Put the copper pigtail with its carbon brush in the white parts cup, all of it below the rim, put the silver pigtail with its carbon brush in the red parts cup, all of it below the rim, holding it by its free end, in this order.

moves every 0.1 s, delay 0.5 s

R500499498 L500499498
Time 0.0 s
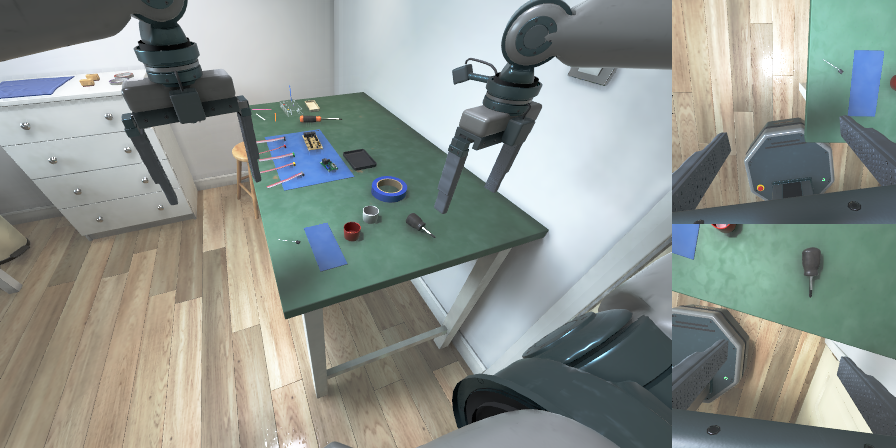C542 R565581359500600500588500548128e636510313 L449568350500600500588500548128e390514289

hold
R500500499500499501500
R500501501499497503500e502506501
R500504502498495505500 L499499499
R500506504497493507500e507516501
R500509505497491509500e509522501
R499511507497489512500e510527501
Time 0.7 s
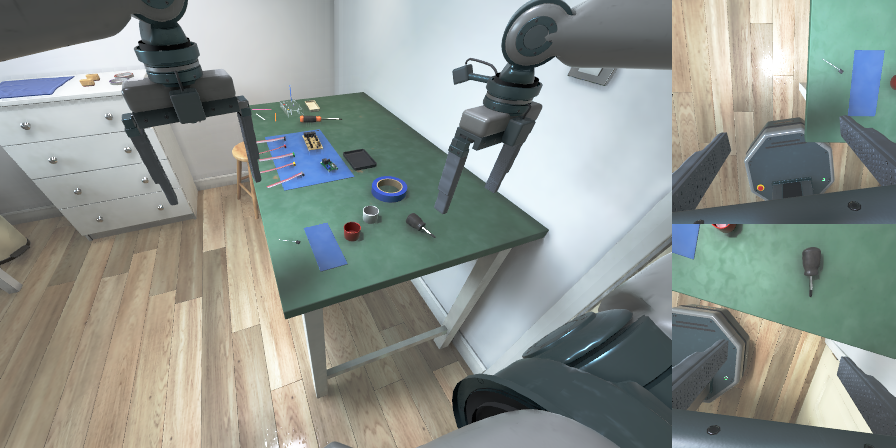C542 R565581359500600500588500548128e637511313 L449568350500600500588500548128e391513289

R497514508497487514500e511533503
R494516509497485516500e510539506
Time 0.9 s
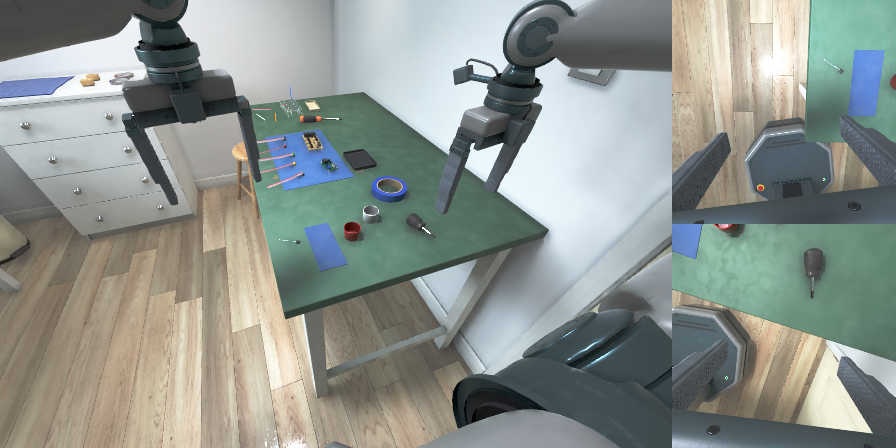C542 R565581359498600499587502550128e637511313 L449568350500600500588500548128e391513289

R491519511498482518500e508542508
R487521513499480520500e506546510
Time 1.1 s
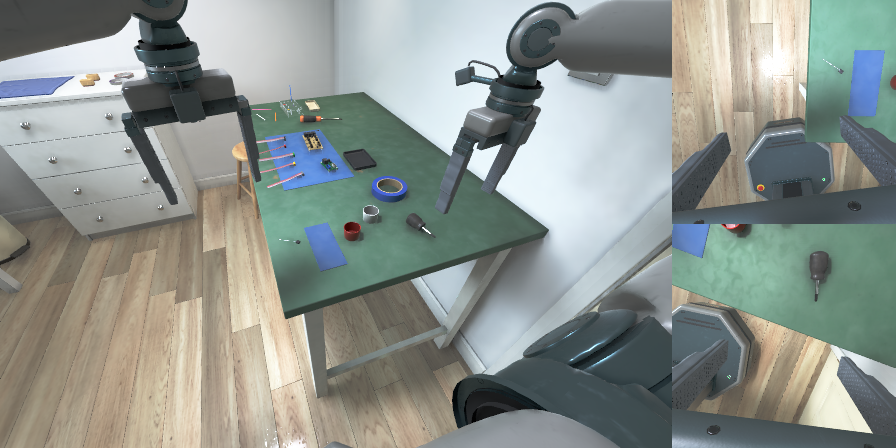C542 R565583360492600496583509555128e639516313 L449568350500600500588500548128e391513289

R483522514501478521500e502548514
R479523516503477522500e499551517
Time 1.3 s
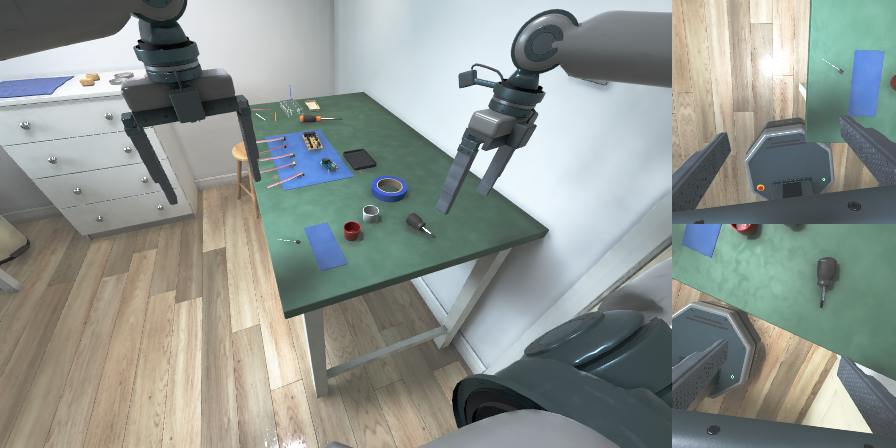C542 R565585362485599493578516560128e641521313 L449568350500600500588500548128e391513289

R474524516504476523500e496552520
R469524517506475523500
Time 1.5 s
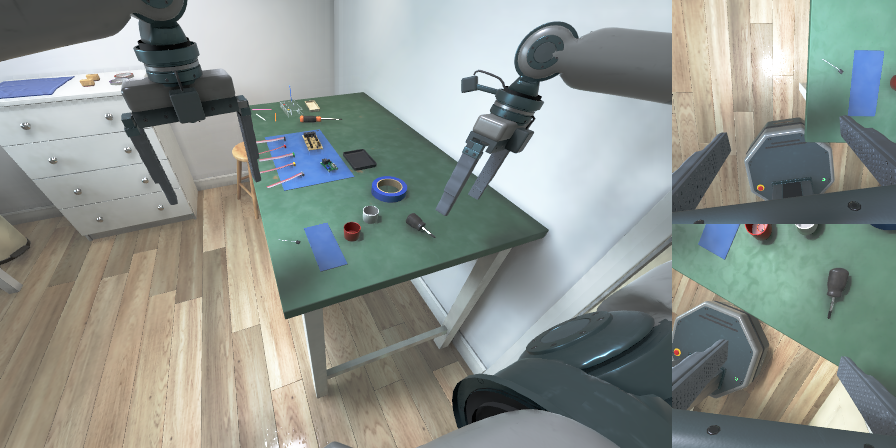C542 R563588364475596490570525567128e643528314 L449568350500600500588500548128e390514289

R465523517507475523500
R461522517509475523500e482546528
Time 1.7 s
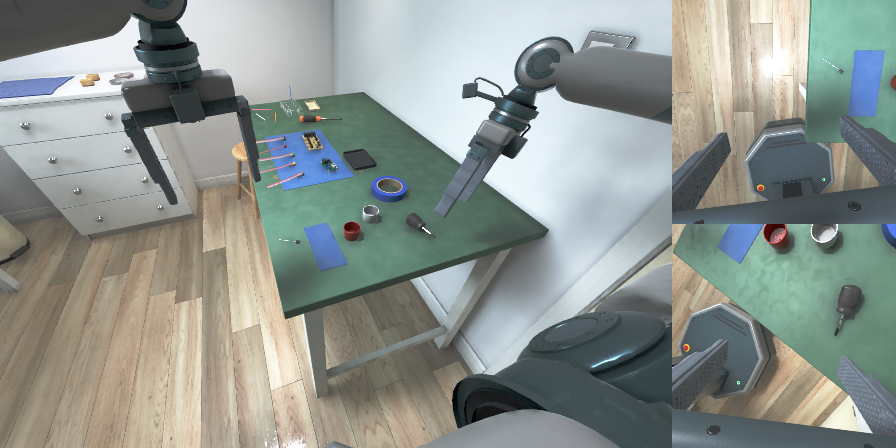C542 R561592367465593485557533575128e644535315 L449568350500600500588500548128e390514289

R458520517510476522500e478539529
R456517516512477521500e476533528
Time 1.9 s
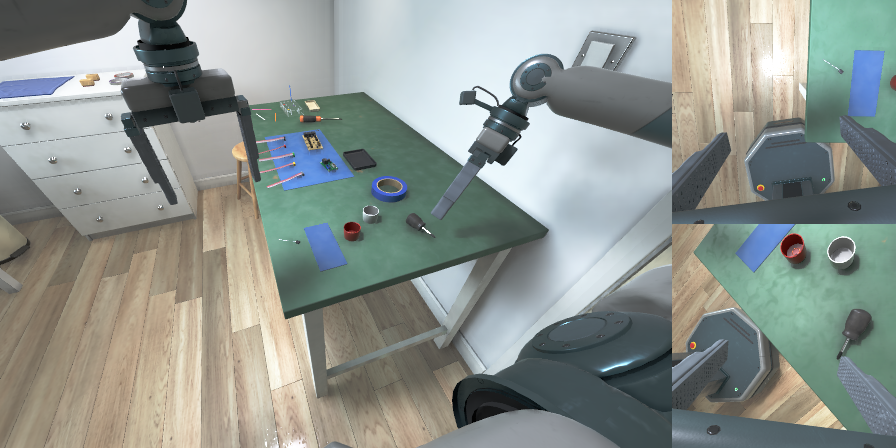C542 R557596370455587482541539583128e643544318 L449568350500600500588500548128e390513289

R455515515513478519500e473530529
R456513513513480518500e472524529
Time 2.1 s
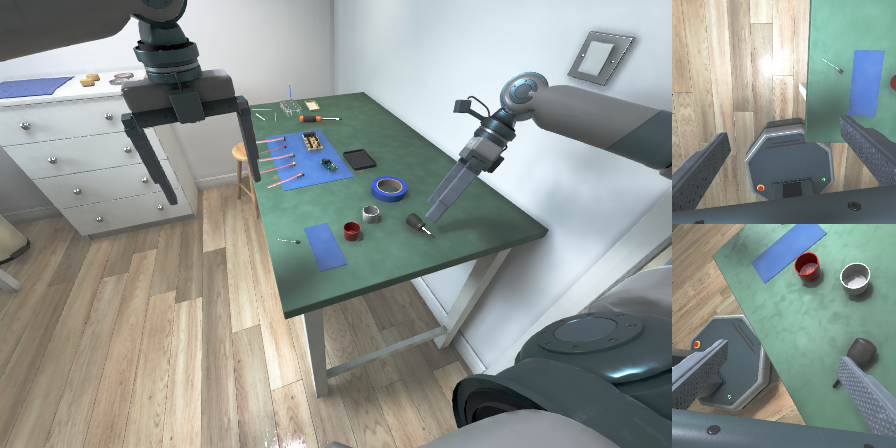C542 R551601373447581477522540589128e641553323 L449568350500600500588500548128e390514289

R458511512512481516500e471520528
R461508510512483514500e472516526
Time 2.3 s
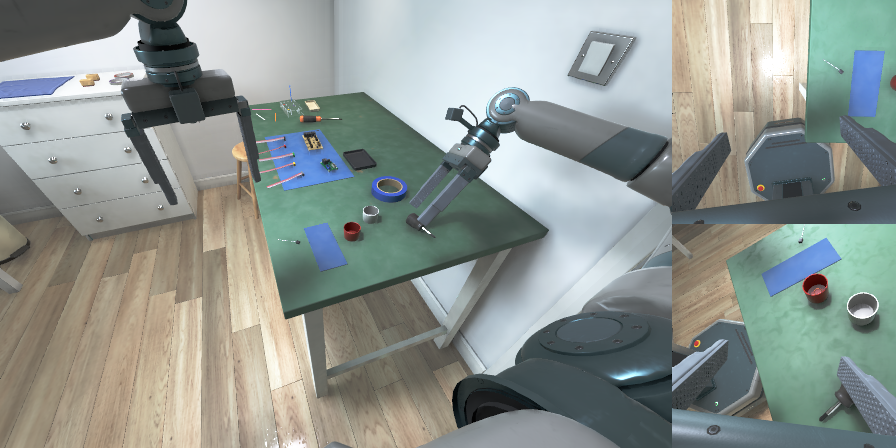C542 R544605376440575473504537593128e638560327 L449568350500600500588500548128e390514289

R465506508511485512500e474512523
R469505507510488510500e477510519
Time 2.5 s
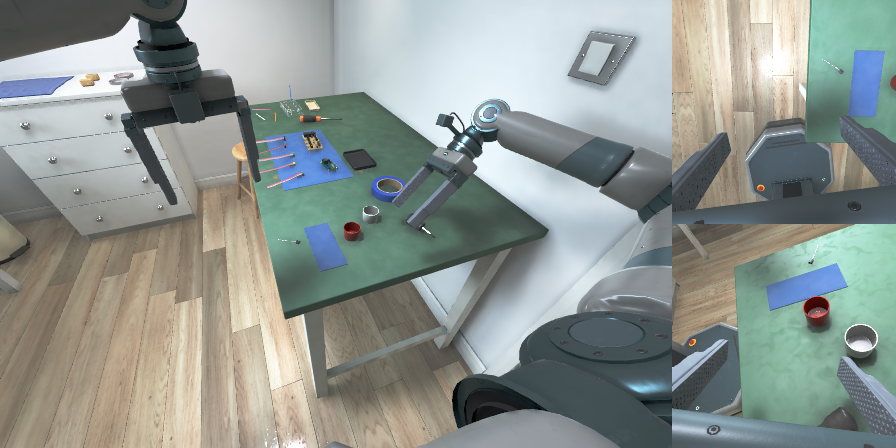C542 R537607378435569469487530595128e633565332 L449568350500600500588500548128e390513289

R474503506509490509500e480505517
R479502504507492507500
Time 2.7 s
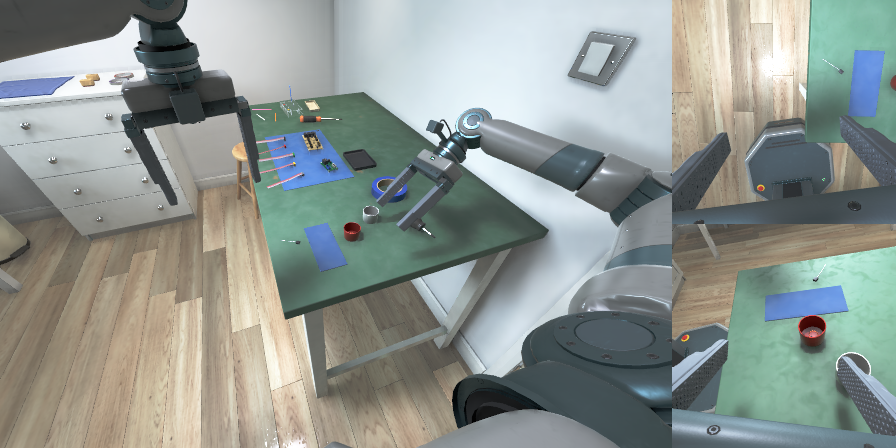C542 R530610381432565466473521594128e629569337 L449569350500600500588500548128e390514289

R486501502505495505500
R492500501
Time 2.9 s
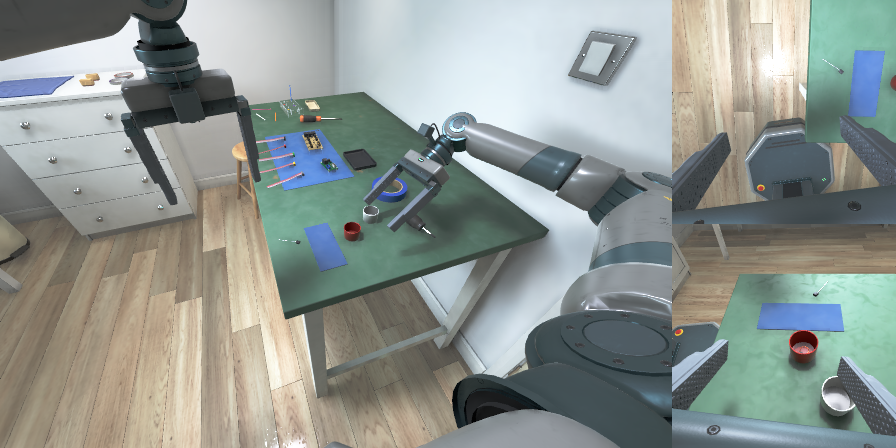C542 R525611382431562464465515593128e626570339 L449568349500600500588500548128e390513289

hold
hold
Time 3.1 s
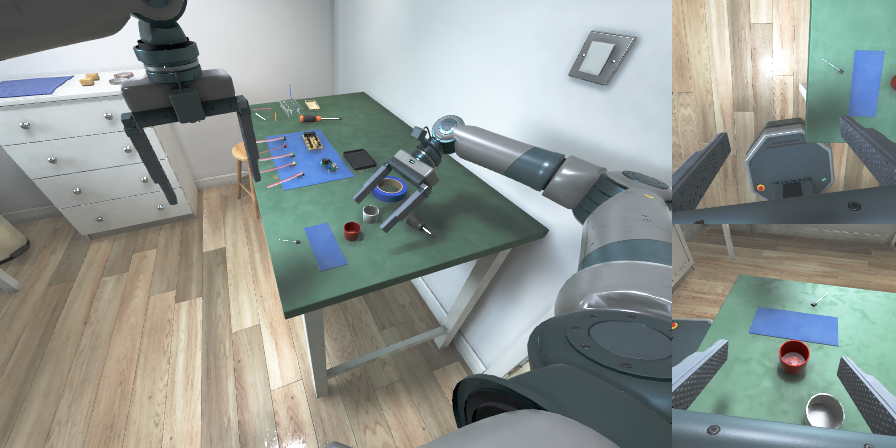C542 R520612383430560462458508590128e622571342 L449568349500600500588500548128e391513289

hold
hold
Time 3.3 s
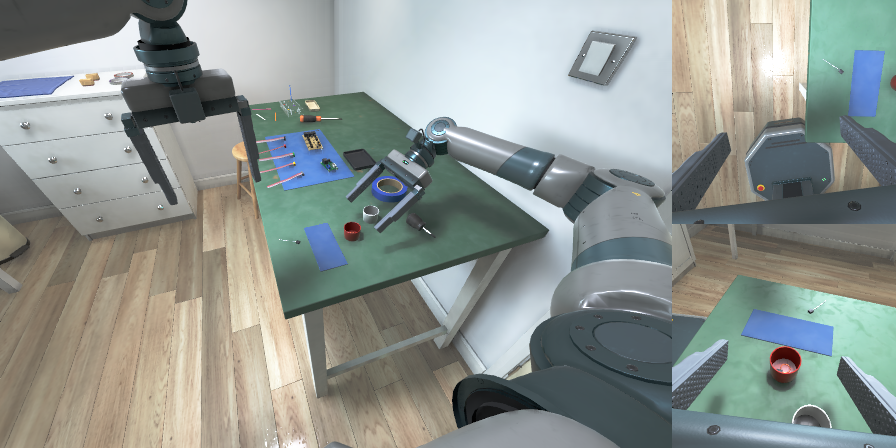C542 R516612384429559461453501588128e619572345 L449568349500600500588500548128e391513289

hold
R500498498
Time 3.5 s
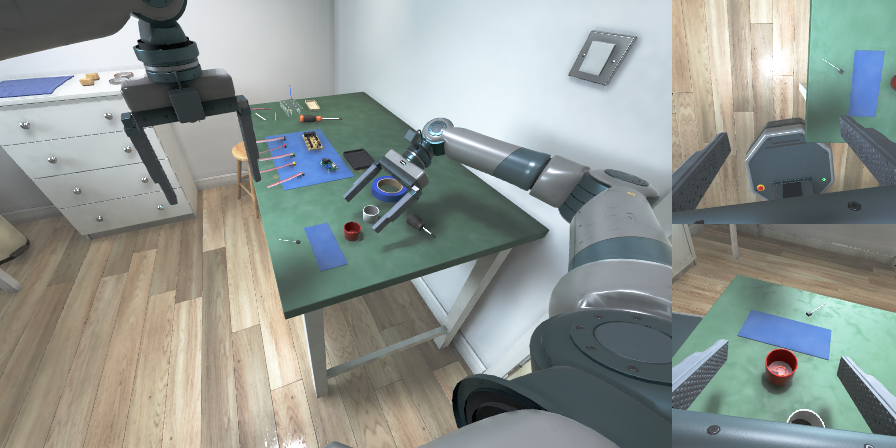C542 R515612384429558461452500588128e618572345 L449568349500600500588500548128e391513289

R499497497
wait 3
R498504498500499500460
R497509497500499500460
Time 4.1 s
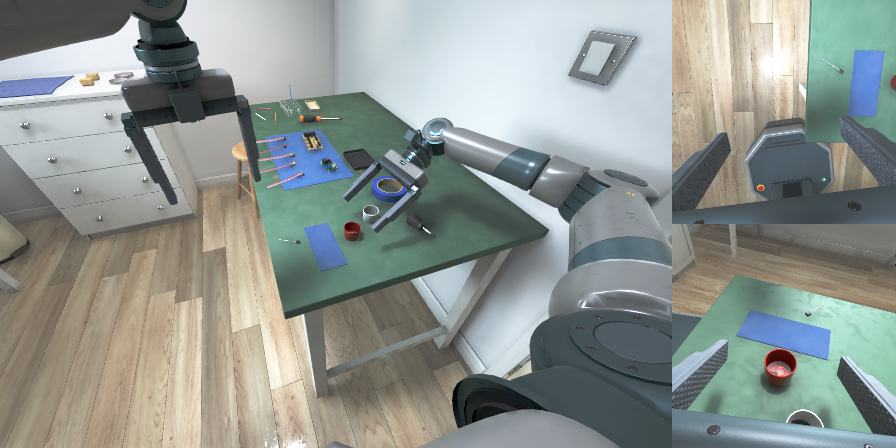C542 R515612385429558461452500588128e618572345 L449568349500600500588500548128e391513289

R494517495501499500460
R492521495501500500472
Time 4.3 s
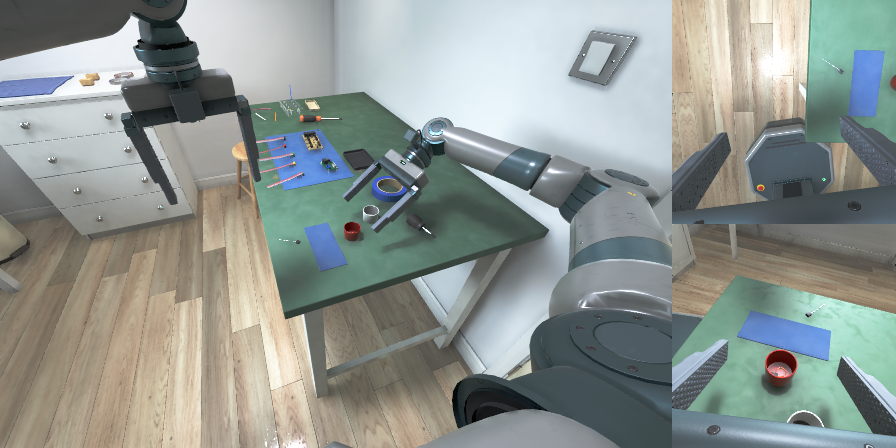C542 R515612384429558461452500588128e618572345 L449568349500600500588500548128e391513289

R491524494
R491523494
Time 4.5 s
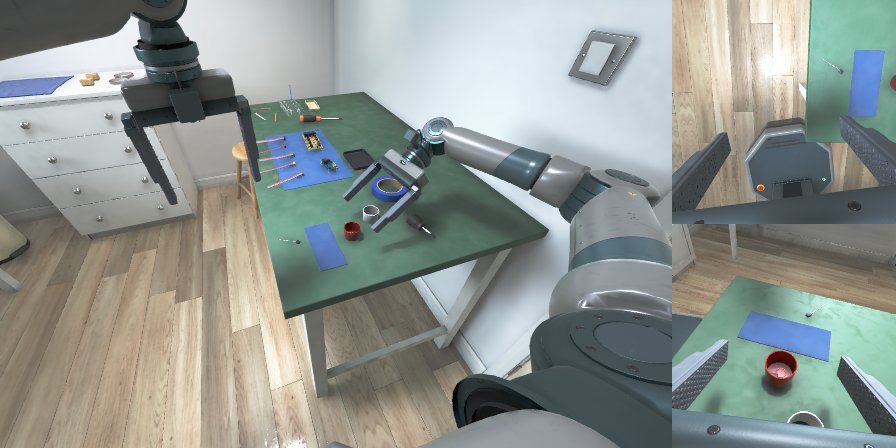C542 R515612384429558461452500588114e618572345 L449568349500600500588500548128e391513289

R492520494500500499500e494507503
R492516494e494505503
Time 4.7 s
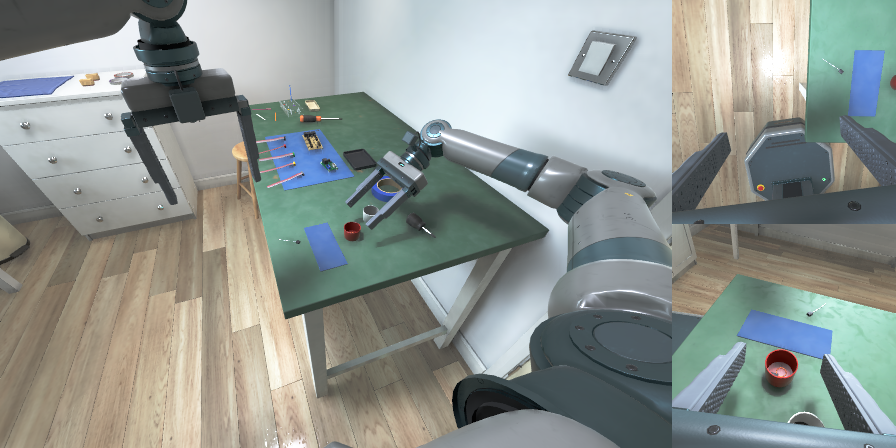C542 R514615384429559461452500587074e618574346 L449568350500600500588500548128e391513289

R493511495
R495507497
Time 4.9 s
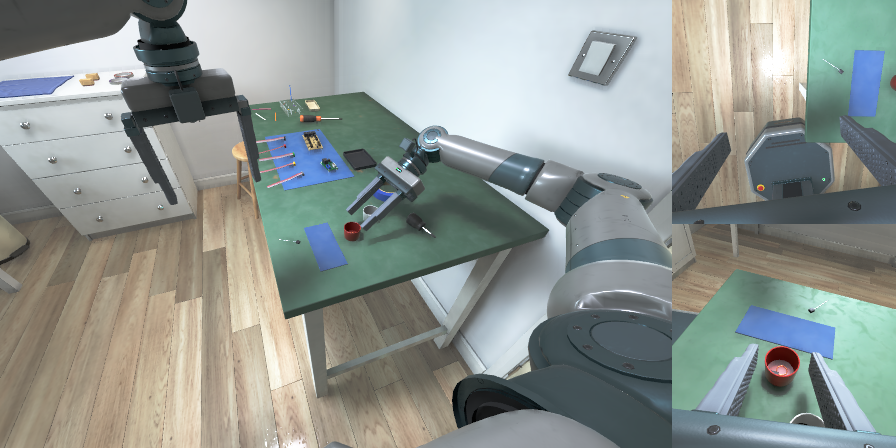C542 R512619383429559461452500587060e617575346 L449568349500600500588500548128e391513289

hold
hold
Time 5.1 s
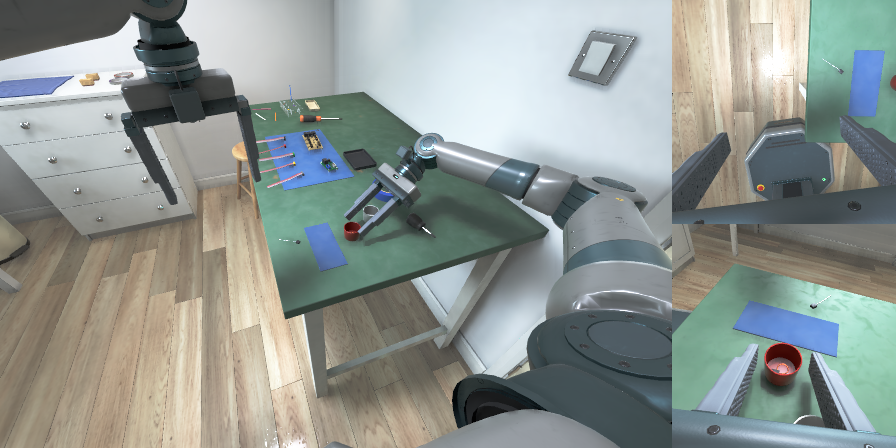C542 R511623382429559461452500587060e617577346 L449568349500600500588500548128e391513289

hold
R499499498
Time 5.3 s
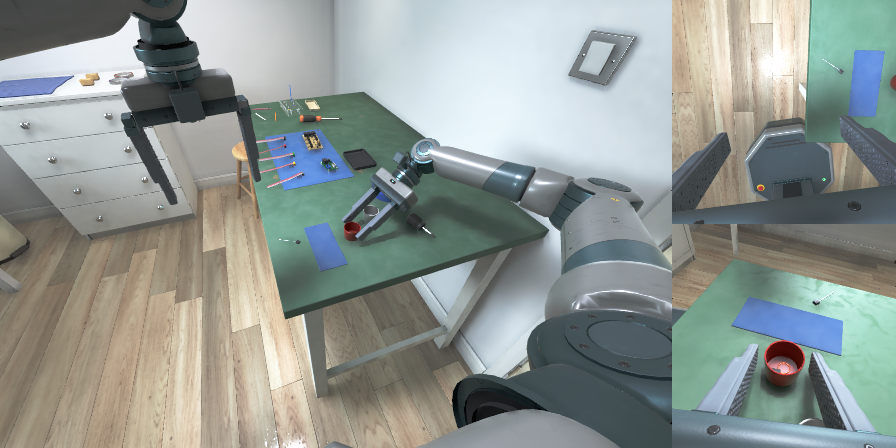C542 R510625381429559461451500587060e616577346 L449568349500600500588500548128e391513289

hold
hold
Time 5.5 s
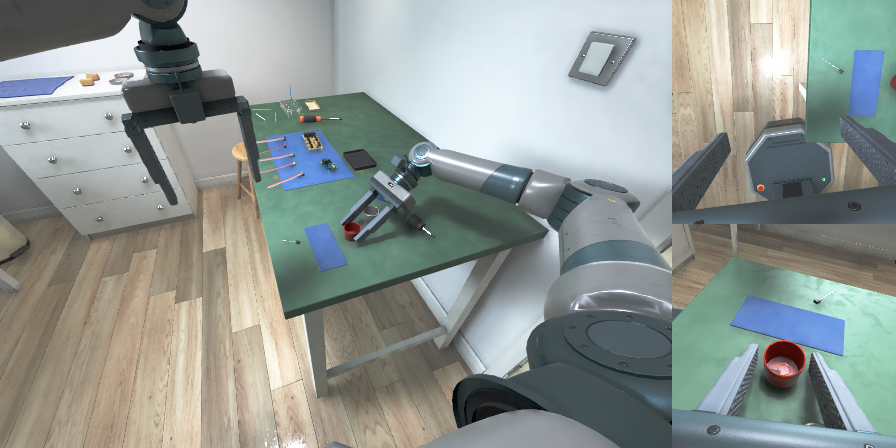C542 R509627381430559461451500587060e616578346 L449568349500600500588500548128e391513289

hold
R500499499500500500478
hold
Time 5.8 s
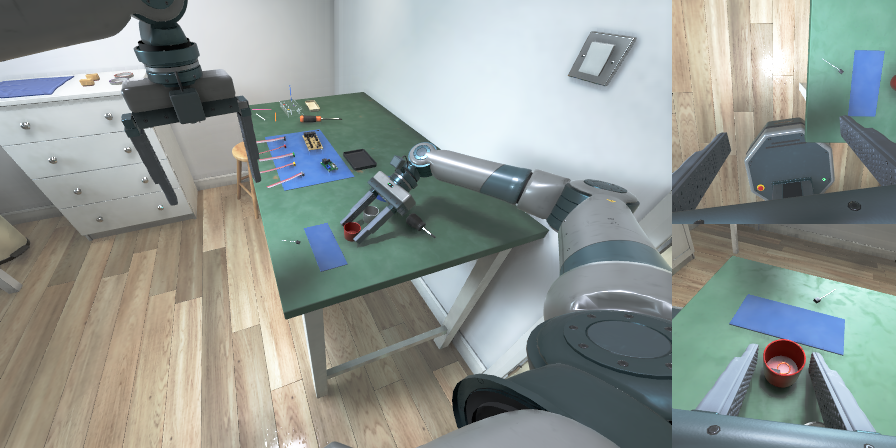C542 R509627381430559461451500587060e616578346 L449568349500600500588500548128e391513289

hold
hold
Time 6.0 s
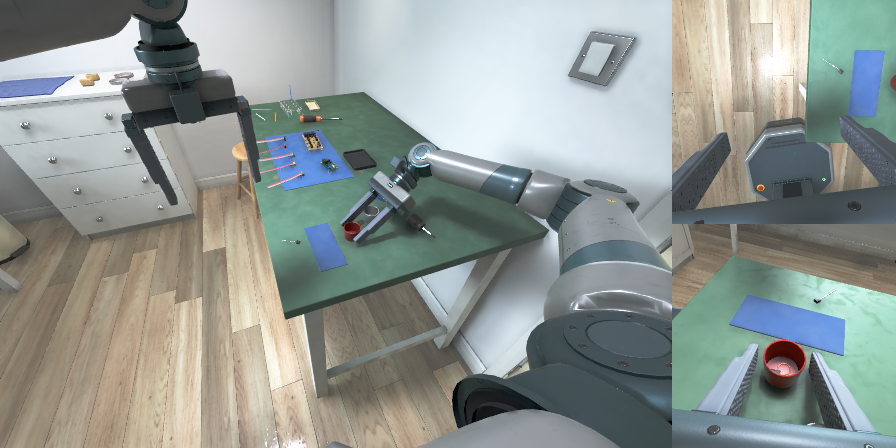C542 R509627381430559461451500587060e616578346 L449568349500600500588500548128e391513289

hold
R500498499500500500493
R500498499500500500504
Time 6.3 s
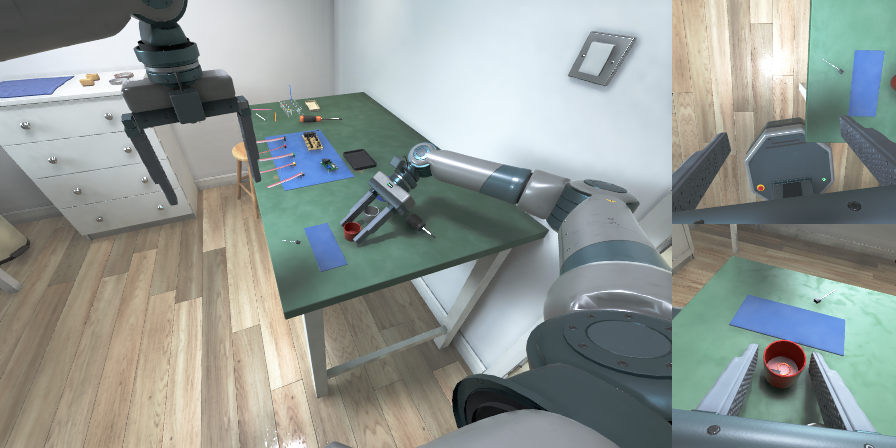C542 R509627381430559461452500587044e616578346 L449568349500600500588500548128e391513289

hold
hold
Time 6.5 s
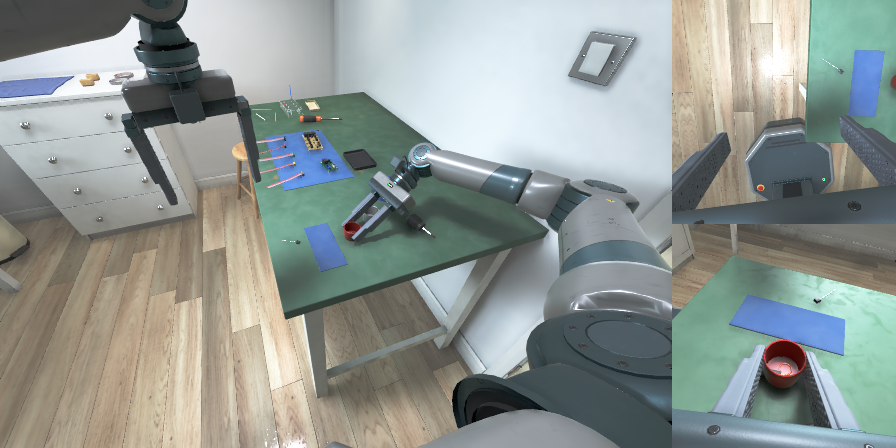C542 R509627381430559461451500587044e616578346 L449568349500600500588500548128e391513289

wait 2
R499491498502499500500
R499482498504499498500
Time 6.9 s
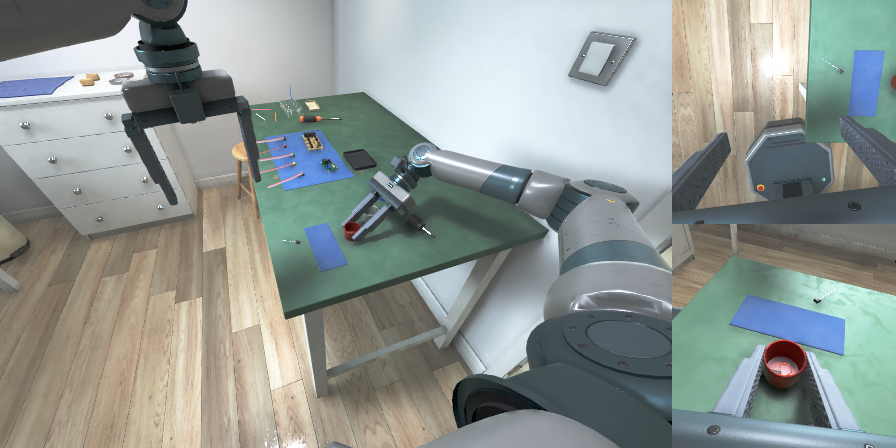C542 R509627381429559461451500587044e616578346 L449568349500600500588500548128e391513289

R500475499508497496500
R502473501512495493500
R503477503515492491500
R504481505517491490500
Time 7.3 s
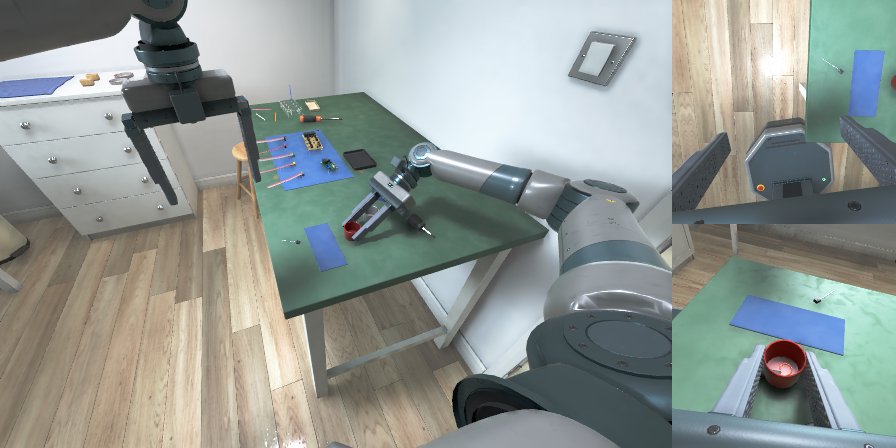C542 R509627381429559461451500587044e616578346 L449568349500600500588500548128e391513289

R505487507518490489500
R507492510518491489500
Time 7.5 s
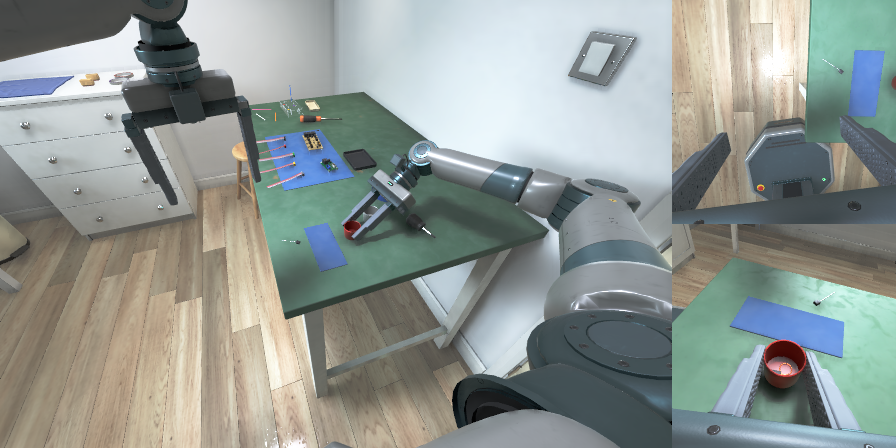C542 R509623381430561462451499587044e616576346 L449569349500600500588500548128e391513289

R508495512519491488500
R510497514519491488500
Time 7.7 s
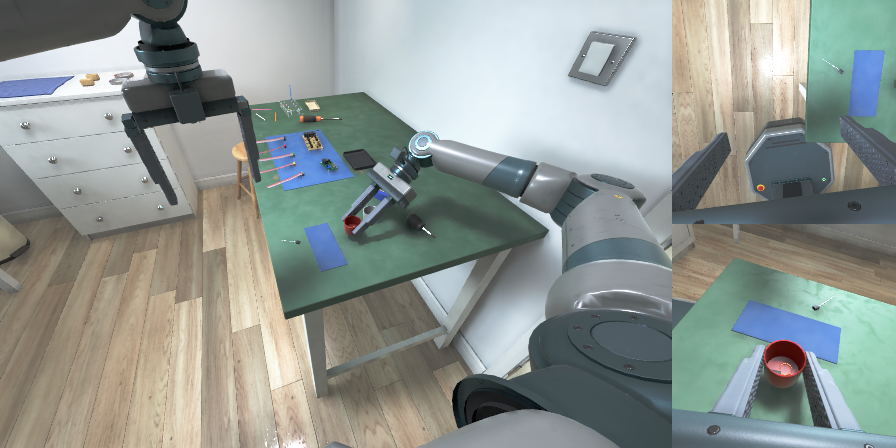C542 R510619381434566464448494585044e616573347 L449568349500600500588500548128e390513289

R510497515519491488500
R511498515518491488500e494490506
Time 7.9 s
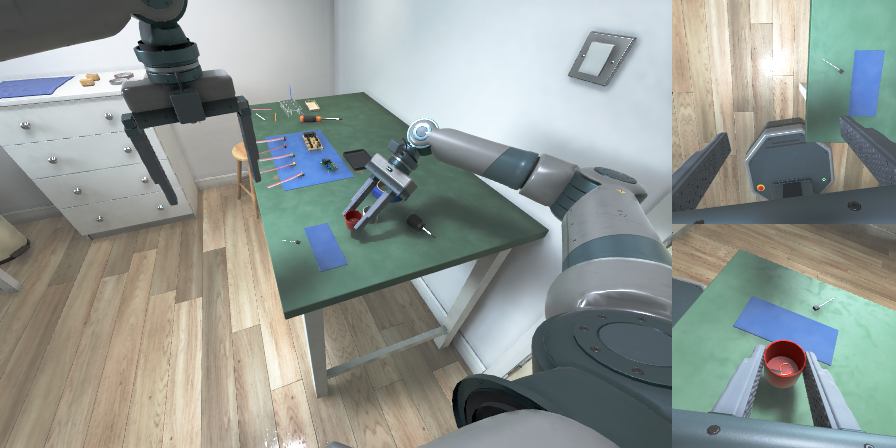C542 R510616382440573468443489581044e615571349 L449568349500600500588500548128e391513289

R511497516518491489500
R512498517519490489500
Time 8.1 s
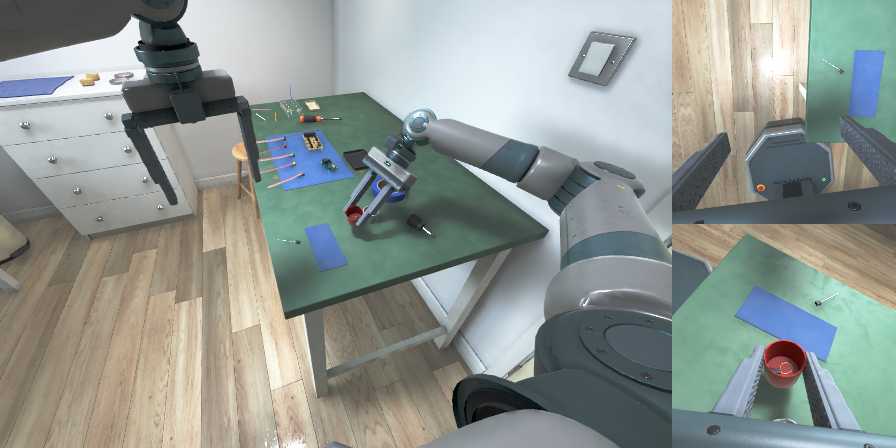C542 R512615384447580473438484577044e613569350 L449568349500600500588500548128e391513289

R512498517519491489500
R512499517519491488500
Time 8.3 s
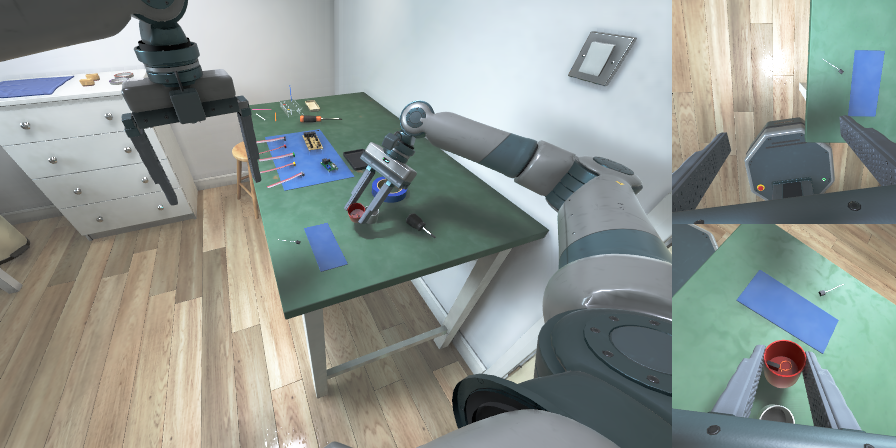C542 R513615387454586480432481571044e612568351 L449568349500600500588500548128e391513289

R511499517519491488500
R511499516519491488500
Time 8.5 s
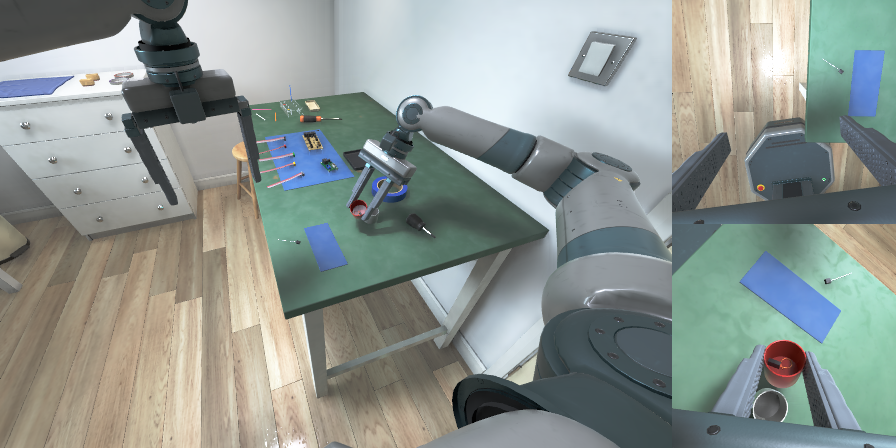C542 R515615390461591487427478565044e611566352 L449569349500600500588500548128e391514289

R510499516519491489500
R510499515519491489500
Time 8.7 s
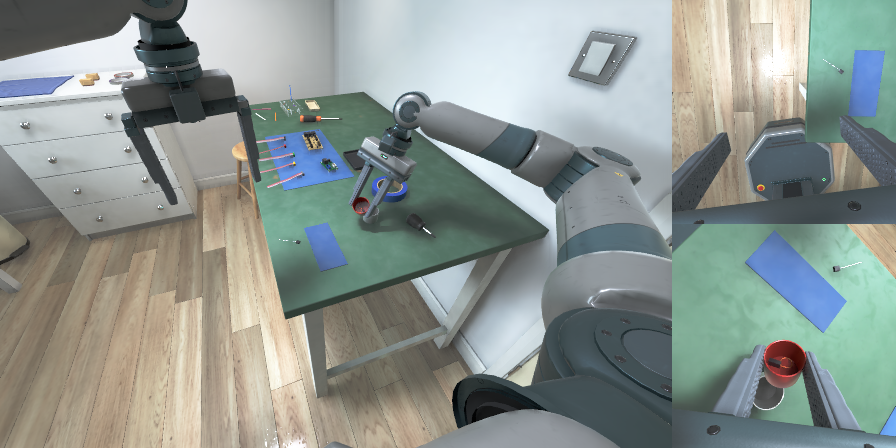C542 R517614393467594495422476558044e611565352 L449568349500600500588500548128e391513289

R510500514518491489500
R509500512518491488500
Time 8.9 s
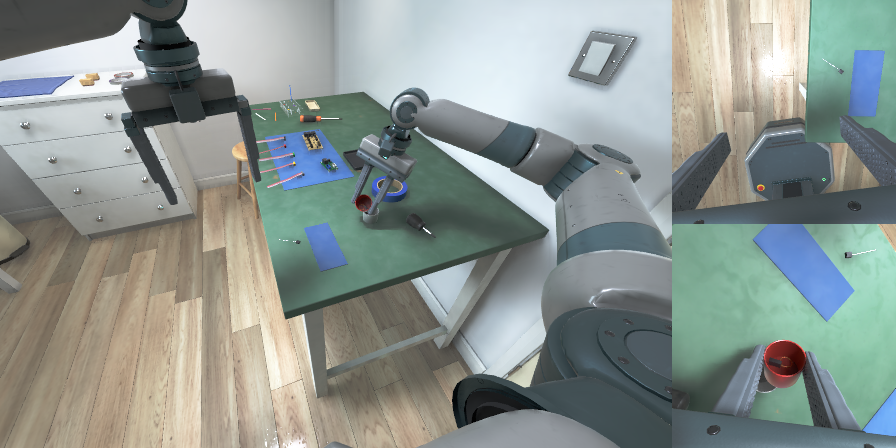C542 R519614396473596504418475552044e610564353 L449568349500600500588500548128e391513289

R507500510518491488500
R505500509518491489500
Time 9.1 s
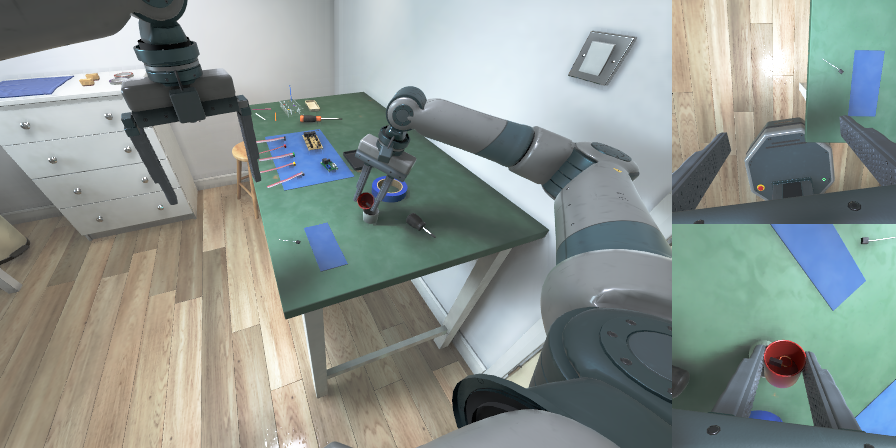C542 R521615399480597513414476544044e610564353 L449568349500600500588500548128e391513289

R504500506516492490500
R503500504513494493500
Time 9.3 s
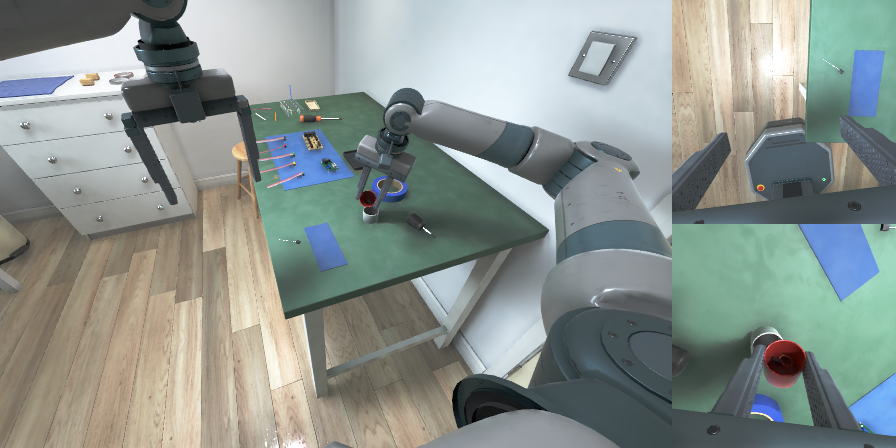C542 R522615401483596520411477539044e610563353 L449568349500600500588500548128e391513289

R502499501508496496500
hold
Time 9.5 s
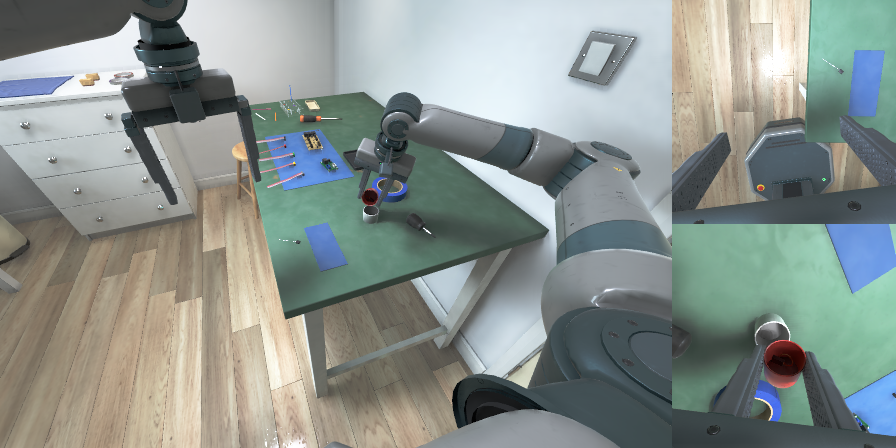C542 R525615404490594532407480530044e610564353 L449568349500600500588500548128e391513289

R500499499
hold
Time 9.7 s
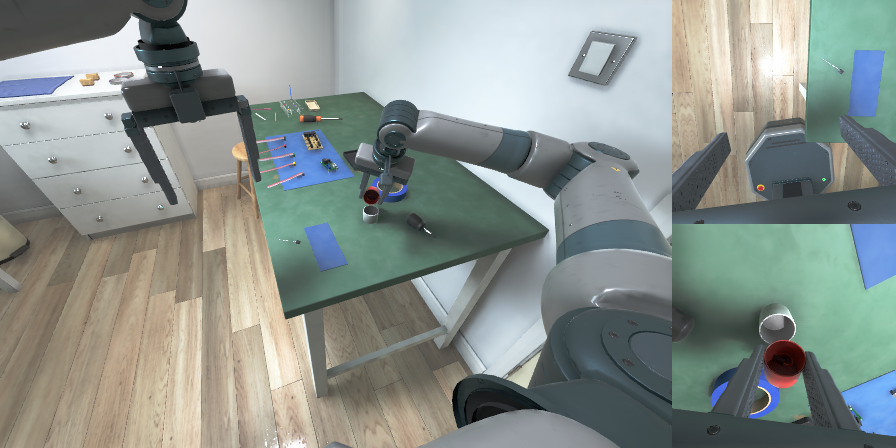C542 R525615406494591541404483523044e610564353 L449568349500600500588500548128e391513289

hold
hold
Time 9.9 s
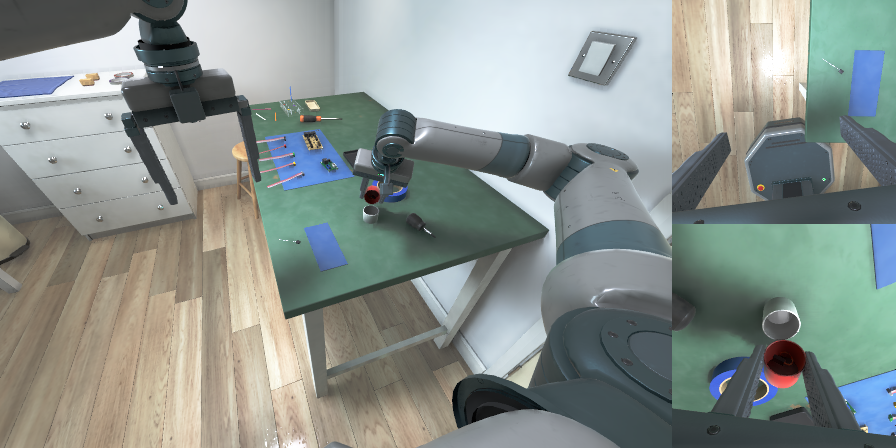C542 R526616406496588548403486518044e610565353 L449568349500600500588500548128e391513289

hold
hold
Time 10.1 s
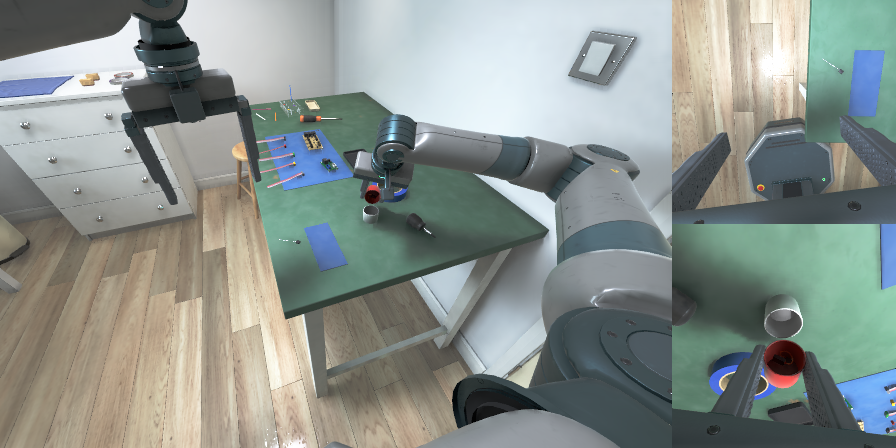C542 R526615407496587549402486517044e611565353 L449568349500600500588500548128e391513289

hold
R499499499503499498500
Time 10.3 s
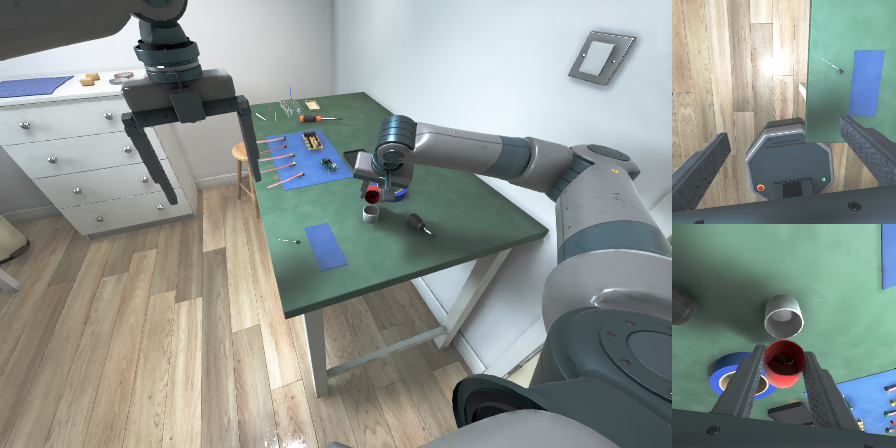C542 R526616407496587549402486517044e611565353 L449568349500600500588500548128e391513289

R499501499506497496500
R499502498511495493500
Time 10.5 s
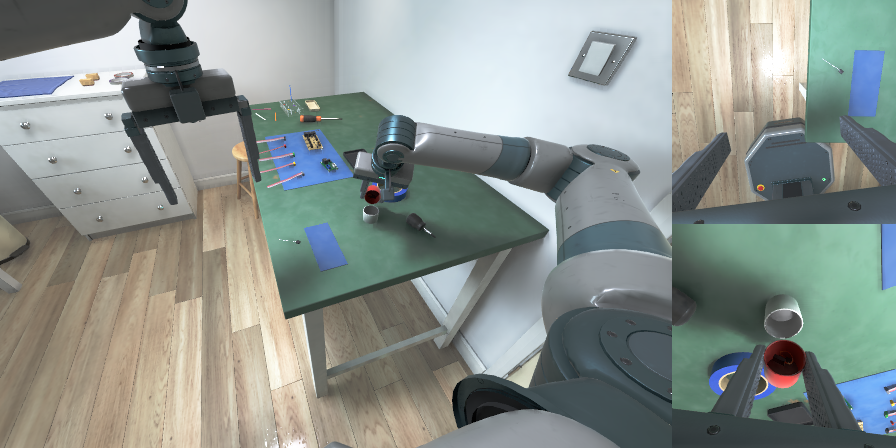C542 R526616407496587549402486517044e611565353 L449568349500600500588500548128e391513289

R499503497514494491500
R498502497517493490500
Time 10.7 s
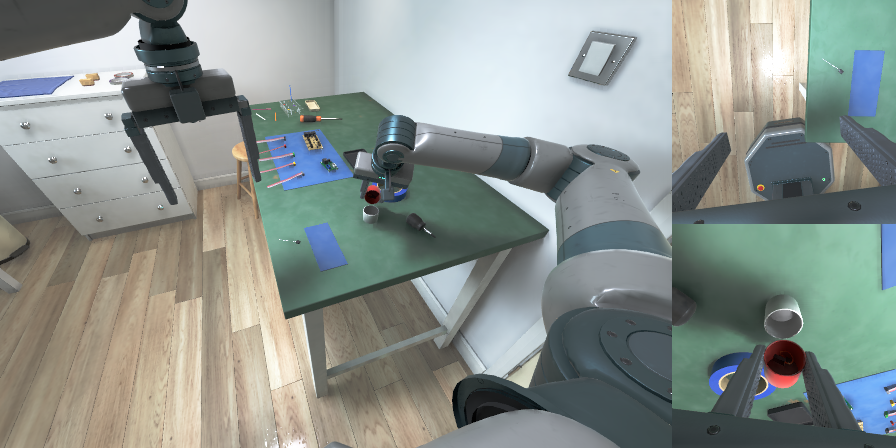C542 R526616407496587549402486517044e611565353 L449568349500600500588500548128e391513289

R498501497519494491500
R498499496519495493500
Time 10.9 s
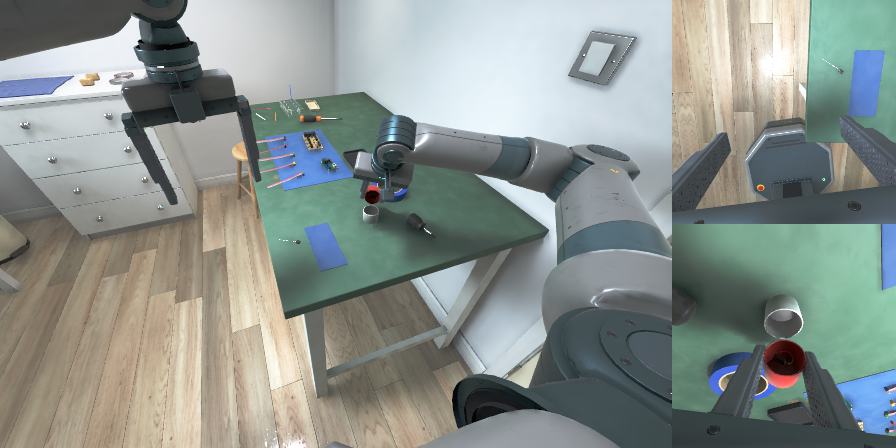C542 R526616407497586550402487516044e610565353 L449568349500600500588500548128e391513289

R498499496519497495500
R499498496518498496500
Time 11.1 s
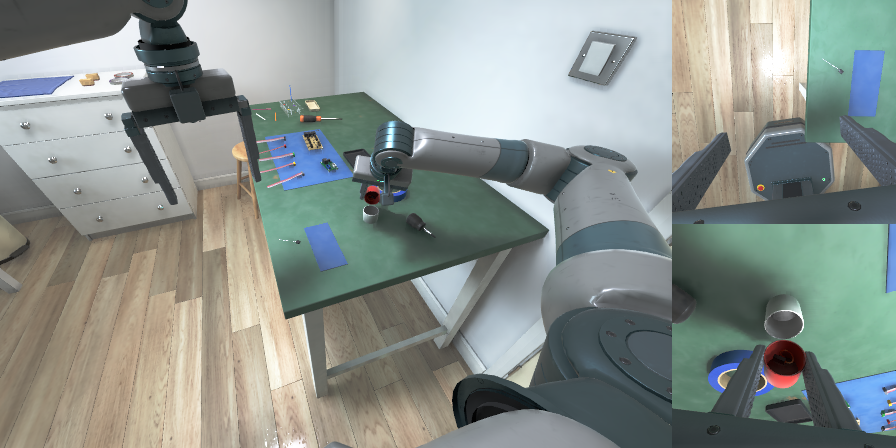C542 R526616407498583556401490512044e610566353 L449568349500600500588500548128e391513289

R499498496516499498500
R499497496515499499500
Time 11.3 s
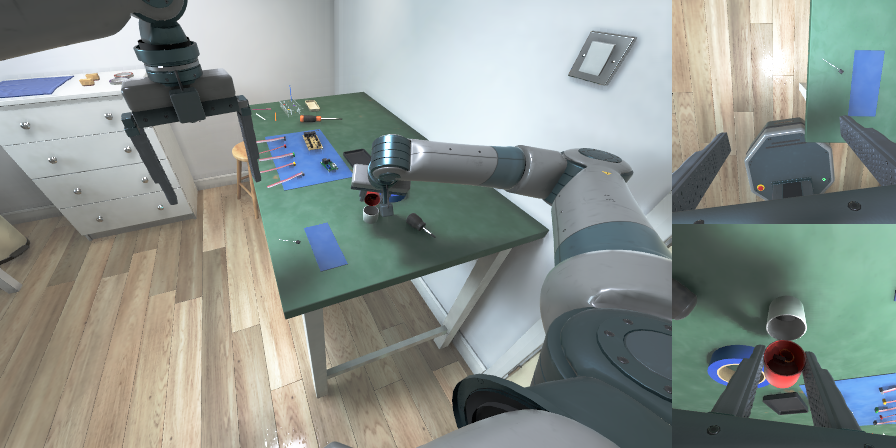C542 R526617406501577564400495507044e609568353 L449568349500600500588500548128e391513289

R500498496515500499500e497511500
R500498496515500499500e496512500
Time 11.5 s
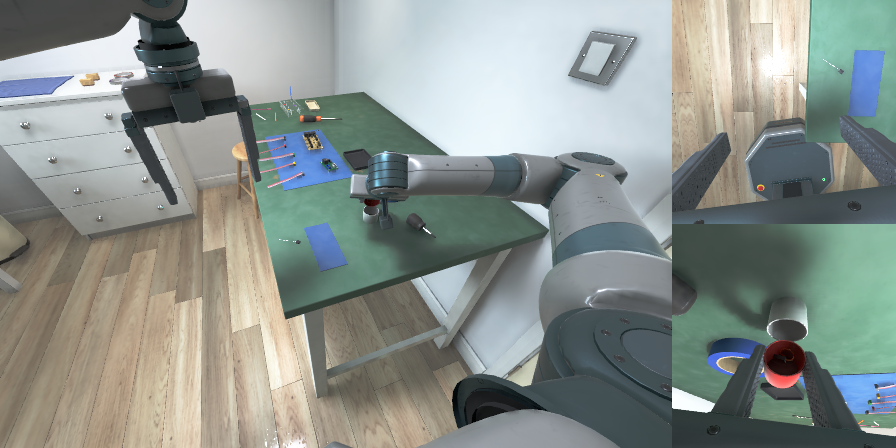C542 R526617406502569572400498504044e609570353 L449568349500600500588500548128e391513289

R500499496515500499500e495513500
R499499496515500499500e495515500
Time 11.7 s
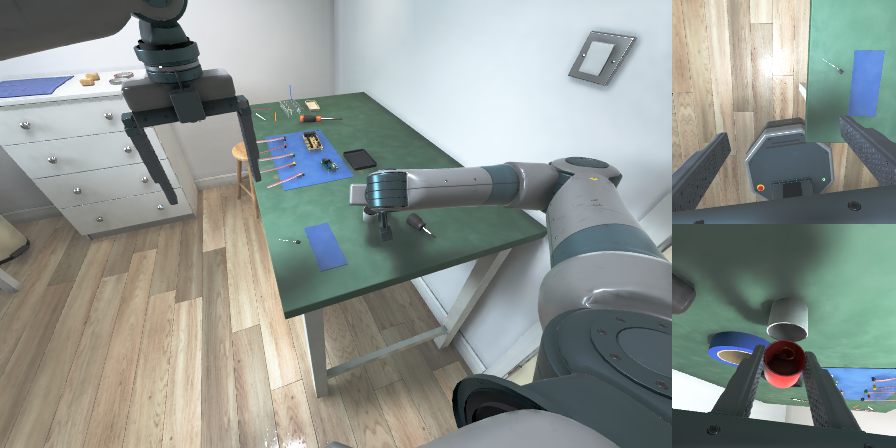C542 R525617405502562579400500503044e608572353 L449568349500600500588500548128e391513289

R499498496514500500500e494513500
R499498496512500500500
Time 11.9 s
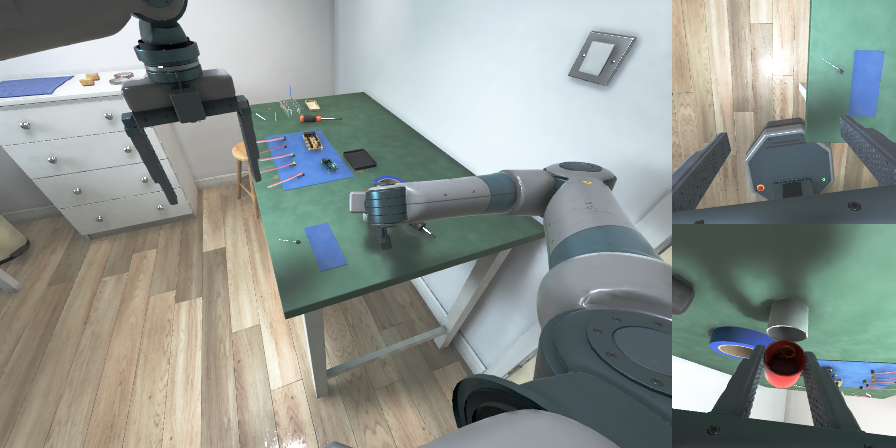C542 R525617405502555584400500502044e608574353 L449568350500600500588500548128e391513289

R499498497510500500500
hold
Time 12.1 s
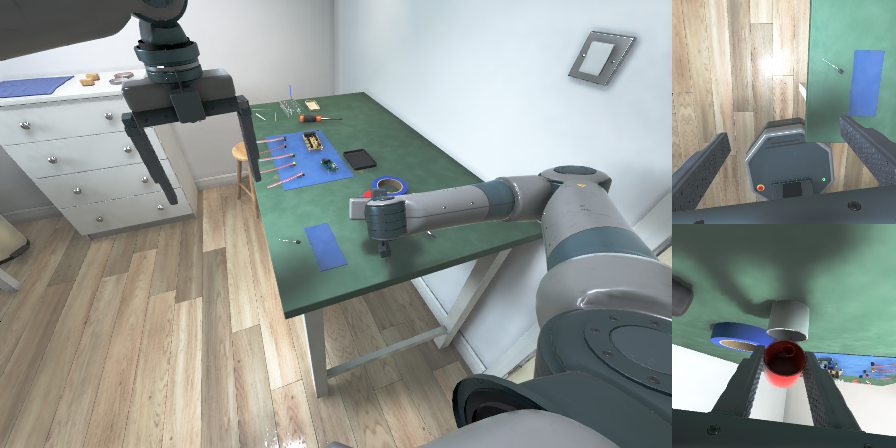C542 R525617405502547588400500502044e607576353 L449568350500600500588500548128e391513289

R500499498
hold
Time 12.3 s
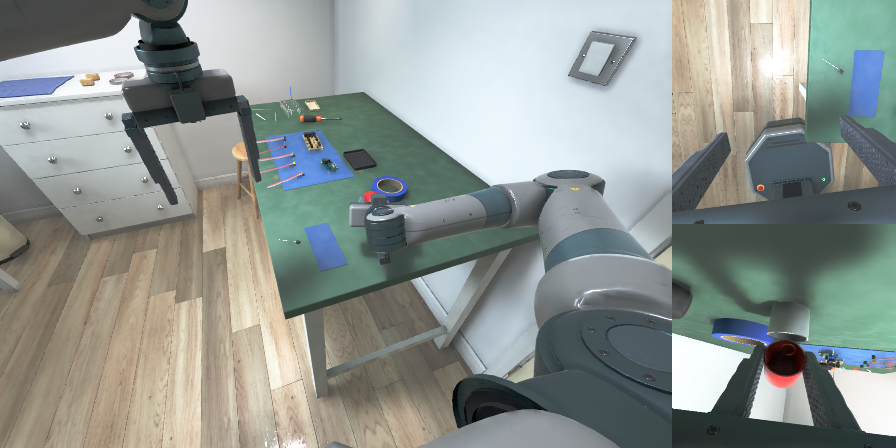C542 R525617404502539592400501502044e606578353 L449568350500600500588500548128e391513289

hold
hold
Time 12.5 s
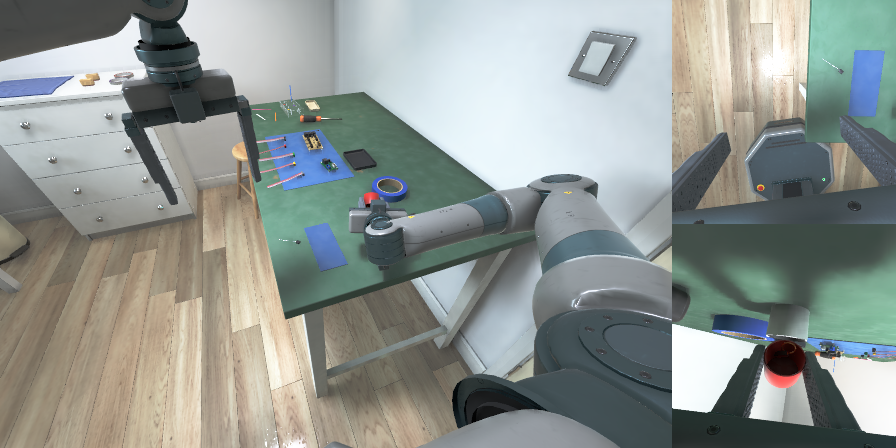C542 R525617404502533594400500502044e606580352 L449568350500600500588500548128e391513289

hold
R499496499497501502500
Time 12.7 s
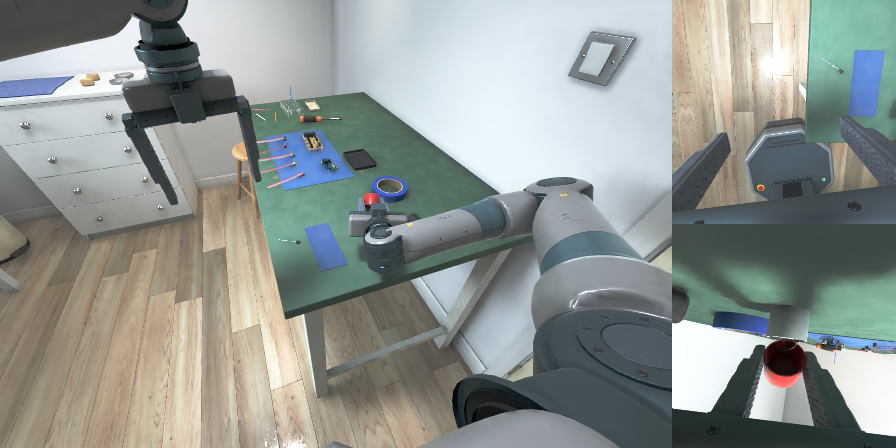C542 R525617404502530595400500502044e606581352 L449568350500600500588500548128e391513289

R499494498493502504500
R499492497488503507500
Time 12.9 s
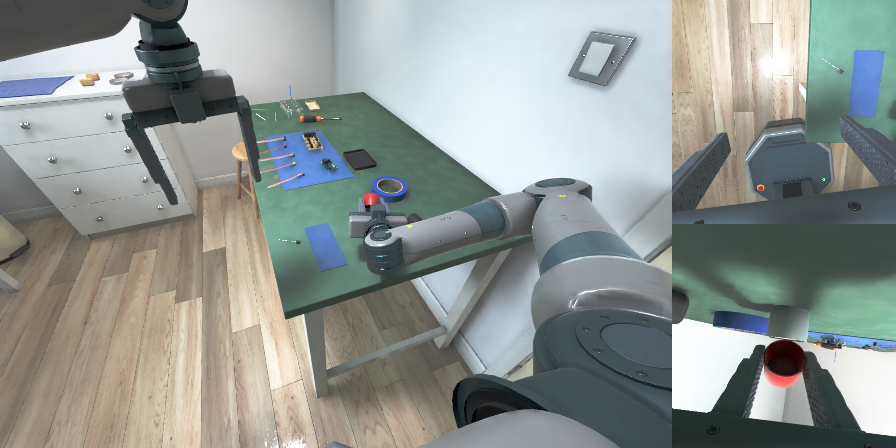C542 R525617403502529596400500502044e606581352 L449568350500600500588500548128e391513289

R498492495484505510500
R497494495481506511500
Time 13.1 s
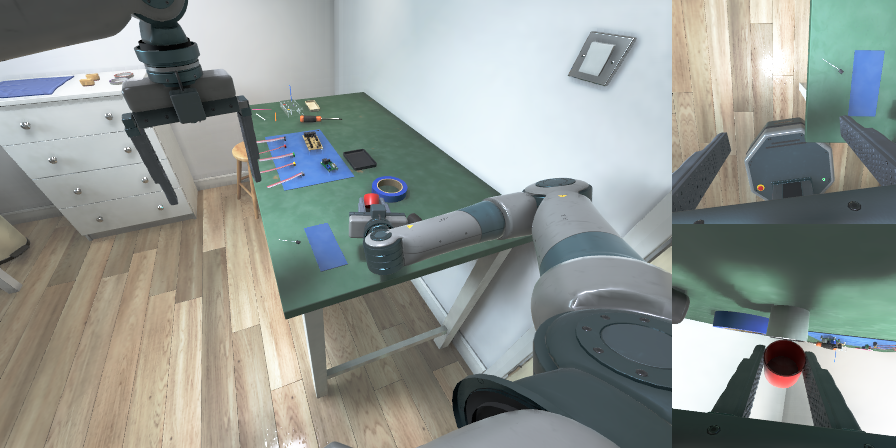C542 R525617403502529596400500502044e606581352 L449568350500600500588500548128e391513289

R496496494480506512500
R496499493480506512500
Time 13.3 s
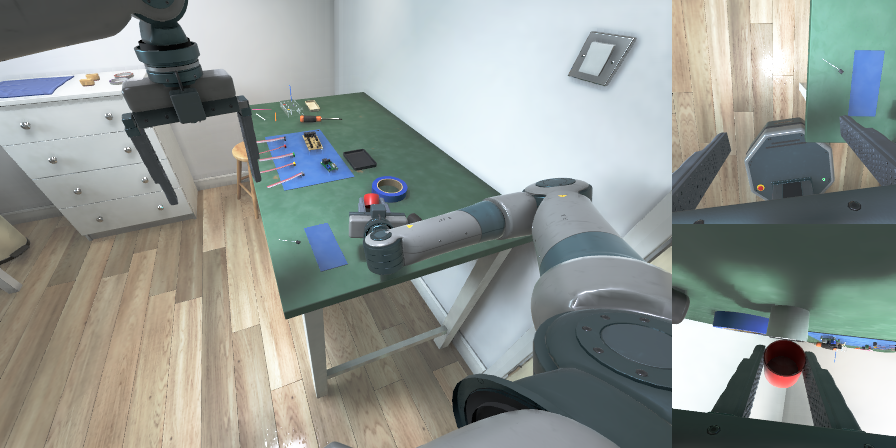C542 R525616404503531595400499503044e606580353 L449568350500600500588500548128e391513289

R496499492480506512500
R495499491480506512500
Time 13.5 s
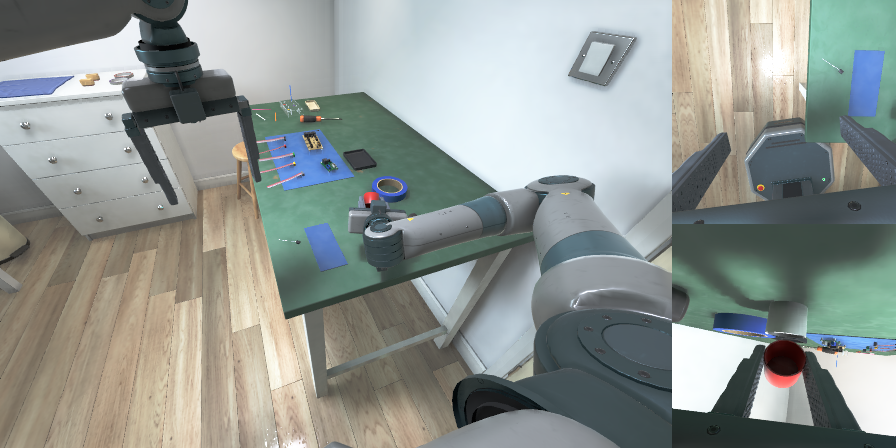C542 R525615403503538593400495505044e606578353 L449568350500600500588500548128e391513289

R494499490480505512500
R493499490480505513500
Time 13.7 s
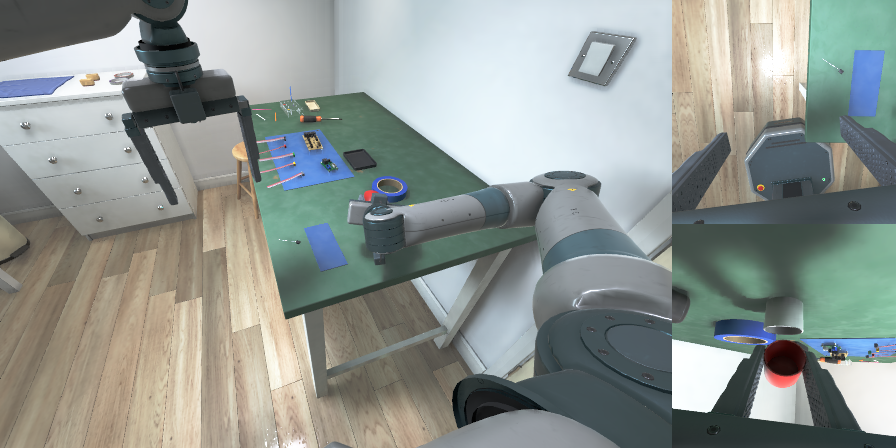C542 R524615402503548588401489510044e606575354 L449568350500600500588500548128e391513289

R493499489480506513500
R493498489480506513500
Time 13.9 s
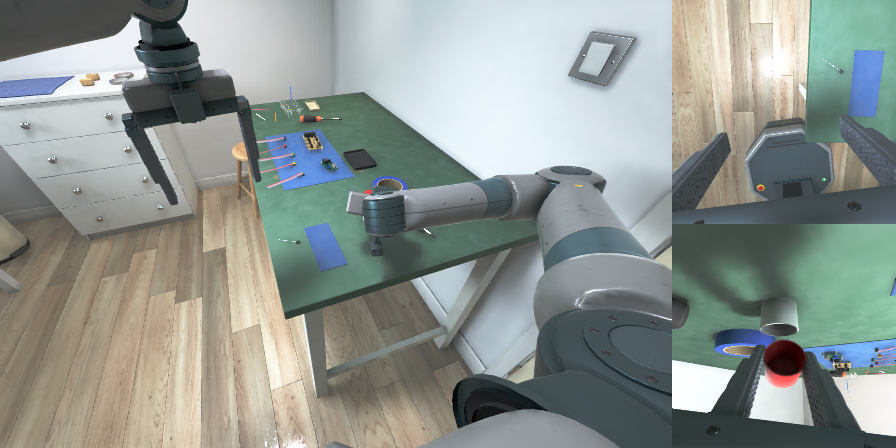C542 R523614401503558581402484515044e606573352 L448568349500600500588500548128e389513289

R492498488481506512500
R492498489481506512500
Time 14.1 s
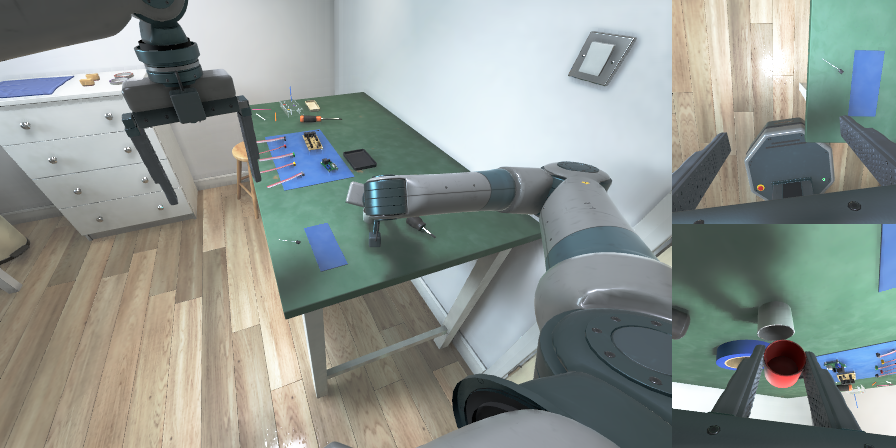C542 R523615400501568574404479520044e607572354 L449568350500600500588500548128e391513289

R492498488481505512500
R492499488480505512500
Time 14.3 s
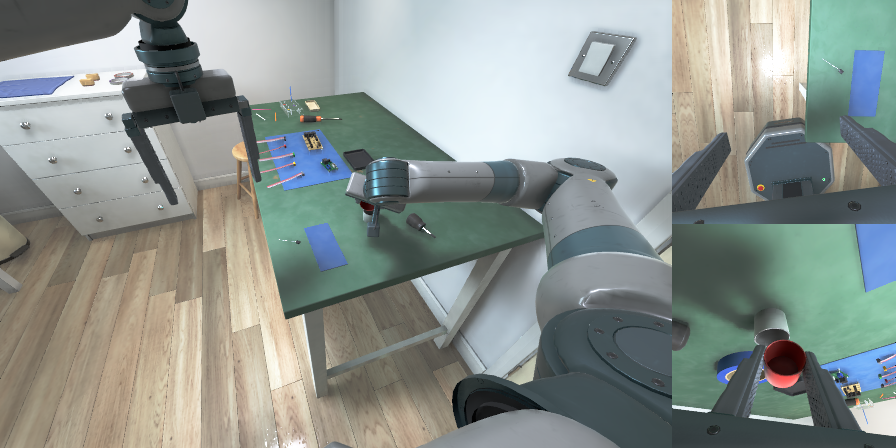C542 R522615399498576565407475526044e608570353 L449568350500600500588500548128e391513289

R492498488480505512500
R492498488480506512500
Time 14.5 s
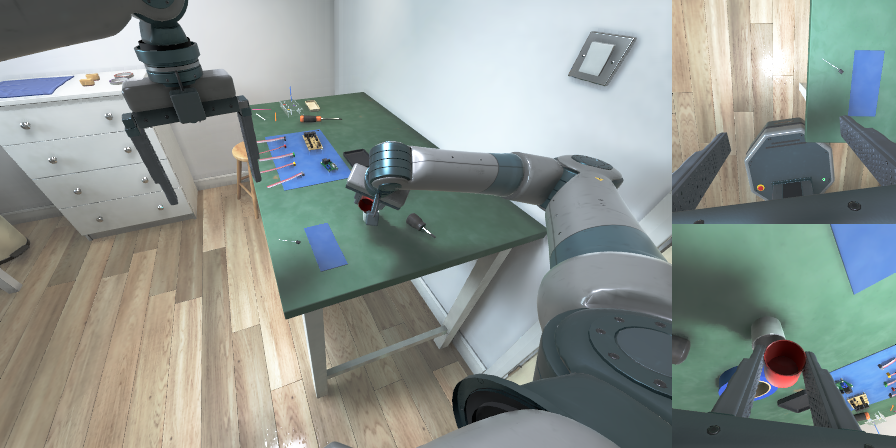C542 R521615397494583556410472533044e609569353 L449568350500600500588500548128e391513289

R492498488480506512500
R491498488480506513500
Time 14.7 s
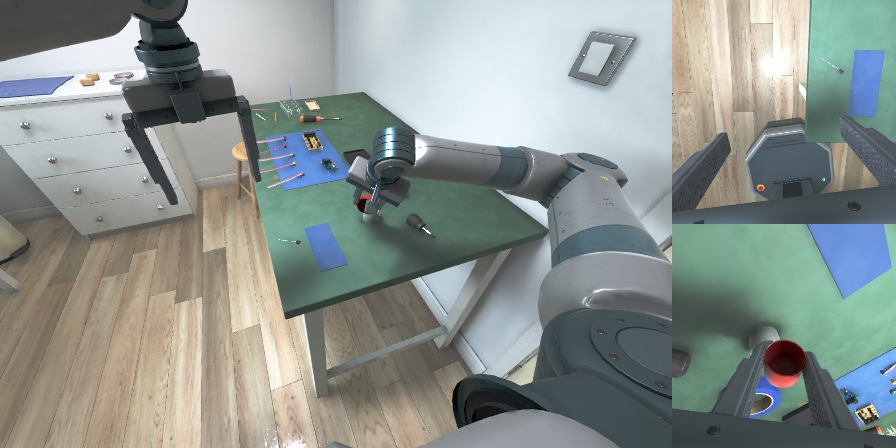C542 R520615395490588547413469539044e610568353 L449568349500600500588500548128e391513289

R492499488480506513500
R492498488481506513500
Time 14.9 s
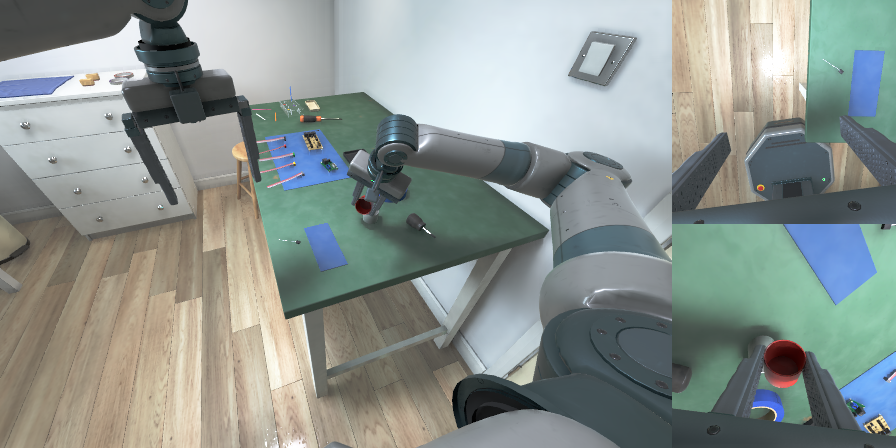C542 R517615393485592537417468546044e609567351 L448568349500600500588500548128e389513289

R492499488481506512500e504501497
R492499489481506512500
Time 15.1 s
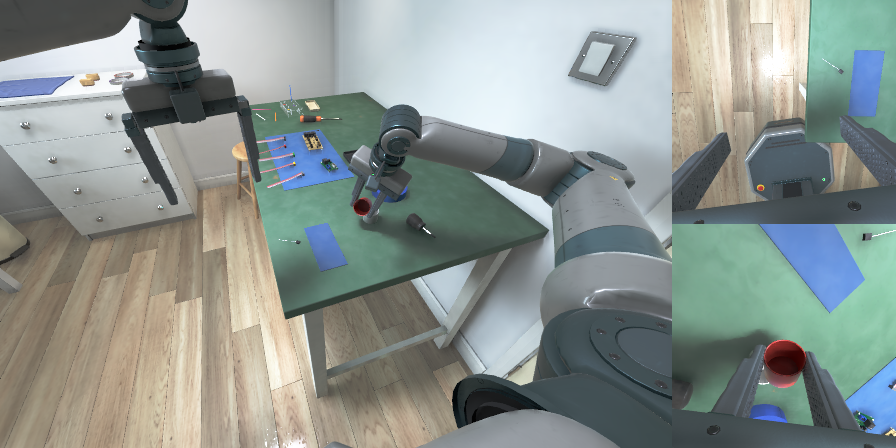C542 R517615391480594526420469552044e611568352 L449568350500600500588500548128e391513289

R493499490480506512500
R493499490480506512500
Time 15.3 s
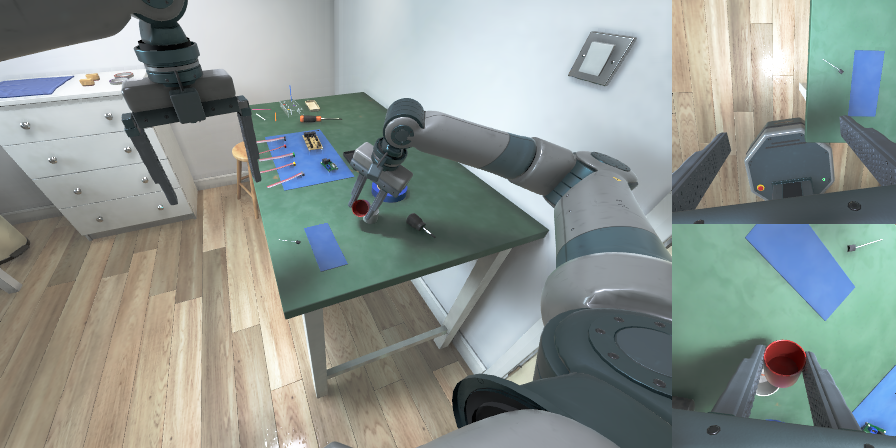C542 R516615390473595515425469558044e612568351 L449568349500600500588500548128e391513289

R494500491480506512500
R494500491481506513500
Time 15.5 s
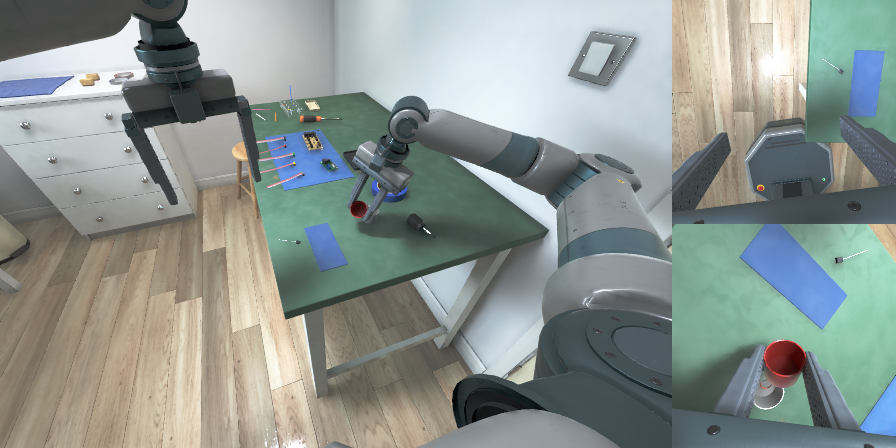C542 R514615388467594506429471564044e613568350 L449568349500600500588500548128e391513289

R495501492481506513500
R495503493481506513500
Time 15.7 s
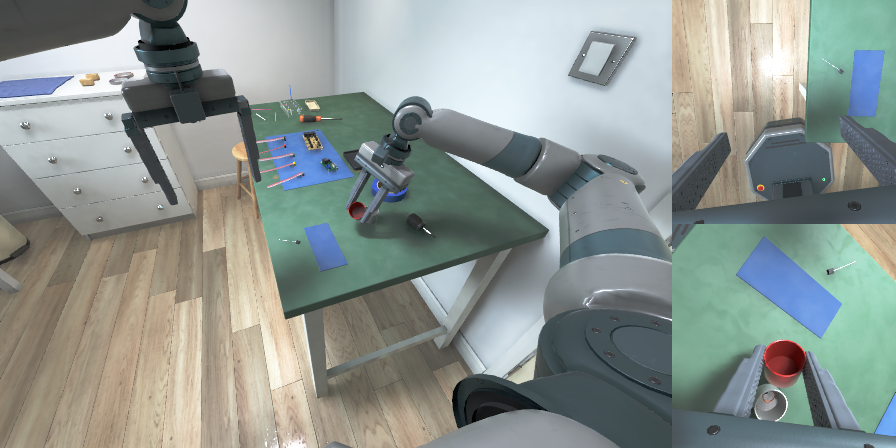C542 R513615386462593499432473569044e614568350 L449568349500600500588500548128e391513289

R495506494481505512500
R496512494481505511500
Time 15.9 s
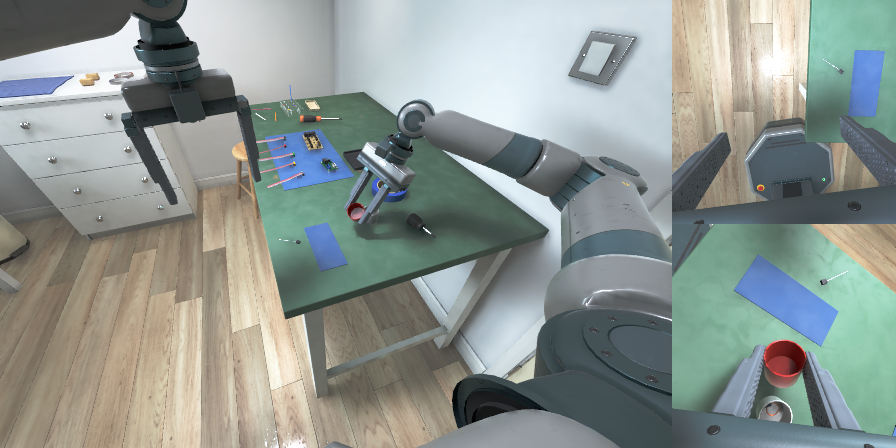C542 R512614385454588487438478575044e615570349 L449568349500600500588500548128e391513289

R497517495483505510500
R498521496487504508500
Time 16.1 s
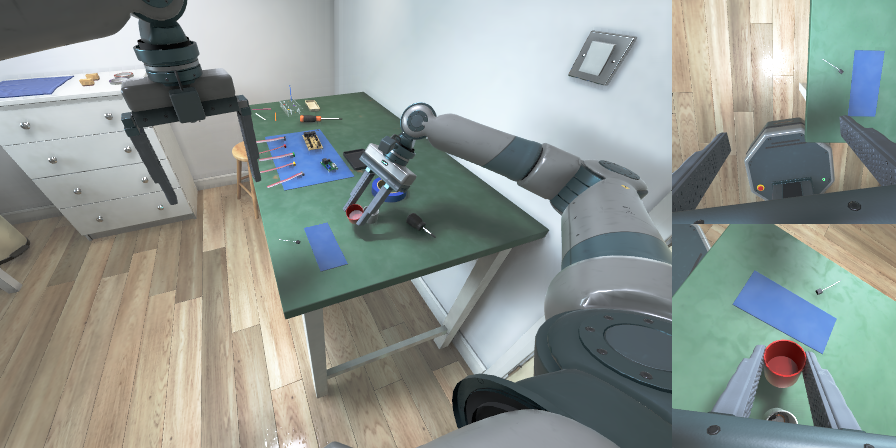C542 R511615383447582479442483579044e616571348 L449568349500600500588500548128e391513289

R499522497491503506500
R499519498
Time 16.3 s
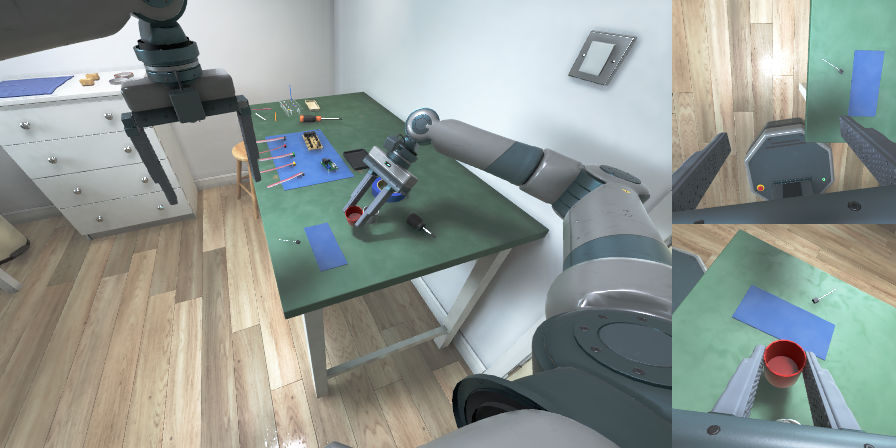C542 R510615382440575472446488583044e616573347 L449568349500600500588500548128e391513289

R500514499
R499507499
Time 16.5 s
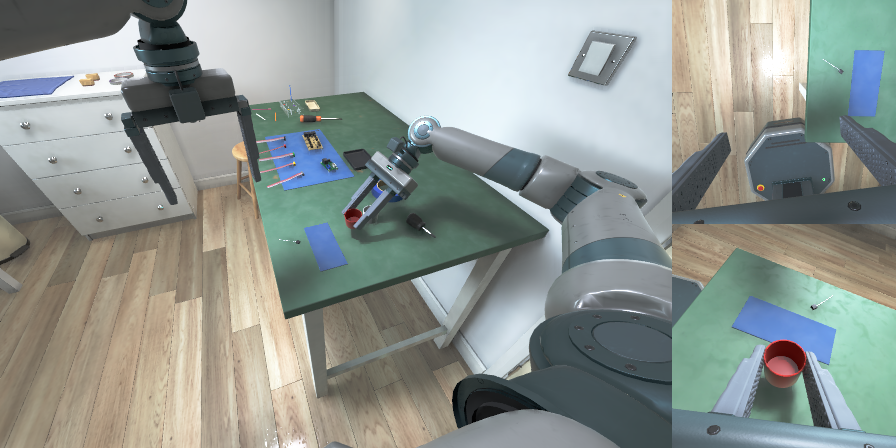C542 R510618382435568466449494586044e616576346 L449568350500600500588500548128e391513289

hold
hold
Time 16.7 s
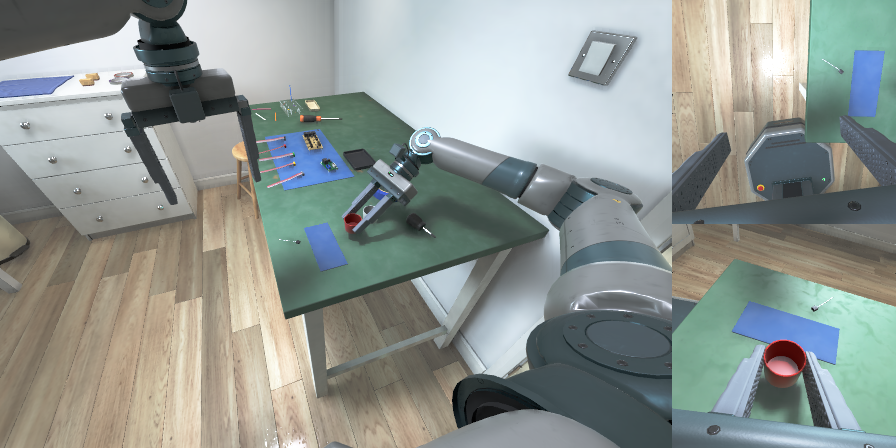C542 R509622381431561462451498587044e616579346 L449568349500600500588500548128e391513289

hold
R500499499500500500524
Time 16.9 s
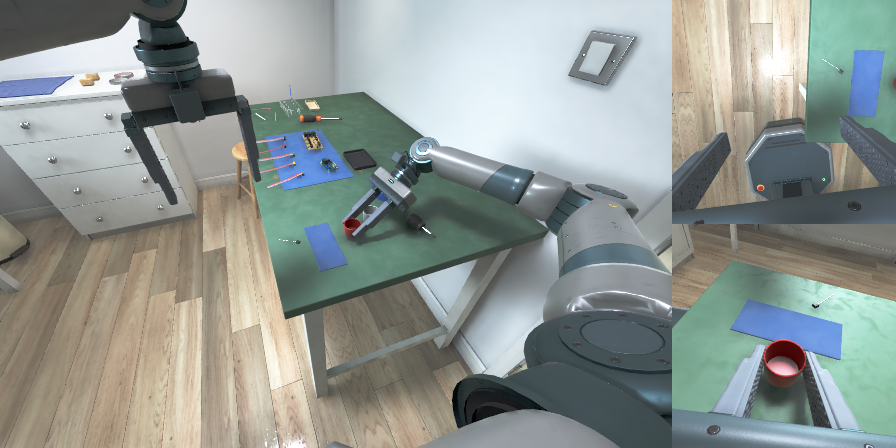C542 R509625381429559461452500588044e615581345 L449568349500600500588500548128e391513289

hold
hold
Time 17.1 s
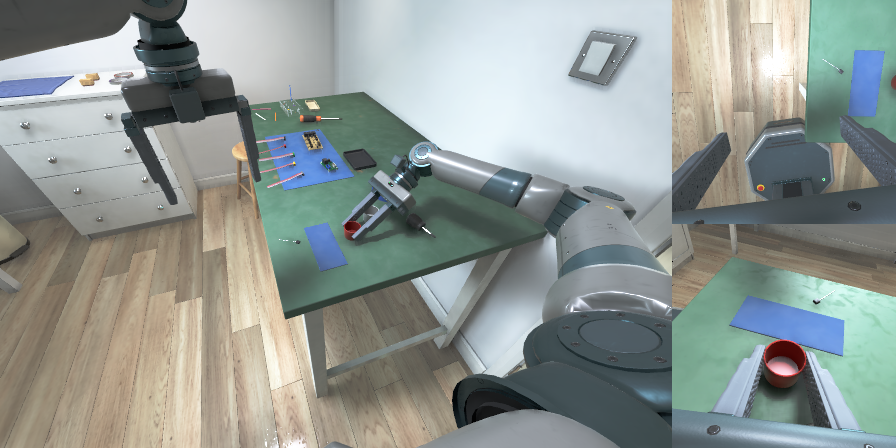C542 R509626381429559461452500588044e615581345 L449568349500600500588500548128e391513289

hold
hold
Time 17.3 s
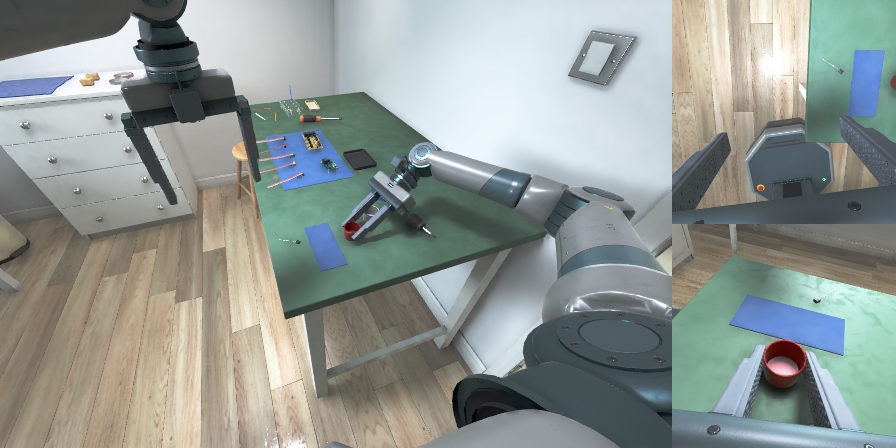C542 R509626381429559461452500588044e615581345 L449568349500600500588500548128e391513289

hold
R501490499 L492499494
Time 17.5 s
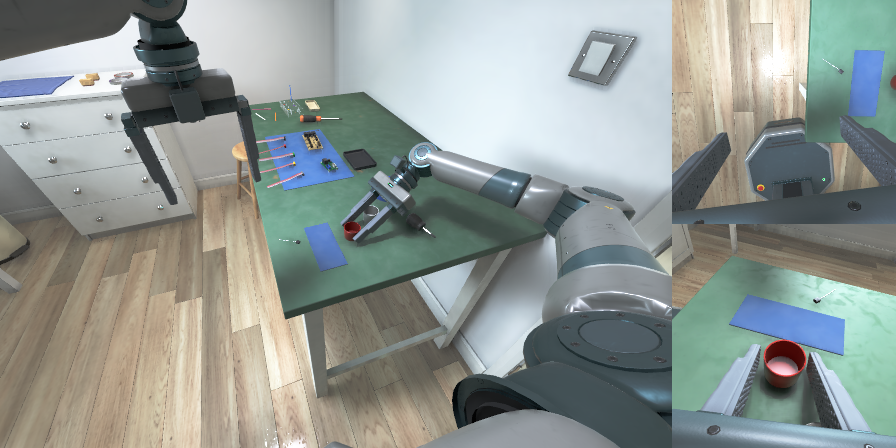C542 R509627381429559461452500588068e615581345 L449568349500600500588500548128e391513289

R503481500 L483499489
R504470501e501488503 L471499483
R501466501500500499500e500486504 L462499478
R492471501501504494500 L457499475
R481481500502507489500 L456499474
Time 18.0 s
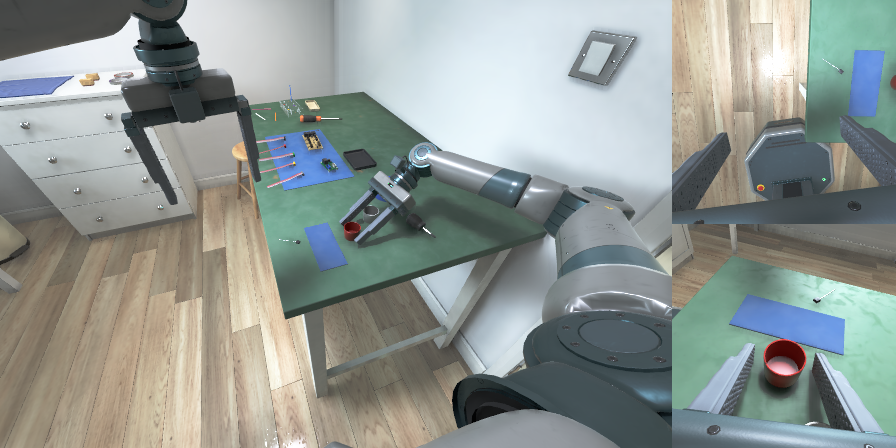C542 R509626381429559461452500588068e615581345 L449568349500600500588500548128e390513288

R470491499503511484500 L456499474
R463496498503512483500 L456499475
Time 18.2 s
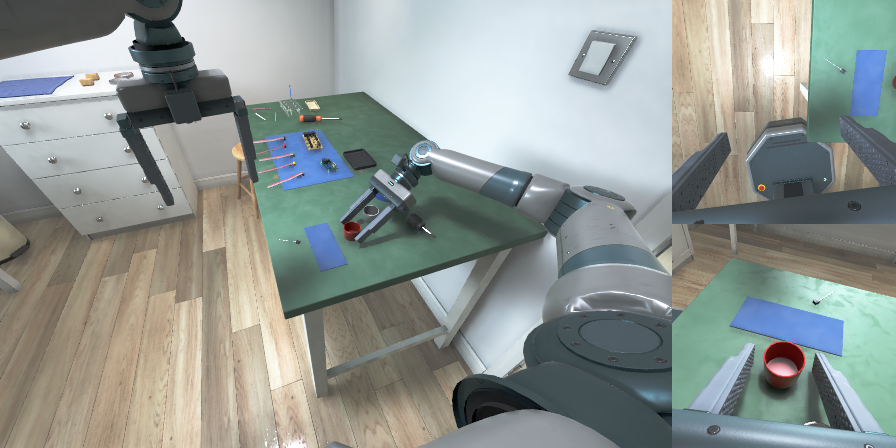C542 R510623381429559461452500588068e616579345 L446568348500600500588500548128e386514286

R460499497503513482500 L455500475e470505469
R459500496503513482500 L457500475e472504468
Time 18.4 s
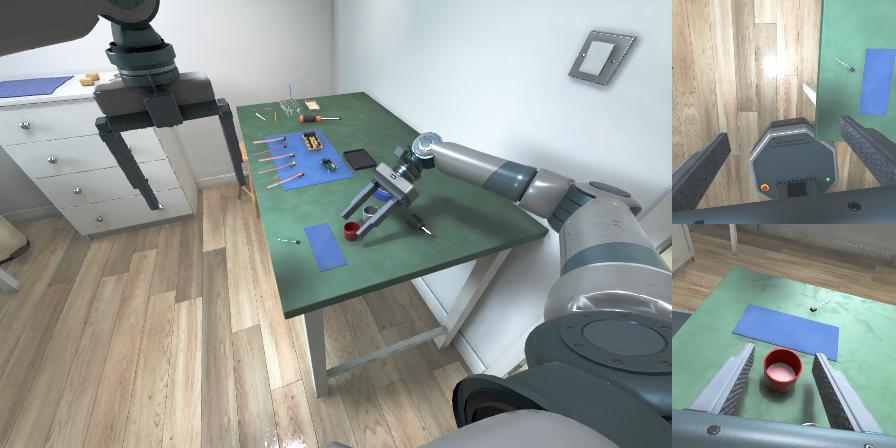C542 R510617382429559461452500588068e616576346 L439568344500600500588500548128e380514281

R459500496503513481500 L464499478
R460500496503513481460 L473499483
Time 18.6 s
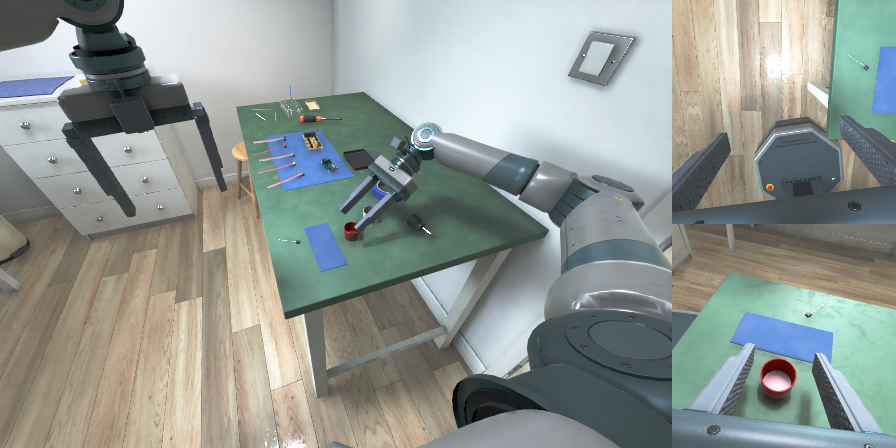C542 R507615382432565465456503590068e614575348 L432568340500600500588500548128e374516276

R461499496503513481460 L484499490
R461500496504513481460
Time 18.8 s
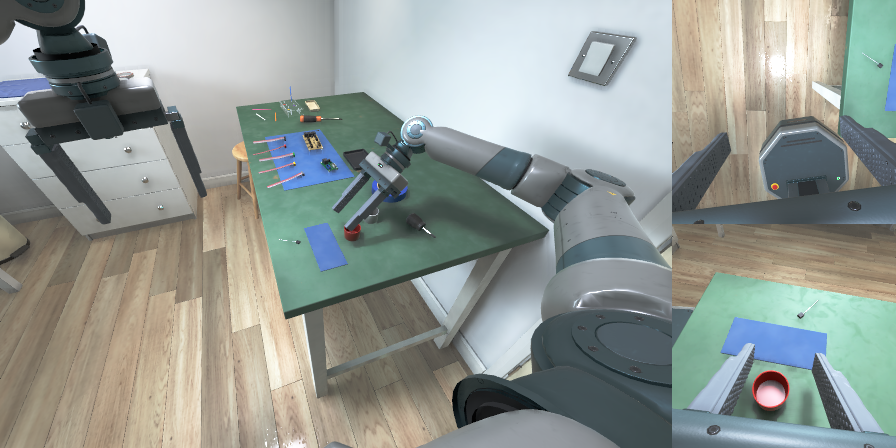C542 R500615382437572471463505593068e610574352 L425568336500600500588500548128e369517271

R461499496504513481477
R461499496504513481500
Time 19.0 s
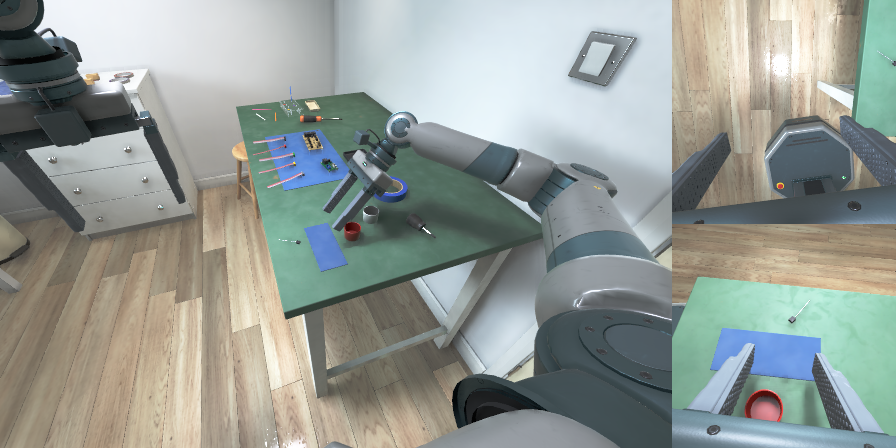C542 R493615381443579477472507596068e602573355 L416568332500600500588500548128e363517265

R461498495503513482500e430483519
R462499495503513482500
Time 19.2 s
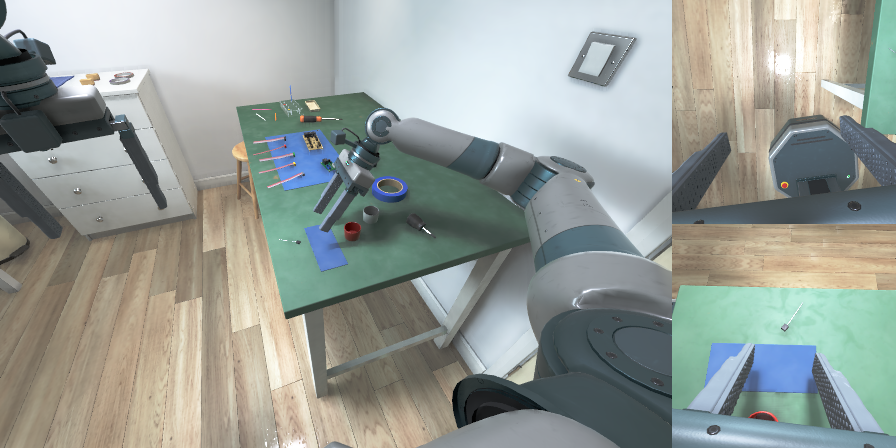C542 R486615380451585482480509598054e593571360 L412568329500600500588500548128e361517263

R466502495503512482500
R471507496503512482500
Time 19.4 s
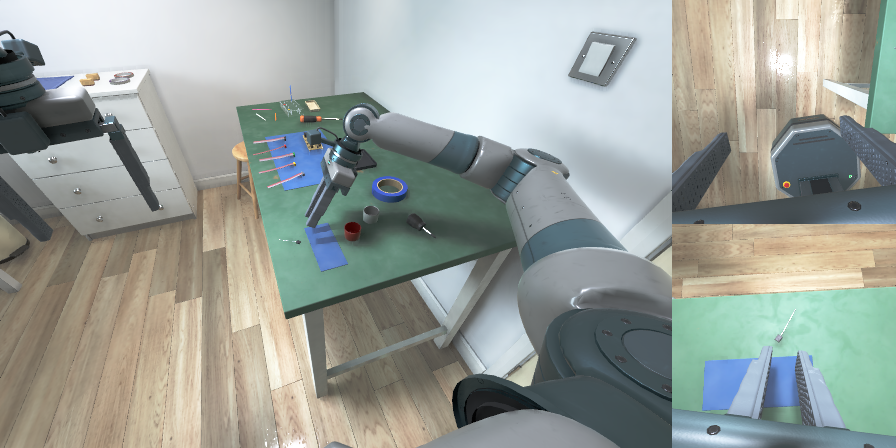C542 R479615380460591487488509599017e583569364 L411568329500600500588500548128e361517262

R481516497503510485500
R490523498503508488500
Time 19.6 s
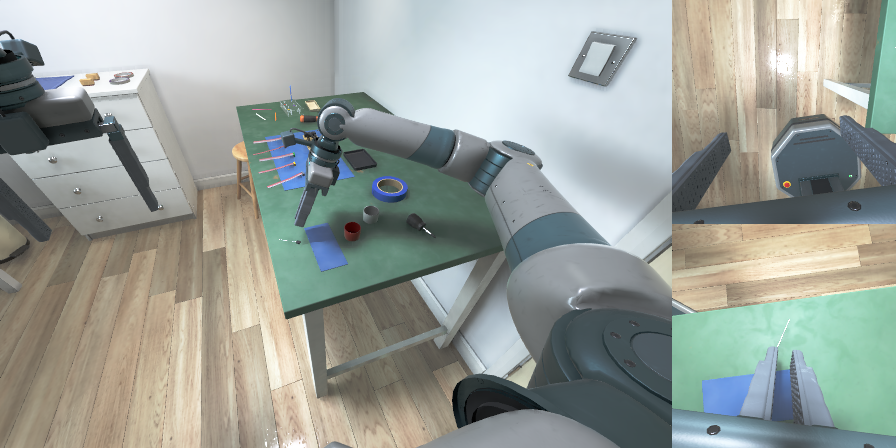C542 R473615379469595492497508600016e572567367 L411568329500600500588500548128e361517262

R498525499502506491500
R501521499501504494500
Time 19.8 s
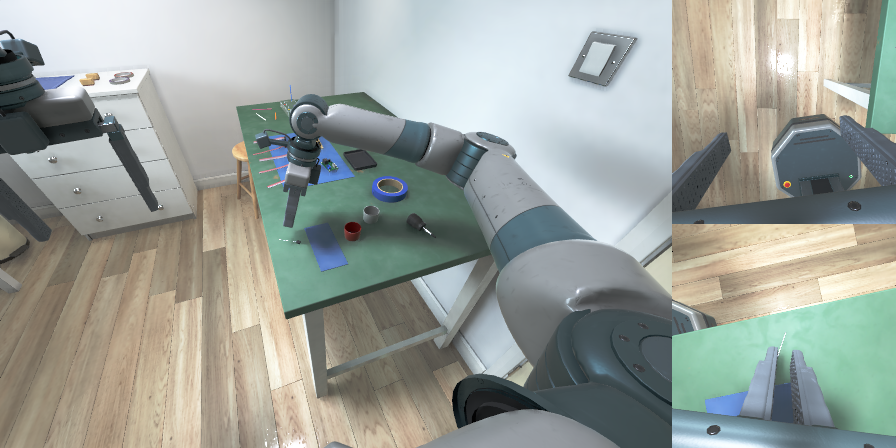C542 R466615379479598495505506600016e560564369 L411568329500600500588500548128e361517262

R501513499
hold
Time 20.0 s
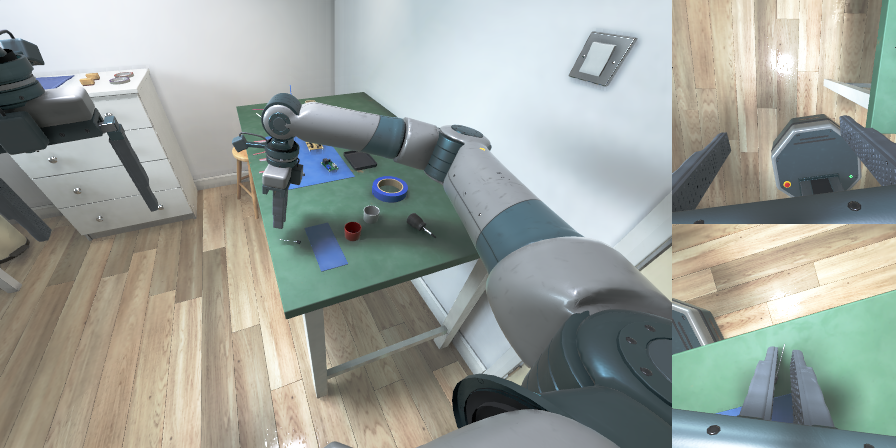C542 R462616378489599497512504599016e550562370 L411568329500600500588500548128e361517262

hold
R501499499
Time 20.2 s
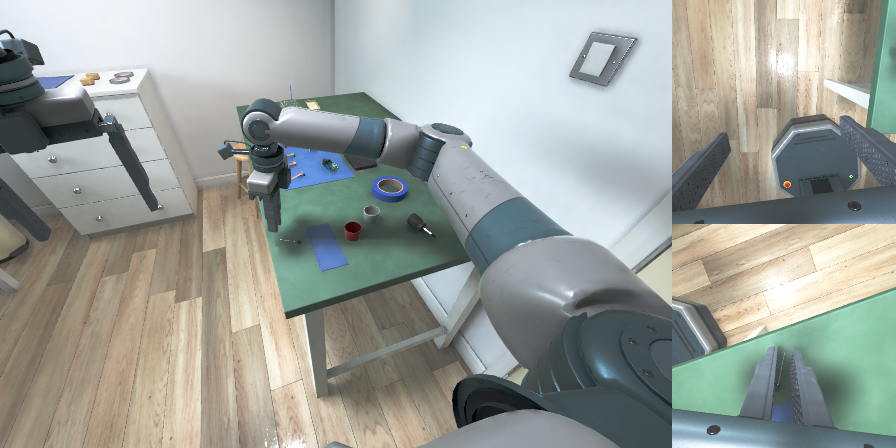C542 R460621378496600499517501599016e546564370 L411568329500600500588500548128e361517262

hold
hold
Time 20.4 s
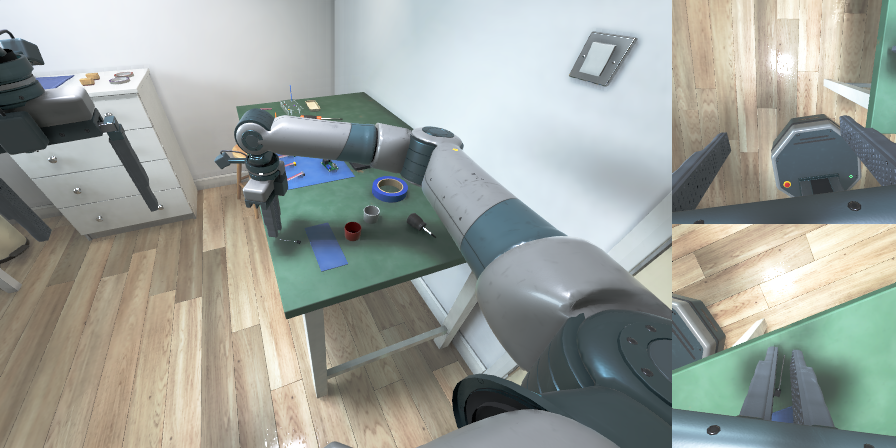C542 R460624378500600500519500598016e545565370 L411568329500600500588500548128e361517262

hold
hold
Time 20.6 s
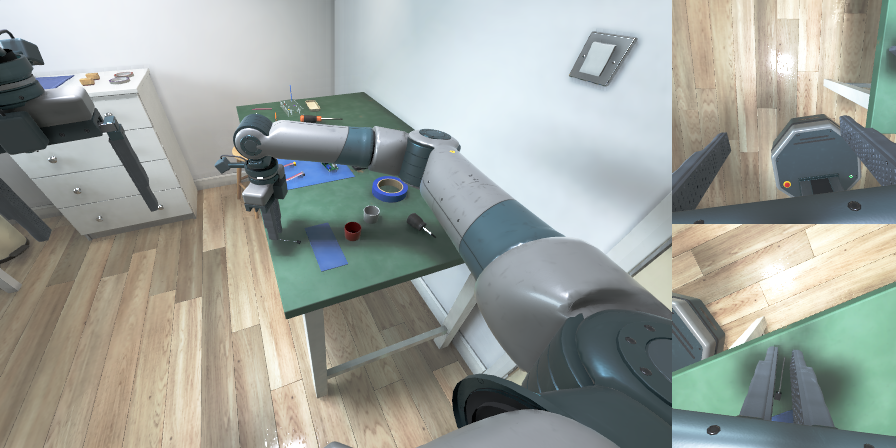C542 R460625378500600500520500598016e545565369 L411568329500600500588500548128e361517262

L501498498
hold
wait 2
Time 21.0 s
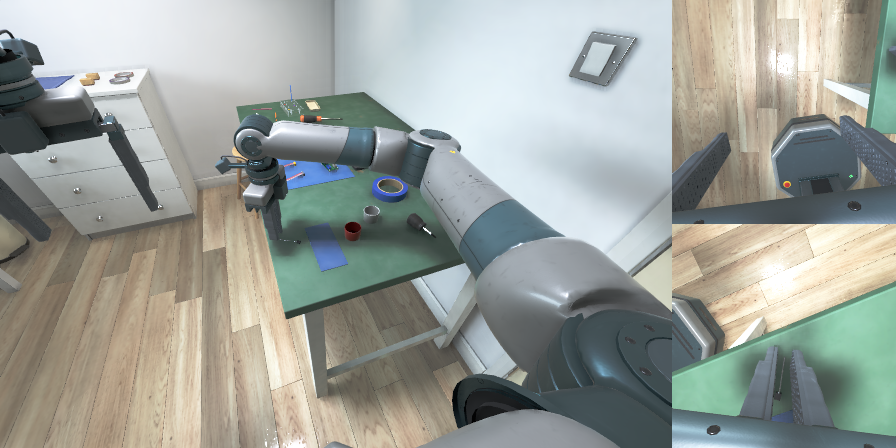C542 R460625378500600500520500598016e545565369 L411568329500600500588500548128e361517262

hold
R501500500
R501503500
R502505500
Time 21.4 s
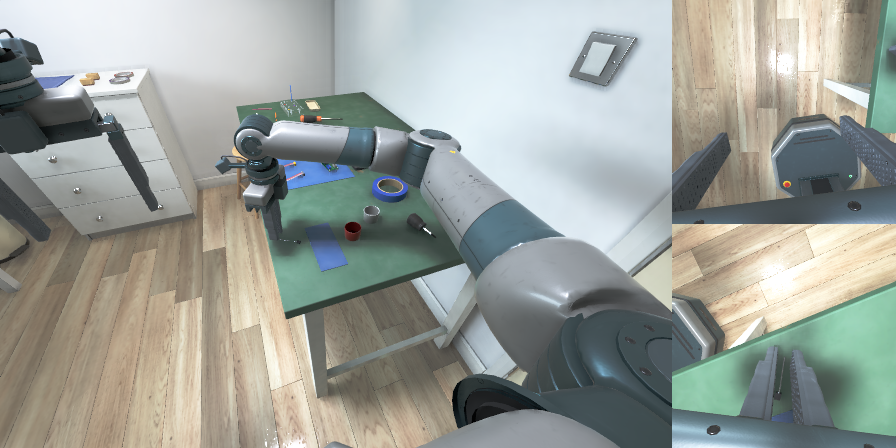C542 R460625378500600500520500598016e545565369 L411568328500600500588500548128e361517262

R502506499500499500500
R502505499
R501505499
R501505500
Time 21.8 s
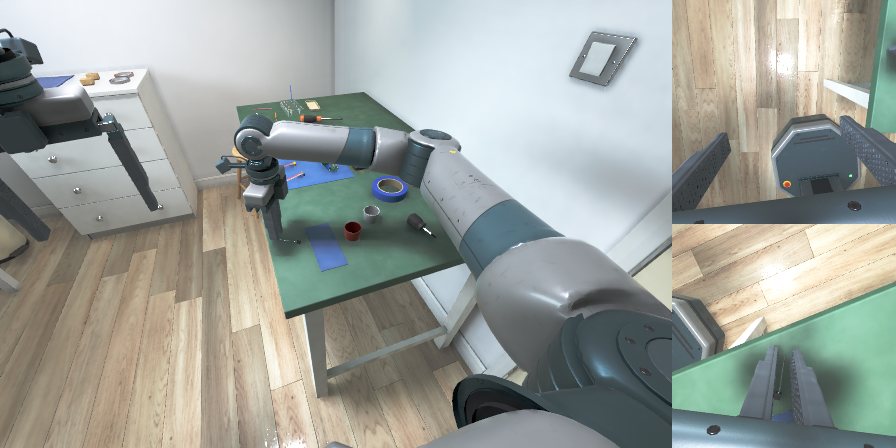C542 R460626378500600500520500598016e545565369 L411568328500600500588500548128e361517262

R501506500
R501505499
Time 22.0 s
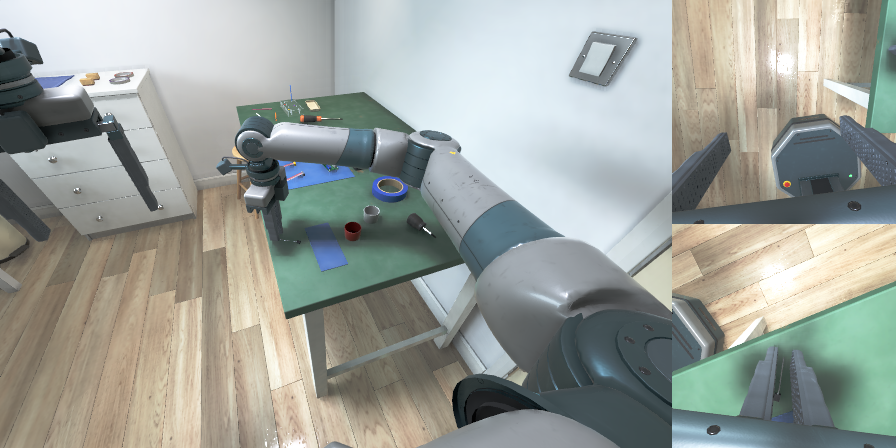C542 R461627378500600500520500598016e545566369 L411568328500600500588500548128e361517262

R501505499
R500503499
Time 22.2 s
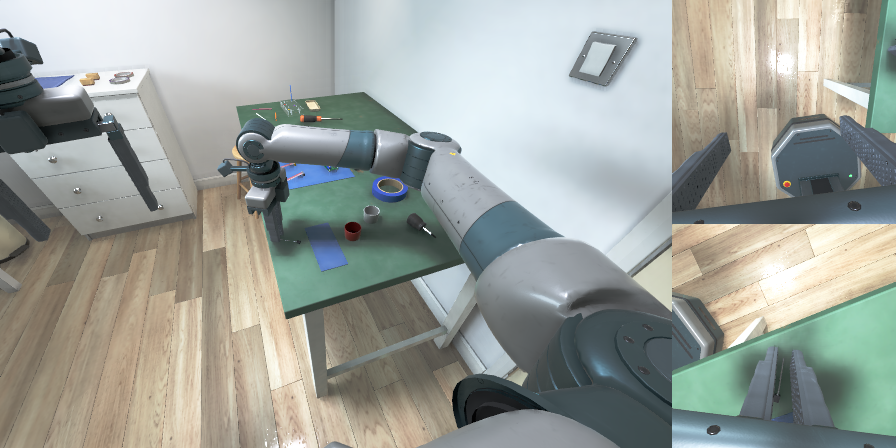C542 R461628378500600500519500598016e546566369 L411568328500600500588500548128e361517262

R500499499
hold
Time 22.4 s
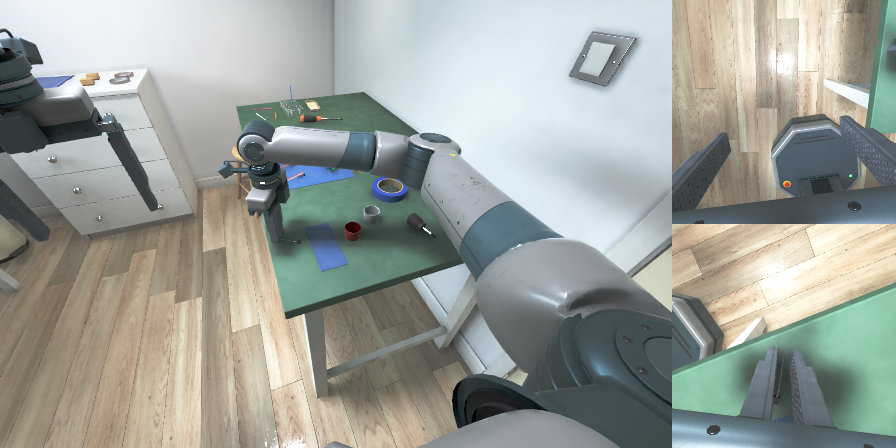C542 R461629378500600500519500598016e546567369 L411568328500600500588500548128e361517262

hold
hold
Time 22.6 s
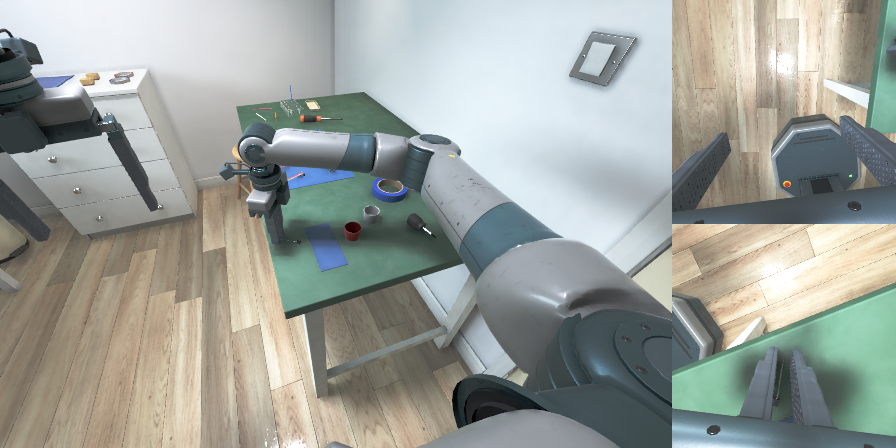C542 R461630378500600500519500598016e546568369 L411568328500600500588500548128e361517262

hold
hold
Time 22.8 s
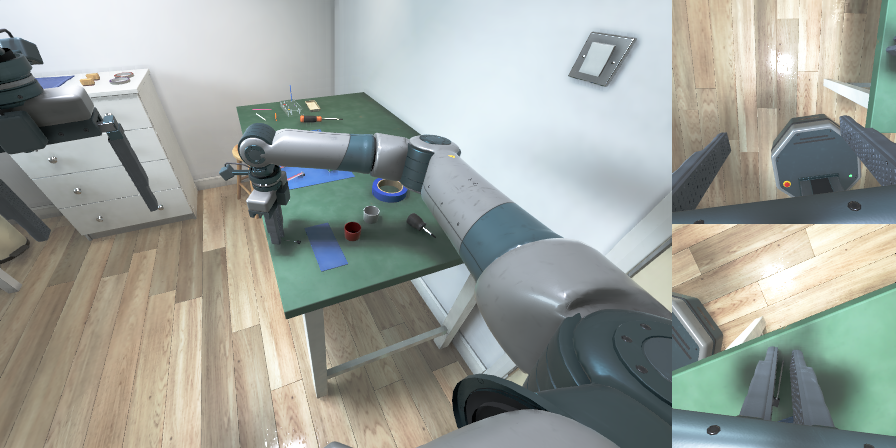C542 R461630379500600500519500598016e545568369 L411568328500600500588500548128e361517262

R501499499500500500497
hold
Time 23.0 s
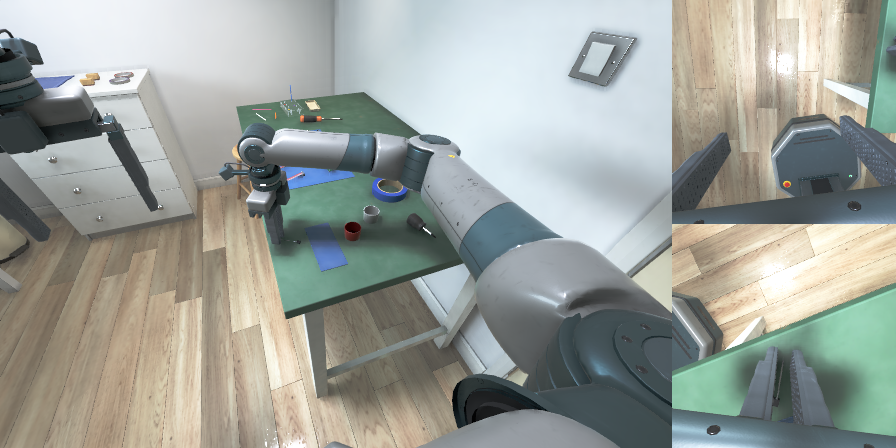C542 R461630378500600500519500598016e545568369 L411568329500600500588500548128e361517262

R501499499501500500497
hold
R500499499500500500497
hold
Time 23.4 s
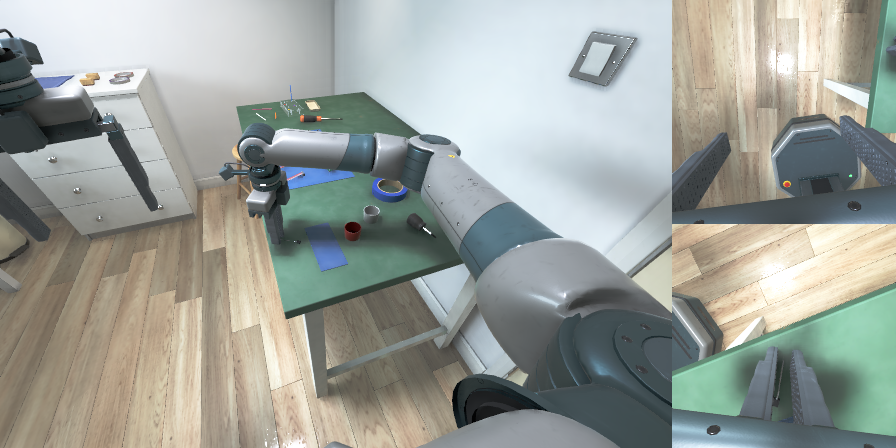C542 R461630378500600500519500598015e545568369 L411568328500600500588500548128e361517262

R500499499500500500497
hold
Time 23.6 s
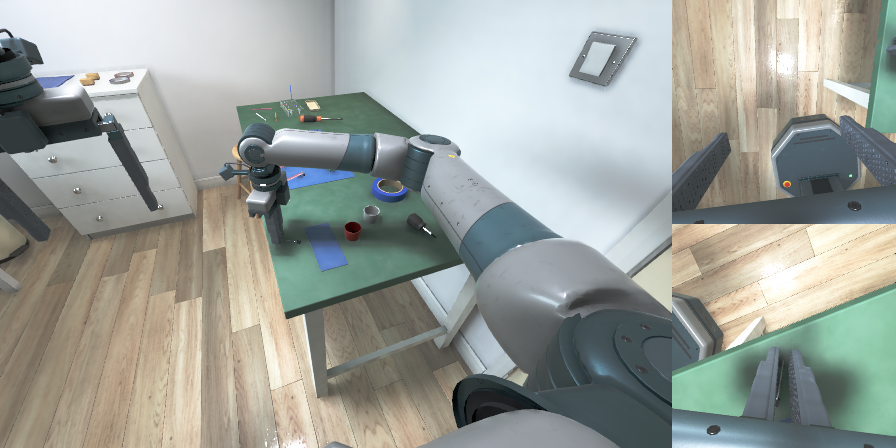C542 R461630378500600500519500598009e546568369 L411568328500600500588500548128e361517262

hold
R501494499
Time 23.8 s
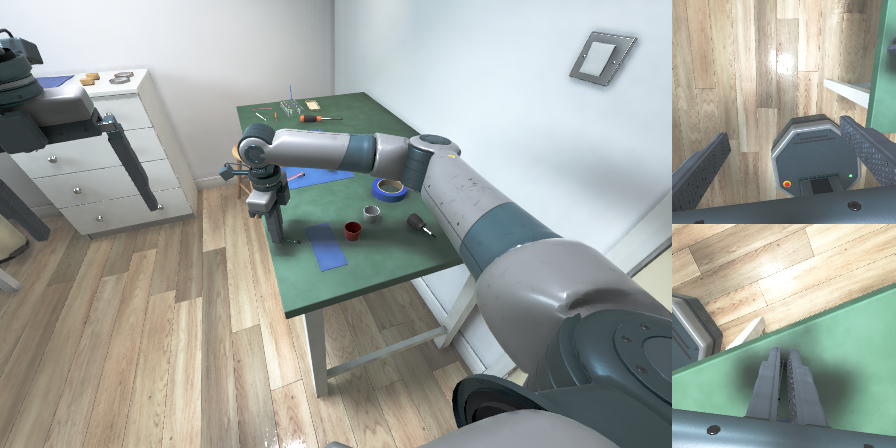C542 R461630378500600501519499598003e546568369 L411568328500600500588500548128e361517262

R502488499
R505475499
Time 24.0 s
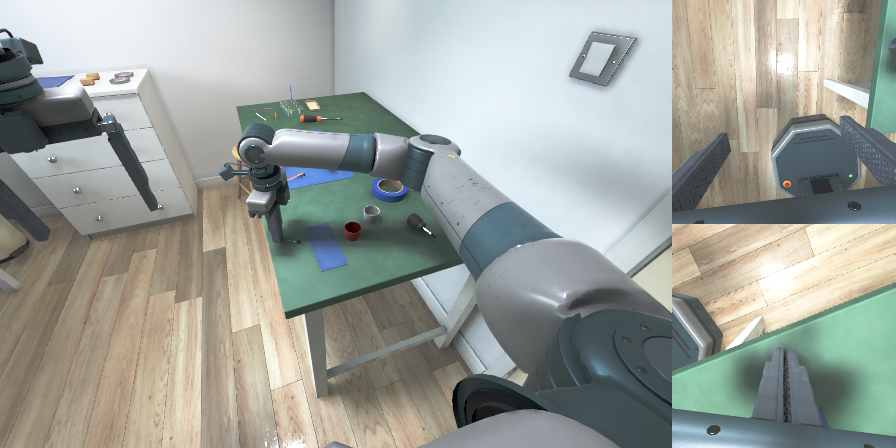C542 R461630378500600500519500598000e546568369 L411568328500600500588500548128e361517262

R508465498
R510456497
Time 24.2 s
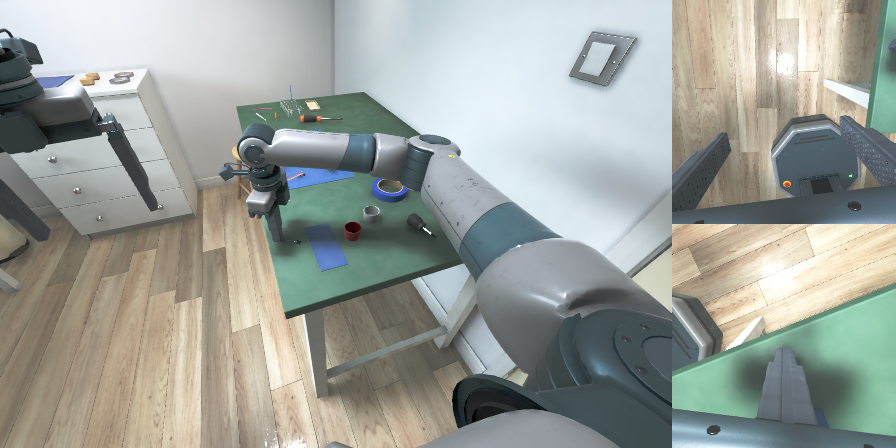C542 R461630378500600500519500598000e546568369 L411568328500600500588500548128e361517262

R513453497
R517456498
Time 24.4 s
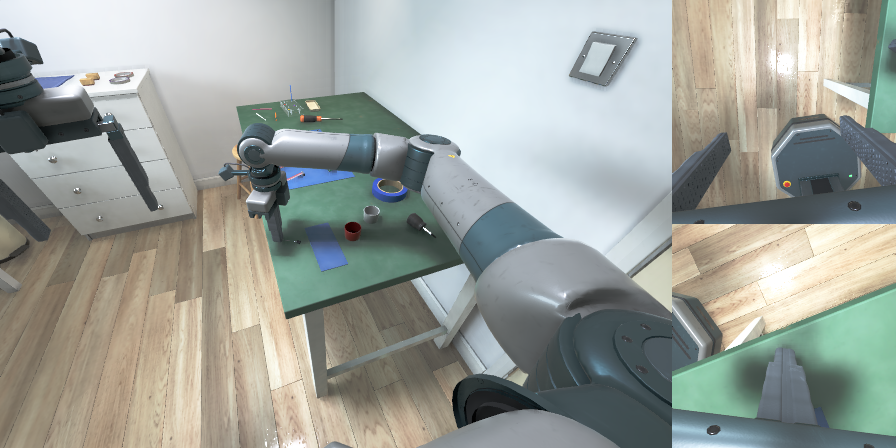C542 R461629378500600500519500598000e546567369 L411568328500600500588500548128e361517262

R524464500
R533477501
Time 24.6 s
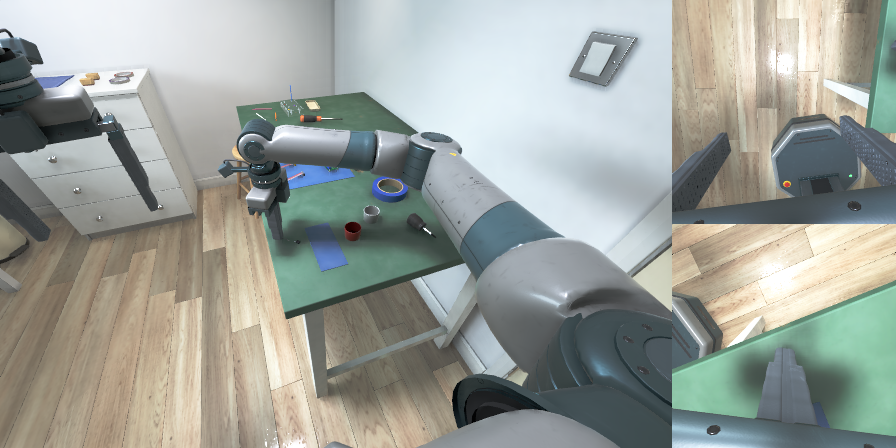C542 R462625378500600501519499598000e547564370 L411568328500600500588500548128e361517262

R541488504
R547496504e540497497
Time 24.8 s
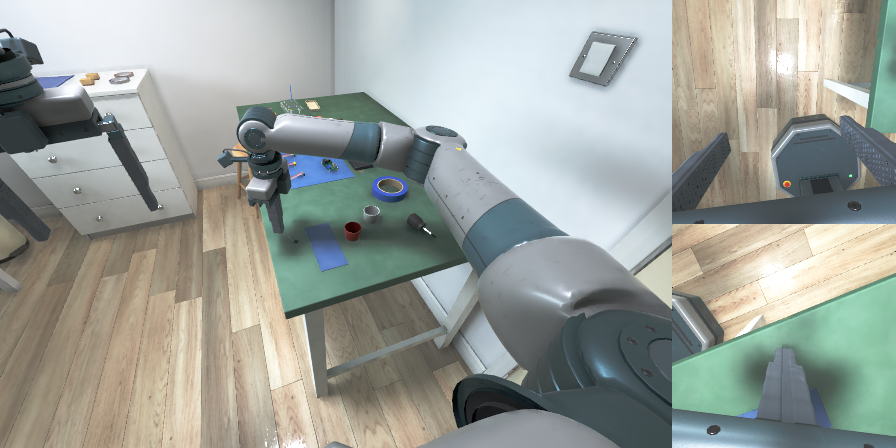C542 R464618378500600501519499598000e548561370 L411568328500600500588500548128e361517262

R549499505
R549500505
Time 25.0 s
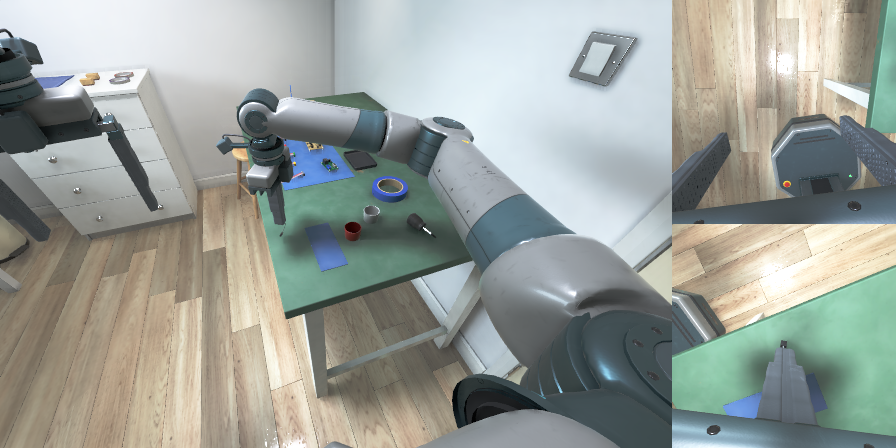C542 R466610378500600501519499598000e551557370 L411568328500600500588500548128e361517262

R549500505499499499500
R549500505
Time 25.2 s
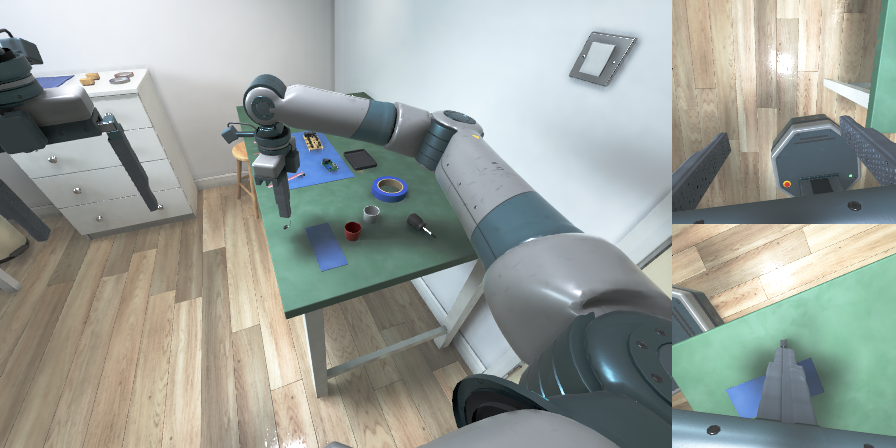C542 R472606378500600501519499598000e557556370 L411568328500600500588500548128e361517262

R548500505
R540500504
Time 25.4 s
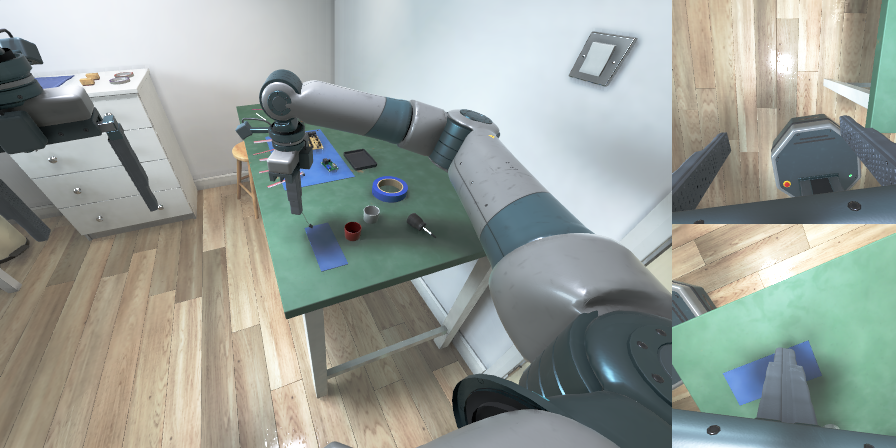C542 R480606379500600501519499598000e565556369 L411568328500600500588500548128e361517262

R530499503
R517499501
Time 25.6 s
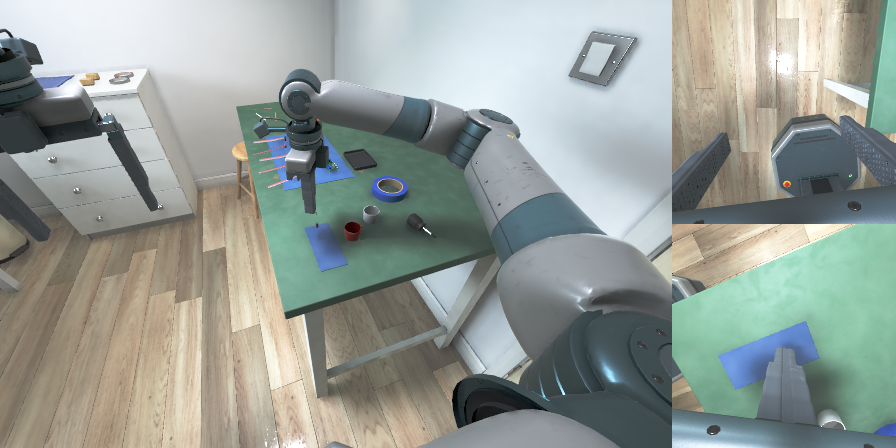C542 R488606380500600501519499598000e573556368 L411568328500600500588500548128e361517262

R508499500
hold
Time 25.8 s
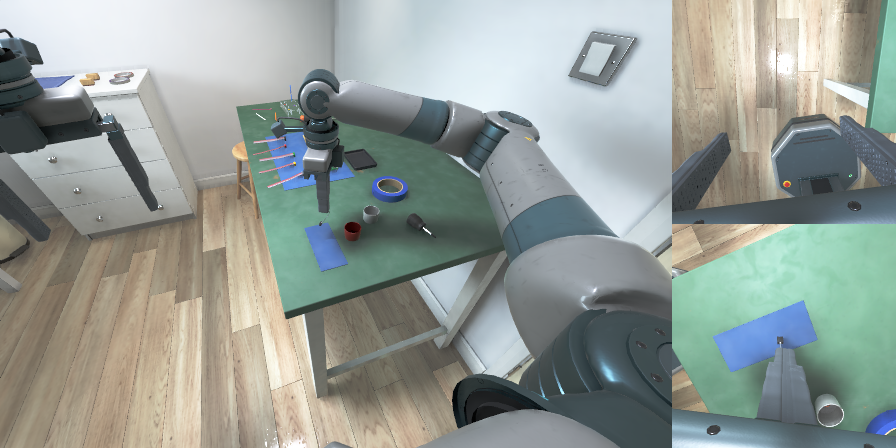C542 R496606381500600500518500598000e580556366 L411568328500600500588500548128e361517262

hold
hold
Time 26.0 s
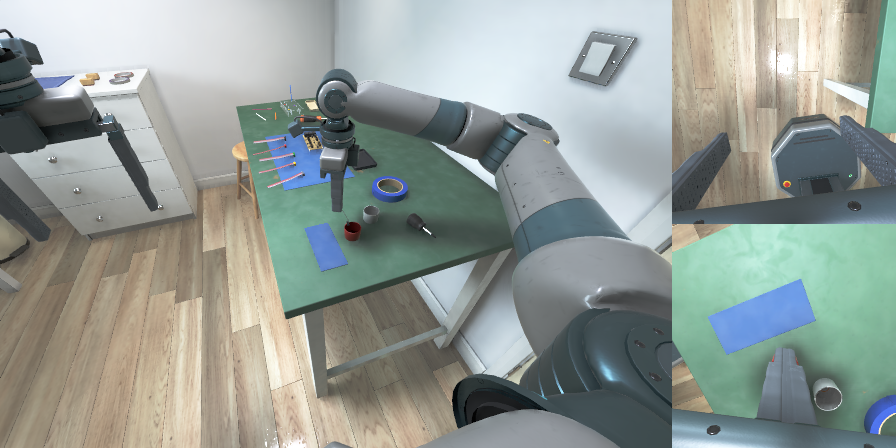C542 R503607382500600500518500598000e585557364 L411568328500600500588500548128e361517262

hold
hold
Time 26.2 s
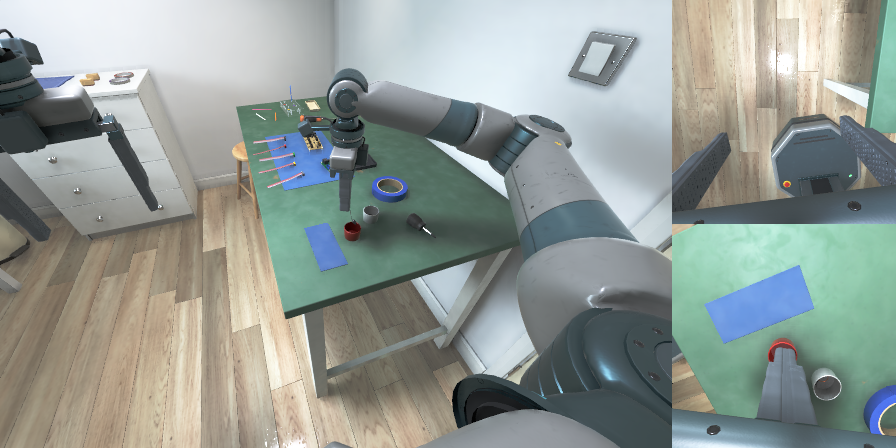C542 R506607383500600500518500598000e587557364 L411568329500600500588500548128e361517262

hold
hold
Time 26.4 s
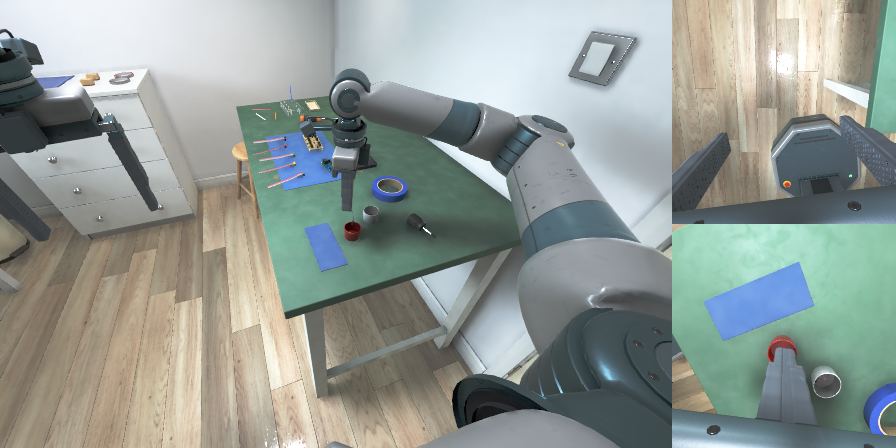C542 R506607383500600500518500598000e587557364 L411568329500600500588500548128e361517262

hold
hold
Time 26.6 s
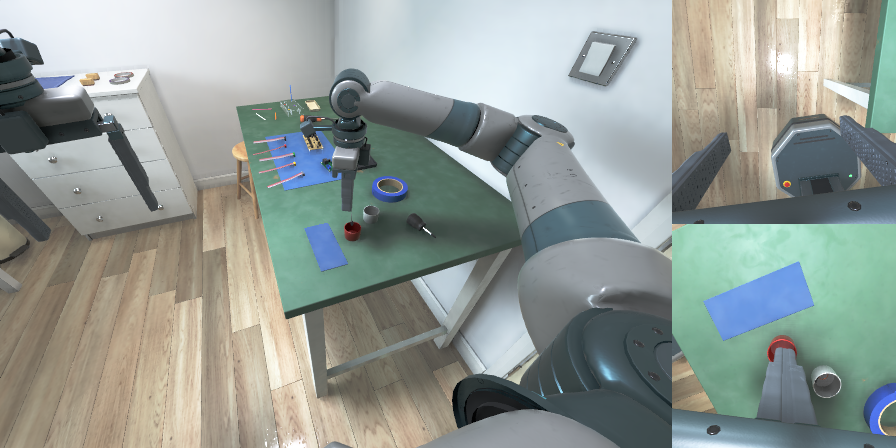C542 R506607383500600500518500598000e587557364 L411568329500600500588500548128e361517262

hold
hold
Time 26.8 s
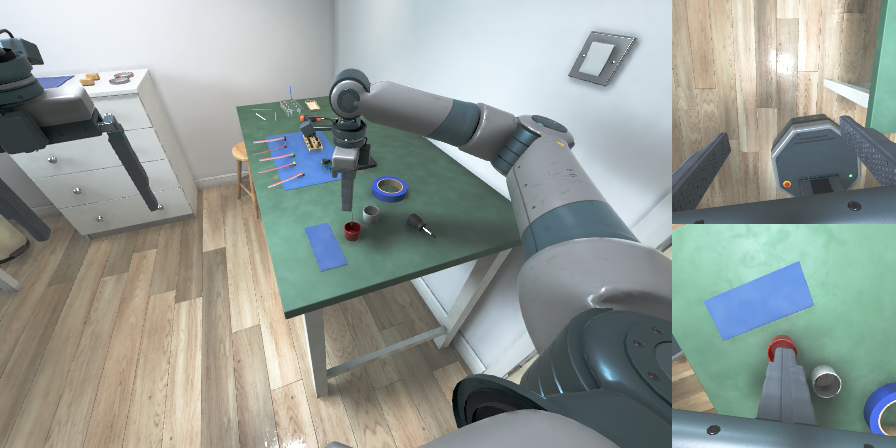C542 R506607383501600500518500598000e587557364 L411568329500600500588500548128e361517262

hold
hold
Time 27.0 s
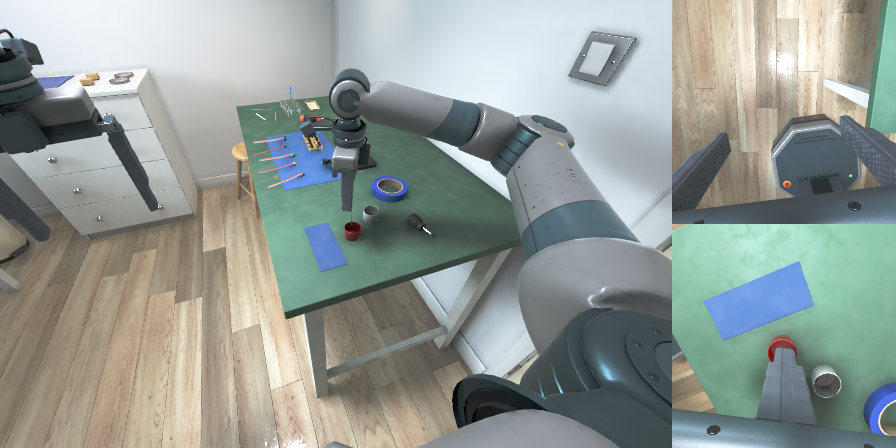C542 R506607383501600500518500598000e587557364 L411568329500600500588500548128e361517262

R500504499
R499510499
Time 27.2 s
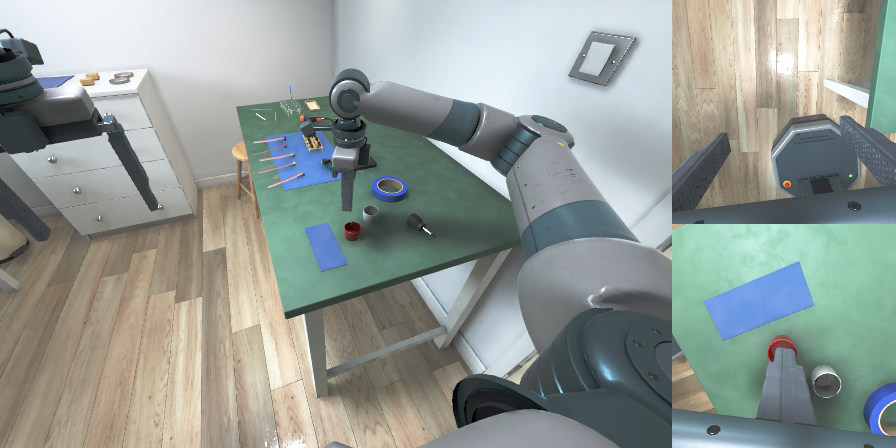C542 R506607383501600500518500598000e587557364 L411568329500600500588500548128e361517262

R498518499
R498523499
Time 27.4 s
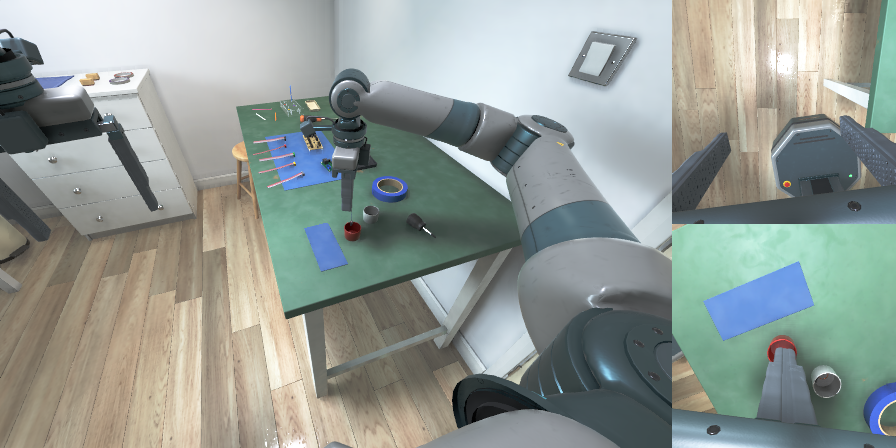C542 R506607383501600500518500598000e587557364 L411568329500600500588500548128e361517262

R499524499501500501500
R500523499
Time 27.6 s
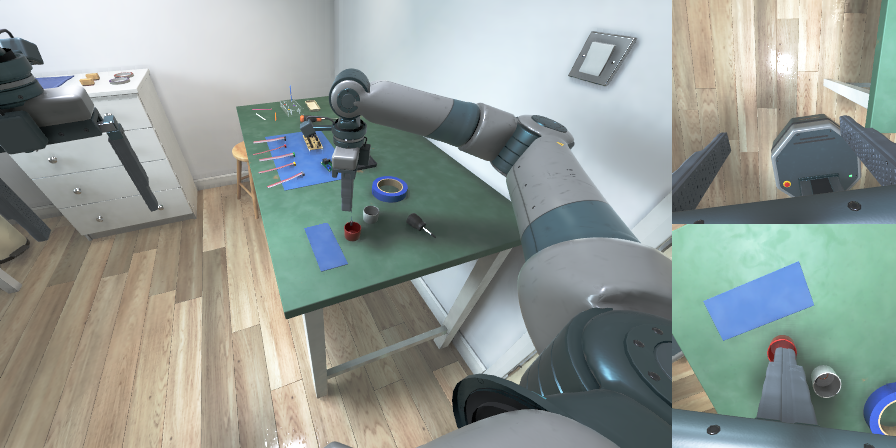C542 R506607383501600500518500598000e587557364 L411568329500600500588500548128e361517262

R505517498e507505497
R508511497
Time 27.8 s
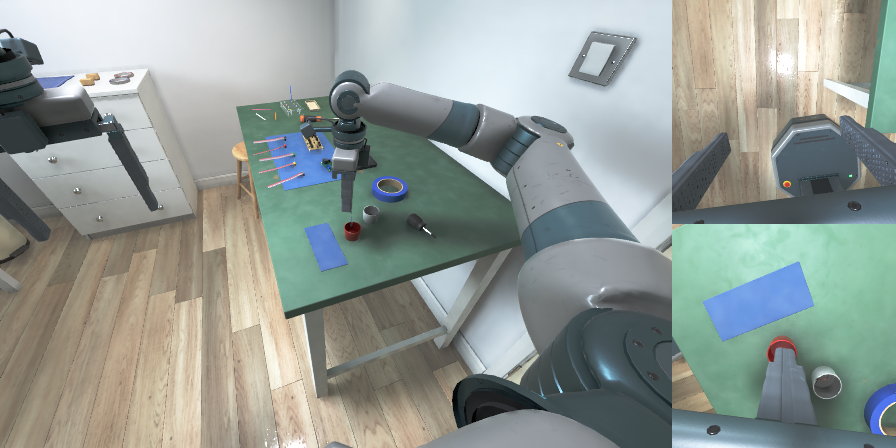C542 R506609383501600500518500598000e587558364 L411568329500600500588500548128e361517262

R511506497
R511505497
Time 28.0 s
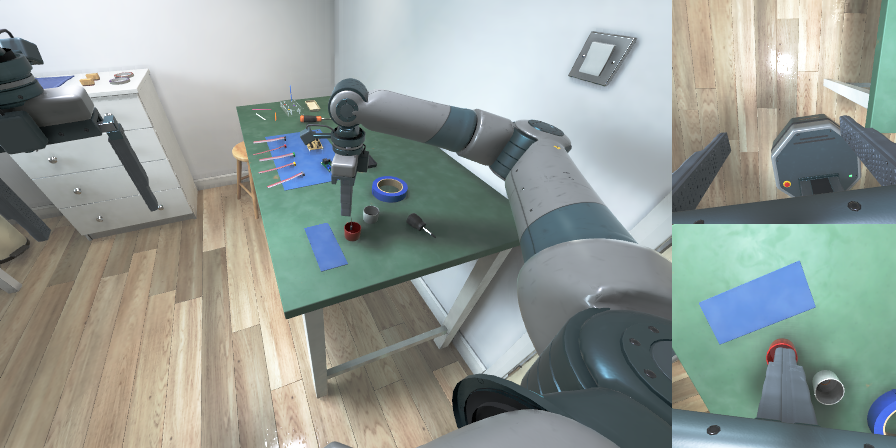C542 R506612383501600500518500598000e587559364 L411568329500600500588500548128e361517262

R508506498
R505508498
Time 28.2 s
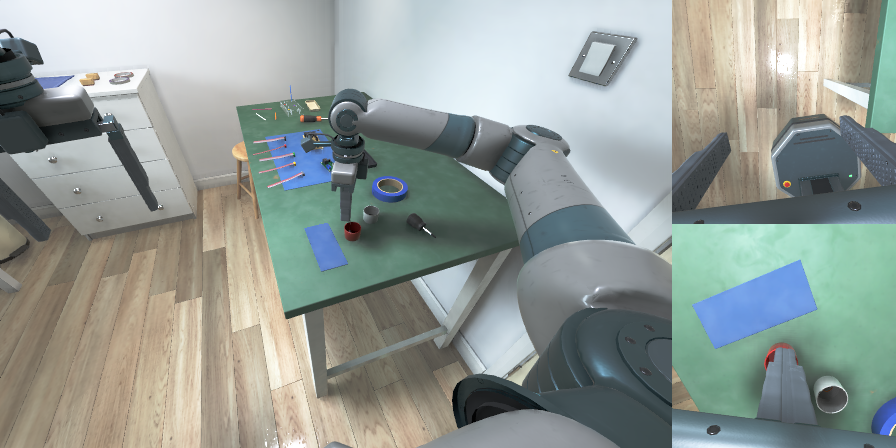C542 R506617383500600500518500598000e588562363 L411568328500600500588500548128e361517262

R502510498
R501511498
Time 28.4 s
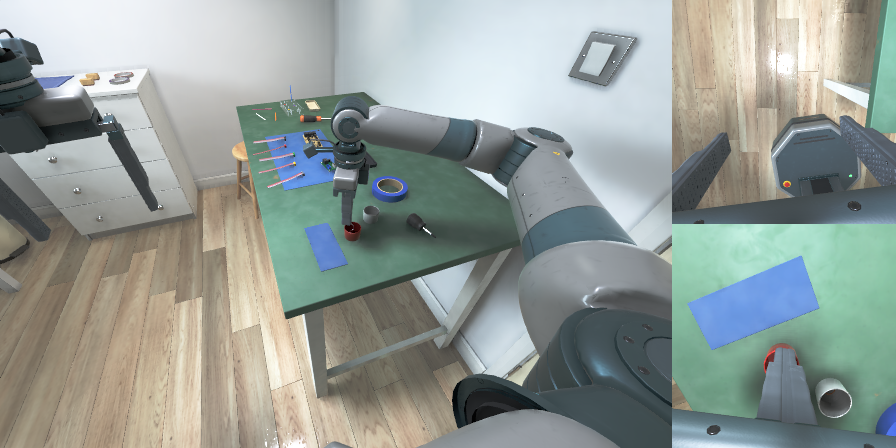C542 R508619382500600501518500598000e590561362 L411568328500600500588500548128e361517262

R500510499
R500508499
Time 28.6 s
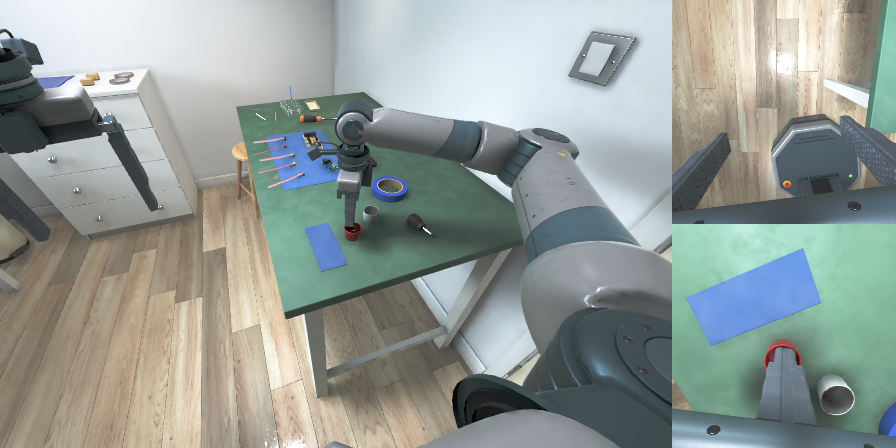C542 R509620382500600501518499598000e592562361 L411568328500600500588500548128e361517262

hold
hold
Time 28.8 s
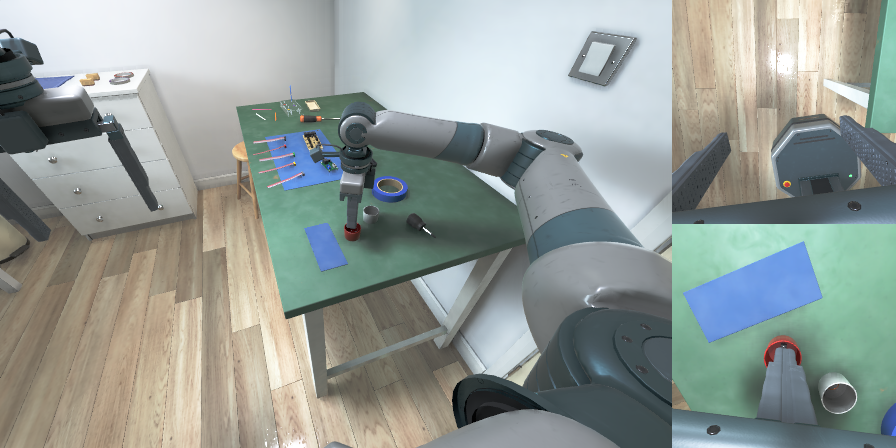C542 R510622382500600500518500598000e592563361 L411568329500600500588500548128e361517262

hold
hold
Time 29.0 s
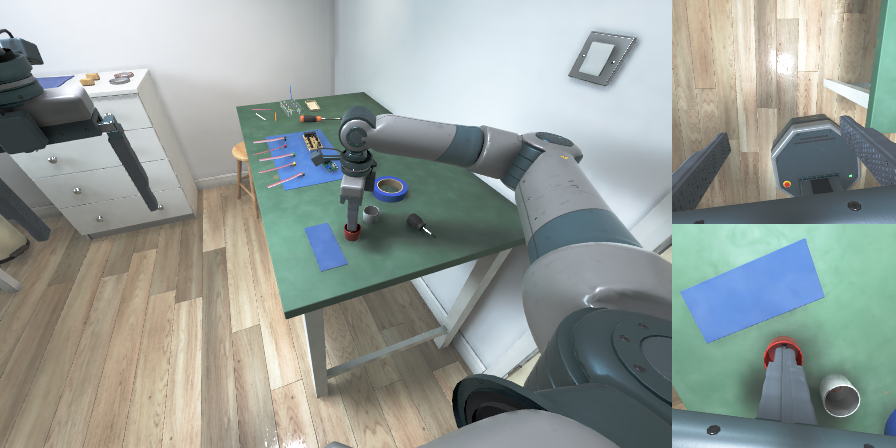C542 R510624382500600500518500598000e593564361 L411568329500600500588500548128e361517262

R500499499500500500510
R500499499500500500507
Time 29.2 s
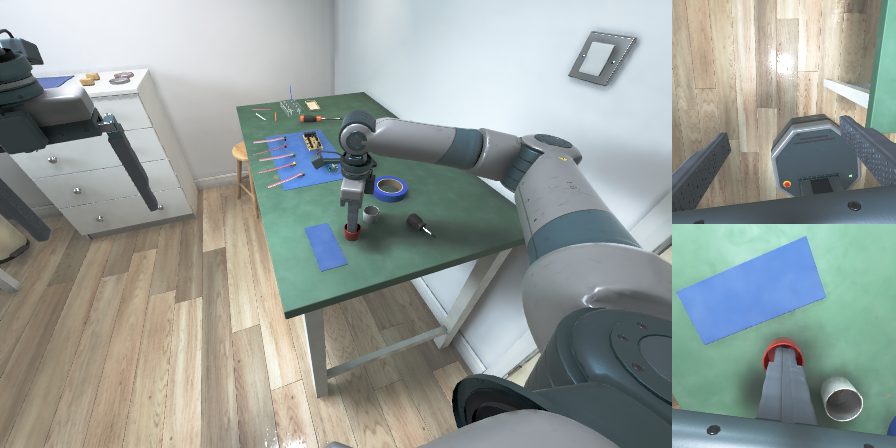C542 R510625382500600500518500598000e593564361 L411568329500600500588500548128e361517262

hold
hold
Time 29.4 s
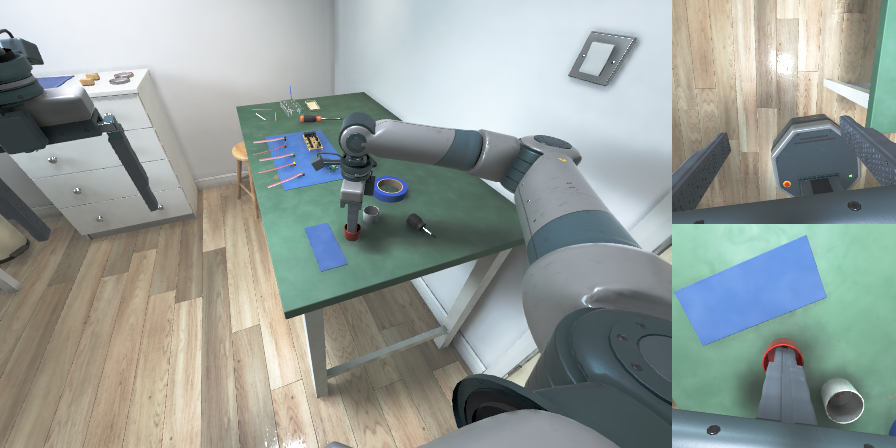C542 R510626382500600500518500598000e593564361 L411568328500600500588500548128e361517262

hold
hold
R500495499
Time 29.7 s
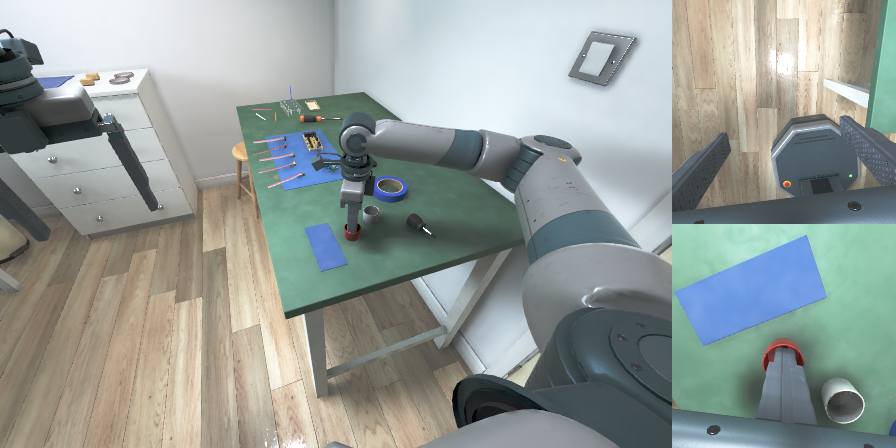C542 R510626382500600500518500598010e593564361 L411568329500600500588500548128e361517262

R500490499
R500483499500501499500
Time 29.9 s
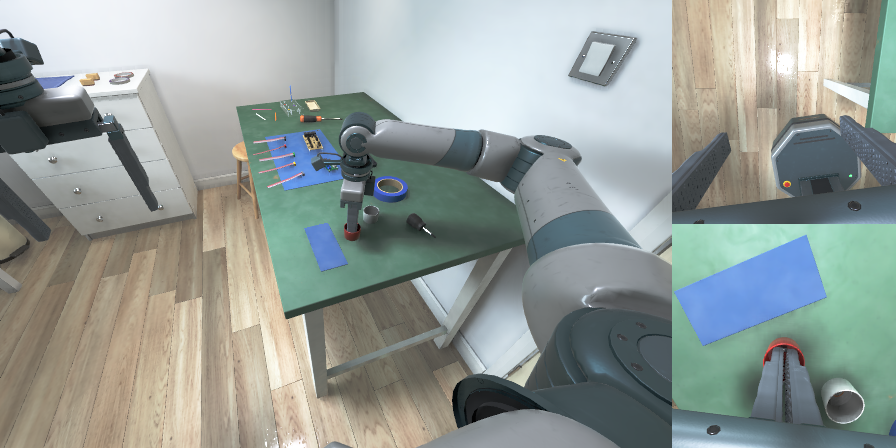C542 R510626382500600500518500598004e593564361 L411568329500600500588500548128e361517262

R499476499
R499465499
R499454499
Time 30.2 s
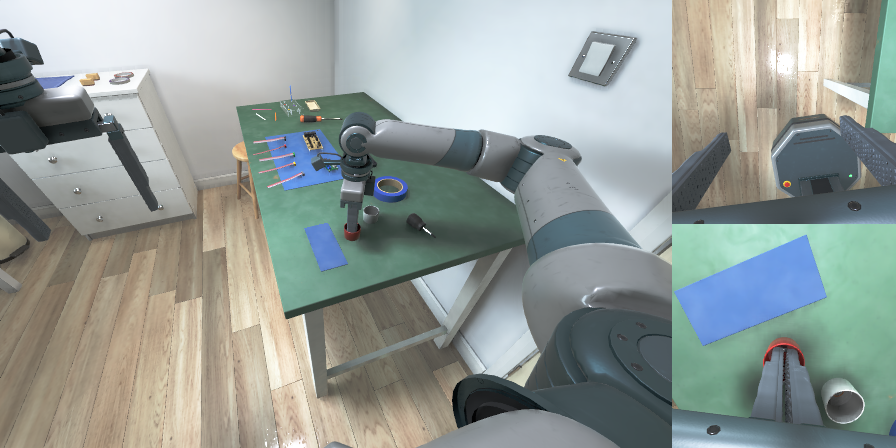C542 R510625382500600500518500598004e593564361 L411568329500600500588500548128e361517262

R499445498
R499442498e491474505
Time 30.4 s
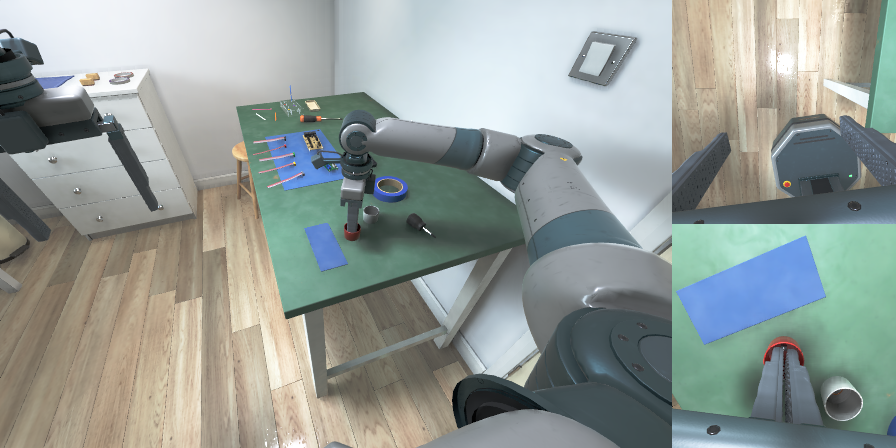C542 R510623382500600500518500598004e593563361 L411568329500600500588500548128e361517262

R500449498e493471503 Le501501502
R500461499499500500540e497471501
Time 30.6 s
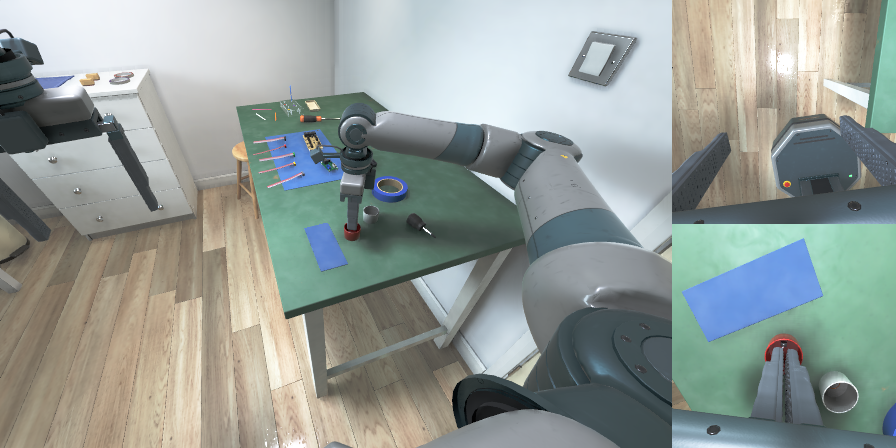C542 R510618382500600500519500598004e592561361 L411568329500600500588500548128e361517262

R500477499499500500540
R500489499500500500539
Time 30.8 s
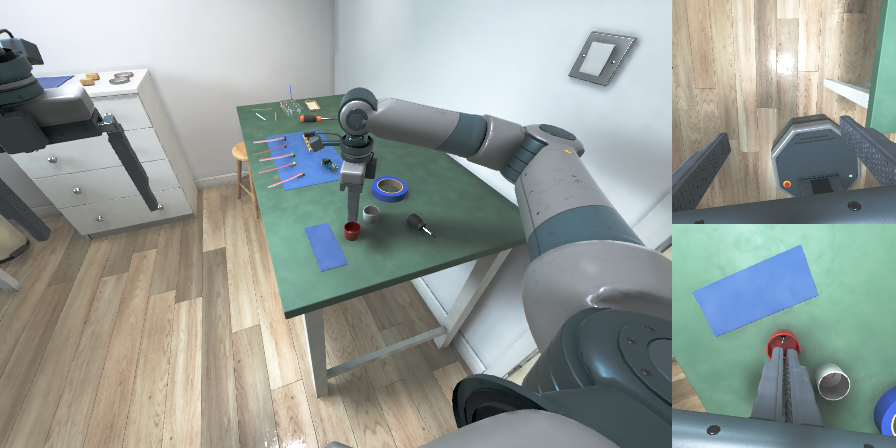C542 R510610382500600500519500598004e591558362 L411568328500600500588500548128e361517262

hold
hold
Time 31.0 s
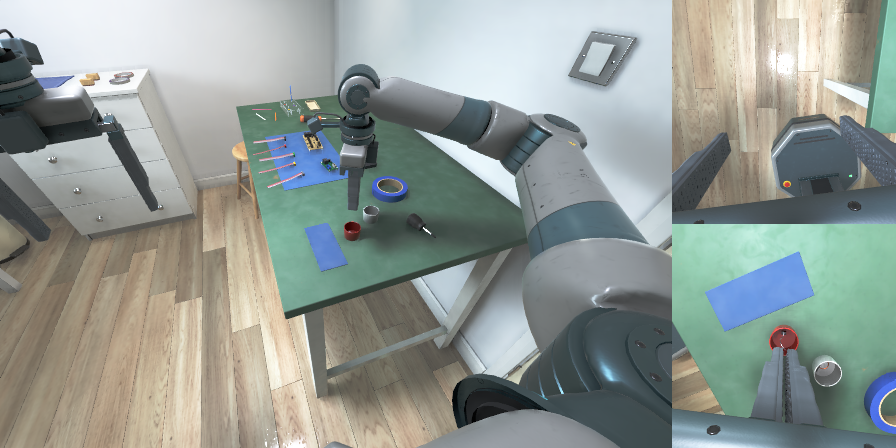C542 R510600382500600500519500598004e590553362 L411568328500600500588500548128e361517262

hold
hold
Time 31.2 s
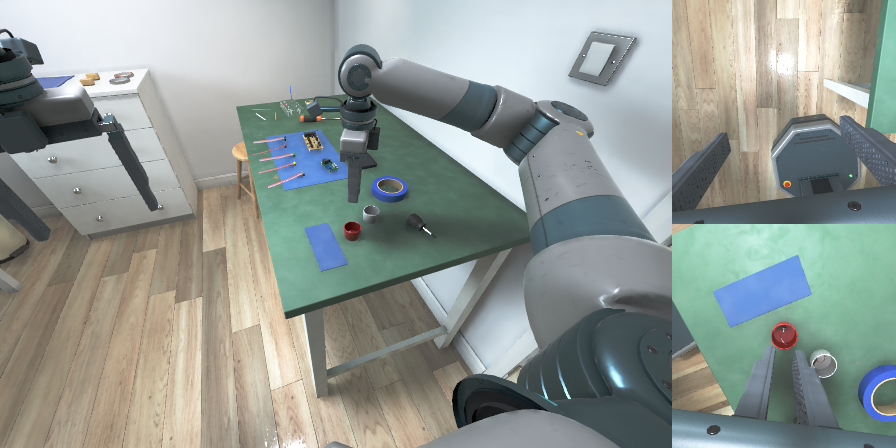C542 R510595382500600500519500598044e590548362 L411568329500600500588500548128e361517262

hold
hold
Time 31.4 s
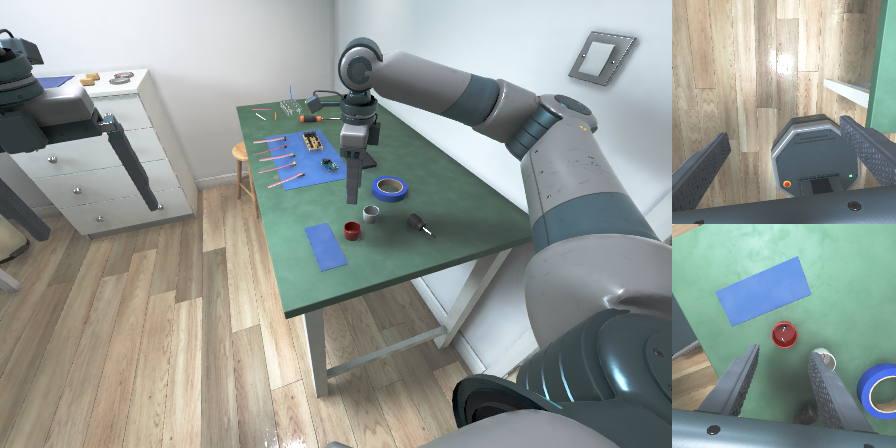C542 R510595382500600500519500598060e590548363 L411568329500600500588500548128e361517262

hold
hold
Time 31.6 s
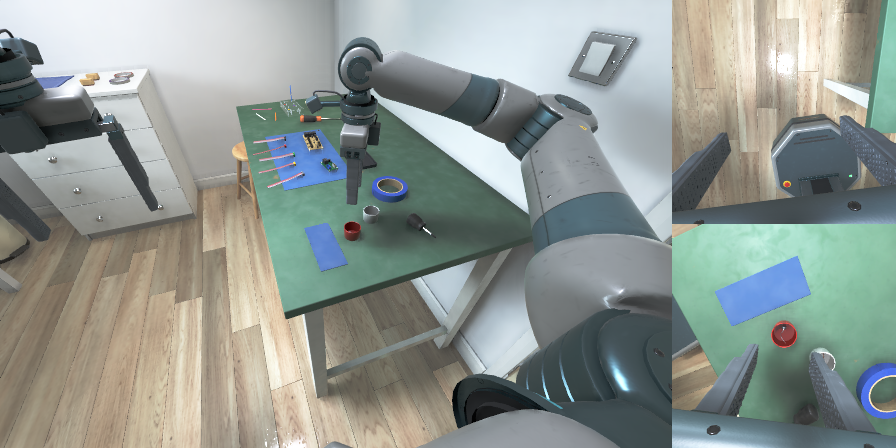C542 R510595382500600500519500598060e590548362 L411568329500600500588500548128e361517262

hold
hold
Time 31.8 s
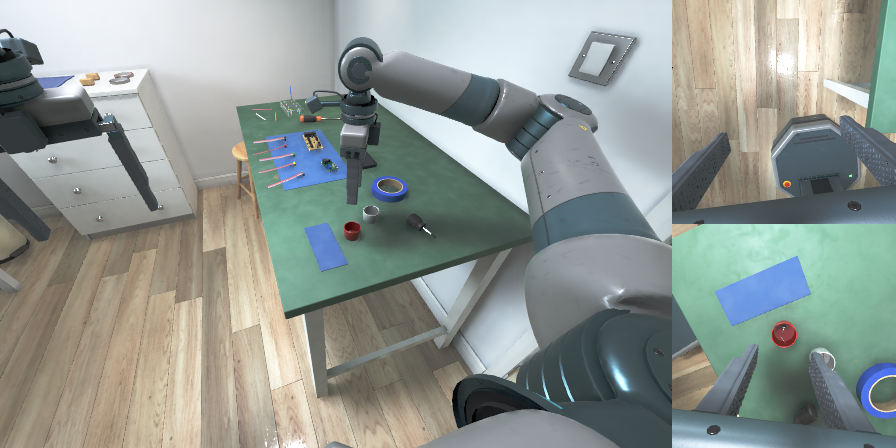C542 R510595382500600500519500598060e590548362 L411568328500600500588500548128e361517262

hold
hold
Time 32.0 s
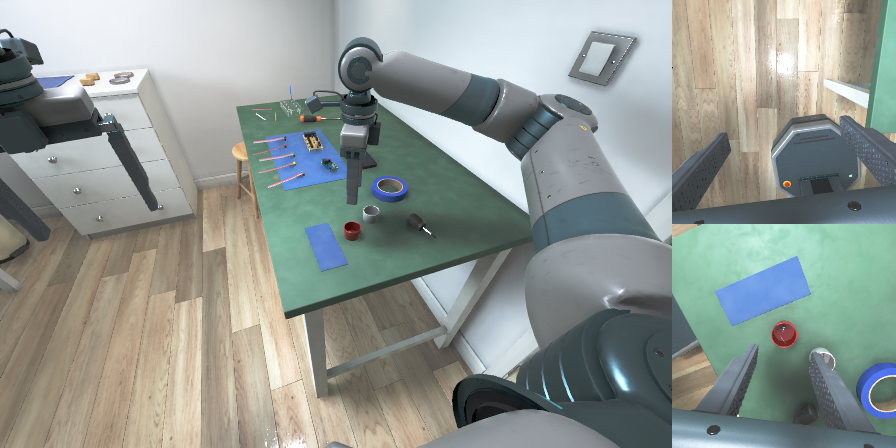C542 R510595382500600500519500598060e590548362 L411568329500600500588500548128e361517262

hold
hold
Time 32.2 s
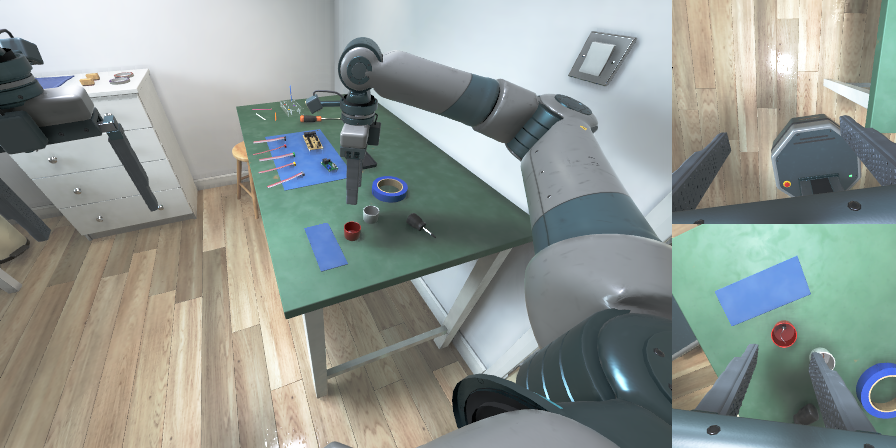C542 R510595382500600500519500598060e590548362 L411568329500600500588500548128e361517262

done
